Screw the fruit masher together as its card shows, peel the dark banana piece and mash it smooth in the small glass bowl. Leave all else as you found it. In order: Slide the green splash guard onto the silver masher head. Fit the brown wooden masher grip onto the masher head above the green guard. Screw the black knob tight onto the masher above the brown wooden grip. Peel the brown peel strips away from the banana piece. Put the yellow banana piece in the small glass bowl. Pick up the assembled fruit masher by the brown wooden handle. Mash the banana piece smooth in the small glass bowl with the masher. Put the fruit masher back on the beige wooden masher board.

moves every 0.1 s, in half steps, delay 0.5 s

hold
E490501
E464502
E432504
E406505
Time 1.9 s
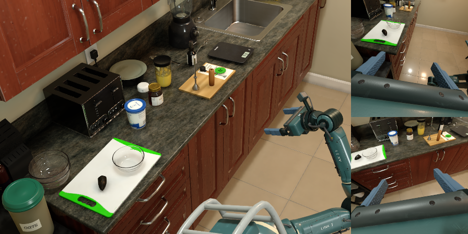C539 R570750537440549563568489572110e623783461 L411771428541540582587512452110e406809341

E399506
E413505
E445503
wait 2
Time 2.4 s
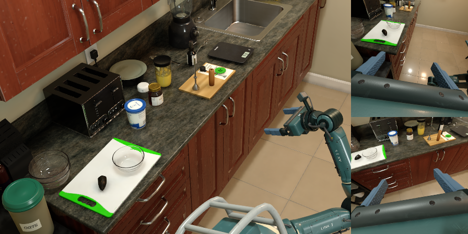C539 R570750537440549564568489572110e623783461 L411771428541540582587512452110e406809341

hold
hold
hold
hold
hold
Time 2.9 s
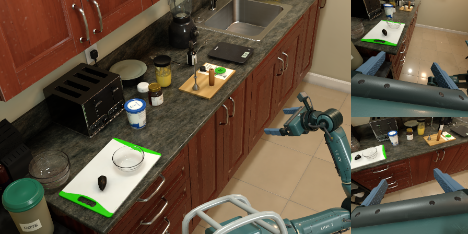C539 R570750537440549564568489572110e623783461 L411771428541540582587512452110e406809341

R500494500e500494500 L500494500e500494500
R500482500e500482500 L500482500e500482500
R500470500e500470500 L500470500e500470500
R500462500e500462500 L500462500e500462500
R500452500e499454502 L500452500e499454502
R500446500e499450504 L500446500e499450504
R500450500e499452502 L500450500e499452502
R500458500e500456500 L500458500e500458500
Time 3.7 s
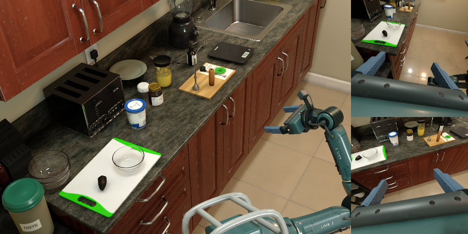C539 R570747537440549564568489572110e623781461 L411768428541540582587512452110e406808341

R500460500e501460498 L500460500e501460498
R500460500e500460500 L500460500e501460498
R500460500e500460500 L500460500e501460498
R500456500e500458500 L500458500e500458500
R500456500e500458500 L500458500e500458500
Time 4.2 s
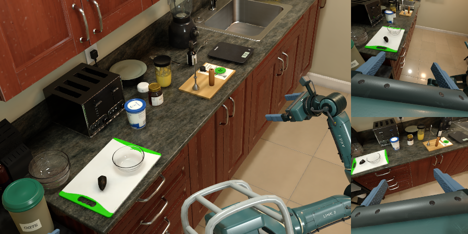C539 R570734537440549564568489572110e622768462 L411754428541540582587512452110e406795342

R500458500e500458500 L500458500e500458500
R500460500e501460498 L500460500e500460500
R500464500e501462498 L500462500e501462498
R500462500e500462500 L500460500e500460500
R500462500e500462500 L500462500e501462498
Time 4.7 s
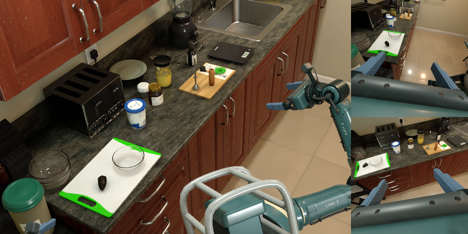C539 R570722537440549564568489572110e622756462 L411743428540540582587512452110e406783342

R500470500e501468496 L500472500e501468496
R500484500e501480496 L500484500e504480495
hold
hold
hold
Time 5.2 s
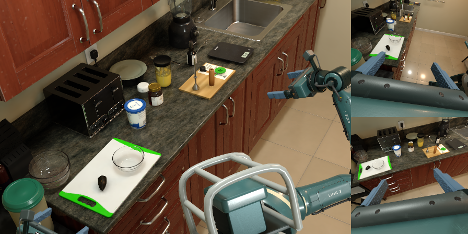C539 R570711537440549564568489572110e622745462 L411731427541540582587512452110e406772342

hold
R500498500
hold
R492504503498500499500
R476512506496498500500e495504518
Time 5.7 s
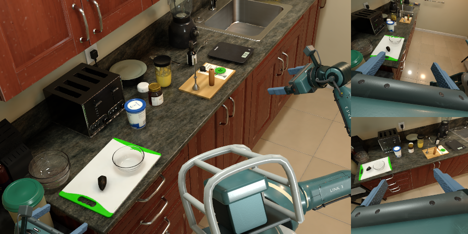C539 R570708537440549564568489572110e623741461 L411729428541540582587512452110e406767341

R458520509491494501500e491508533
R439528513487492501500e486506542
R423538511485492501500e483508549
R405542506484490498500e475512563
R390544501482488497500e465504574
R379550492480488497500e456506580
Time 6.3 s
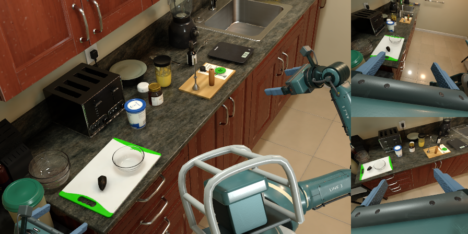C539 R566710538439550562567491574110e622741463 L411728427541540582587512452110e406767341

R368550481481486493500e449506583
R365548467484486492500e440502582
R366546453487488491500e433498579
R369546441489488489500e425498578
R373542429491486490500
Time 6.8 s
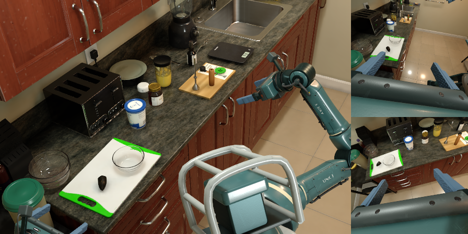C539 R541721539435560547560502580110e616743478 L411728427540540582587512452110e406767341

R383538420495486492500
R398536415497488490500e411488552
R412534412501490492500e412484543
R424530413502490494500e419480533
R439528419502490494500e423484526
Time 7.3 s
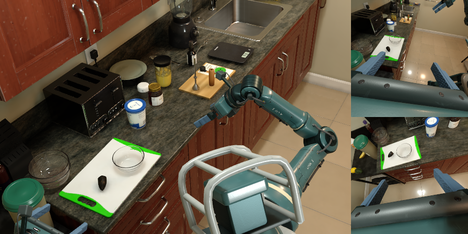C539 R504734527436571530550508586110e599743501 L411728428540540582587512452110e406767341

R451524427504492495500e433480519
R462520436505494498500e439484513
R473514447504494500500e452486507
R481512460503494499500
R489508474
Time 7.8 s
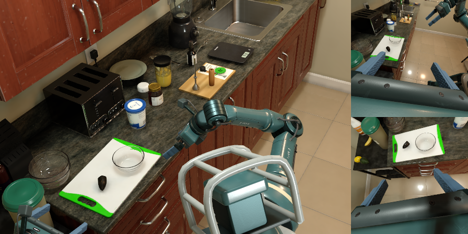C539 R478743503440576524541505591110e574739515 L411728428541540582587512452110e406767341

R496504488
R499502497
hold
hold
hold
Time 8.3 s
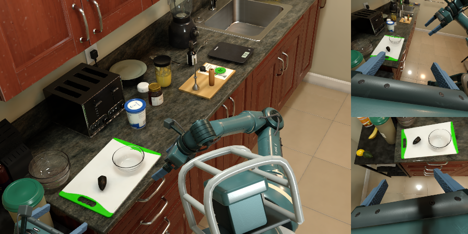C539 R470748488440577523536500593110e559735518 L411728427541540582587512452110e406767341

hold
B500498500
B501496500
B501495500
B502493500
B502491500
B502489500
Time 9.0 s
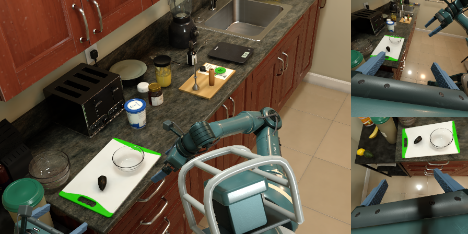C539 R470748488440577523536500593110e557735518 L411728428541540582587512452110e406767341

B503487500
B503486500
B503484501
B504482501
B505480500
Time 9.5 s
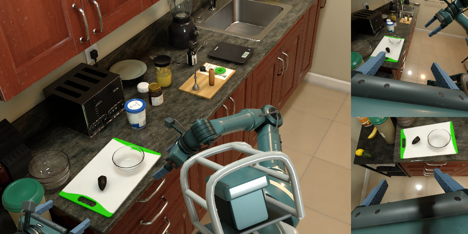C539 R471748491440577523536500593110e559735521 L413728431541540582587512452110e408767345

B505479500
B505478500
B505476500
B505474500
B506473501
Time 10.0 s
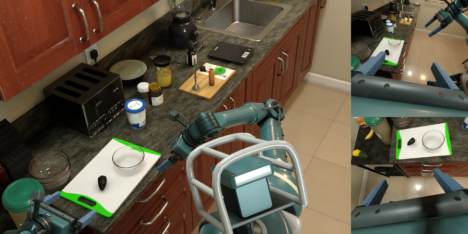C539 R475748499440577523536500593110e562735529 L417728439540540583587512452110e411767352

B506472501
B506470500
B507469500
B507468501
B507467501
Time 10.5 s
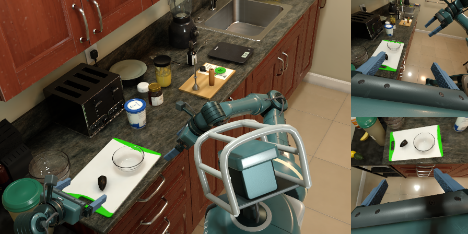C539 R480748512440577523536500593110e567735541 L422728452540540582587512452110e416767364

B508466500
B508465500
B508464501
B508463501
B508462500
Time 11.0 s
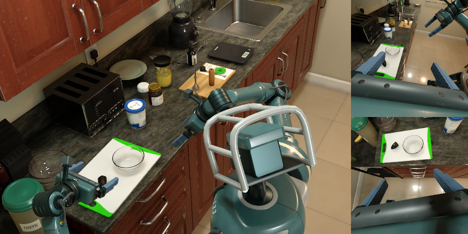C539 R487748528440577523536500593110e574735557 L429728468540540583587512452110e423767380

B508462500
B508462501
B509461501
B509460500
B509460500
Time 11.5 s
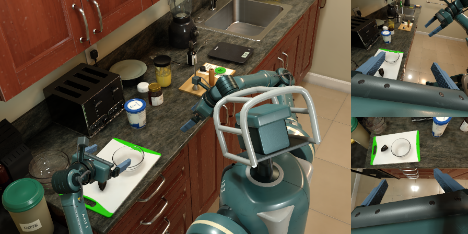C539 R495748547440577523535500594110e581735576 L437728486540540583587512452110e431767398

B508460501
B508460501
B509460500
B509460500
B509461501
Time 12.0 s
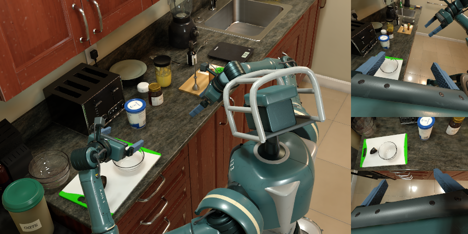C539 R504748567440577523535500594110e590735596 L446728507540540583587512452110e440767418

B508461501
B508461501
B508461500
B509462500
B509463501
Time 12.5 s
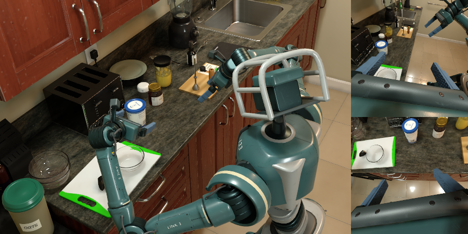C539 R512749588440577522535500594110e599735617 L454728528540540583587512452110e449767439

B508463501
B507464500
B507465500
B508466501
B508467501
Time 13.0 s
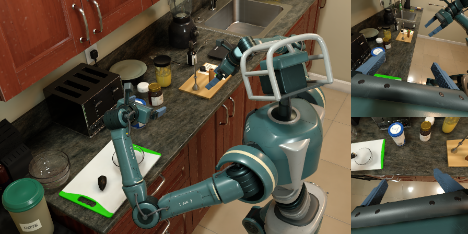C539 R521748608440577522535500594110e607735638 L463728548540540583587512453110e458767459

R500500500 B507468500
B506469500
B506470500
B506471501
B506473501
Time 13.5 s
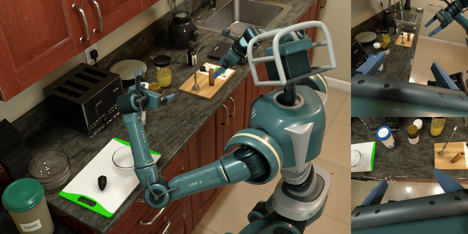C539 R528748627440577522535500594110e615735657 L471728566539540583587512453110e466767478

B506475500
B506476500
B505477500
B504479500
B504480500
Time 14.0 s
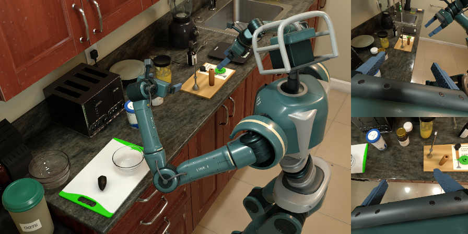C539 R535748642440577522534500594110e622735673 L478728581539540583587512453110e473767494

B504482501
B504484501
B503486500
B503487500
B502489500
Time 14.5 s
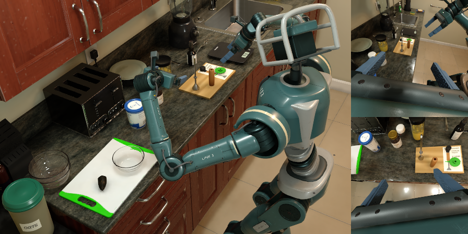C539 R540748654440577522535500594110e627735685 L483728593539540583587512453110e478767506

B502491500
B502493500
B501495500
B500496500
hold
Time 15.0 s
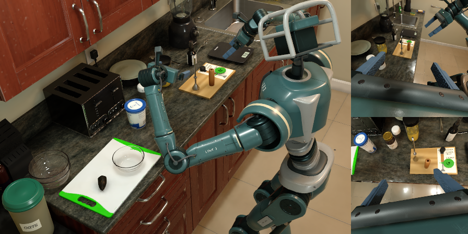C539 R543748662440577522534500594110e630735694 L486728601539540583587512453110e482767514

hold
hold
hold
hold
hold
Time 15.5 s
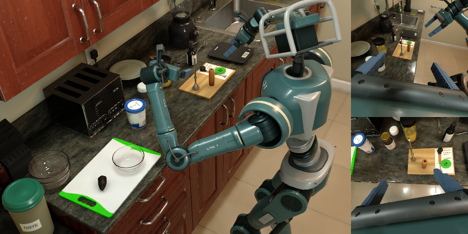C539 R545748665440577522534500594110e632735697 L487728604539540583587512453110e483767518

E512501
E538501
E571502
E598503
E610504
E603504
E577503
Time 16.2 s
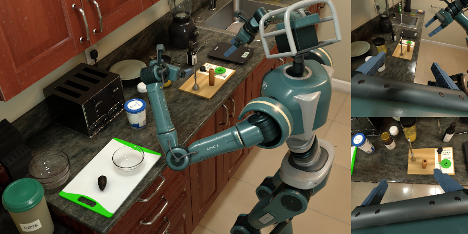C539 R544748665440577522534500594110e632735697 L487728604539540583587512453110e483767518

hold
hold
hold
hold
hold
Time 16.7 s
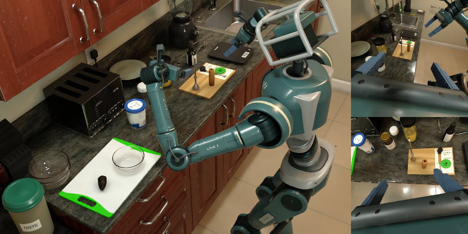C539 R545748665440577522534500594110e632735697 L487728604539540583587512453110e484767518

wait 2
R500512512500502500468 L500504500497496499460
R499526526499504498500 L497510499495490499460
R499544545498506497500 L495518499492482498460
R500560563498508497500 L495526499486476497462
R506568576497510495500 L493530497484472496500
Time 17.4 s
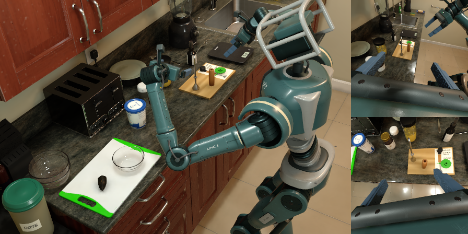C539 R545748665440577522534500594110e632735697 L487728604539540583587512453110e484767518

R511566580497512495500 L493530497483470494500
R513566581498514492500 L492532495483470494500
R516564581498514492500 L492532495484470496500
R513562581497514495500 L492532495482470497500
R510564578497514495500 L494530494482470497500
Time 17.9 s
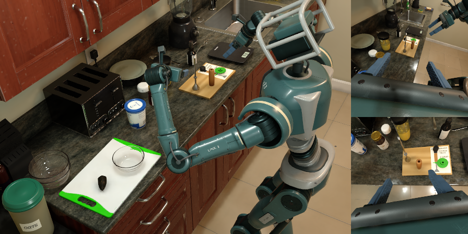C539 R544758674442578524539501592082e638740697 L486732604529545585593508464082e484767514

R503568575496512493500 L494530494484470496500
R495570573498512492500 L493530492484472496500
R485572568499512494500 L493532492483472494500
R479570559498510497500e470512509 L494532494483470494500
R482552544498508497500e472506508 L494530494484470496500
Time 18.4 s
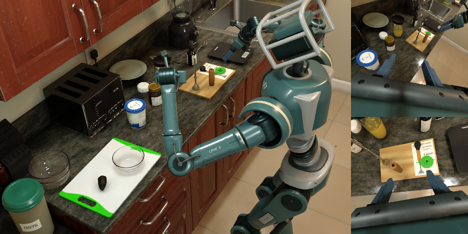C539 R548778699451583528551501586078e648747694 L484742602505559580600499495062e485764507

R488532526 L496530493484472496500
R493514511500502500500 L495532491483470494500
L497532490481470495500
L498528492482472497500
L498526492485474498500
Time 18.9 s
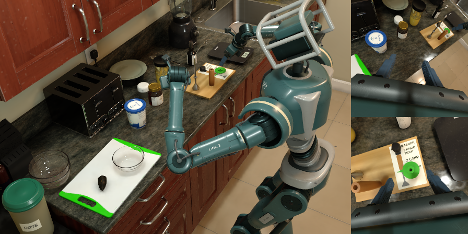C539 R545796716459586530559500581078e643750696 L482750601488571570598496521062e484761507

L497520495489480497500
L498512497493488497500e498488508
L499506498497494499500
hold
hold
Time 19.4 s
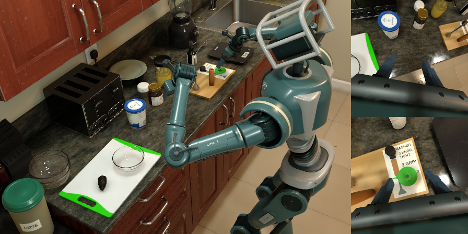C539 R543800720460587530561500579078e641751696 L481758599473581551588498548062e483759512

hold
R494512494
R489524493
R485538498
R484544505
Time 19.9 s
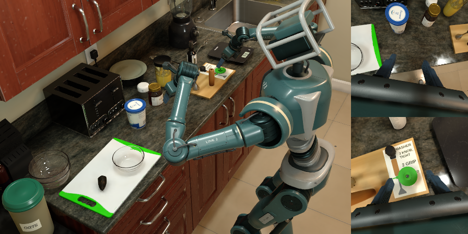C539 R543800720460587530561500579078e641751696 L481761598469585544582500558062e482757514

R489536504
R493520504502502499500
hold
R500502500500500500500
hold
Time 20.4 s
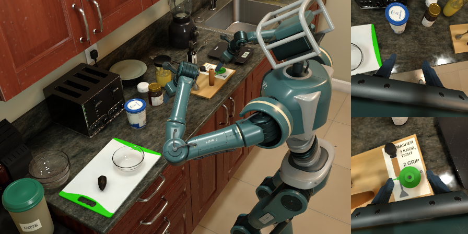C539 R541806719460587530561500580078e638752697 L480761598469585544582500557062e482757514

R500500500500500500472
hold
hold
hold
hold
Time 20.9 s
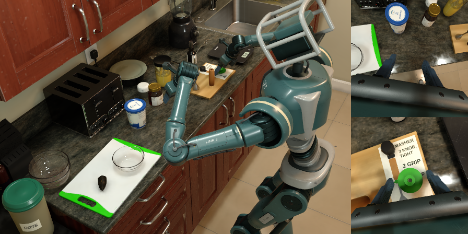C539 R539810720461587531561500579078e636754697 L480761598469585544582500557062e482757514

hold
hold
hold
R502492499500500500490
R500482496500498500500
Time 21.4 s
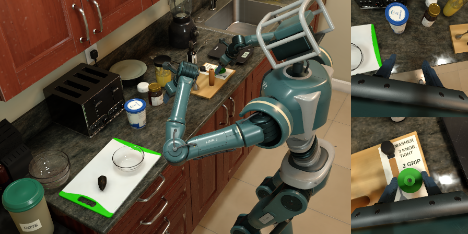C539 R539810720461587531561500579056e636754697 L480761598469585544582500557062e482757514

R496464486500496500500
R492446475500492500500
R484432461500488500500
R476426449500484500500
R470426446498482501500
R468428447498482501500
R464430447500482500500e464476505
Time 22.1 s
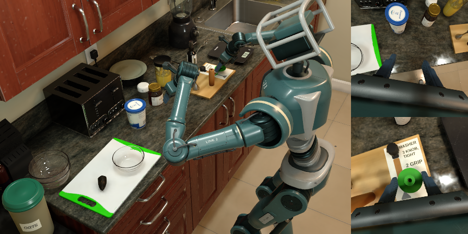C539 R539804718460587530559499580056e636753697 L481761598469585544582500557062e482757514

R461432446500482500500e454474504
R459430443500480500500e452474501
R459430443500478500500
R464430447500480500500
R468436451498484501500
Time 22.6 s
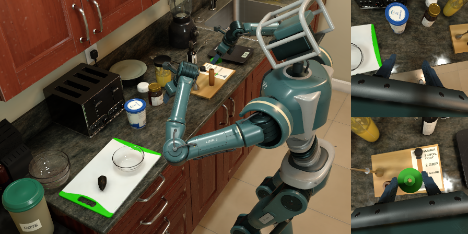C539 R532784704455586523546500589056e632749698 L481761598469585544582500557062e482757514

R477454465498488501500
R488472479500492500500
R495488491500496500500
R499496498
hold
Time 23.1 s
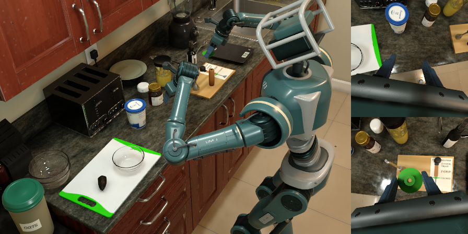C539 R521765689452587515529499596056e619741698 L480761598469585544582500557062e482757514

R500500500
R497500499
R487502498
R474502499
R457504498
R449506496
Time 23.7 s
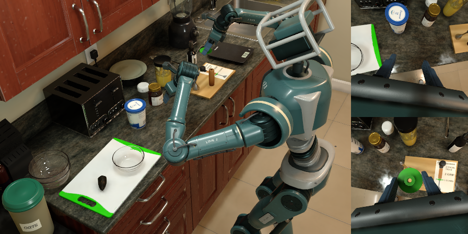C539 R519759684451587512524500597056e614739698 L481761598469585544582500557062e482757514

R454510497
R467510499
R483512499
R495514499
R500514500
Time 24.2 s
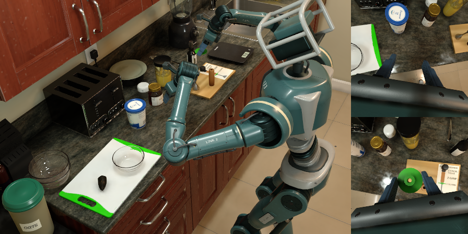C539 R512760684452587512524500597056e608738697 L481761598469585544582500557062e482757514

R500510500
hold
R500500500
hold
hold
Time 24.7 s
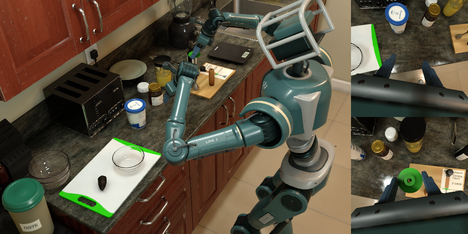C539 R506763683451587512524500597056e602739695 L481761598469585544582500557062e482757514

R500516500
R500536500
R500558500
R500570500
R500574500
R501570502
R500562500e508518502
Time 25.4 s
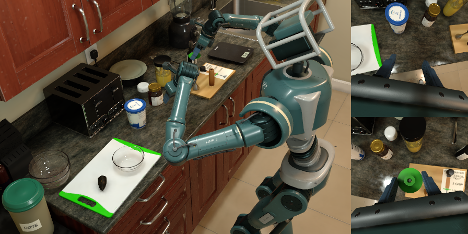C539 R505765683451587512524500597056e602740695 L481761598469585544582500557062e482757514

R500550500
R500532500
R500518500
R500508500
R500502500500500500520
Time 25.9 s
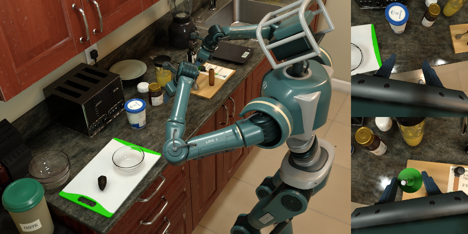C539 R505784684451587512524500597056e604748696 L480761598469585544582500557062e482757514

hold
hold
hold
hold
hold
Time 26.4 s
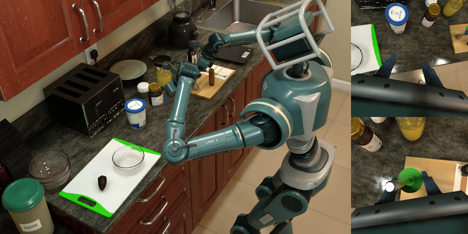C539 R505792683451587512524500597056e605751696 L481761598469585544582500557062e482758514

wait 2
R509496499
R520490495
R533480497500502500500
R543474502500504500480
R550472514500510500500
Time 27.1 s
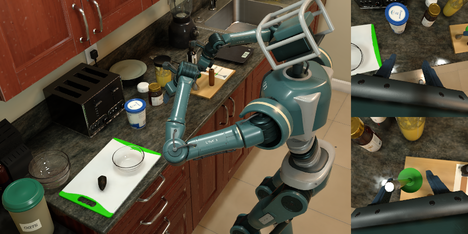C539 R505792683451587512524500597076e605751696 L481761598469585544582500557062e482758514

R558476526500516500500
R567490525500520500500
R570508519499524498500
R556518508499526498500
R538520501500524500500
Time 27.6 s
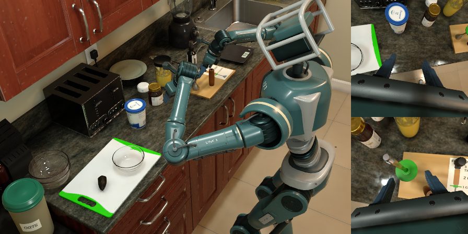C539 R514787684451586513526500597067e611749698 L480761598469585544582500557062e482758514

R517514497500518500500
R502506499499510498500
R497500499501504497500
R498500501500502500500
R500500500
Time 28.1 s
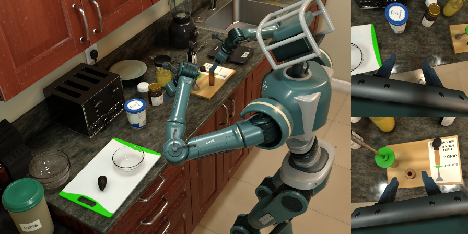C539 R530787688455586523546500589056e626749698 L481761598469585544582500557062e482758514

R500500500500500500500
hold
R495508503
R491520505
R484534508
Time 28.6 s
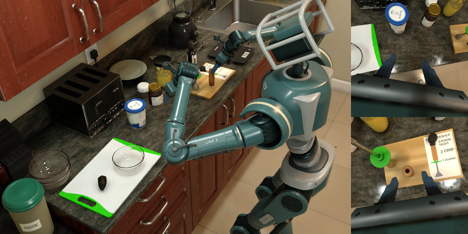C539 R531789688457587526553500585056e626749698 L480761598469585544582500557062e482758514

R480542510
R483538510
R486530508
R490518506e490502499
R495512503e493494500
Re497500499
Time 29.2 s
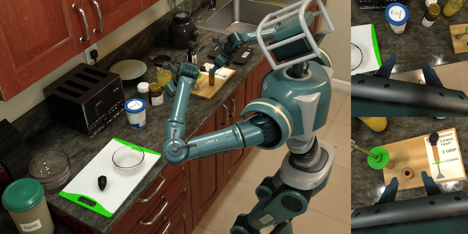C539 R529793689457587526552500585056e624751698 L481761598469585544582500557062e482758514

hold
R500500500
R500500500500500500466
hold
hold
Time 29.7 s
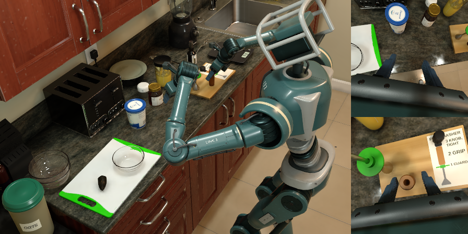C539 R526800691457587526552500585056e621753698 L481761598469585544582500557062e482758514

hold
hold
hold
hold
hold
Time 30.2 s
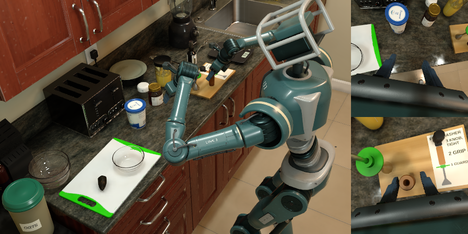C539 R525800691457587526552500585046e621753698 L480761598469585544582500557062e482758514

R499492498500500500490
R496482498
R494462494
R491442489
R484424481
R478414478
R477410477e463458497 Le500498500
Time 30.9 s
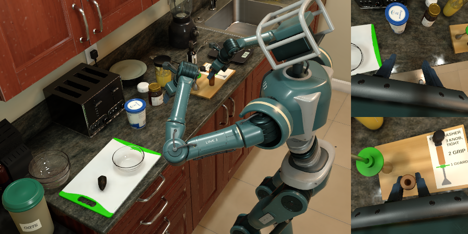C539 R525800691457587526553500585028e621753698 L480761598469585544582500557062e482758514

R478410476
R478410476
R477410477
R479416477
R483426480500498500500
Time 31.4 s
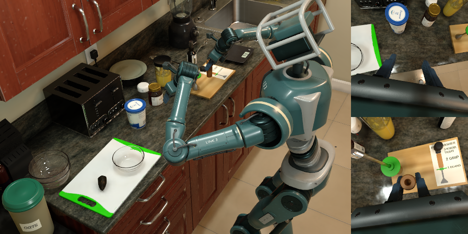C539 R522783687457587526553500585028e616748698 L481761598469585544582500557062e482758514

R487446487
R490466492
R495484496
hold
R500500500
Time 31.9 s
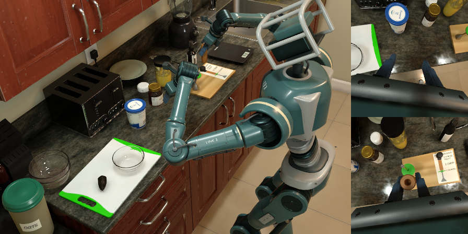C539 R516758681458587527553500585028e604736695 L480761598469585544582500557062e482758514

hold
R498500501
R492502507
R482504513
R470506520
R463508524
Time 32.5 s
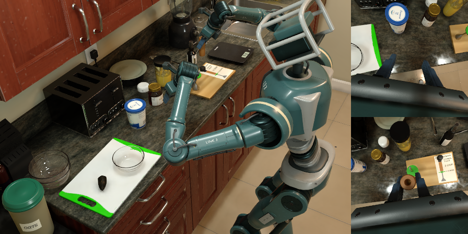C539 R514749679457587526552500585028e600732694 L481761598469585544582500557062e482758514

R470510520
R479512512
R491512505
R498514501
R500512500498500501500
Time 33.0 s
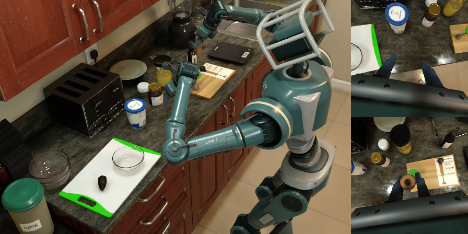C539 R508751683458587526552500585028e597732692 L480761598469585544582500557062e482758514

R500508500
hold
hold
hold
R500512500
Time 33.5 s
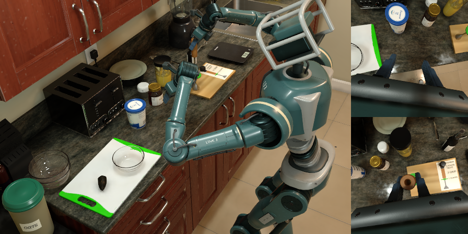C539 R505754684457587526552500585028e596734692 L481761598469585544582500557062e482758514

R500530500
R500548500
R500562500
R501566502e510522505
R500564500
R500552500
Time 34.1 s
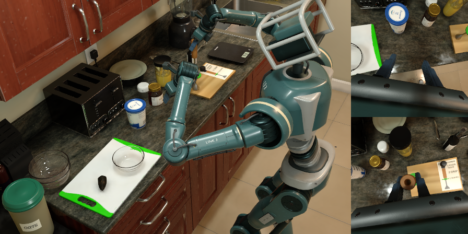C539 R505755684457587526552500585028e596735693 L481761598469585544582500557062e482758514

R502540499
R500526500500502500500
R500516500
hold
R500502500500500500526
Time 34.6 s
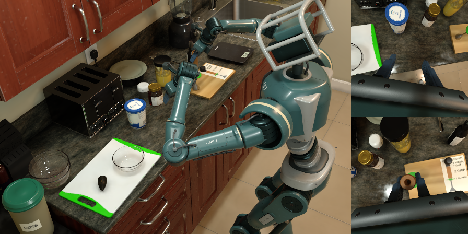C539 R505771684457587526552501585028e599741694 L480762598469585544582500557062e482758514

hold
hold
hold
hold
hold
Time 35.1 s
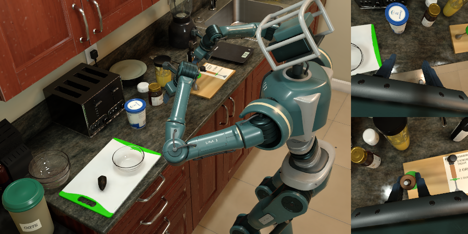C539 R505778684457587526553500585028e599744695 L480761598469585544582500557062e482758514

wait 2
R509496495e508490502 Le502492496
R521492488500500500503
R536492483499498498500
R545498482498494492500
R548512499493490485500
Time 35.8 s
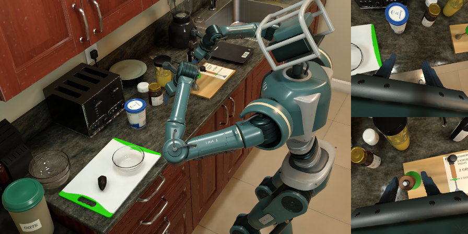C539 R505778684457587526553500585054e599744695 L480761598469585544582500557062e482758514

R548530522491486477500
R541538553489484474500
R532538577489484474500
R521534590489484474500
R512534593490486476500
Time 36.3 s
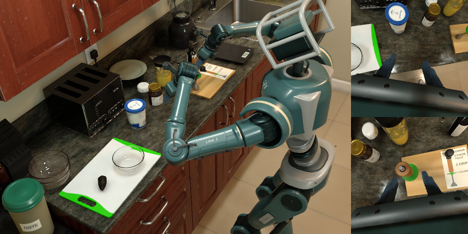C539 R512777681459588524551500586057e604743696 L481762598469585544582500557062e482757513

R503538594490486480500
R496540591493486481500
R488540582494488483500
R482542571495490484500
R485536556497492488500
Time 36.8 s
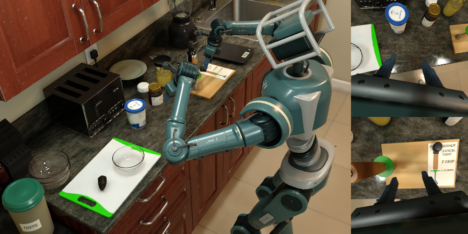C539 R522786697478597511538498593057e609745697 L481761598469585544582500557062e482757514

R488528538498494492500
R493516520500498496500
hold
hold
R498498501
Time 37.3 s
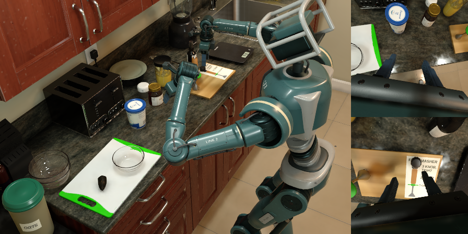C539 R521797720496600501526500596057e593747692 L481761598469585544582500557062e482757514

hold
R497504499
R497516499
R496528500
R496538500
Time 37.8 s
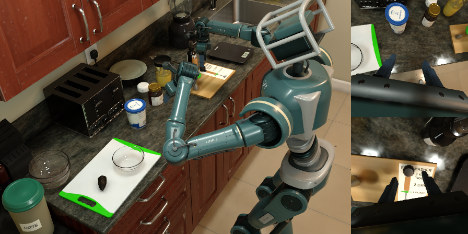C539 R519801726500600499524501597057e584748688 L481761598469585544582500557062e482757514

R496540500
R497528499502498499500
R500514500
R500506500
hold
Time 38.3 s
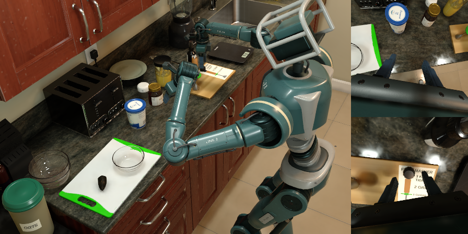C539 R518805726500600500524500597057e583750687 L481761598469585544582500557062e482757514

hold
R500500500501500502463
hold
hold
hold
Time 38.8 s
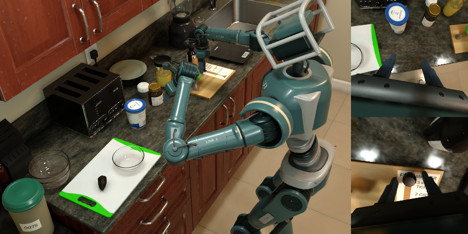C539 R518810726500600500523500597057e582752686 L481761598469585544582500557062e482757514

hold
hold
hold
hold
R501490497 L504506511
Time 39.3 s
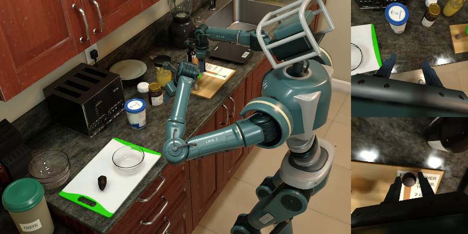C539 R518810726500600501523499597035e583752687 L481761598469585544582500557062e482757514

R500480493500496500500 L510514524503502501500
R499460482500490500500 L519526547505506501500
R497442467497482499500 L526536563508508505500
R497434455497474499500 L531542575510510505500
R496436451500468500500 L532544577510510505500
R496440454500466500500 L532544577509510504500
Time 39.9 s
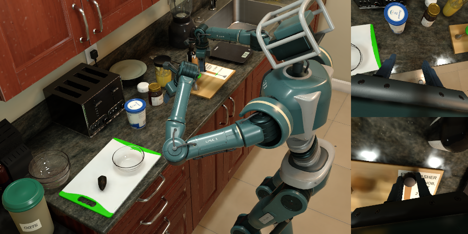C539 R518809725499600501523499597030e583752687 L481762599469584544582500557062e482757514

R497444460500466500500 L532544577509510504500
R497450464500466500500 L531546579510510505500
R495452468500466500500 L532546581510510505500
R494456471499466498500 L534544580510510505500
R494458471499466498500 L533544578510510505500
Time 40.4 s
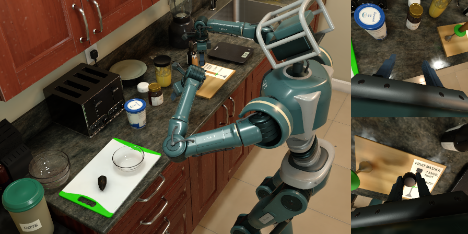C539 R517793715500600501500499600030e588746690 L489773618470579553587499550062e482764526

R493458469498466501500 L532544577510510505500
R492456467498466501500 L532544577510510505500
R492456463500466500500 L532542577510510505500
R489454458500466500500 L531542575509510504500
R487452454500468500500 L530542573509510504500
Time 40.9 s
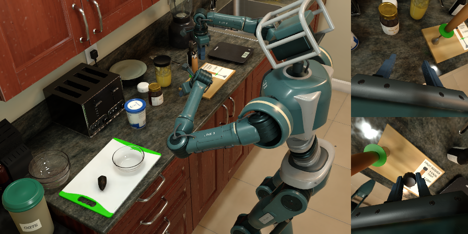C539 R516780705500600501468499595030e589740690 L498785640472573563591499541062e486773540

R486452453500470500500e488464484 L529540569509508504500
R488462461500478500500e493462485 L521530550507506503500
R493474474500486500500 L511516531505504501500
R497490488 L505508513503502501500
R498498497
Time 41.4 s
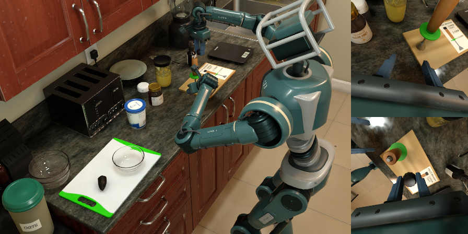C539 R513767695500600500439500579030e586734688 L507797662476566571595500532062e493780554

hold
hold
hold
hold
L496504512
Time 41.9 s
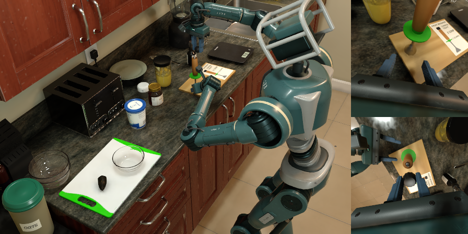C539 R511760687500600501428500569030e584727685 L511803672478562575596500528062e499784561

L492510526
L490516538
L486520546
L487518545
L491514536
L494510522501502502500
L496506512
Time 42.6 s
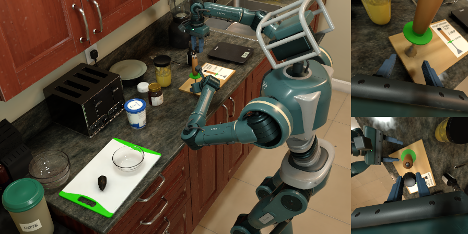C539 R511760687500600500428500569030e583727685 L510804674478562575596500529062e500783563

R500500500
hold
L500500500500500500460
L500500500500500500460
L500500500500500500460
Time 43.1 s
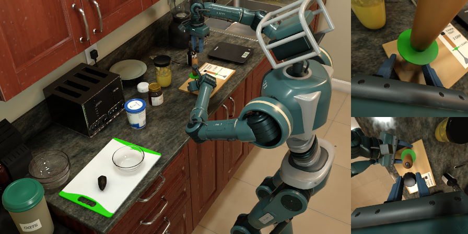C539 R511760688500600500428500569030e583727685 L507809685478562576596500528062e504782570

L500500500500500500467
hold
hold
hold
hold
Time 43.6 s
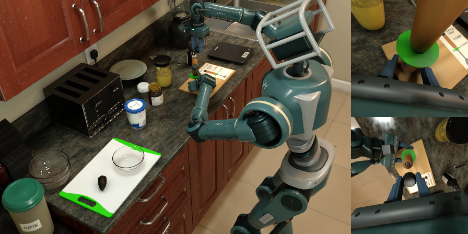C539 R511760688500600500428500569030e583727685 L507809685478561576596501528047e505782571

R493502492
R485506486
R480510482
R479512480
R487512487
R494514494
R500514500498500501500
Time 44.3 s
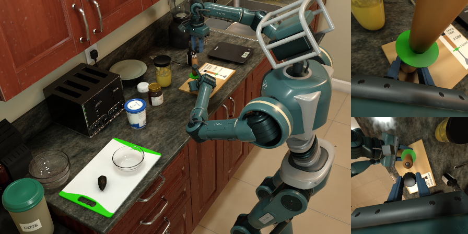C539 R511760687500600500428500569030e583728685 L507809685478561576596501528037e505782571

R500514500
R500510500
R500506500
R500504500
hold
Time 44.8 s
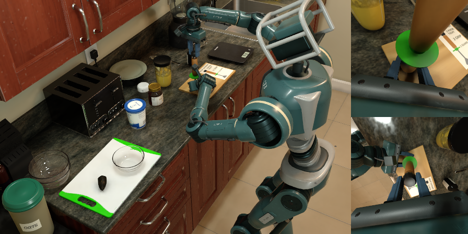C539 R507763683500600501428500569030e579729683 L507809685478561576596501528037e505782571

hold
R500504500499544498500
R500504500499588498500
R500504500499602498500
R502504499499604498500
R502504499499606498500
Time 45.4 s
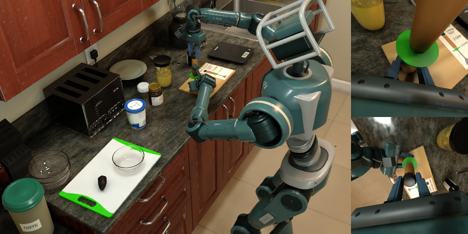C539 R507765683500600500428500569030e580730683 L507809685478561576596501528037e505782571

R502504499496602498500
R500504500496576498500
R500504500499550498500
R501504497499538498500
R502504499497536499500
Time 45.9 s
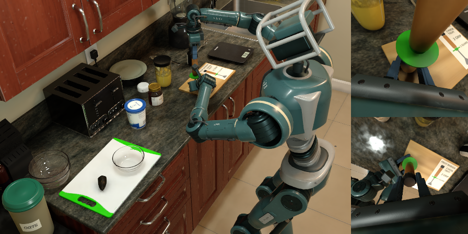C539 R507765683499600501501499600030e580729683 L507809685478561576596501528037e505782571

R500504500497536499500
R500504500497534499500
R499504498499534498500
R499504498499536498500
R499504498497536499500
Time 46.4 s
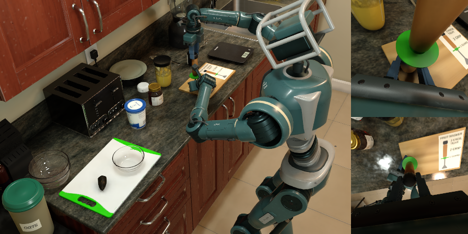C539 R507765683499600501559500581030e580729683 L507809685478561576596501528037e505782571

R500504500497536499500
R500504500498534501500
R499504498500540500500
R499504498499566498500
R499504498497590499500
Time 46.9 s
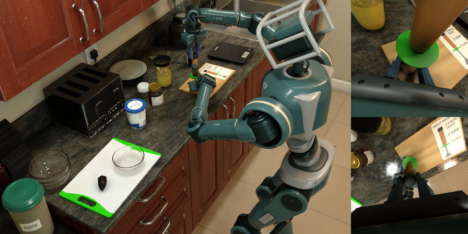C539 R507765683500600501580500560030e580729683 L507809685478561576596500528037e505782571

R500504500497602499500
R499504498499600498500e503490498
R499504498499576498500
R499504498497550499500
R500504500497538499500
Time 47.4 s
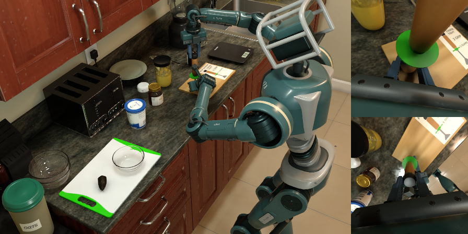C539 R507765683500600501599500516030e580729683 L507809685478561576596500528037e505782570

R499504498499536498500
R499504498499536498500
R499504498499534498500
R500504500497534499500
R500504500497536499500
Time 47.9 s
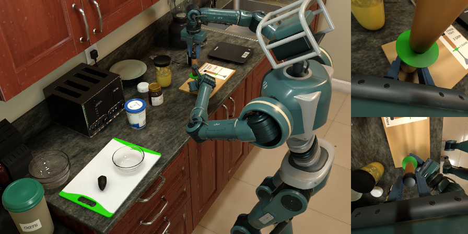C539 R507766683499600500585501448030e581727683 L507809685478561576596500528037e505782570

R499504498499536498500
R499502498499536498500
R500500500500500500500 L500500500500500500500
hold
hold
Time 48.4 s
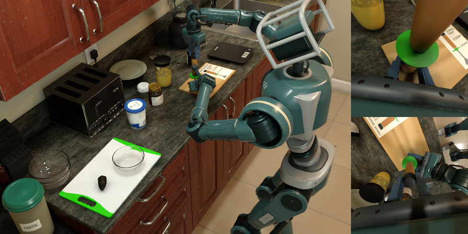C539 R507766683499600501564501423030e581727683 L507809685478561576596500528037e505782570

hold
hold
R500500500500500500512
hold
hold
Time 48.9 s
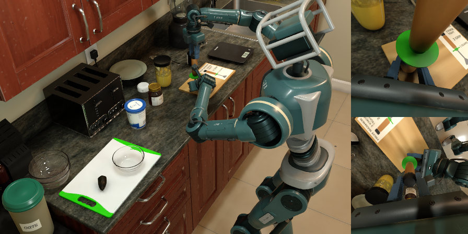C539 R507766683499600501556501417030e581726683 L507809685478561576596500528037e505782570

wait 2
R500500500500472500500
R500500500500426500500
R500500500500398500500
R500500500501392502500
R500502500501392502500
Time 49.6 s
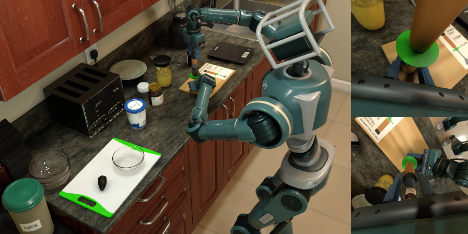C539 R507766683499600501556501417042e581726683 L507809685478561576596500528037e505782570

R500502500503392501500
R500500500503392501500
R500500500500390500500
R500500500500392500500
R500500500501392502500
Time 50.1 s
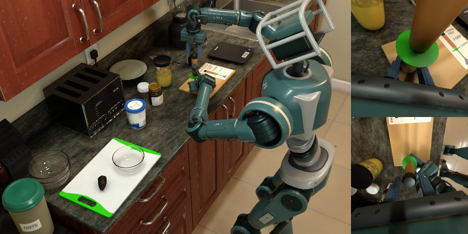C539 R507765683499600500595501470042e581727683 L507809685478561576596500528037e505782570

R500500500501390502500
R500500500502390499500
R500500500502392499500
R498500501501392502500
R500500500501392502500
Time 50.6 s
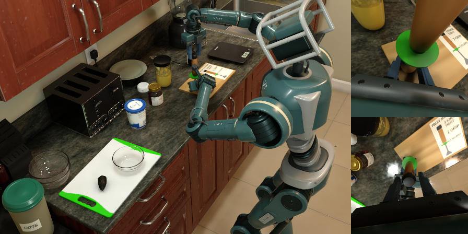C539 R507766683500600501574500567042e580729683 L507809685478561576596500528037e505782570

R500500500500392500500
R500500500500392500500
R500500500500390500500
R500500500501390502500
R500500500501392502500
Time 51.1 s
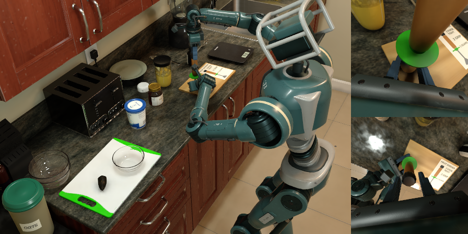C539 R507766683499600501480499598042e580730683 L507809685478561576596500528037e505782570

R501500502502392499500
R500500500502392499500
R499500498500392500500
R500500500500390500500
R500500500501390502500
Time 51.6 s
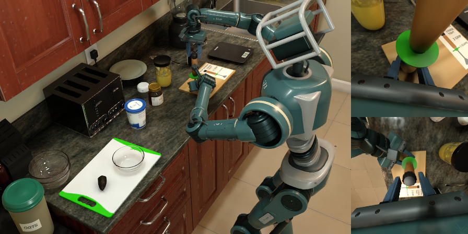C539 R507766683499600501405499532042e580731684 L507809685478561576596500528037e505782570

R500500500501392502500
R500502500500420500500
R500502500500464500500
R500502500
hold
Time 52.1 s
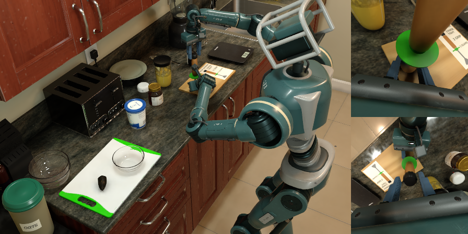C539 R507765684500600501424500435042e580731683 L507809685478561576596500528037e505782570

hold
R500500500500502500478
hold
R500500500500500500500
hold
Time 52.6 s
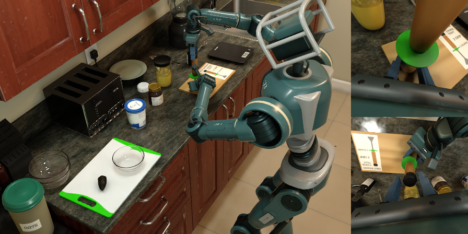C539 R507766683499600501472500404042e580732684 L507809685478561576596500528037e505782570

hold
hold
R500500500500546500500
R500500500499590498500
R500500500499606498500e503488498
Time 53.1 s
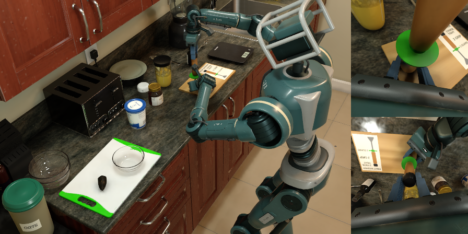C539 R507766683499600501472500404030e580732684 L507809685478561576596500528037e505782570

R500500500499606498500
R500500500498606501500
R500500500498608501500
R500500500497608499500
R500500500498608501500
R499500498498608501500
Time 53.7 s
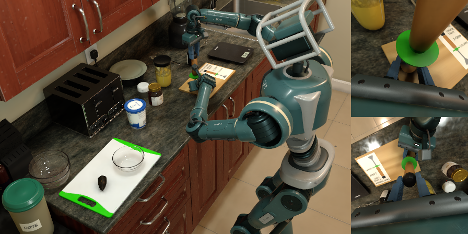C539 R507766683499600501426500433029e580731684 L507809685478561576596500528037e505782571

R500500500498606501500
R500500500498606501500
R500498500498608501500
R500498500498608501500
R500498500498608501500
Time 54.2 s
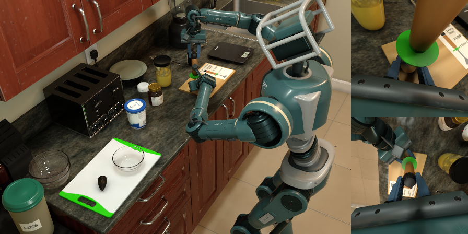C539 R507766684500600501404499528029e580730683 L507809685478561576596501527037e505782571

R500498500498608501500
R499498498498608501500
R499498498500606500500
R499498498498606501500
R500498500498608501500
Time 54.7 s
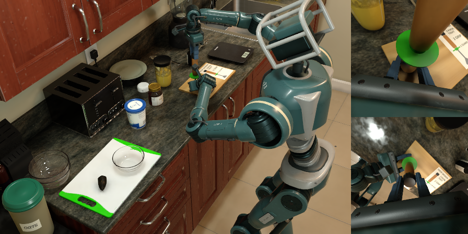C539 R507766684500600501474499597029e580729683 L507809685478561576596501527037e505782571

R500498500498608501500
R500498500498608501500
R499498498498608501500
R500498500498606501500
R500498500498606501500
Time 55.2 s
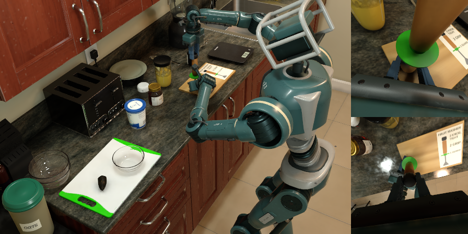C539 R507766683500600501569499572029e580729683 L507809685478561576596501528037e504782571

R498498501500608500500
R497498499500600500500
R499498498501562502500
R500498500
R500498500499504503500
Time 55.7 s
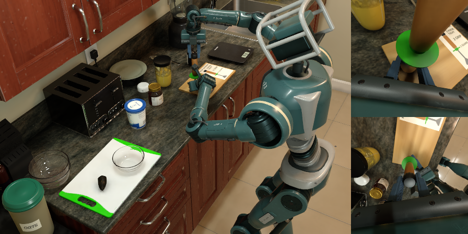C539 R507766683500600501598500479029e580728683 L507809685478561576596500528037e504782570

R498498501
hold
R498498501501498502513
hold
R500498500
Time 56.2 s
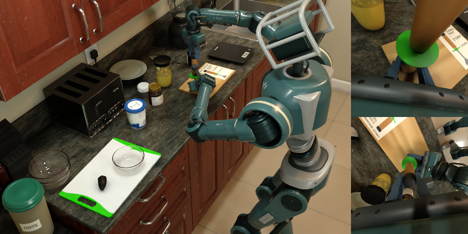C539 R507766683500600501562501422029e580727683 L507809685478561576596500528037e504782570

hold
R500500500500494500500
R500500500500456500500
R500502500500414500500
R500502500500396500500
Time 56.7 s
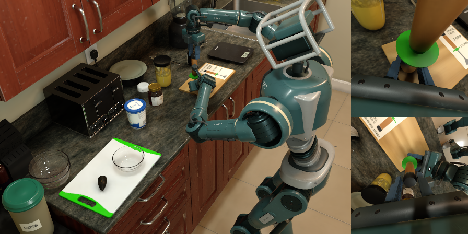C539 R507766683500600501562501422041e581727683 L507809685478561576596500528037e505782570

R502500499501392502500
R502500499501392502500
R501500502503394501500
R500500500503394501500
R500500500500392500500
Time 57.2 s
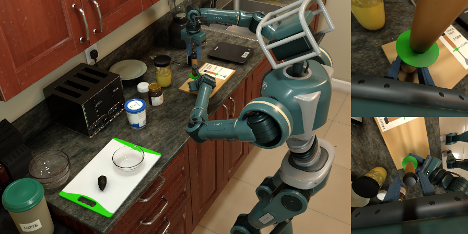C539 R507766683499600501585501447042e581728683 L507809685478561576596500528037e504782570

R500500500500392500500
R500500500501392502500
R500500500501392502500
R500500500502394499500
R500500500502394499500
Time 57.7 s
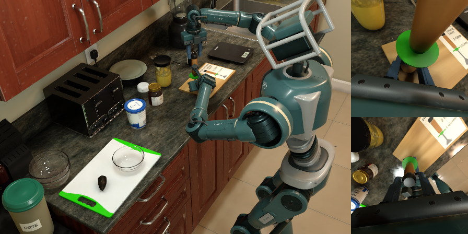C539 R507766683499600501590500544042e581729684 L507809685478561576596500528037e504782570

R500500500501392502500
R501500502501392502500
R500500500500394500500
R500500500500394500500e502494499
R500500500501392502500
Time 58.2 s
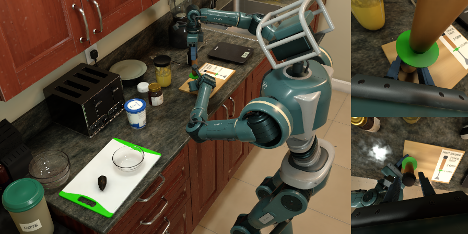C539 R507766683500600501508499600042e580730683 L507809685478561576596500528037e504782570

R500498500501392502500
R500500500500392500500
R500500500502392499500
R500500500503394501500
R500500500501394502500
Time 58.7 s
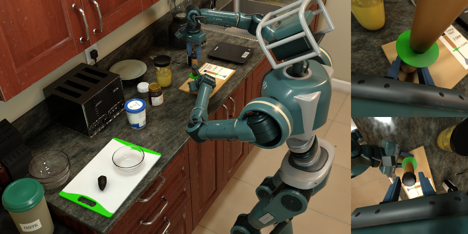C539 R507766683499600501419499559042e580730684 L507809685478561576596500528037e505782570

R500500500500392500500
R500500500500392500500
R500500500500400500500
R500502500500438500500
hold
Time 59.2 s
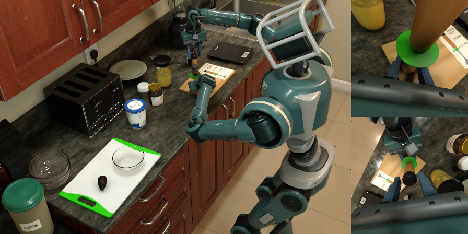C539 R507766683499600501408500461042e580731684 L507809685478561576596500528037e505782570

R500502500
hold
R500500500500500500478
R500500500
hold
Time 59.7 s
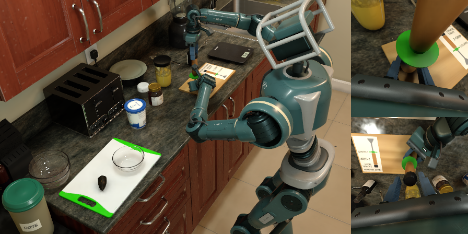C539 R507766683500600500471500404042e580731684 L507809685478561576596500528037e505782570

hold
hold
hold
hold
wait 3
R500500500500546500500
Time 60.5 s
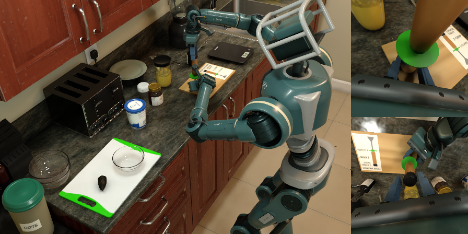C539 R507766683499600500472500404035e580732684 L507809685478561576596500528037e505782570

R500500500500592500500
R500500500500606500500
R500500500500606500500
R500500500499608498500
R500500500499608498500
R500500500498606501500
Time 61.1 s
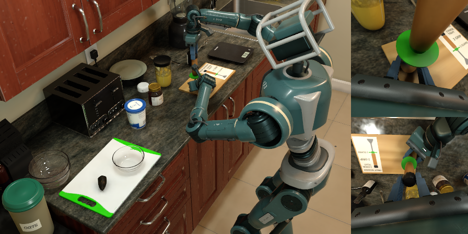C539 R507766683499600500459500409030e580731684 L507809685478561576596500528037e505782570

R500500500498608501500
R500500500498608501500
R499500498498608501500
R499500498498608501500
R500498500498608501500e503490501
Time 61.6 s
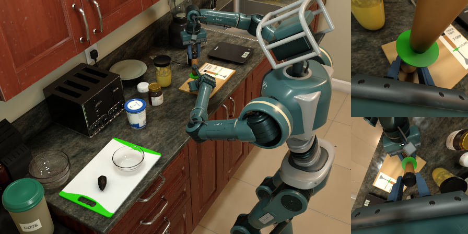C539 R507766684500600501401500487030e580731683 L507809685478561576596500528037e504782571

R500498500498606501500
R500498500500606500500
R500498500500608500500
R500498500498608501500
R500498500498608501500
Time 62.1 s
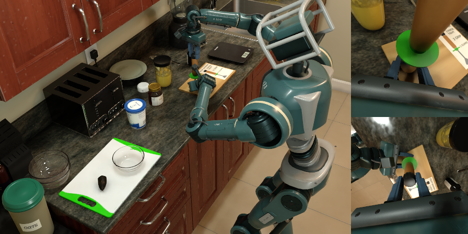C539 R507766683500600501438499578030e580731684 L507809685478561576596500528037e504782570

R500498500498608501500
R499498498498608501500
R499498498498608501500
R499498498498608501500
R500498500498608501500
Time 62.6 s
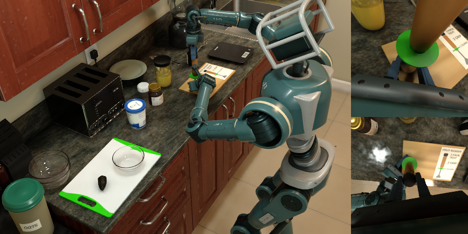C539 R507766683499600501534499594029e580729684 L507809685478561576596500528037e504782571

R500498500498606501500
R500498500498608501500
R497498499498608501500
R497498499498600501500
R500498500499562503500
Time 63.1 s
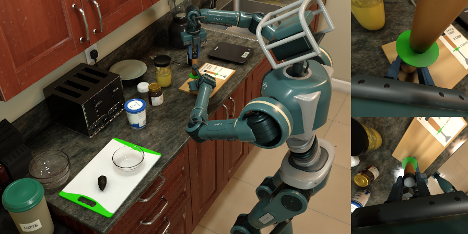C539 R507766683500600501600500508029e580728683 L507809685478561576596500528037e504782570

R500498500
hold
hold
R498498501501500502500
hold
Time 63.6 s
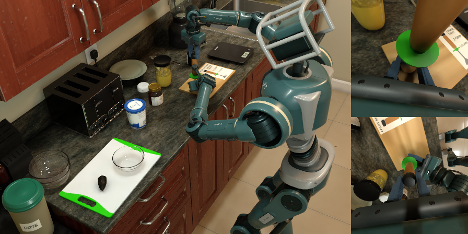C539 R507766683500600501568500427029e580728683 L507809685478561576596500528037e504782570

R500498500501500502513
hold
hold
hold
hold
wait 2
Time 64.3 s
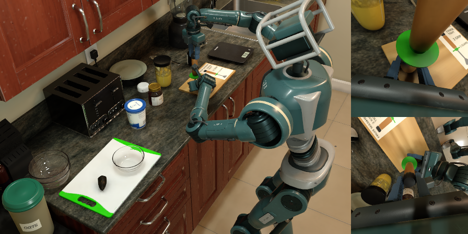C539 R507766683500600501562501421029e581728683 L507809685478561576596500528037e505782571

hold
R500500500500476500500
R500500500500432500500
R500502500500404500500
R500502500500394500500
R500500500503392501500
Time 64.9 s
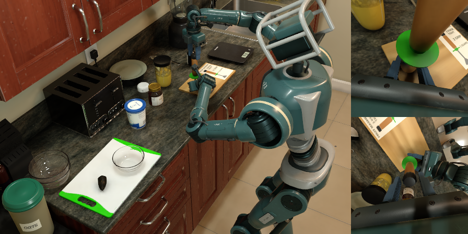C539 R507766683499600501562501421042e581728683 L507809685478561576596500528037e505782570

R500500500503394501500
R500500500500394500500
R500500500500392500500
R500500500501392502500
R500500500501392502500
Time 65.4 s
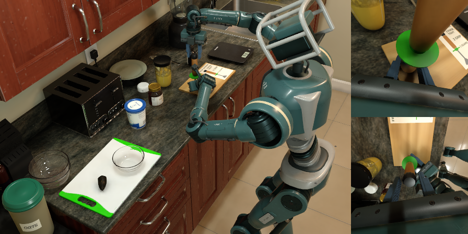C539 R507766683499600500597501474042e581729683 L507809685478561576596500528037e505782570

R500500500501392502500
R500500500500394500500
R500500500502394499500
R500500500503392501500
R500500500501392502500e503494501
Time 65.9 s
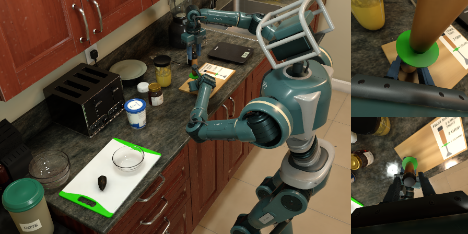C539 R507766683499600501572500569042e580730684 L507809685478561576596500528037e505782570

R500500500500394500500
R500498500500394500500
R500500500500392500500
R500500500501392502500
R500500500501392502500
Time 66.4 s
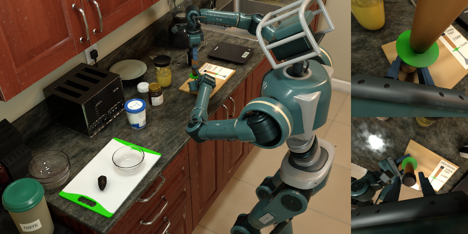C539 R507766683499600501478499598042e580731684 L507809685478561576596500528037e505782570

R500500500500394500500
R500500500500394500500
R500500500501392502500
R501500502503392501500
R500500500502392499500
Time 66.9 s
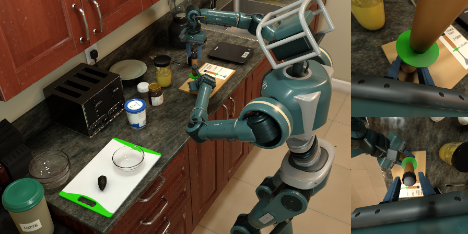C539 R507766683499600501405499532042e580730684 L507809685478561576596500528037e504782570

R499500498500394500500
R500502500500418500500
R501502502500460500500
R500502500
hold
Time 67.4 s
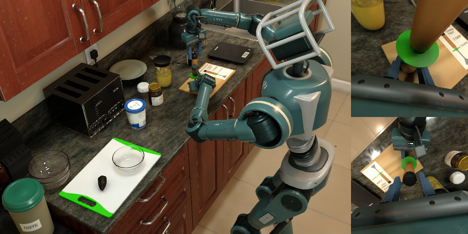C539 R507766684499600501424500436042e580731684 L507809685478561576596500528037e504782570

R500500500500502500478
hold
hold
hold
hold
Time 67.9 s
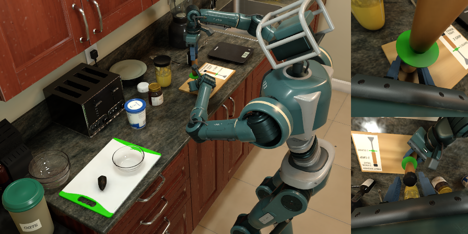C539 R507766684500600500472500404042e580732684 L507809685478561576596500528037e504782570

hold
R500500500500544500500
R500500500500588500500
R500500500500604500500
R500500500500604500500
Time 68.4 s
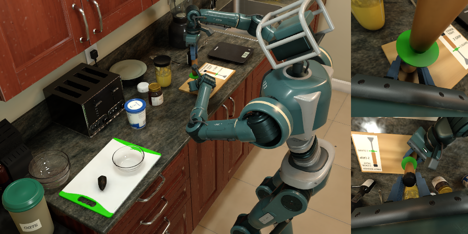C539 R507766683500600500471500404030e580732684 L507809685478561576596500528037e504782570

R500500500500604500500
R500500500500606500500
R500500500498606501500
R500500500498604501500
R500500500498604501500
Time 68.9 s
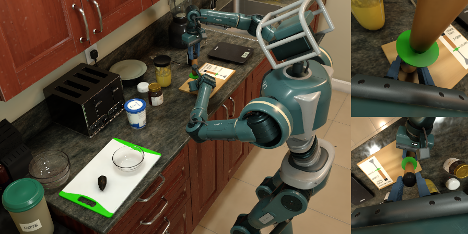C539 R507766683500600501420500440030e580732684 L507809685478561576596500528037e504782570

R499500498498606501500e505492501
R499500498498606501500
R498498501500604500500
R498498501500604500500
R500498500500606500500
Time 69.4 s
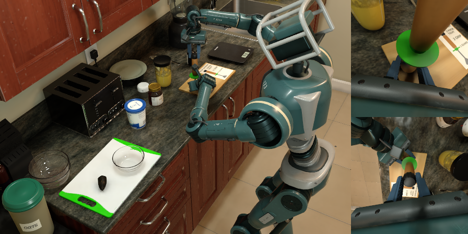C539 R507767684500600501406499534030e580731684 L507809685478561576596500528037e504782571

R500498500500606500500
R500498500498604501500
R500498500498604501500
R500498500500602500500
R500498500500582500500
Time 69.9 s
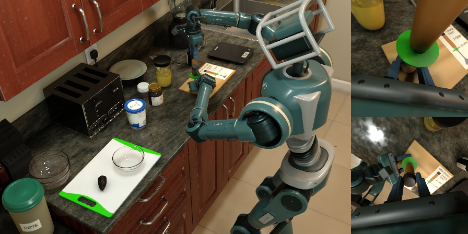C539 R507767683500600501479499598030e580730683 L507809685478561576596500528037e504782570

R500498500498562501500
R500498500498552501500
R500498500500550500500
R499498498500550500500
R499498498498548501500
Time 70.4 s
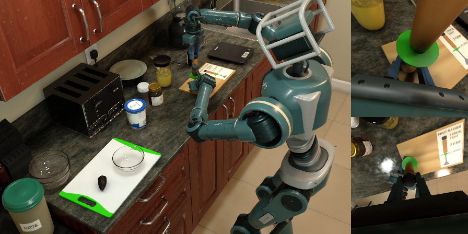C539 R507767684500600501568499573030e580729683 L507809685478561576596500528037e504782571

R500498500498548501500
R500498500498550501500
R500498500499550503500
R499498498501550502500
R499498498500550500500
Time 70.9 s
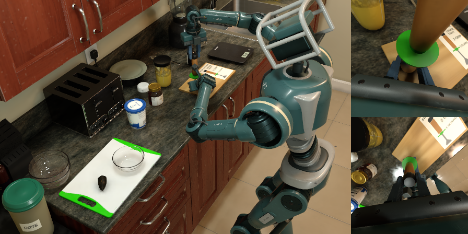C539 R507767684500600501595500531030e580729683 L507809685478561576596500528037e504782570

R500498500498548501500
R500498500499548503500
R500498500499550503500
R498498501500550500500
R498498501500548500500
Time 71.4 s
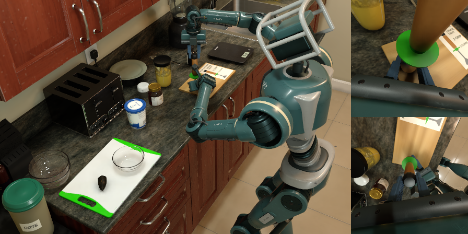C539 R507767683500600501599500484030e580729683 L507809685478561576596500528037e504782570

R502500499500480500500
R502500499
L503500501500502500500
hold
hold
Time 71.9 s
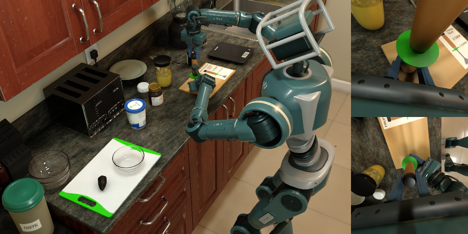C539 R507767683500600501581501442030e581728683 L507809685479561576596499527037e504782570

R500500500500506500500
R500500500500512500500
R500500500498518501500
R500500500498518501500
hold
R499500498500504500500
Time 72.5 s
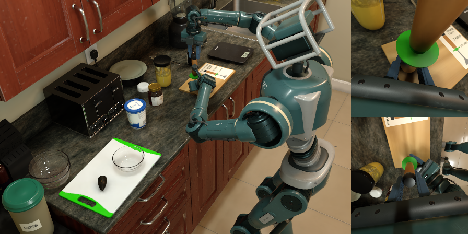C539 R507767683500600501588501452029e581729684 L507809685478561576596500528037e504782570

hold
hold
R500500500500508500500
R500500500500516500500
R500500500500518500500
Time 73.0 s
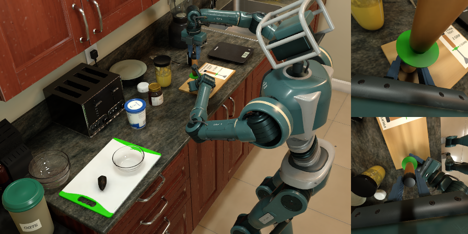C539 R507767683499600501582501443029e581729684 L507809685479561576596500526037e504782570

R500500500498518501500
R500500500498518501500
R500500500500518500500
R498500501500518500500
R498500501500518500500
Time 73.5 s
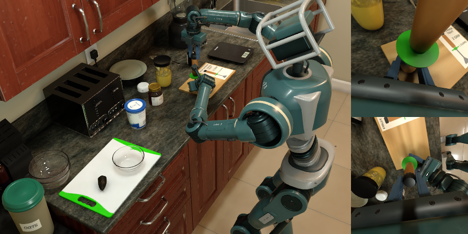C539 R507767683500600501579501439029e581728684 L507809685480561576597499526037e504782570

R500500500500514500500
hold
hold
R500500500500502500527 L498500501500496500525
hold
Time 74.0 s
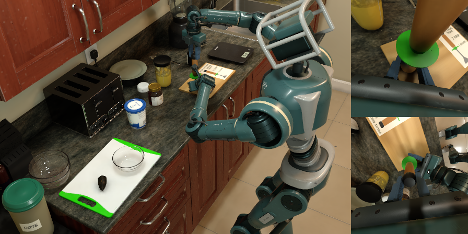C539 R507767683500600501569501428029e581728684 L507809685480561576597499526037e504782570

hold
hold
R500500500500502500500
hold
R500498500 L501498497
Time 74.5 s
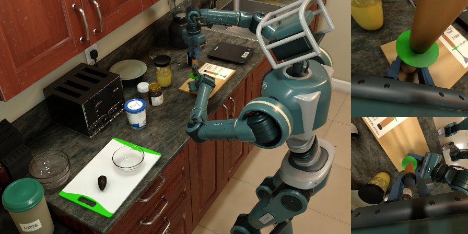C539 R507767683500600501566501425031e581728684 L507809685480561576597500526039e504782570

R500488500 L503496489
R500476500 L504494479
R502464499501496502500 L508486463
R506456499503490501500 L508480444500498500460
R510462497505480501500 L498474431496496498460
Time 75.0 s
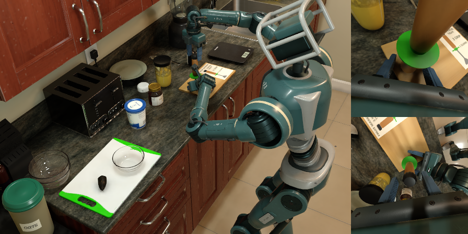C539 R507767683500600501565501424056e581728684 L507809685479561576596500527062e504782570

R515476493508472502500 L486470422493494497460
R517488494511468503500 L474468418491492496460
R517492494511464503500 L469466416490490495460
R516496492511464503500 L466466416490490495467
R515498493511466503500 L463466415488490496500
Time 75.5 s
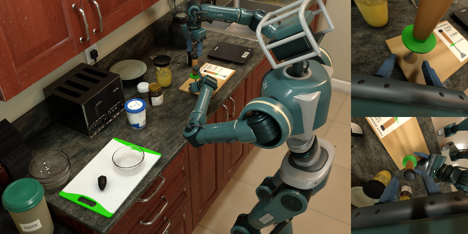C539 R508759683499600502567502426056e581725682 L509806677478561576596500528060e501784564

R514500492513466502500 L463464415488490496500
R513502490513464502500 L464464417490490495500e473468444
R513506490511464503500 L466466416489488493500
R513508490511466503500 L465464414490488495500
R513510490511466503500 L465466414488490496500
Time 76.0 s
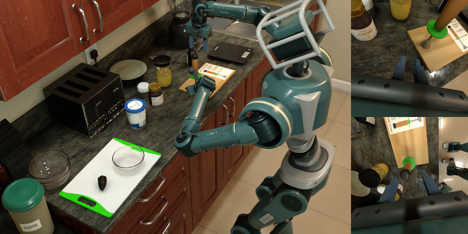C539 R512755681495599510587510451056e586723685 L502797654475568569594498535015e492781548

R512510488511464503500 L463466415488490496500
R512512488510464501500 L464464412489490493500
R510514489510466501500 L464464412489490493500
R510514489511466503500 L466466416490490495500
R509514488511466503500 L471468424491490496500
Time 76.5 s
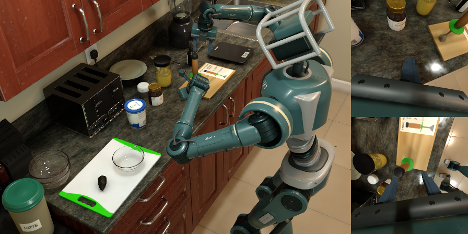C539 R516756679487597519597516484056e592723688 L492787631472575559589498545000e485774532

R510516489511466503500 L478476443492492498500
R510516489511466503500 L484486465495496499500
R510518489511466503500e523502507 L493494485497498499500
R510518489510466501500e527506510 L498498497
R511516491511466503500
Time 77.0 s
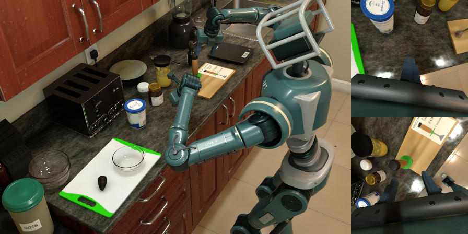C539 R519760676478595523596517520056e598726692 L483778607471582549585499553000e484766514

R511518491511464503500
R513518490511464503500
R514516492511466503500
R512516493511466503500
R512516493510466501500
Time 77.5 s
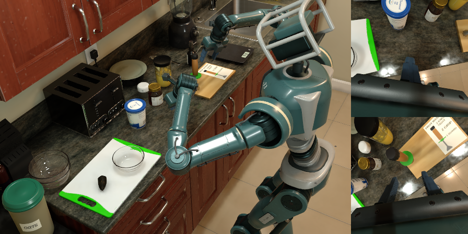C539 R521765673468592524584515552056e605728694 L479774598470585544583500557000e484762508

R515514493510466501500
R516512495511464503500
R517512497511466503500
R515512498509468504500
R511508498507476503500
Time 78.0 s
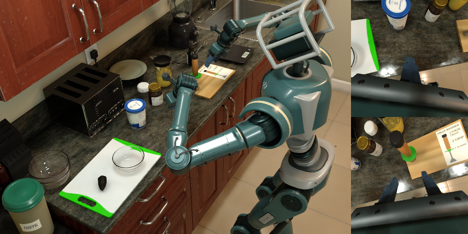C539 R525769670458588521561510578056e612732696 L479774598470585544583500556000e484762508

R507504500504486500500
R504502500
R502502499500498500500
hold
hold
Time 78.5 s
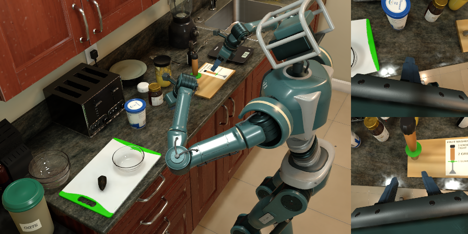C539 R529773669450585515532502595056e621736698 L479774598470585544583500556000e484762508

hold
B501502501
B502505503
B503509505
B504512507
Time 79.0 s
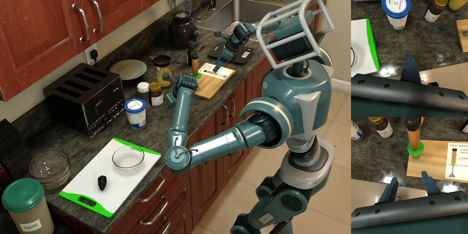C539 R530774669449585513525500597056e624737698 L479774598470585544583500556000e484762508

L499500498 B506516510
B507519512
B508522513
B508525514
B509528516
B510530518
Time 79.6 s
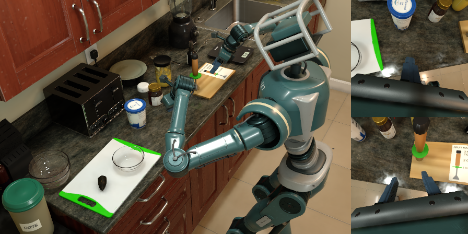C539 R526774665448585512524501597056e619737696 L476774594469585544582500558000e482762505

B511532519
B512534520
B512535521
B513536522
B513537523
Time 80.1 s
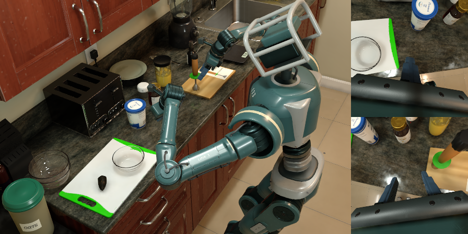C539 R510774653448585509519501598056e601737689 L464774579467585542579500562000e474762490

B513538523
B513538523
B513538522
B513538522
B512537522
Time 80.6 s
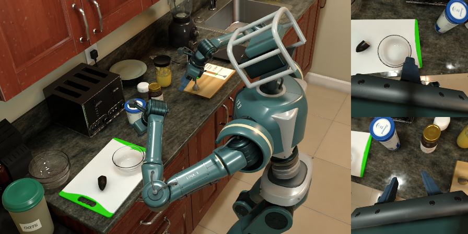C539 R487774633447585505511501599056e575737676 L447774556464585539573500568000e465762468

B512535521
B511533520
R501500502 B511532519
B510530518
B510527516
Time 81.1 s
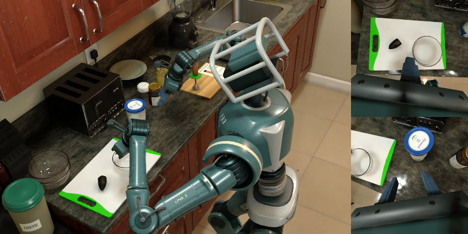C539 R464774609447585501502501600056e548737660 L431774529460585536567500574000e456762443

B509525514
B508522513
B506519511
B505515509
B504512507
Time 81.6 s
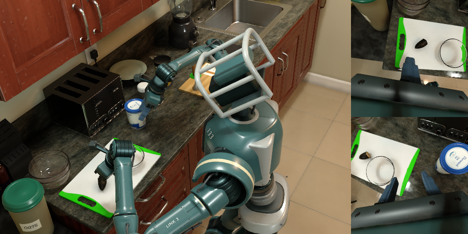C539 R445774587447585497494500600056e525737644 L419774504458585533561500579000e451762420

B503508506
B502505503
hold
hold
hold
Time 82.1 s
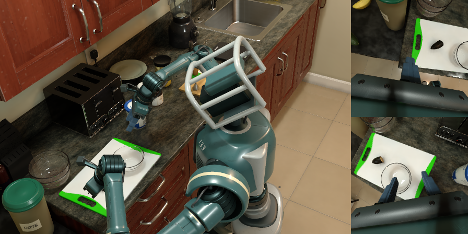C539 R435774572447585494490500599056e512737633 L412774488456585531557500582000e448762406

E488502
E461508
E428516
E399523
E385526
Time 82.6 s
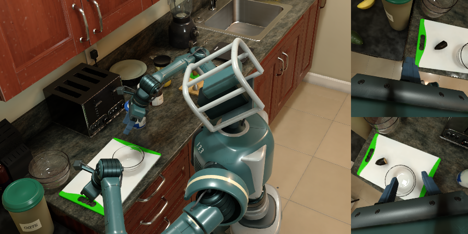C539 R433774569447585494489500599056e509737630 L411774485456585530557500582000e448762403

E390525
E413520
E447512
hold
hold
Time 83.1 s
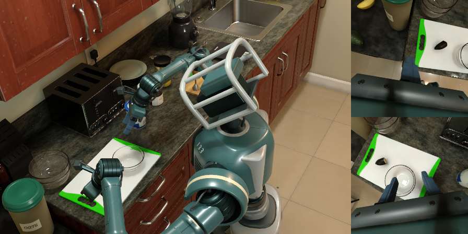C539 R433774569447585494489501599056e509737630 L411774485456585530557500582000e447762403

hold
hold
hold
hold
R491506495500496500460 L501508511502496501500
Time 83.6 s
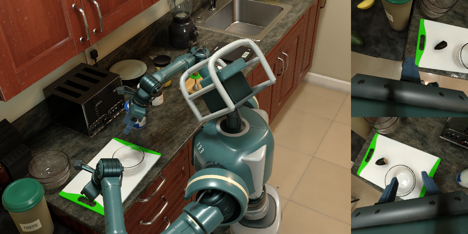C539 R433774569447585494489501599056e509737630 L411774485456585530557500582000e447762403

R482514487500488500460 L502518523502490504500
R470526480500480500460 L503532542502480507500
R460534474499472502467 L506544558502472510500
R454538471499468502500 L507550566502470513500
R454536471499466502500 L508550567502468513500e471520578
R456534471499466502500 L509552570505466512500e470498579
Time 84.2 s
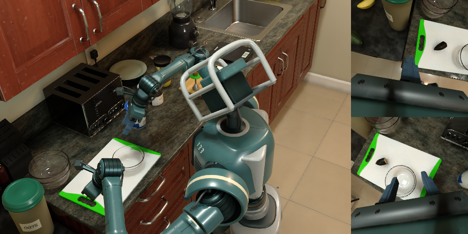C539 R431774568448585492486500599050e509737630 L411775486455584530555500584000e447763404

R460530474497466503500 L509552570505468512500e470484585
R464528477497466503500 L508550567504468511500e472474589
R467526480499466502500 L508546562504470511500e479472590
R470522480499466502500 L506534545504478508500e487474568
R471520481500466503500 L504522527503486505500e494482544
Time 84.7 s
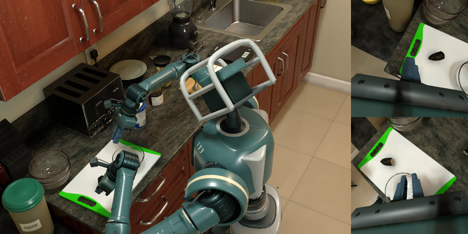C539 R420784561452585477459501591013e501742627 L412788503440578517530502595000e440769421

R475518484500466503500 L502510513e497490521
R479520485499464502500
R483518486499464502500
R485516487499466502500
R488514490499466502500
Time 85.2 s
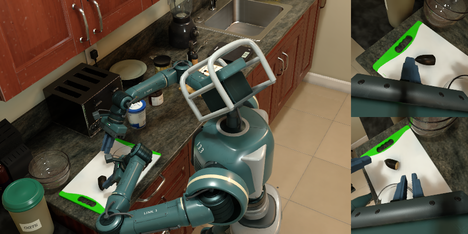C539 R410791555461584462432502573013e493747622 L414800519430571503504500600000e434763444

R491514489499466502500
R493512489499466502500
R498514490500466503500
R501512490500466503500
R502514491499466502500
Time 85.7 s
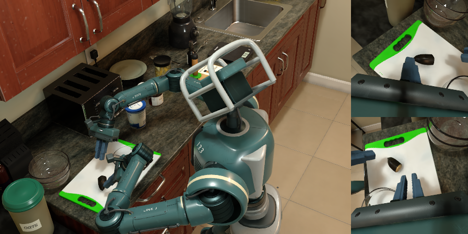C539 R405796550475583450411502546013e485752616 L414800519429571502503500600000e433762446

R505514491499466502500
R509514492499466502500
R512512492500466500500
R512512492500470500500
R509510492499478502500
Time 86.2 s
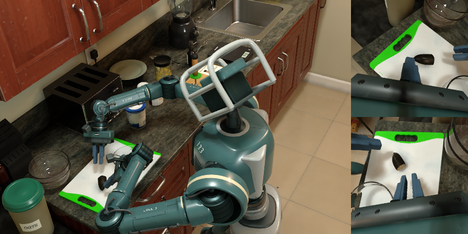C539 R404800548492582444401501515013e479756609 L415800519429571502503500600000e433762446

R507506495499486502500
hold
hold
hold
R498504499503498500500 L488510498e498490499
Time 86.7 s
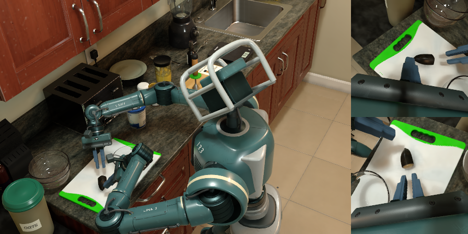C539 R407803545510582443402500483013e473758601 L414800519429571502503500600000e433762446

R497508495 L477520499e495478496
R495512490 L471528497499500502500e495476496
R496514489500498500500 L473534498e497482497
R498512490 L482530503e499494502
R498510493500498500500 L494524508
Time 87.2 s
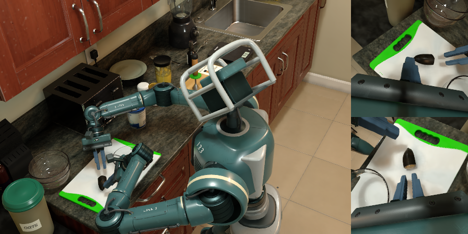C539 R407804545511582443402500480013e473758601 L414801520429571502503500600000e433762446

R499506492 L499514510
R502502488 L498506509
R504502483
R504504480
R504502480 L502500501
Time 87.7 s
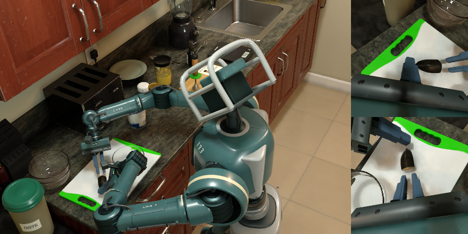C539 R406807543513582444403500478013e471760597 L408809520429570501502500600000e433758447

R504502483
R504504483500500500500
R504506483
R504508483
R504510483
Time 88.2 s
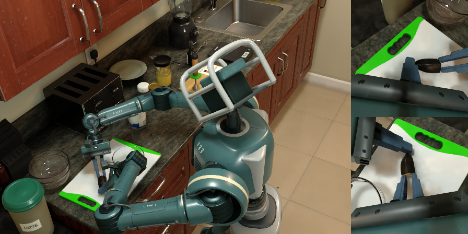C539 R407808539513582445403500478013e471760596 L408810521429570501502501600000e433759448

hold
hold
R503510484
hold
R503510484
R500510482
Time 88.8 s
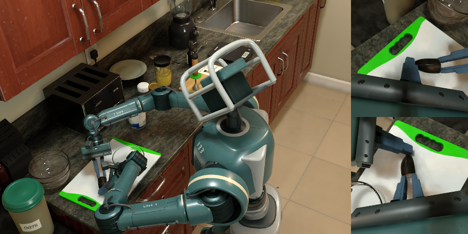C539 R407808537512583445402500479013e470760596 L408810520429570500502502600000e433759448

R500510482498498499512
hold
hold
hold
hold
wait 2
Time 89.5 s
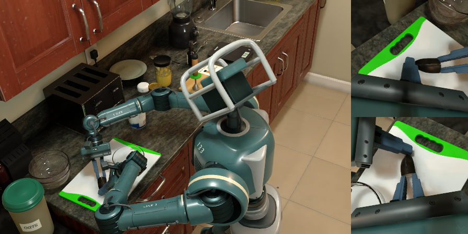C539 R407808537513583445402500478019e470760596 L408810519429571499501502600000e433759447

hold
hold
hold
hold
R497504495
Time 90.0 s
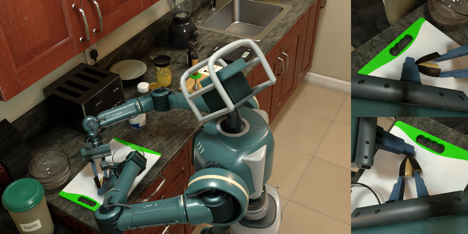C539 R408808536514583445403501477025e470760595 L407810520429570500501502600000e433759447

R496502502
R497502510
R496500517502504501495
R499500520510506498500
R501500517518508494500
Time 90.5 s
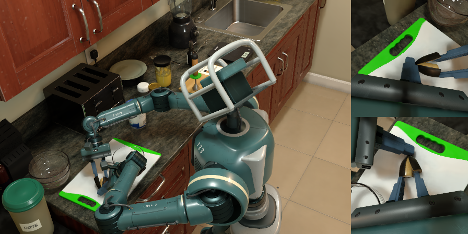C539 R408808536514582445403501477025e470760595 L407810520429570500501502600000e433759447

R504502514525508489500
R507504511529510488500
R506504508529508488500
R503504505529502488500
R500504503527498486500
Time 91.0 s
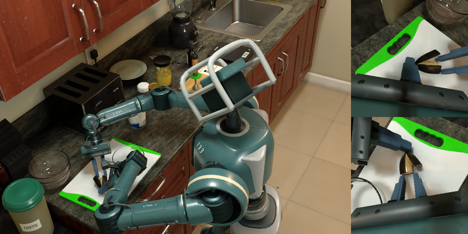C539 R407809540513585449402503480020e470760596 L408810521429570501502501600000e433759448

R500504500527496486500
R500502500523496488500
R502502501515496492500
hold
R500500500
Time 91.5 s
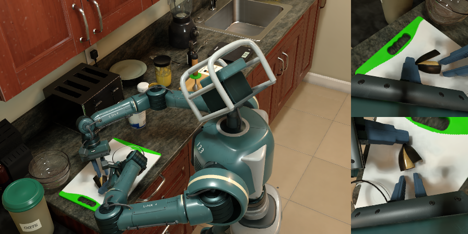C539 R408809543521594472402518488020e466754590 L408810521429570501503500600000e433759448

R500500500500500500500
hold
hold
hold
hold
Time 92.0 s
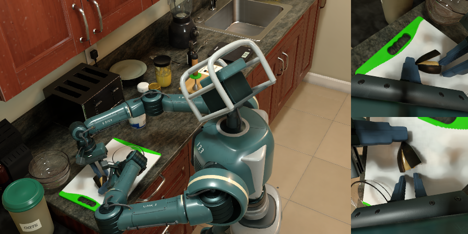C539 R408810543529595486404527489020e462752579 L408810521429570501503500600000e433759448

hold
hold
hold
R500500497500498500500
R497500495500494500500
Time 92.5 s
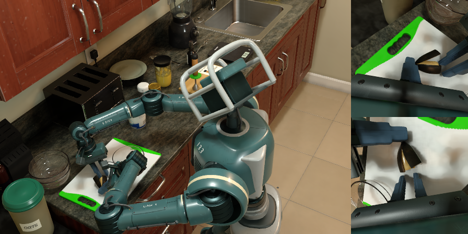C539 R408810543529595486404527489020e462752579 L408810521429570501503500600000e433759448

R498500490498492499500
R499500489497492500500
R500502487
R500502487
R500500487
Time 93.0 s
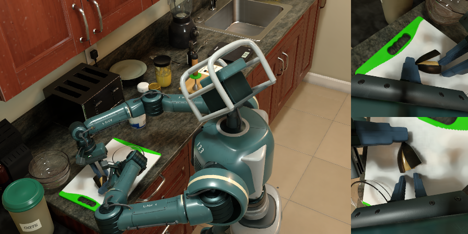C539 R408810542529595487405527488020e462752579 L408810521429570501503500600000e433759448

R502500486
R504500485
R503500487
hold
hold
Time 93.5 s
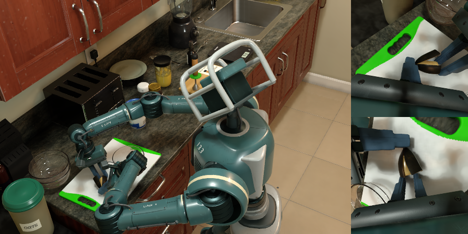C539 R408810540529595487405527484020e461752576 L408810521429570501502501600000e433759448

R502500491
hold
hold
hold
hold
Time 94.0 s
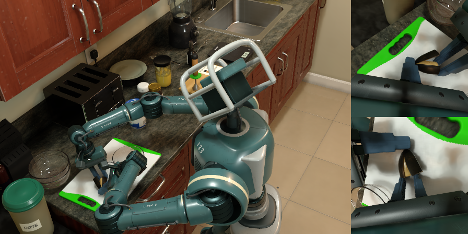C539 R408810538529595488405527484020e461752575 L408810520429570500502501600000e433759448

R502500488497502497500
R502500486497504497500
R501500483497504500500
R503500481496504502500
hold
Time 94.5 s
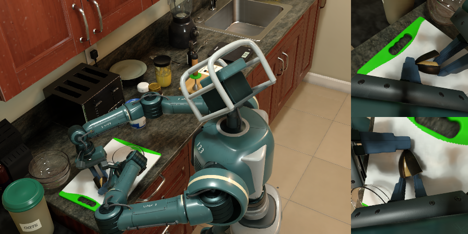C539 R408810538529595488405527484020e461752575 L408810520429570500502501600000e433759448

hold
hold
hold
hold
hold
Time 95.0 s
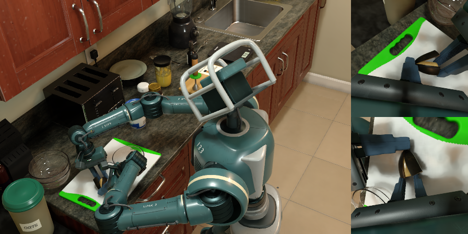C539 R408810537529595487405528488020e461752575 L407810520429570500501502600000e433759447

hold
hold
R501500483496502499500
R501500483496504499505
R501500483497504500500
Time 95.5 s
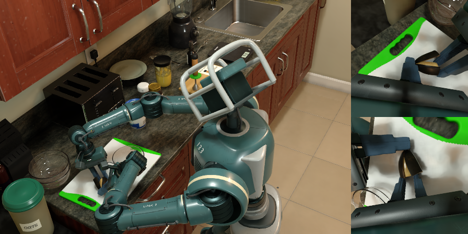C539 R409810537529595487405528488020e461752575 L407810520429570499501502600000e433759447

R501500483494504500505
R499500489496506502500
R498498490496506502500
R498498490
R498498490
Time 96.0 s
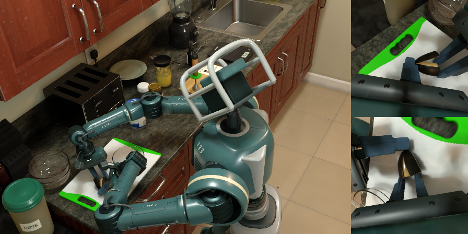C539 R409810537529595487405528490026e461752575 L407810519429570499501502600000e433759447

hold
hold
hold
hold
hold
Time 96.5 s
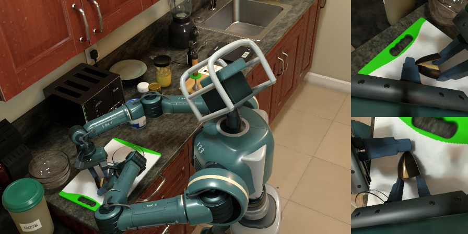C539 R409810537529595485404528492029e461752576 L407810520429570499501502600000e433759447

hold
hold
hold
hold
hold
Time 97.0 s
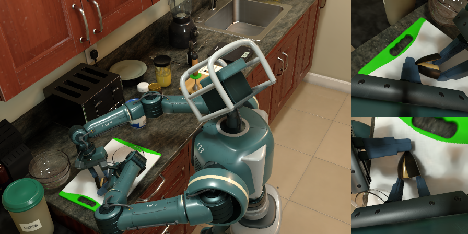C539 R409810537529595485404528492029e461752576 L407810520429570499501502600000e433759447

hold
hold
hold
hold
hold
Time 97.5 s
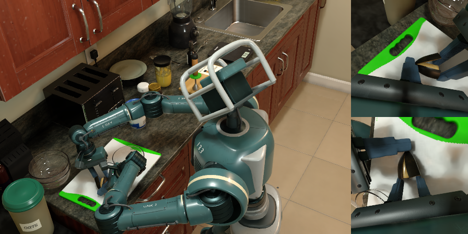C539 R409810537529595485404528492029e461752576 L407810520429570499501502600000e433759447

hold
hold
hold
hold
hold
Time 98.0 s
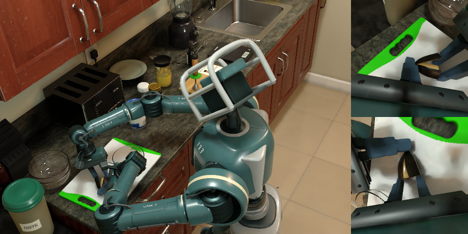C539 R409810537529595485404528492029e461752576 L407810520429570499501502600000e433759447

hold
hold
hold
hold
hold
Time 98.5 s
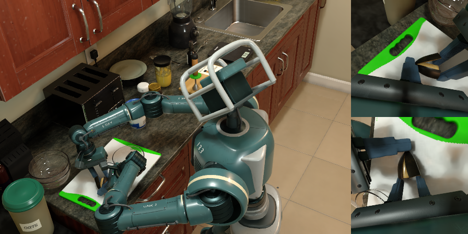C539 R409810537529595485404528492029e461752576 L407810520429570499501502600000e433759447

hold
hold
hold
hold
hold
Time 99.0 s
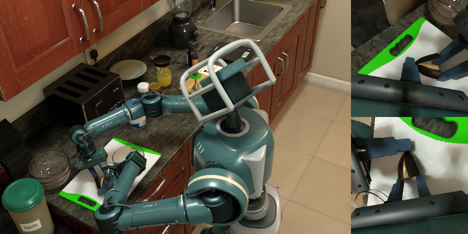C539 R409810537529595485404528492029e461752576 L407810520429570499501502600000e433759447

hold
hold
hold
hold
hold
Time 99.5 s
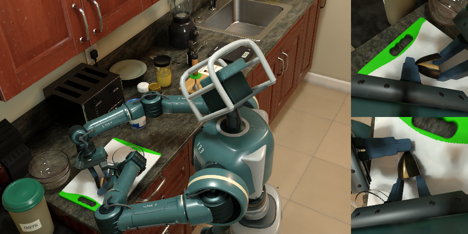C539 R409810537529595485404528492029e461752576 L407810520429570499501502600000e433759447

hold
hold
hold
hold
hold
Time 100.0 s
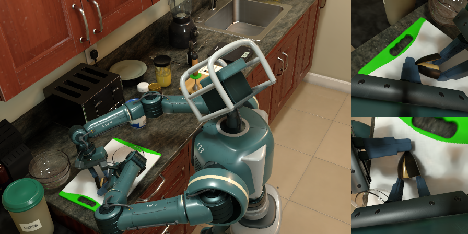C539 R409810537529595485404528492029e461752576 L407810520429570499501502600000e433759447

hold
hold
hold
hold
hold
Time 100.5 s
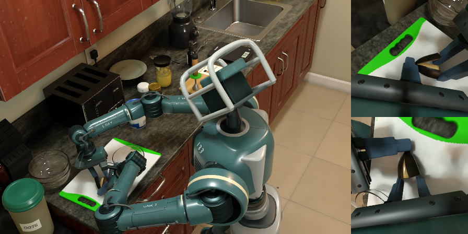C539 R409810537529595485404528492029e461752576 L407810520429570499501502600000e433759447

hold
hold
hold
hold
hold
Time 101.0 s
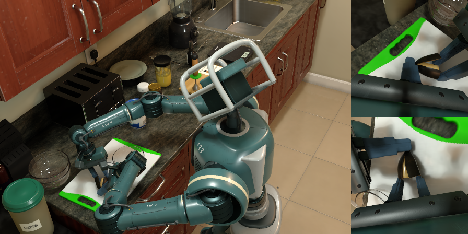C539 R409810537529595485404528492029e461752576 L407810520429570499501502600000e433759447

hold
hold
hold
hold
hold
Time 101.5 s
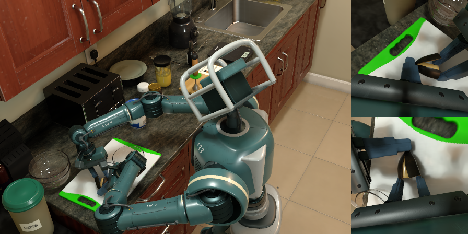C539 R409810537529595485404528492029e461752576 L407810520429570499501502600000e433759447

hold
hold
hold
hold
hold
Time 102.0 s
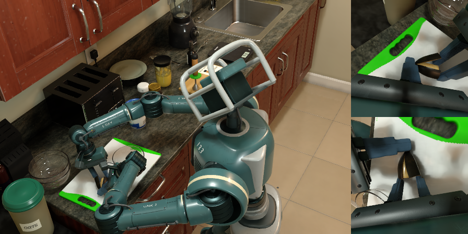C539 R409810537529595485404528492029e461752576 L407810520429570499501502600000e433759447

hold
hold
hold
hold
hold
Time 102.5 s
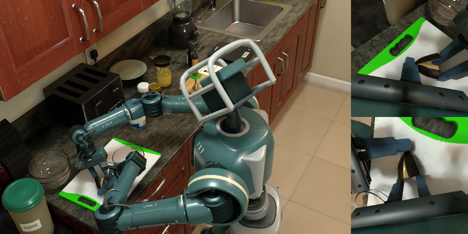C539 R409810537529595485404528492029e461752576 L407810520429570499501502600000e433759447

hold
hold
hold
hold
hold
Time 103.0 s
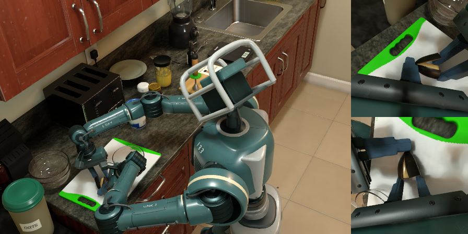C539 R409810537529595485404528492029e461752576 L407810520429570499501502600000e433759447

hold
hold
hold
hold
hold
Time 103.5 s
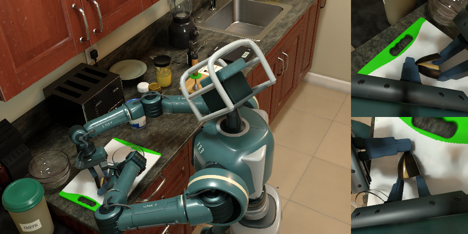C539 R409810537529595485404528492029e461752576 L407810520429570499501502600000e433759447

hold
hold
hold
hold
hold
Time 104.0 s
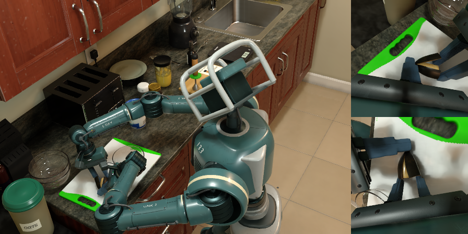C539 R409810537529595485404528492029e461752576 L407810520429570499501502600000e433759447

hold
hold
hold
hold
hold
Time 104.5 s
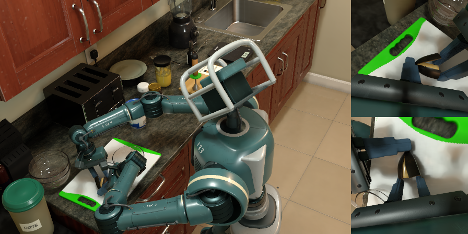C539 R409810537529595485404528492029e461752576 L407810520429570499501502600000e433759447

hold
hold
hold
hold
hold
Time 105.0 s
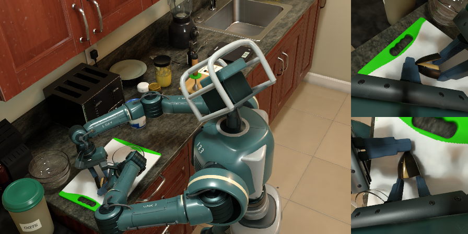C539 R409810537529595485404528492029e461752576 L407810520429570499501502600000e433759447

hold
hold
hold
R497500495
R496500502
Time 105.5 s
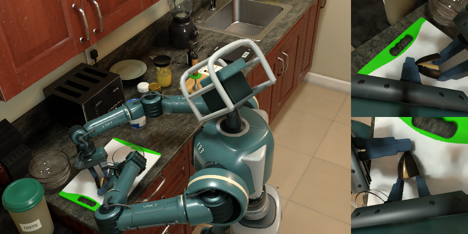C539 R409810537529595485404528492029e461752576 L407810520429570499501502600000e433759447

R495500509
R494500516497504500471
R497500519498506499500
R499500517498508496500
R501500511497512495500
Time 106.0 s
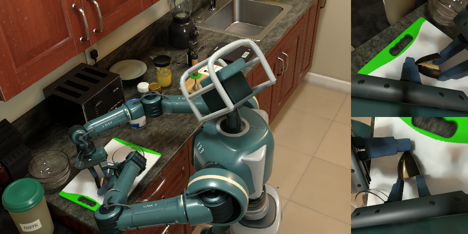C539 R409810537529595485404528492029e461752576 L407810520429570500501502600000e433759447

R503502505497516495500
R505502504495518493500
R503500503495516493500
R503500503498512493500
R503500503498508496500
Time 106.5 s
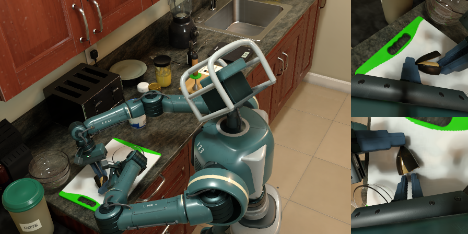C539 R408810541530594482405530496006e462752578 L408810521429570501503501600000e433759448

R502500501498504499500
hold
hold
hold
hold
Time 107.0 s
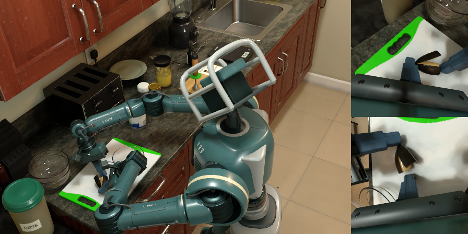C539 R409810542532591475407535508000e462754580 L408810521429570502503500600000e433759448

R498500499500496500500
R495502496500488500500
R492502494500482500500
R494502492500480500500
R495502490500486500500
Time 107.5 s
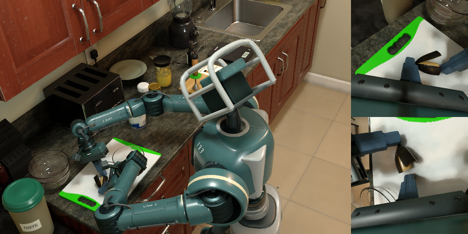C539 R409810542532591474407535509000e463754581 L408810521429570501503500600000e433759448

R498502487500492500500
R500502487
R500500487
R500500487
R502500488500500500500
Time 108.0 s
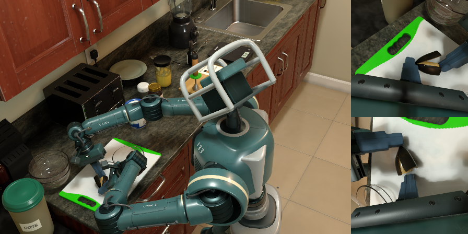C539 R408810541536591478407536496000e461754574 L408810521429570501503500600000e433759448

hold
R502500491
hold
hold
hold
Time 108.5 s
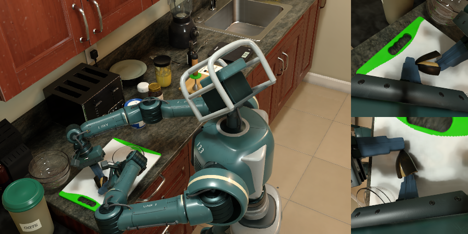C539 R408810538536591480407536495000e460754570 L408810520429570501502501600000e433759448

hold
hold
hold
hold
hold
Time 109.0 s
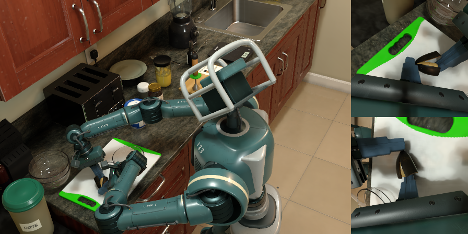C539 R408810538536591480407536495000e460754570 L408810520429570501502501600000e433759448

hold
hold
hold
hold
hold
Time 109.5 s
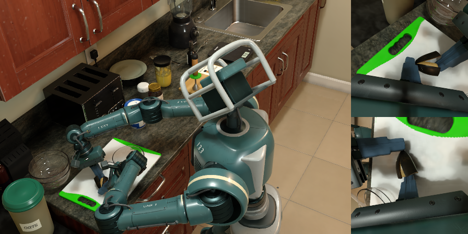C539 R408810538536591480407536495000e460754570 L408810520429570501502501600000e433759448

hold
hold
hold
hold
hold
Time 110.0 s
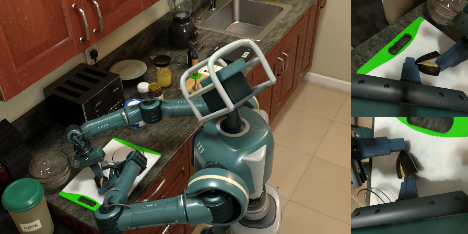C539 R408810538536591480407536495000e460754570 L408810520429570501502501600000e433759448

hold
hold
hold
hold
hold
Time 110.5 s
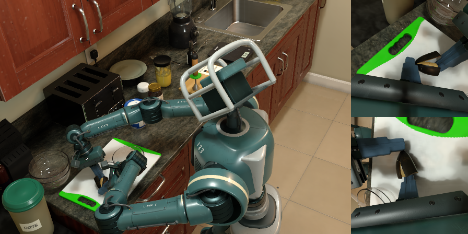C539 R408810538536591480407536495000e460754570 L408810520429570501502501600000e433759448

hold
hold
hold
hold
hold
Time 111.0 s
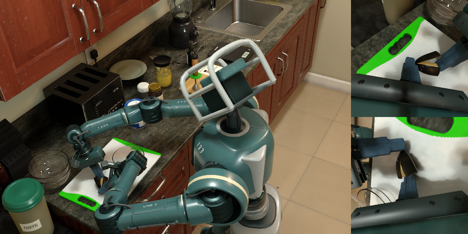C539 R408810538536591480407536495000e460754570 L408810520429570501502501600000e433759448

hold
hold
hold
R502500488
R502500486497500500517
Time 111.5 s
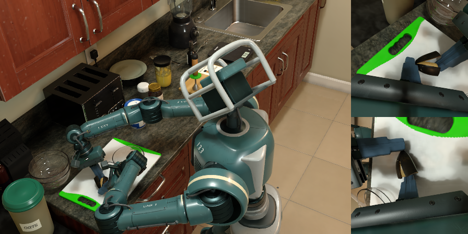C539 R408810538536591480407536495000e460754570 L408810520429570501502501600000e433759448

R503500484
R504500485
R505502488
R503502490
hold
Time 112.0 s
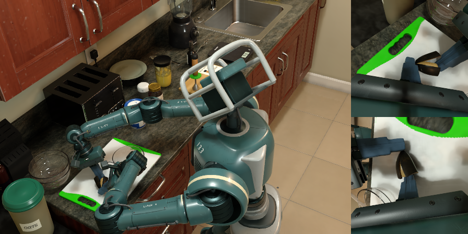C539 R408810538536591480407536495000e460754570 L408810520429570500502501600000e433759448

hold
hold
hold
hold
hold
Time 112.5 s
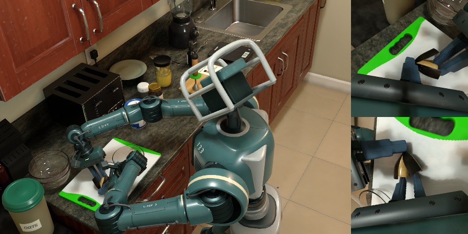C539 R408810537536591480407535495017e460754571 L408810520429570500502501600000e433759448

hold
hold
hold
hold
hold
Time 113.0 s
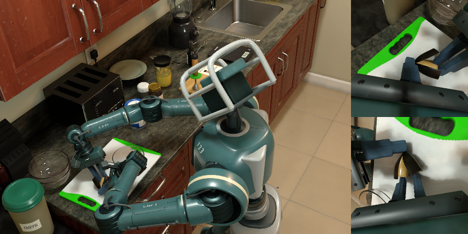C539 R408810537536591480407535495017e460754571 L408810520429570500502501600000e433759448

R503502497
R502502501
R499502510
R499500517498498499513
R499500520496498502500
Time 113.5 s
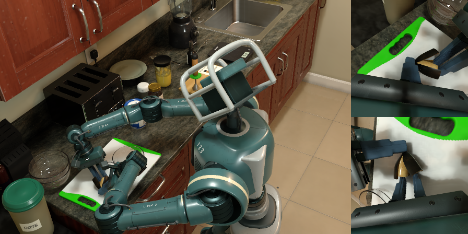C539 R408810537536591480407535495017e460754571 L408810520429570500502501600000e433759448

R499498517492498506500
R496498515486498514500
R496496507479496519500
R499492504475496521500e521498568
R499492502475494521500e525502560
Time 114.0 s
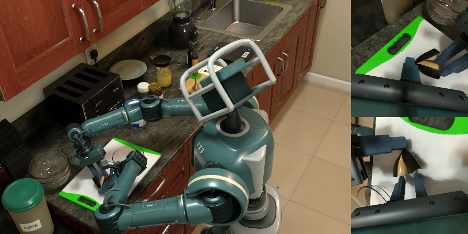C539 R408810540536591479407536494026e460754572 L408810521429570501502501600000e433759448

R497492503476494522500
R497492503476494522500
R497492503480496517500
R499494502485498511500
R500498500492500506500
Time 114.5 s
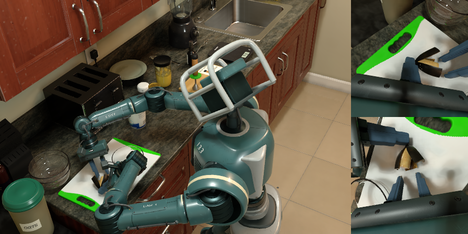C539 R408809542523590464403519485030e465754587 L408810521429570502503500600000e433759448

hold
hold
hold
hold
hold
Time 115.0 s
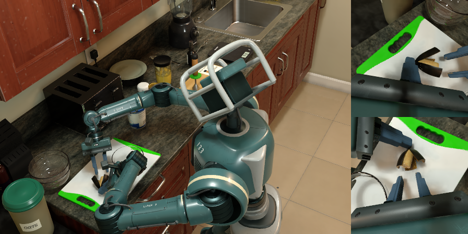C539 R407807543511585449402501479030e471757598 L408810521429570502503500600000e433759448

R498502499
hold
hold
hold
R498498496500498500522
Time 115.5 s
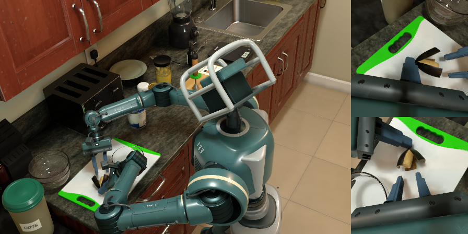C539 R407807543511585449402500480030e472757599 L408810521429570501503500600000e433759448

R495496490
R490494484498498499500
R490494481497498500500
R494496479
R500498482498500499500
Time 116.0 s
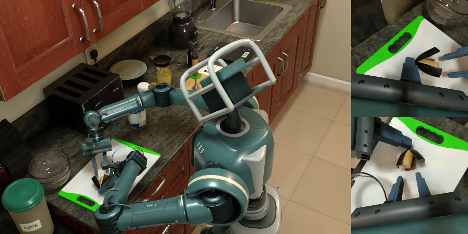C539 R407807543511585449402500479030e471758599 L408810521429570501503500600000e433759448

R503500484
R502502488500500500507
R502500491
R503498490500500500512
R502494488
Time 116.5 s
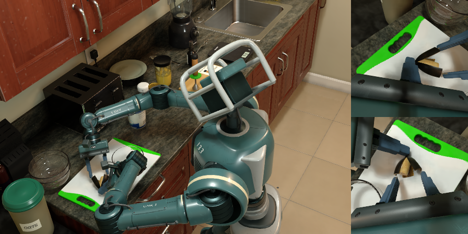C539 R405806538512584448403500478052e469757595 L408810521429570501503500600000e433759448

R502494488500500500506
R503494487
R502494488500500500506
R503496487
R503496487
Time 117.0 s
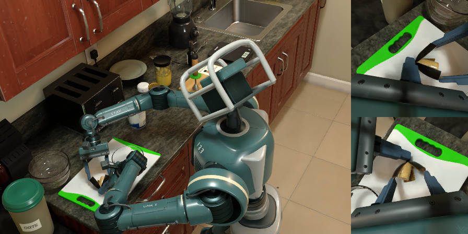C539 R406805535512584448402500478066e469757594 L408810521429570501502501600000e433759448

hold
hold
hold
hold
hold
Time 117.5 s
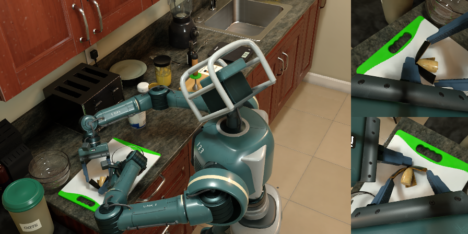C539 R407804531512584448403500478078e468757593 L408810521429570501503500600000e433759448

hold
hold
hold
hold
hold
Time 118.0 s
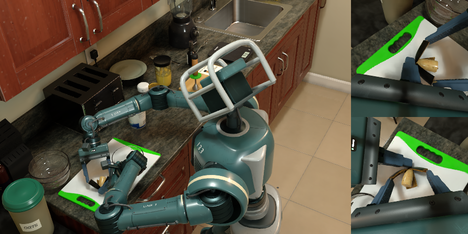C539 R407804531512584448403500478078e468757593 L408810521429570502503500600000e433759448

hold
hold
hold
hold
hold
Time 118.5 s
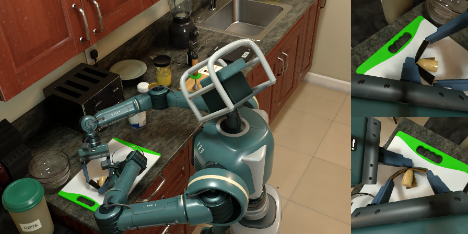C539 R407804531512584448403500478078e468757593 L408810521429570501503500600000e433759448

hold
hold
hold
hold
hold
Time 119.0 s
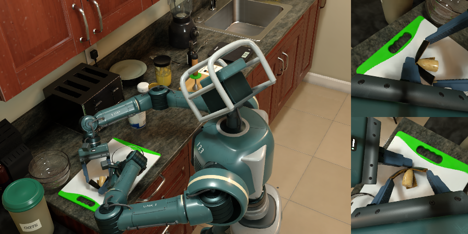C539 R407804531512584448403500478078e468757593 L408810521429570501503500600000e433759448

hold
R499500507500500500496 L501498496
R497500516500500500460 L501494493
R497498521497504500461 L501482490
R497496521496508499500 L502468491
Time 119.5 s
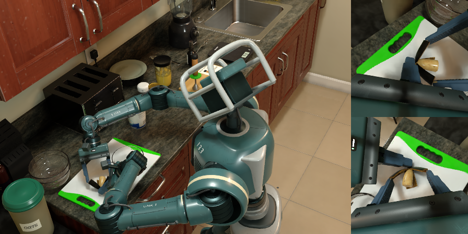C539 R407804531512584448403500478078e468757593 L408810521429570501503500600000e433759448

R501494517496512499500 L501460498
R505494510493514499500 L499462507500496500500
R508494506493516499500 L497474521500490500500
R506496508493516499500 L494484532501486498500e500480547
R505496507494512500500 L495492527500488500500e501476545
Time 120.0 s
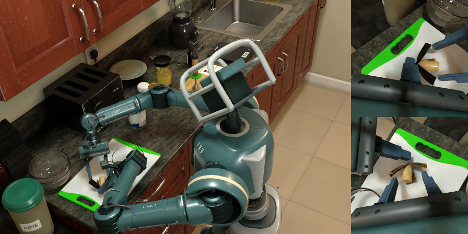C539 R406803535511584446402500480053e469757595 L408807519429570501503500600000e433758446

R503496503496508499500 L497496519500492500500e501482530
R502498501 L499498510e502490520
R500500500500502500500 L500500503500498500500
R500500500
hold
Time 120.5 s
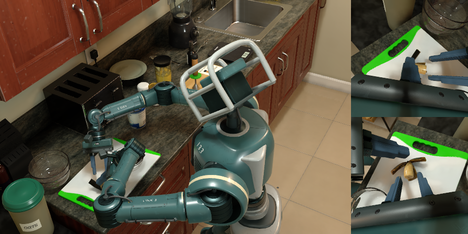C539 R408802537503580440400500494036e474758603 L407799525429571496494500600000e432752454

hold
hold
L498500499
hold
hold
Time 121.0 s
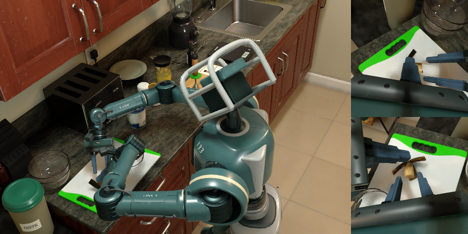C539 R408801537502579439400500496036e475758604 L407799526429571494492500600000e432751456

hold
R500504497497500500497 L500502500500506500500
R501508496497502500500 L499504502500514500500
R501514493497504500497 L497508503500522500500
R499516492494504500500 L499510504500528500500
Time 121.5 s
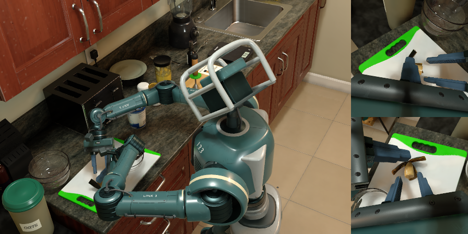C539 R408801537502579439400500496036e475758604 L407799526430571494492500600000e432751456

R501516490494504500500 L499512504500528500500
R502514488496502499500 L499512502500526500500
R500512484 L500512503500516500500
R499510483 L499512502500508500500
R500510487500502500500 L500510500
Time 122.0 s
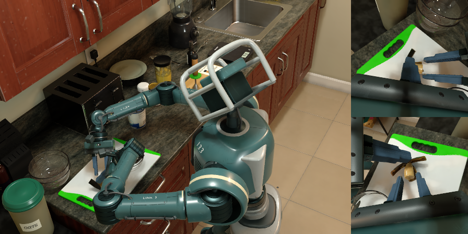C539 R408804536501578437400500498030e475760604 L407801526429571503505501600000e432750453

R501506490 L501506498
L500504500
hold
hold
R500500500500500500497
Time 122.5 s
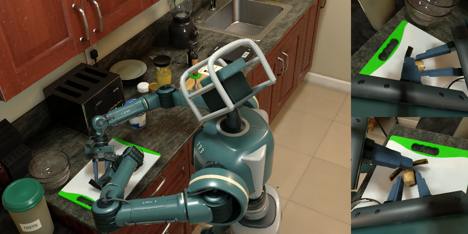C539 R408807533500576435400500500030e475763603 L406804527431571515521500598000e432751446

hold
R500500500500500500497
hold
R500500500500500500497
hold
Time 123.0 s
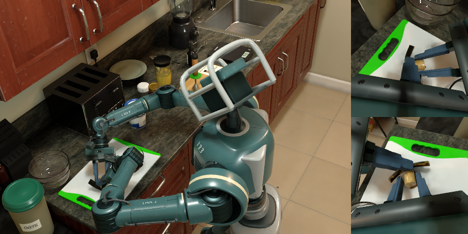C539 R408808531500576435400500500030e475763602 L406805527431571515521500598000e432752446

hold
R500500500500500500497
hold
hold
hold
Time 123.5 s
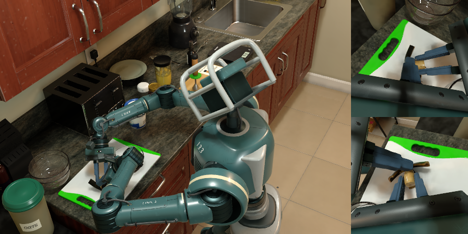C539 R408808532500576435400500500023e475763602 L407805527431571515521500598000e432752446

hold
hold
hold
hold
hold
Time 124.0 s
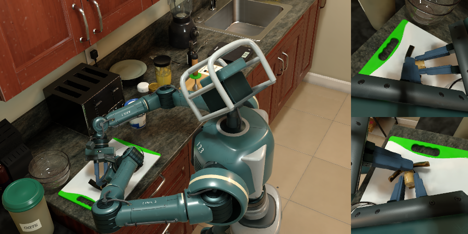C539 R408808532500576435400500500021e475763603 L407805527431571515521500598000e432752446

hold
hold
hold
hold
hold
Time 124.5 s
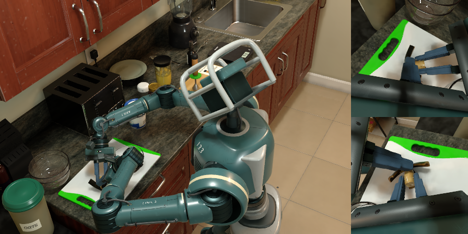C539 R408808532500576435400500500021e475763603 L407805527431571515521500598000e432752446

R500500503
hold
hold
hold
hold
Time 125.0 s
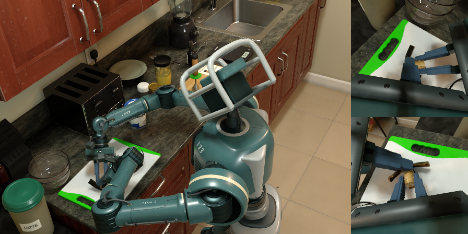C539 R408808532500576435400500500021e475763603 L406805527431571515521500598000e432752446

hold
hold
hold
R500498503
R501498508
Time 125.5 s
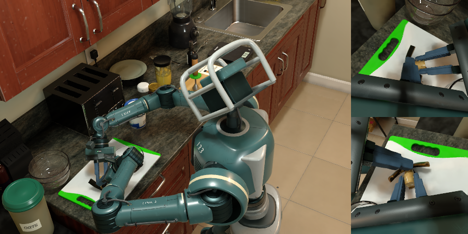C539 R408808532500576435400500500021e475763603 L406805527431571515521500598000e432752446

R500496513
R501496517497498500500
R502494520
R500492521
R500490518
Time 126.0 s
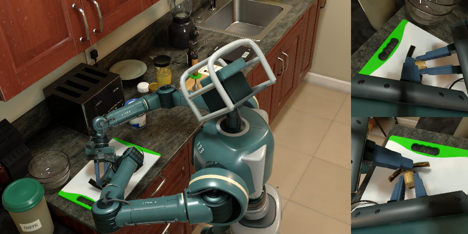C539 R408808532500576435400500500021e475763603 L406805527431571515521500598000e432752446

R500494513
R499498507
R500500503
hold
hold
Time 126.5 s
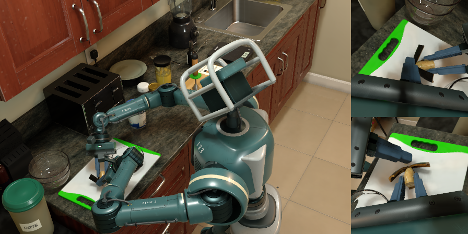C539 R408806537500575434400500499021e477763605 L406805527431571515521500598000e432752446

R500500500
hold
hold
R502498501
hold
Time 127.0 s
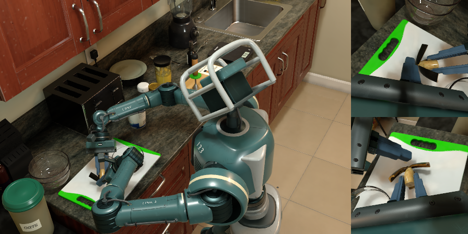C539 R409805539500575434400500499021e477762606 L406805527431571515521500598000e432752446

hold
hold
hold
hold
hold
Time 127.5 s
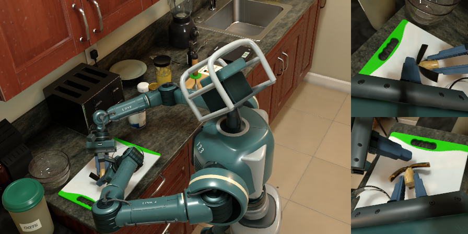C539 R409805539500575434400500499021e477762606 L406805527431571515521500598000e432752446

hold
R500502494 L501496496500492500500
R500504487 L502492491500486500500
R500506482 L503492490500484500500
R500506479 L502494491500484500500
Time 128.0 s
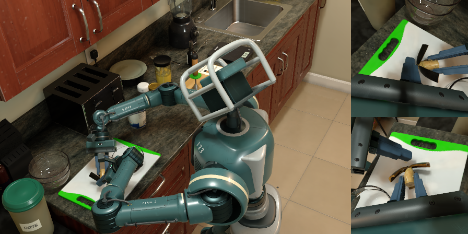C539 R409805539500575434400500499021e478762606 L406805527431571515521500598000e432752446

R498506480 L501496496
R497506482 L500498497
R499504486 L498502499
R501502490 L500506500
L500510500
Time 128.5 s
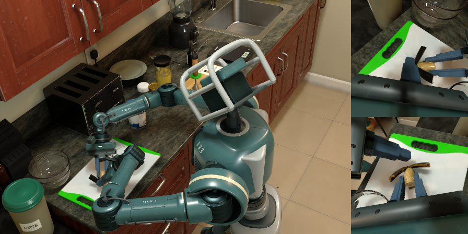C539 R409806536500575434400500499021e477763605 L407803525430571508511500599000e432752448

L500512500
R500500500 L500512500
L502510501
L500508500
hold
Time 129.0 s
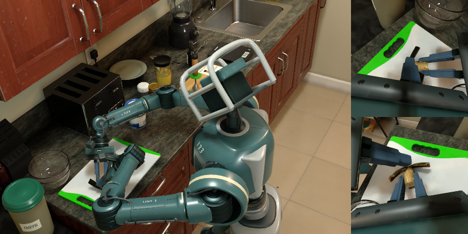C539 R408807532500575434400500499021e475763603 L407804524430571506509500600000e432752449

hold
L500504500
hold
hold
hold
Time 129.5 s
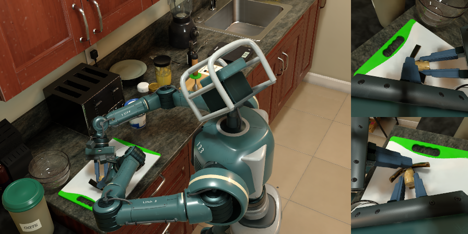C539 R409807532500575434400500499021e475763603 L407806524429571506509500600000e432754449

hold
hold
R499500502
R499500504
R499498510
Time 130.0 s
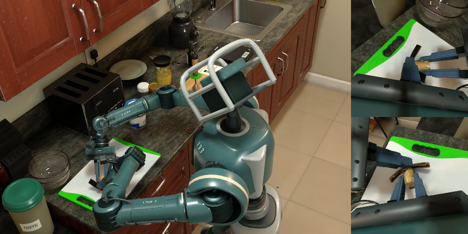C539 R409807532500575434400500499021e475763603 L407806524429570506509500600000e432754449

R501498514
R500498516
R500496516
R500494518
R500494518
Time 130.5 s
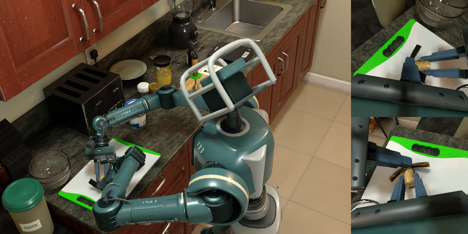C539 R408807532500575434400500499021e475763603 L407806524429570506509500600000e432754449

R501494514
R501496511
hold
hold
hold
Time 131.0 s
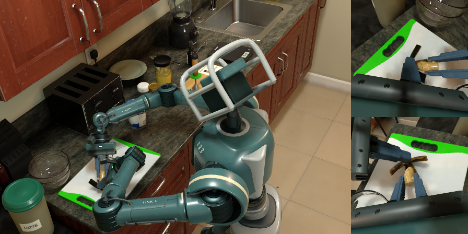C539 R409806537500575434400500499021e477763605 L407806524429570506509500600000e432754449

hold
hold
hold
hold
R499492502 L500498500
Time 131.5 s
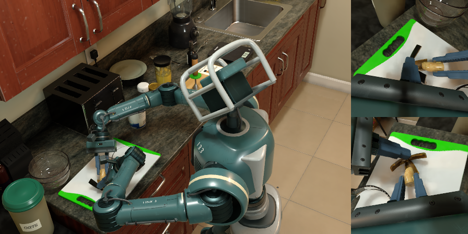C539 R409805539500575434400500499021e478762606 L407806524429570506509500600000e432754449

R500484503500502500500 L500490500
R502470510500504500500 L504474498
R505460515500508500500 L508462496
R515454523503516500500 L512456489501502498500
R525458529504522498500 L512456479500506497500
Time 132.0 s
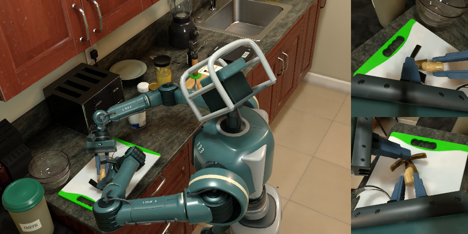C539 R409805539500575434400500499021e478762606 L407806524429570506509500600000e432754449

R537466531503526500500 L511466457498514493500
R546474529503528500500 L506476437496524489500e508474407
R555484528504528498500e532488530 L504484424495528488500e519474391
R559492529504528498500e568482547 L504488422495528488500
R559496532500526500500e576482546 L502490420495528488500
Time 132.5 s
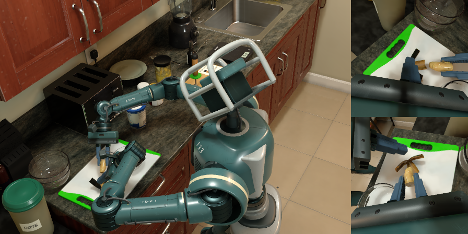C539 R411796543494576436400500509021e481758611 L409797523430571507510500599000e432750447

R555496531500520500500e565484534 L504488422495528488500
R540502524501512498500 L505488423496528486500
R523502517501506498500 L502488426496528489500
R509500508 L500492445496520492500
R503500503 L502496467497512495500
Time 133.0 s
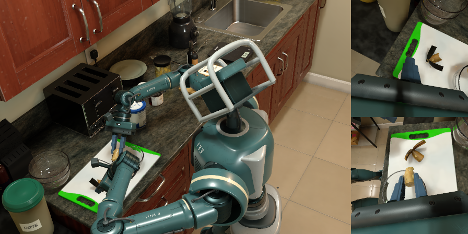C539 R425790552478578442406500535021e497753625 L411792504441578520533502594000e436744422

R500502500500500500500 L500498484498506496500
hold
R500500500
hold
hold
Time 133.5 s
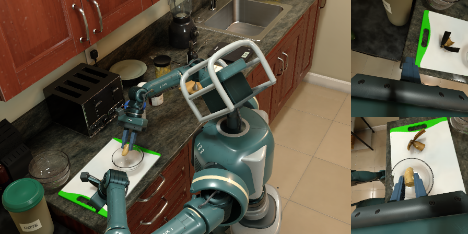C539 R433790556473579445410500543021e509751631 L412789486455584529554500584000e450742397

hold
L502502501
hold
hold
hold
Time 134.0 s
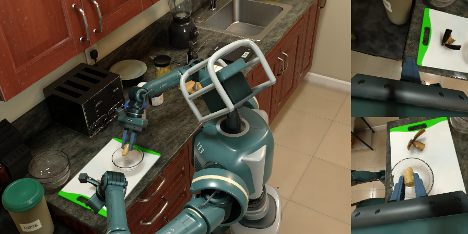C539 R433790556473579445410500543021e509751631 L412788485456585530555500583000e452742395

hold
R501512498
R500526497500502500500
R500542497
R501552498
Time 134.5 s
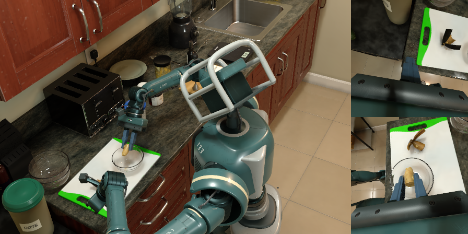C539 R433790556473579445410500543021e509751631 L412789485456585529555500583000e451742395

R500554500
R500548500
R500532500
R499516502
R500508503
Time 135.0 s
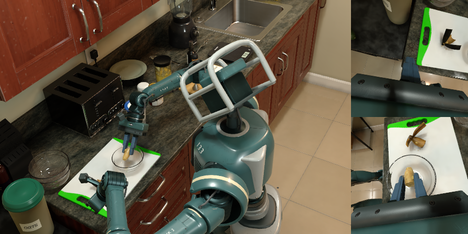C539 R433797556473579445410500544021e509753630 L412789485456585529555500583000e451742395

R502502501500500500515
hold
hold
hold
hold
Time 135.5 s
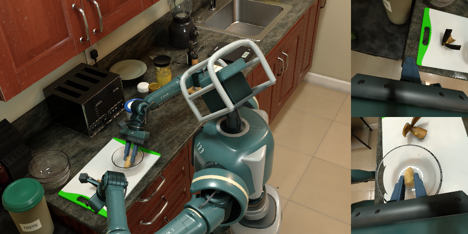C539 R433807556473579445410500544021e509757630 L412789485456585529555500583000e451742395

hold
hold
hold
hold
hold
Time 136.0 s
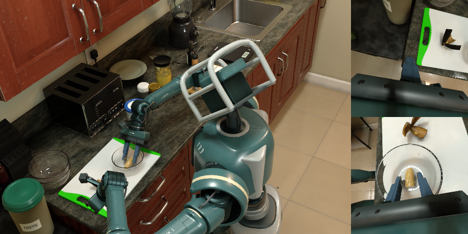C539 R433807556473579445410500544036e509757630 L412789485456585529555500583000e451742395

hold
hold
hold
R500490500
R500476500
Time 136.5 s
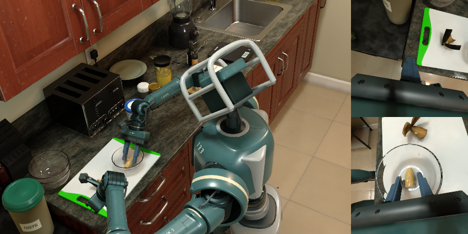C539 R433807556473579445410500544036e509757630 L412789485456585529555500583000e451742395

R500456500
R500440500500502500520
R499438504501506498500
R501446511501514498500
R502460520501522498500
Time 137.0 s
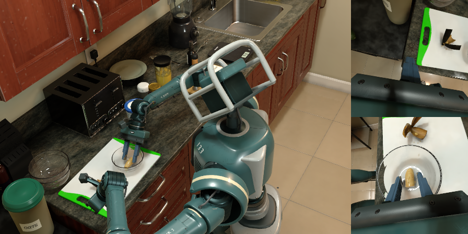C539 R433805556473579445410500544036e509757630 L412789485456585529555500583000e451742395

R502472528503528497500
R503478531501532496500e526480509
R503480531501534496500e526482509
R501480533503534497500e520484507
R504480532503534497500
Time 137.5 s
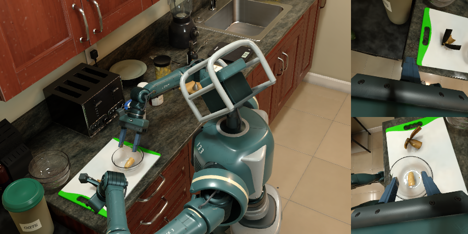C539 R433790558469579448414500551056e510752631 L412789485456585529555500583000e451742395

R504478532503534497500
R503478534503534497500
R504480532503534497500
R504480532503534497500
R504480532503534497500
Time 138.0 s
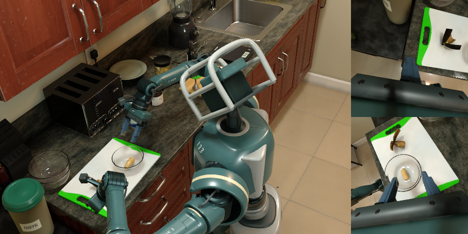C539 R434784568456582463437501577056e518746634 L412789485456585529555500583000e451742395

R504480532503534497500
R505482531501532496500
R505482528501530496500
R505486522501522498500
R502492513503512500500
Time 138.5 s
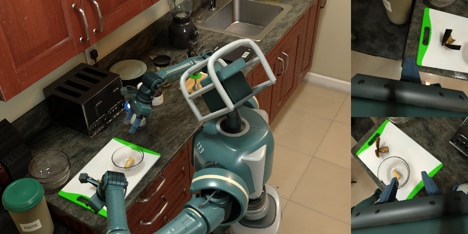C539 R435778576449583479462501593056e521744634 L412789485456585529555500583000e451742395

R500496506501506498500
hold
hold
hold
hold
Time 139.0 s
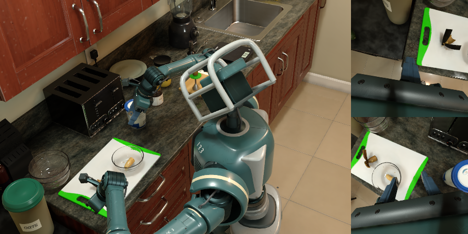C539 R436774583447585494488500599056e522742634 L412789485456585529555500583000e451742395

hold
hold
B497498492
B492495477
B487492460
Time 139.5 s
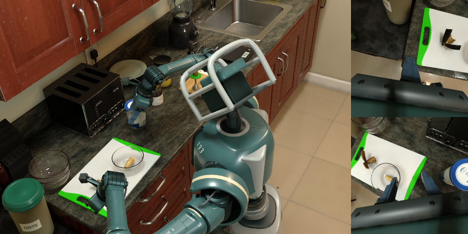C539 R436773584448585495490500599056e521742634 L412789485456585529555500583000e451742395

B483490446
B480488438
B478487436
B479488438
B482490445
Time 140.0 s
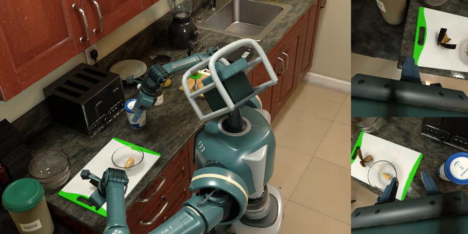C539 R442773589448585497494500600056e527742635 L414789491458585532559499581000e450742399

B486492458
R498502499500500500500 B491495474
B497498490
R498500499
hold
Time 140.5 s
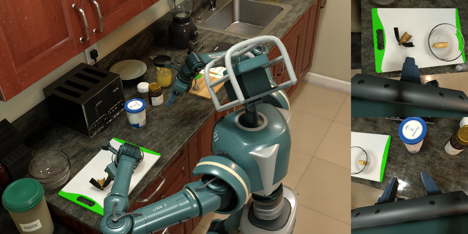C539 R479773611448585509518500598056e571742636 L428789523466585540576500564000e441742424

hold
hold
hold
hold
hold
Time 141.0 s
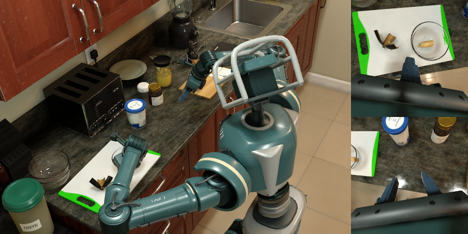C539 R489774616449585513524500597056e588742634 L433789531469585543580500559000e440742434

hold
hold
E507499
E530496
E560492
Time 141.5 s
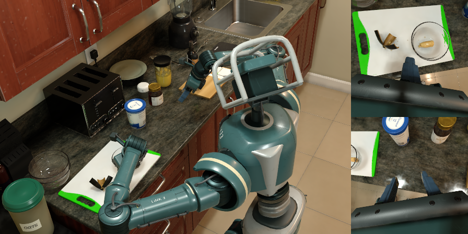C539 R489773616449585513524500597056e587742634 L433789531469585543580500559000e440742434

E583489
E586488
E567490
hold
hold
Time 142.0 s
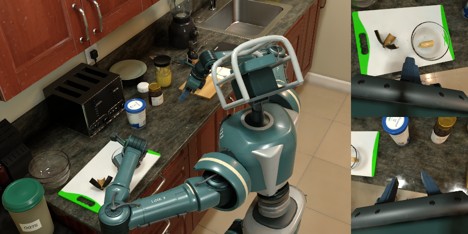C539 R490773616449585513524500597056e587742634 L433789531469585543580500559000e440742434

hold
hold
hold
hold
hold
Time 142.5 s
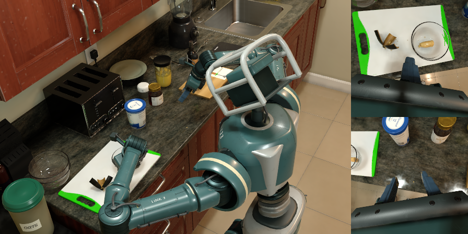C539 R490773616449585513524500597056e587742634 L433789531469585543580500559000e440742434

R506500511499504499500 L493500490
R511500526499510499500 L483500474
R521500544497516497500 L472500457
R529500561497522494500 L465500447
R533500574496526493500 L468500456
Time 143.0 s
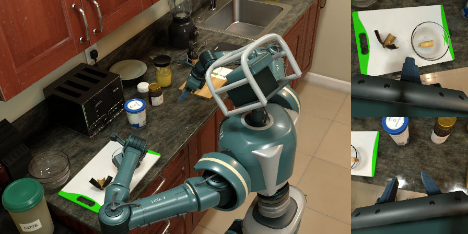C539 R490773616449585513524500597056e587742634 L433789531469585543580500559000e440742434

R536500580496530493500 L479500470
R537500581496530493500 L489500486
R536500580496530493500
R536500580494530491500
R536500580494530491500
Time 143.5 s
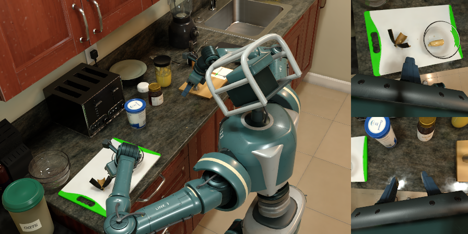C539 R495773627454587518538501593056e591743633 L427789521469585543580499559000e444743424

R539500580496530493500
R537500578496530493500
R536500574496528493500e494490500
R530500565497524494500
R522498548499518496500
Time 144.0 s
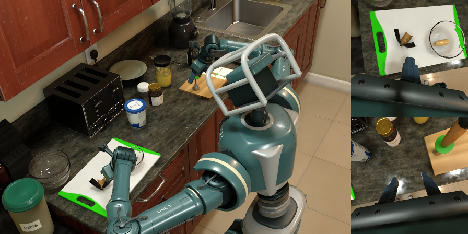C539 R505773649466591524563502578056e596743632 L425789519469585543581500559000e446744421

R514500528499512496500
R507500513
R501500504
hold
hold
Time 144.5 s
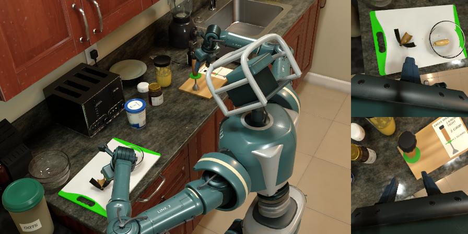C539 R514773669479594528580501559056e596742632 L425789519469585543581500559000e446744421

hold
hold
R491508511
R481518524
R471528536
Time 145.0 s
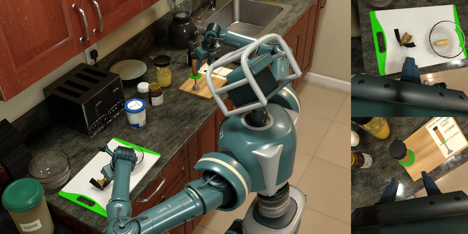C539 R515773672481594528583500556056e595742632 L425789519469585543581500559000e446744421

R466532542
R467530541
R473524535501500501500
R481516524
R491508514
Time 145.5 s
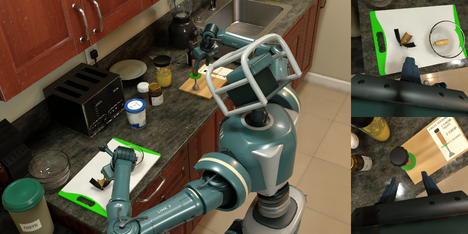C539 R512777677481594528583500556056e590742634 L425789519469585543581500559000e446744421

R497504506501502501500
R499502501
hold
R500502500500500500460
R500502500500500500460
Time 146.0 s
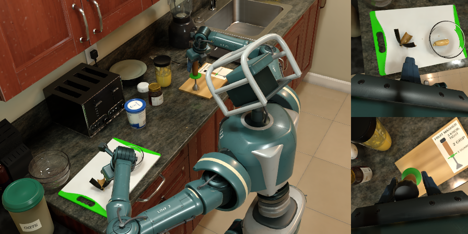C539 R505782685481594528582500557056e582743635 L425789519469585543581500559000e446744421

R500502500500500500460
hold
L500500500
hold
hold
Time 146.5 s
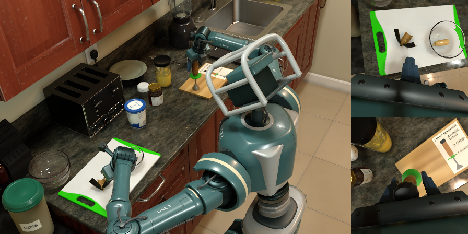C539 R505782685480594529583500556050e582743635 L425789519469585543581500559000e446744421

hold
R499496499
R496488493
R486476474500496500500
R475470452501494501500
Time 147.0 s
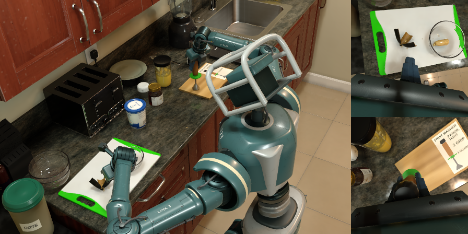C539 R505782685480594529583500556028e582744635 L425789519469585543581500559000e446744421

R465472428503492503500
R457478410501488504500
R453482406501488504500
R454484408503488503500
R456482409503488503500e480488500
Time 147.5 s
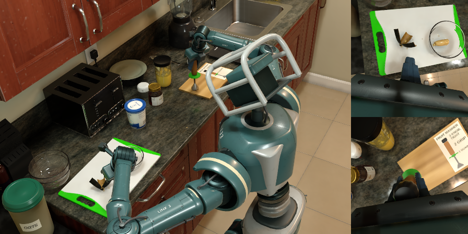C539 R503779681480594529582500557028e582743635 L425789519469585543581500559000e446744421

R457482410501490504500e472484500 Le500494500
R456482412500490503500
R454482410501488501500
R453484409503488503500
R453482409503490503500
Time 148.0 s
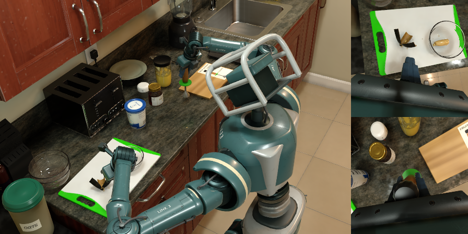C539 R491774657474592529575501566028e580742635 L425789519469585543580500559000e446744421

R453482409501490504500
R451484408501488504500
R451484408503488503500e435478482
R451486410503488503500
R451488410501488504500
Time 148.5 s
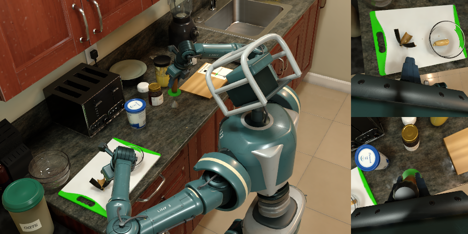C539 R479769632468591528568501573028e569739634 L425789519469585543581500559000e446743421

R451488413501490504500
R451490413503490503500
R450492412503488503500
R449494410503488506500
R449496410503490506500
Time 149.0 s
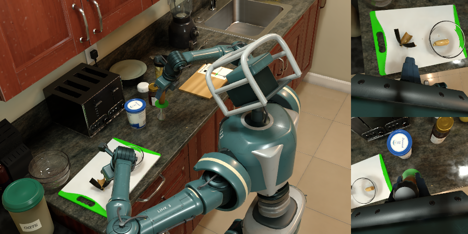C539 R466765606463589526560501580028e551734630 L425789519469585543580500559000e446743421

R447500409503488503500
R444502406503488503500
R446506410501488504500
R453506420501490504500
R465506442503492503500
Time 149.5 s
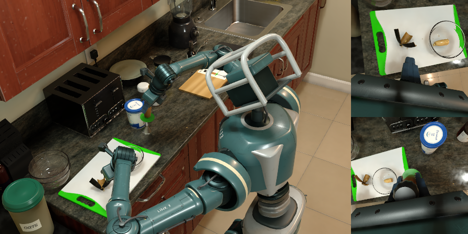C539 R452763582457587525551501586028e532731620 L425789519469585543580500559000e446743421

R478502463
R490500484
R499500496499498501500
hold
R501498501500500500500
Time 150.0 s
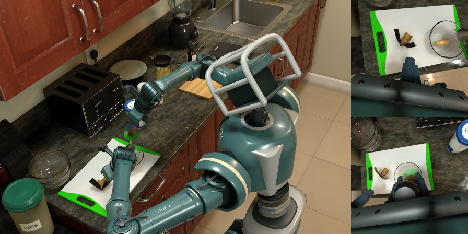C539 R437765557452585522541500591028e513730601 L425789519469585543580500559000e446743421

R500498500
hold
R500500500
hold
R497502500499502499500
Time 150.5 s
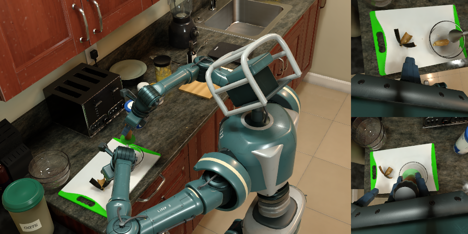C539 R436765555451585521540500592028e512730599 L425789519469585543581500559000e446743421

R492510500496506493500
R484522501493510487500
R477534503489514480500
R476540501489518477500
R483536500492518483500
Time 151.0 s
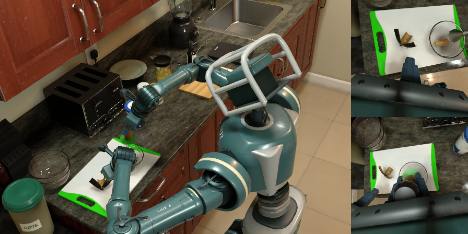C539 R435765555451585522541500591028e512730599 L425789519469585543581500559000e446743421

R492532500496518493500
R496528501499518499500
R499530501499516499500
R503536500499516499500
R501540501499516499500
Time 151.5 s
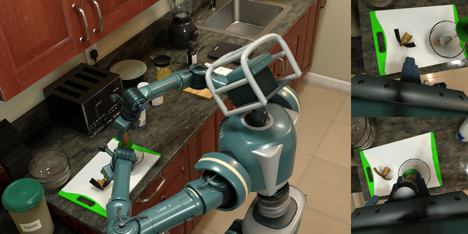C539 R430773555469593519552500585028e507733592 L425789519469585543580500559000e446743421

R501542501499512499500
R501542501497508497500
L496502501500500500500
R499538501
R499536501
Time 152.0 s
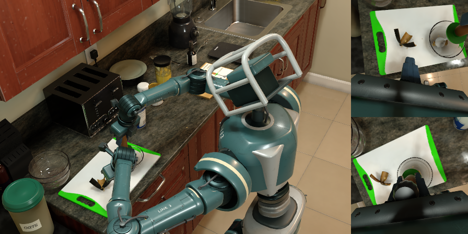C539 R430779555473593524566500575028e504737587 L425788519469585543581500559000e446743421

R499534501499500496500 L497502500
hold
hold
hold
hold
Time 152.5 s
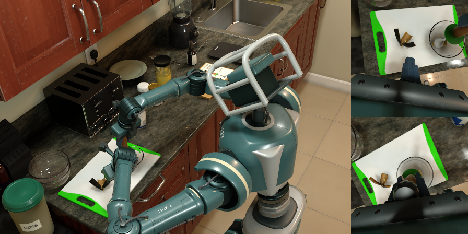C539 R430780555473593525569501572028e504737587 L425788519469585543581500559000e446743421

hold
hold
hold
hold
hold
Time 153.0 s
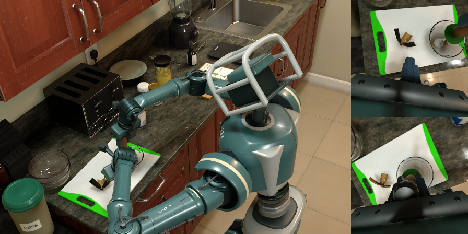C539 R430780555474593525569501572028e504737587 L425789518469585543581500559000e446743420

hold
hold
R500530503497498497500
R499532501497488497500
R497534500499478496500
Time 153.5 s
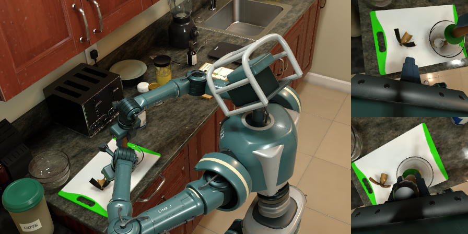C539 R430781555474593525569501572028e504737587 L425788518469585543581500559000e446743420

R497538500500472497500
R497540500499468499500
R497542500497466497500
R497544500499466496500
R496544501499466496500
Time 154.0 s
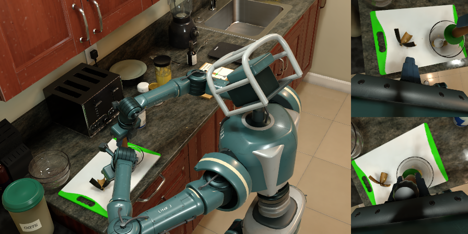C539 R430781555472593523565501576028e504738588 L425788518469585543581500559000e446743420

R496544501500464497500
R496544501499464499500
R496546501497466497500
R496546501500470497500
R497546500500474497500
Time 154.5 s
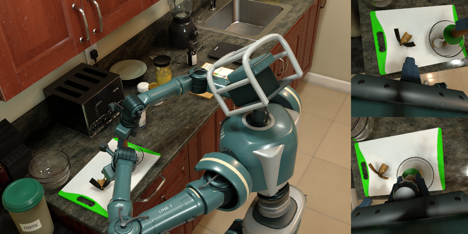C539 R430781554467593515540500591028e506738592 L425788518469585543581500559000e446743420

R496546501500484497500
hold
R497546503499498496500
hold
hold
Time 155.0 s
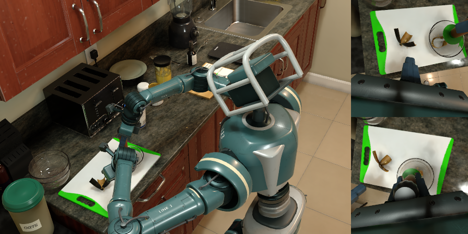C539 R429781553464593505512499599028e508740596 L425788518469585543581500559000e446743420

hold
hold
hold
R497502503
R500464508497498494500
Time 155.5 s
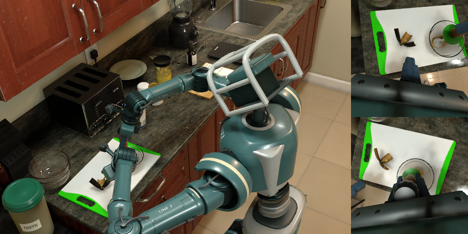C539 R429781553464593503507499600028e508740596 L425788518469585543581500559000e446743420

R510458527
R524476538500502500500
R518518530500516500500
R504550513501530499500
R500558503501536499500
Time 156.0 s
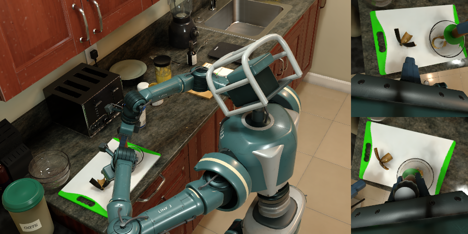C539 R429780554466594503507500600028e508740596 L425789519469585543580500559000e446743420

R503558503500536497500
R501556504499536496500
R500554506497536494500
R500552506499536493500
R500550506497536491500
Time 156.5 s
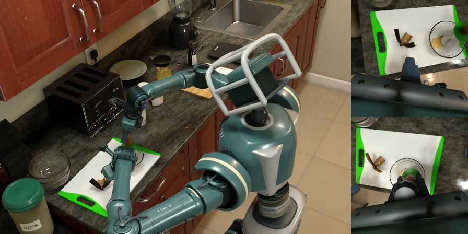C539 R432780560467594508522500598028e511739600 L425788519469585543581500559000e446743420

R500550508497538491500
R500542508497536491500
R500504506500522492500
R501464501
R507456487
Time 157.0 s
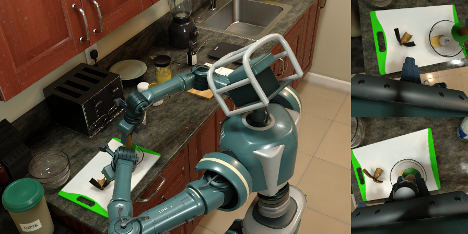C539 R433781560468593518553501585028e509739597 L426788518468585543581500559000e446743420

R516476470500498500500
R512520475500484500500
R502548490500470500500 L499502501
R499556499499466501500
R499548499499464501500
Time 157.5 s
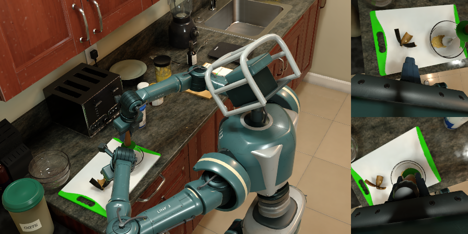C539 R433777561476594523569500572028e507736593 L424789519469585543581500559000e446743420

R497546497499462499500
R496544499499462496500
R496544499497464494500
R494544497497464494500
R496544496497462494500
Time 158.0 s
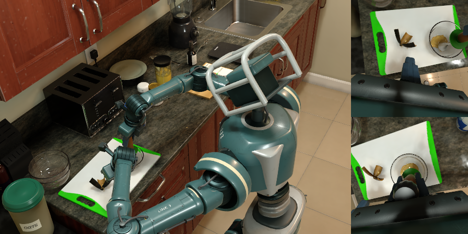C539 R435782557470594518552500585028e508738595 L425788519469585543581500559000e446743420

R496536496496464496500
R497498497494476494500
R492458500
R469452511
R456474521501504501500
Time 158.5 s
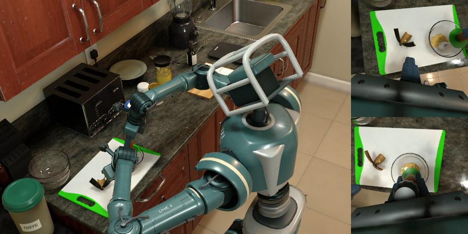C539 R435782556465593509520498598028e510740599 L425788519469585543581500559000e446743420

R467520518501516501500
R487550510500530500500
R500556503500536500500
R503548500500536500500
R503550503500536497500
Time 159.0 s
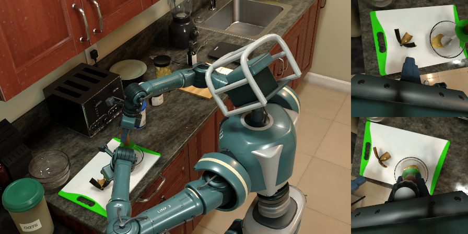C539 R430776557467595502507500600028e510737599 L425789519469585543580500559000e446743420

R500548506497536494500
R500548508497538494500
R501548507497538494500
R501548507497538494500
R500548506497536494500
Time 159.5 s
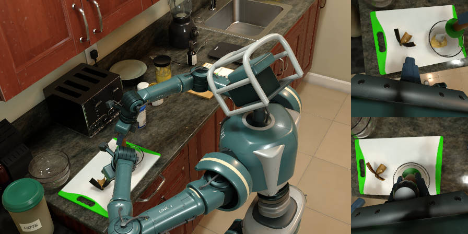C539 R428781559466593513535500594028e508739595 L426788518468585543581500559000e446743420

R500548506497522494500
hold
hold
hold
hold
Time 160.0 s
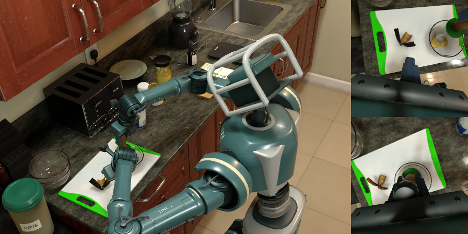C539 R428782560472593522564501577028e505738590 L425788518469585543581500559000e446743420

hold
hold
hold
hold
R499508501497500491500
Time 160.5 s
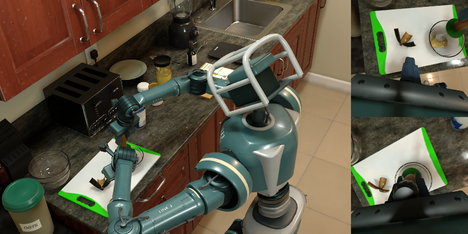C539 R428782560473594523569501572028e505738589 L425788518468585543581500559000e446743420

R503476497496500490500
R523468478
R544478459499498501500
R534510469500484500500
R509536489499470499500
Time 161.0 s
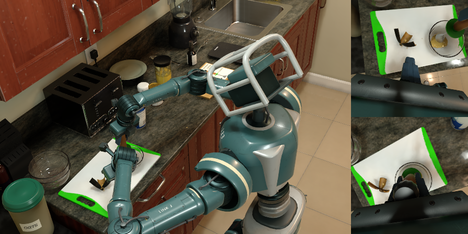C539 R428782560474594523569501572028e505738589 L425788518469585543581500559000e446743420

R497548497500466500500
R499544499500464500500
R499544499499464499500
R496544499497464497500
R494542497497462494500
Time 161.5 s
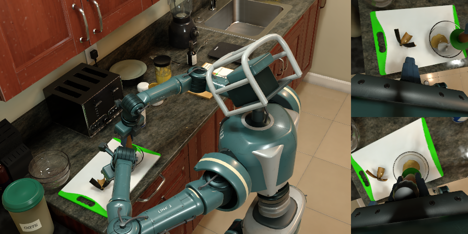C539 R434780554476595519563500578028e506736590 L425788519469585543581500559000e446743420

R496542496497462494500
R496542496497462494500
R496536496496464496500
R497504497496478496500
R494472497
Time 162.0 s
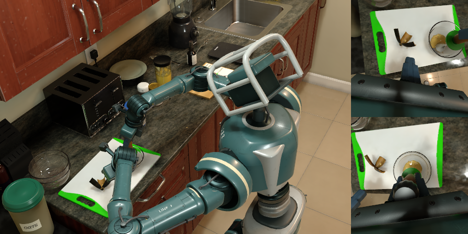C539 R434782553469594512534500594028e508739595 L425788519469585543581500559000e446743420

R480464491497498497500
R470478490500502500500
R479512496500516500500
R491536503500528500500
R499546504500534500500
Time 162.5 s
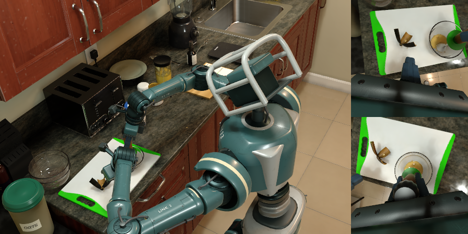C539 R434782553469595503507499600027e510740598 L425789519469585543580500559000e446743420

R501544501501536501500
R501546504501538499500
R500544506499538496500
R499544507497538494500
R499544504497538494500
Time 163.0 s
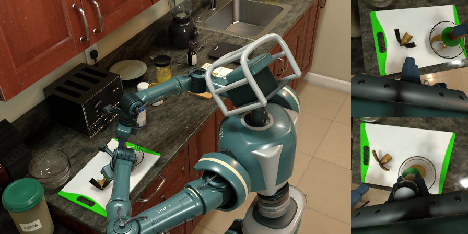C539 R429782552470595506521500598027e506739593 L425789519469585543581500559000e446743420

R501544504497538494500
R501538504496534493500
R500506503496520493500
R503474506
R524466524499502496500
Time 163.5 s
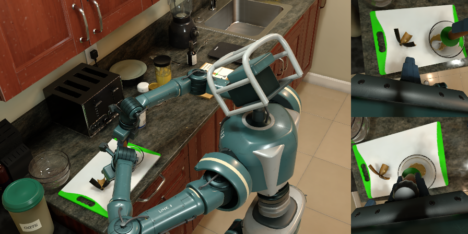C539 R430782552472594518556501583027e504738588 L425788518469585543581500559000e446743420

R543476539500498500500
R531510529500486500500
R507536510500472500500
R497548497500464500500
R499544496500464500500
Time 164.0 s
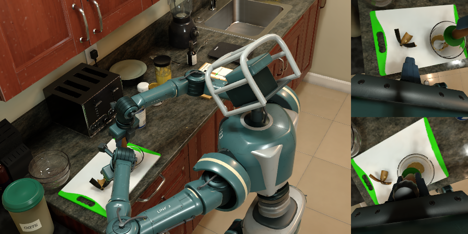C539 R432778555478595521569500572027e504735588 L424789519469585543581500559000e446743420

R500544497499464499500
R496544499499462496500
R496542499499462493500
R497542500499462496500
R499542499499462496500
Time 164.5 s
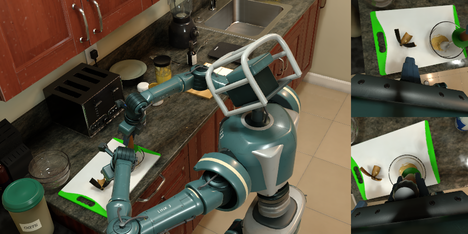C539 R435782558471594516549500587027e509738597 L425788518469585543581500559000e446743420

R499540499499464496500
R499540501499478496500
hold
hold
R501506501499498493500
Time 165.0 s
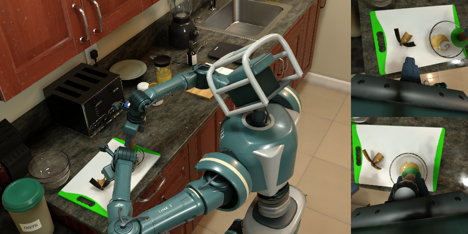C539 R435782557468595507520500598027e511739600 L425788518469585543581500559000e446743420

R503476503499498490500
R490470513
R479480521500502500500
R484510518500516500500
R493532510500530500500
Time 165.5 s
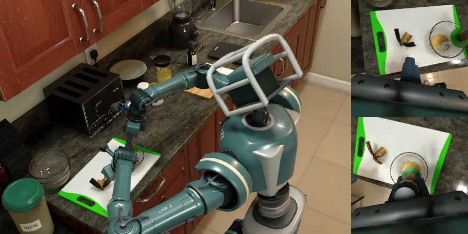C539 R435782557468595502507500600027e512740602 L425788518469585543581500559000e446743420

R499546501500536500500
R501548501503536500500
R503552503501536496500
R501552507497538491500
R501552507497538491500
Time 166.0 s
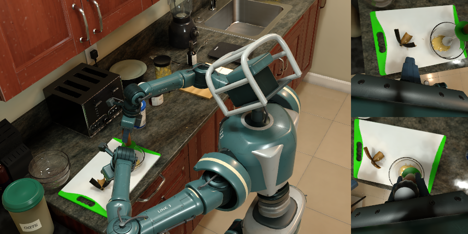C539 R432781561472596504515500599027e511738600 L425789519469585543581500559000e446743420

R503552506497538491500
R504552507497538491500
R503546506496536493500
R504512504496524493500
R500478503
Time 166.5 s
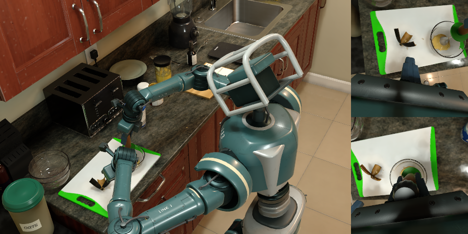C539 R432782561472595514547501588027e509739597 L425788518469585543581500559000e446743420

R483470497
R470478490500498500500
R477508491500484500500
R489532497500470500500
R497548500499464501500
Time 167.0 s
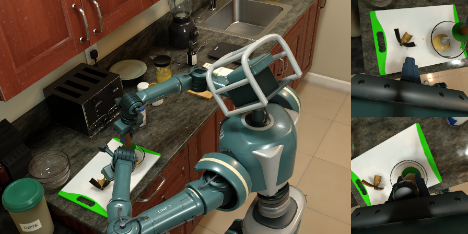C539 R433782562478595520569500572027e507738593 L425789519469585543581500559000e446743420

R499548499500464503500
R500552497500464500500
R496552499499462496500
R494552500497462494500
R494552500499462496500
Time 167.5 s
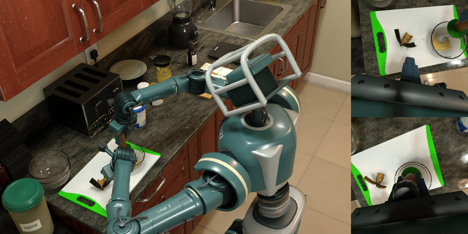C539 R428782560477596516558500582027e505737589 L425788519469585543581500559000e446743420

R496552499499462496500
R494544500499464496500
R494512500499476496500
R494478497
R492470483
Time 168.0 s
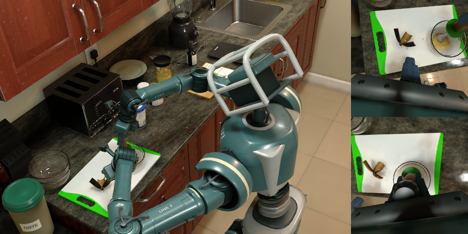C539 R428782560471595508527500596027e507739594 L426788518468585543581500559000e446743420

R492478469501502501500
R496508476500516500500
R497530494500530500500
R500546503500536500500
R501550501500536500500
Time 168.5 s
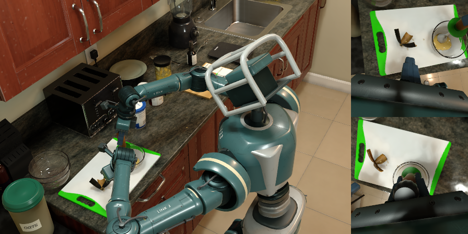C539 R427780559472596502507500600027e508739596 L424789519469585543580500559000e446743420

R503552503500536497500
R500552506497538494500
R500552506496538493500
R500552506497538494500
R500552506497538494500
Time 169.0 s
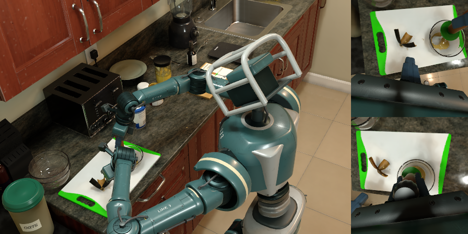C539 R426782555471595508528500596027e506738591 L425788519469585543581500559000e446743420

R501552507497536494500
R501552504496522493500
hold
hold
R497512506493502493500
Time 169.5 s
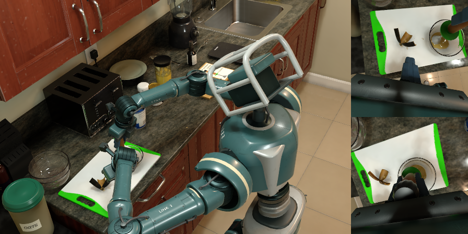C539 R427782555474595518559500581027e504738587 L426788518468585543581500559000e446743420

R497478508492502491500
R511470503
R528478495499498499500
R521506493500484500500
R506530497500470500500
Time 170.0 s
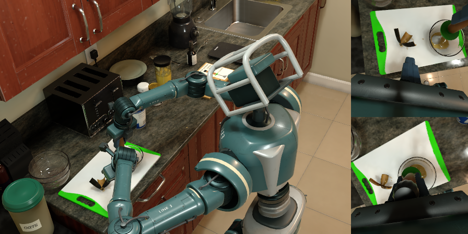C539 R427782556477595521569501573027e503737584 L425788518468585543581500559000e446743420

R499546499500464500500
R499546499500464500500
R499546499500464497500
R496546499499462496500
R496546499497462494500
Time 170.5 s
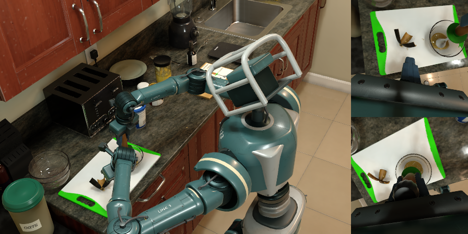C539 R430780556479597516563501578027e504736587 L425788519469585543581500559000e446743420

R497546497497462494500
R500546497497462491500
R500540497497464491500
R500508497497476491500
R503478500
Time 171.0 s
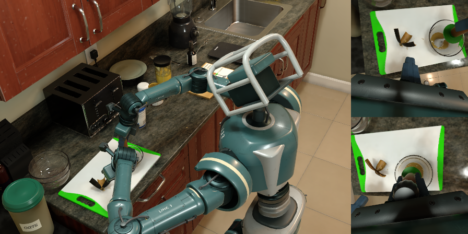C539 R430782555472595510533500594027e506738592 L425788518469585543581500559000e446743420

R511470506
R523478512500504500500
R517508511500516500500
R504528507500530500500
R500544503501536499500
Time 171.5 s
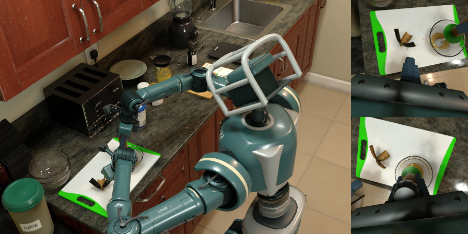C539 R430782555473596502506500600027e508739595 L425789519469585543580500559000e446743420

R501548501501536499500
R503546503500536497500
R501546504499536493500
R500546506497538491500
R503546506497538491500
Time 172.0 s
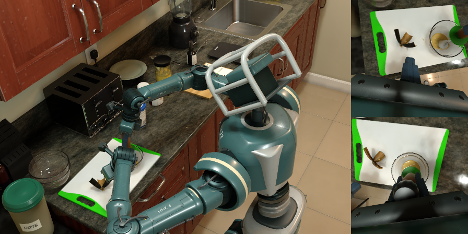C539 R433782557474596505522500598027e509738597 L425789519469585543581500559000e446743420

R506546506496538490500
R504540504496536490500
R504510504496522490500
R501478504
R489470508
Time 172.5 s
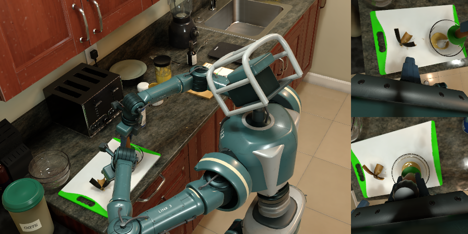C539 R433782557474595515553501585027e507738594 L425788518469585543581500559000e446743420

R479480510500498500500
R483508505500484503500
R491528503500470503500
R497544500500466500500
R500546497500464500500
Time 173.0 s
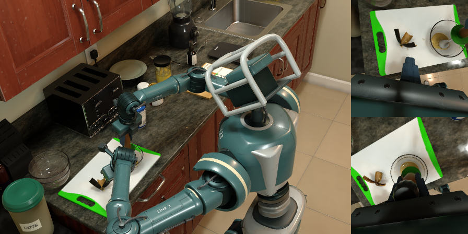C539 R432780559481597518569500572027e506736590 L425789519469585543581500559000e446743420

R500546497499464499500
R497546497497462494500
R497546497497462491500
R500546497499462493500
R500546497499462493500
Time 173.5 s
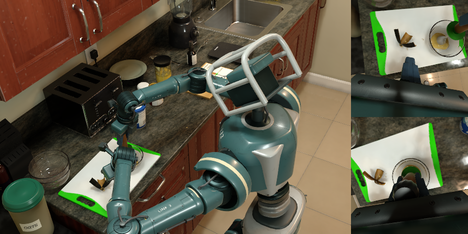C539 R429782559476596515552500585027e506737591 L425788519469585543581500559000e446743420

R500546497499464493500
R501546499499478493500
hold
hold
hold
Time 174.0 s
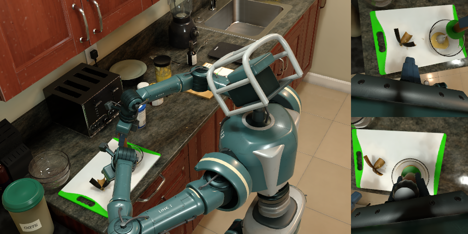C539 R429782559471595506520500598027e508739595 L425788518469585543581500559000e446743420

hold
R501510501499498490500
R503478497499498487500
R510470476
R519478454500502497500
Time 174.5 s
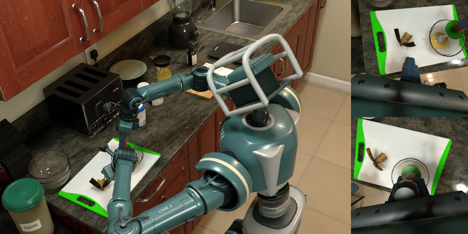C539 R429782558470596502508500600027e508739596 L425788518469585543581500559000e446743420

R514508466500516500500
R503530492500530500500
R500546503500534500500
R501550501500536500500
R503552503500536497500
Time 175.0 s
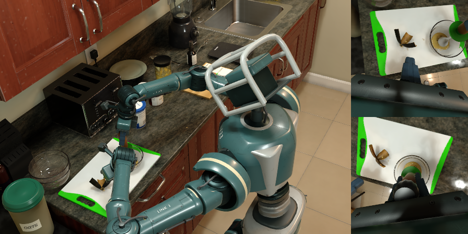C539 R431779555476597502507500600027e507737594 L425789519469585543581500559000e446743420

R501552504497536491500
R500552506497538489500
R503552506497538489500
R504552507496538490500
R504546507496536490500
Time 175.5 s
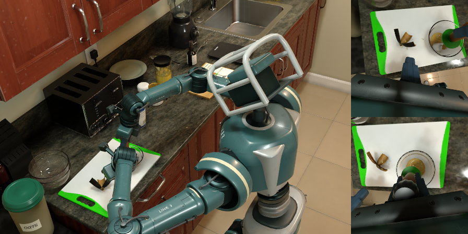C539 R432782552474596509535501594027e506738592 L426788518468585543581500559000e446743420

R504512504494524489500
R506478509
R511470531
R518480553500496500500
R514508540501484501500
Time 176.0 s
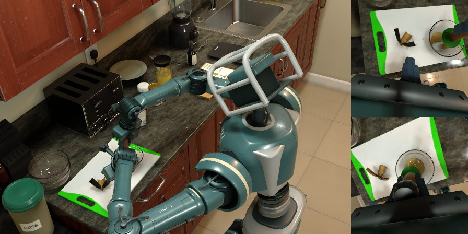C539 R432782552477596517564502577027e505737588 L425788518469585543581500559000e446743420

R503530514500470500500
R497546497500464500500
R499550499500464500500
R499552499500464497500
R499552499497464494500
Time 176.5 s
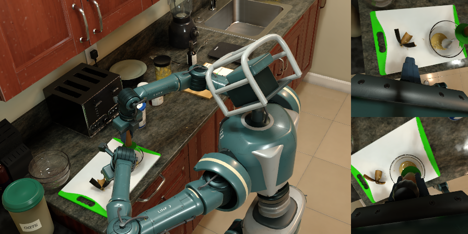C539 R434779560482597516567500574027e506735591 L425788519469585543581500559000e446743420

R499552499497462491500
R499552499497462491500
R500552497497462491500
R500544497497464491500
R500512497499476490500
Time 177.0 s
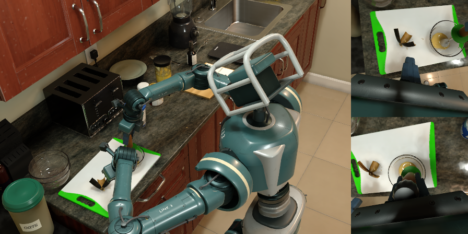C539 R434782560475596511540500592027e509738597 L426788518468585543581500559000e446743420

R503478494
R506470477
R509478463499502499500
R506508475500516500500
R500530494500530500500
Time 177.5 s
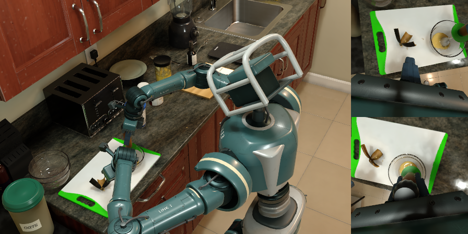C539 R434783560472596503509500600027e511739600 L425788519469585543581500559000e446743420

R500546503500536500500
R501550501500536500500
R503552503500536497500
R501552504499536493500
R501552507497538489500
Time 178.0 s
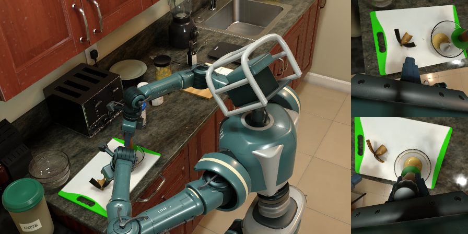C539 R435781555477597504515500599027e509737597 L425788519469585543581500559000e446743420

R503552506496538490500
R504552507496538490500
R506552506494536489500
R504552504494524489500
hold
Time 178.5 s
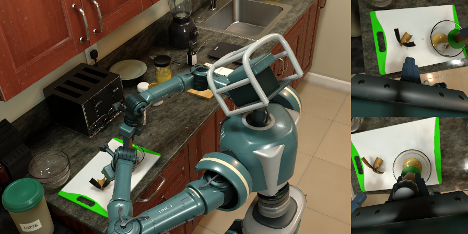C539 R435783555474596512547501588027e508737595 L425788518469585543581500559000e446743420

hold
R504552504
R506546503
R510512504493500487500
R513478507492500486500
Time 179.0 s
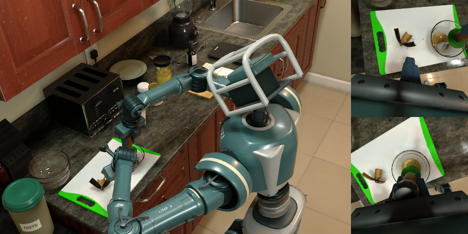C539 R435783555478596518569502572027e506736591 L425788518469585543581500559000e446743420

R504470518
R495480527499498499500
R494508520500484500500
R496530507501470501500
R499544499501464501500
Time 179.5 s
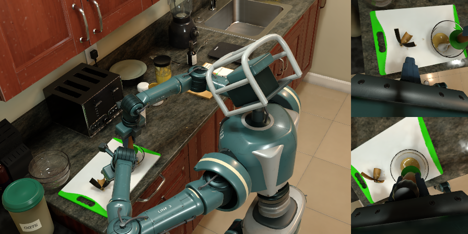C539 R436782556483597516569500572027e506736592 L425789519469585543581500559000e446743420

R500548497499464501500
R500548497499464499500
R499548499497462494500
R499548499497462491500
R500548497497462491500
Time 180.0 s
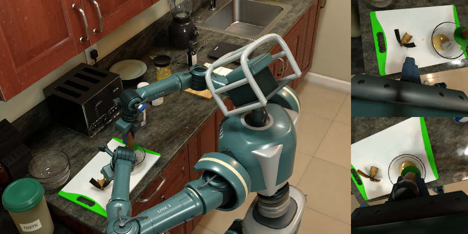C539 R435782560482598513558500582027e508737594 L425788519469585543581500559000e446743420

R500548497497462491500
R500542497497464491500
R503510497496476490500
R501478499
R484470507
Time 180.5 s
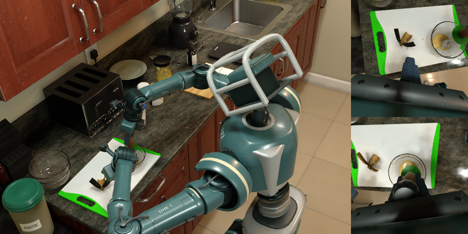C539 R435783560475597508527499596027e510738598 L425788518469585543581500559000e446743420

R472478511500504500500
R479508510501516501500
R493530507501530501500
R500544503500534500500
R501548501500536500500
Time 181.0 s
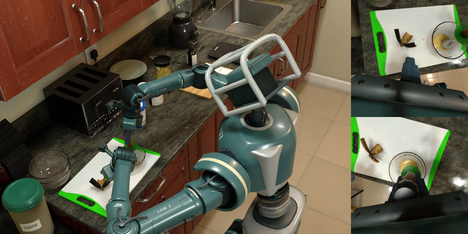C539 R434780560479598501506501600027e510738599 L425789519469585543580500559000e446743420

R503548503500536497500
R501550504499536493500
R501550504499538490500
R503550506499538490500
R504550507497538489500
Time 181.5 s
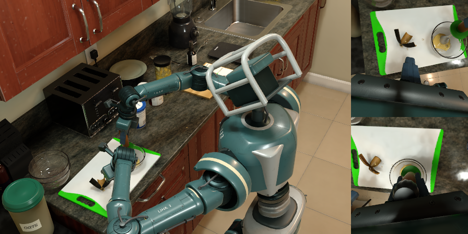C539 R431782561477597506528501596027e508738596 L425788519469585543581500559000e446743420

R504544507496536490500
R506512506496524490500
R503480503
R487472487
R475480474500498500500
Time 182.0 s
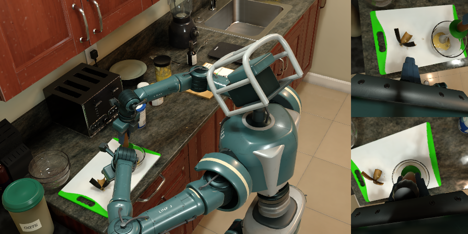C539 R431782561478597514558502581027e507737593 L425788518469585543581500559000e446743420

R480506480501484501500
R492528494501470501500
R499544501500464500500
R500548500500464500500
R499550499499464499500
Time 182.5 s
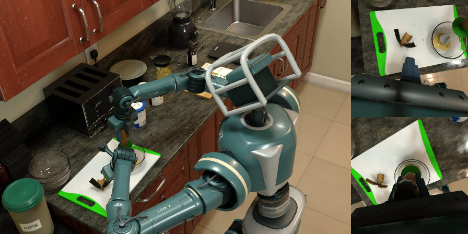C539 R429779560485598514569500572027e505735588 L425789519469585543581500559000e446743420

R496550499497462497500
R496550499496462496500
R497550497497462494500
R496550496497462494500
R497550497497464494500
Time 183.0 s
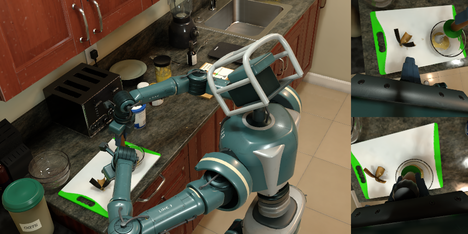C539 R428782558479597512546500589027e504737587 L426788518468585543581500559000e446743420

R499550496494476494500
hold
hold
R499548496
hold
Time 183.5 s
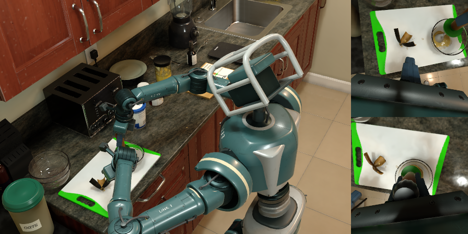C539 R427782558476597505514498599027e506738591 L426788518468585543581500559000e446743420

hold
hold
hold
hold
R499536499
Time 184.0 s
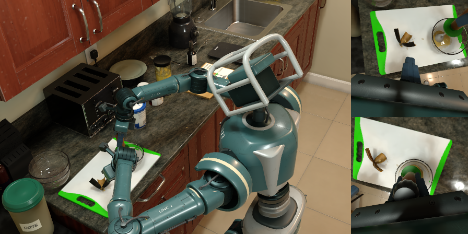C539 R427782558475597503507499600027e506738592 L425788518468585543581500559000e446743420

R497522503497500491500
R499502507497502491500
R503482511497506494500
R508468511500516497500
R513462504500526500500
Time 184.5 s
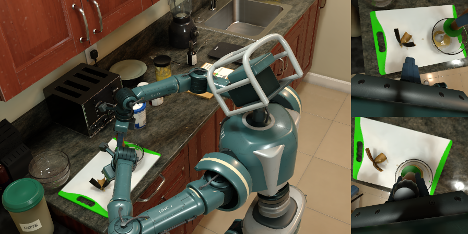C539 R427782558476597503507499600027e506738592 L425788519469585543581500559000e446743420

R516468499500532500500
R516474499500532500500
R518474499503528503500e508490509
R521472496503522509500
R523470492507512516500
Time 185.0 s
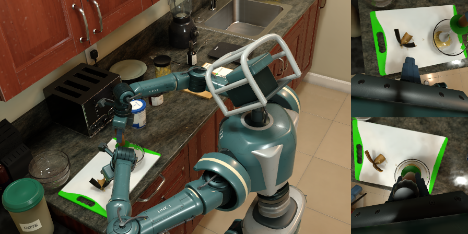C539 R428778560480598503515500599027e506736591 L425789519469585543581500559000e446743420

R524470490510504521500
R521478490508500520500
R516484493506500514500
R507492496504500507500
hold
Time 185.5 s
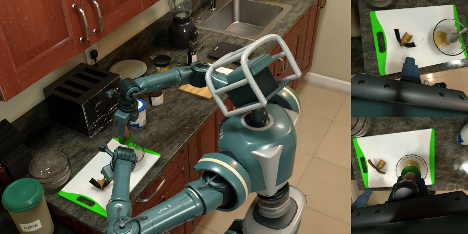C539 R433770560476597510540500592027e508732593 L425789519469585543581500559000e446743420

hold
hold
hold
hold
R507498513500502500500
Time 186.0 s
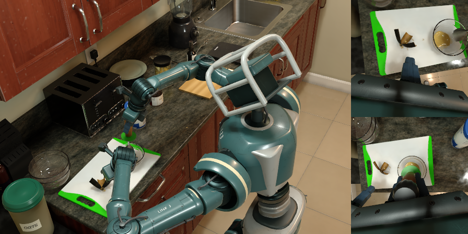C539 R437766558463592516540500592027e512728599 L425789519469585543581500559000e446743420

R518494530500504500500
R531490554499506499500
R539490574497508497500 L500500500500500500540
R546492587497510497500 L500500500500500500540
R549492590497512497500 L500500500500500500540
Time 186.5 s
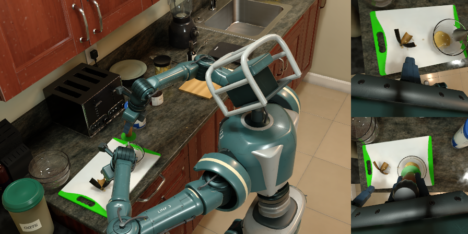C539 R437766558463592516540500592027e512728599 L425789519469585543581500559000e446743420

R547494588499512499500 L500500500499500501540
R544498588500510497500 L500500500499500501540
R546500590499512496500 L501500501500500500500
R544502591497512497500
R546504592497512497500
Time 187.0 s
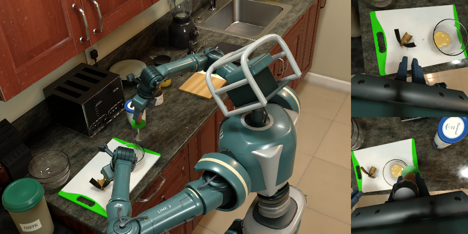C539 R447764576466592517547501588027e522729611 L425789519469585543581500559016e446743420

R547508594497512497500
R546510595500512497500
R544512594500512497500
R546512592497512497500
R547514591497512497500
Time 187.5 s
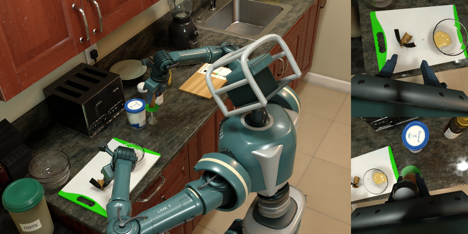C539 R459764601470594519557502582027e539731624 L425789519469585543581500559060e446743421

R547516591497512497500
R546516590500512497500e547506510
R547516588500512497500e544506508
R549518587497512497500e541506505
R551520587497512497500
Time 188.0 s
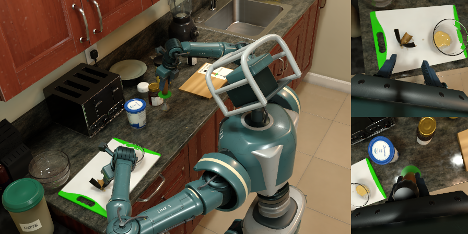C539 R472767628475595519566502575027e555735632 L425789519469585543581500559060e446743421

R550516585499512499500
R551518584500510497500
R553518583500510497500
R553520580497510497500
R552520578497510497500
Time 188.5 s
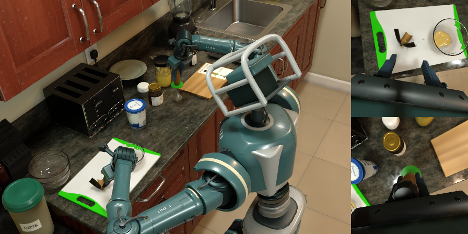C539 R485772653480596520574502567027e568738634 L425789519469585543581500559060e446743421

R543518564500508497500
R533518546501506499500
R518516524
R506512509500502500500
hold
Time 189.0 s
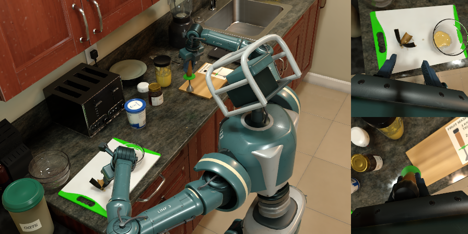C539 R500778676485597519580501559027e575741635 L425789519469585543581500559060e446743421

R499500499
hold
hold
R500500500
R500502500
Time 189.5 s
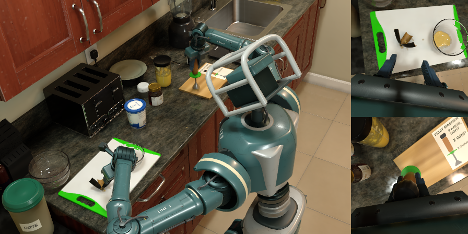C539 R506782685486597520583500556027e577742635 L425789519469585543581500559060e446743421

R500506500
R500508500
R500498500
hold
hold
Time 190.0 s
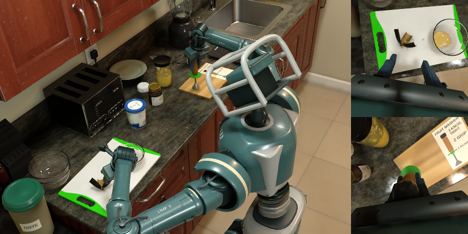C539 R506782685486597520583500556027e577743635 L425789519469585543581500559060e446743421

hold
hold
hold
R500500500500500500529
hold
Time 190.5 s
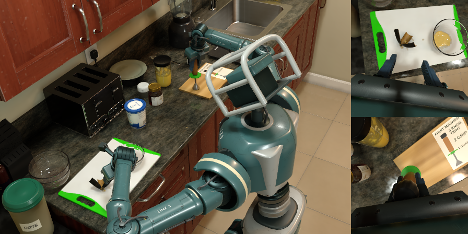C539 R506783685486597520583500556027e577743635 L425789519469585543581500559060e446743421

hold
hold
hold
hold
hold
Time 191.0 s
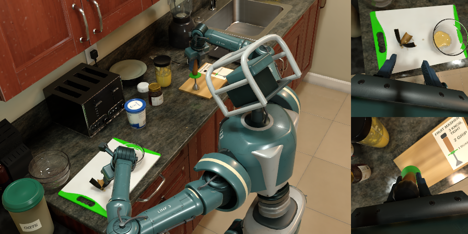C539 R505782685486597520583500556035e577743635 L425789519469585543581500559060e446743421

R503498494
R507494487
R516484476
R524474465
R532466455
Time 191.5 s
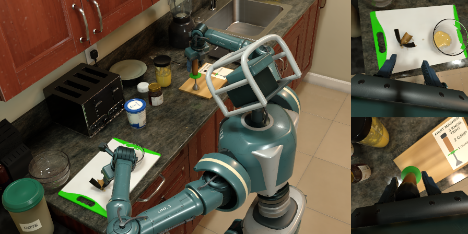C539 R506782685486597520583500556056e577743635 L425789519469585543581500559060e446743421

R536462448
R539462442
R540460441
R533466454
R520478469
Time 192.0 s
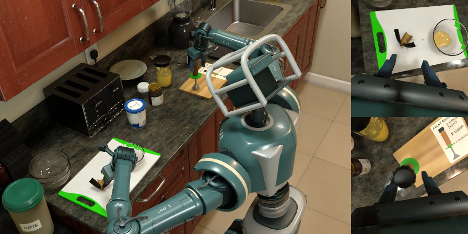C539 R510778678486597520583500556056e582742635 L425789519469585543581500559060e446743421

R509490483
hold
R501500499
hold
hold
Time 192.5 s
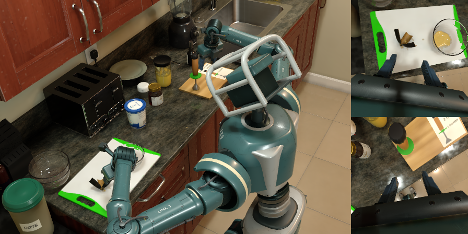C539 R520768664486597521583500556056e595741632 L425789519469585543581500559060e446743421

hold
hold
hold
hold
hold
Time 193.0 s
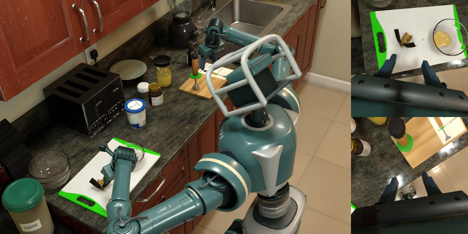C539 R521768663486597520583500556056e596741632 L425789519469585543581500559060e446743421

hold
hold
hold
hold
hold
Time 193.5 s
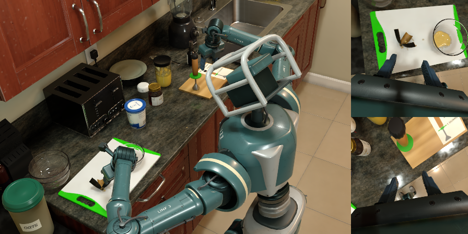C539 R520768663486597520583500556056e596741632 L425789519469585543581500559060e446743421

hold
hold
hold
hold
hold
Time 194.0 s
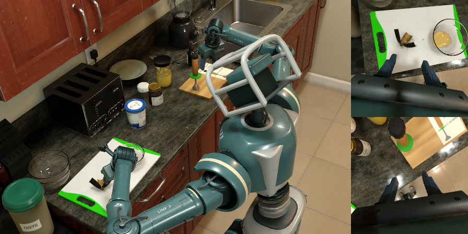C539 R520768663486597520583500556056e596741632 L425789519469585543581500559060e446743421

hold
hold
hold
hold
hold
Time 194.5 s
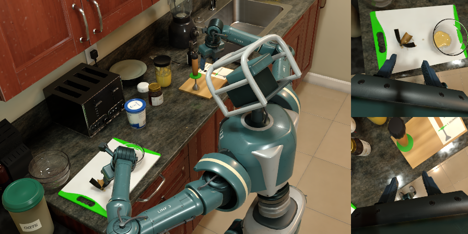C539 R520768663486597520583500556056e596741632 L425789519469585543581500559060e446743421

done
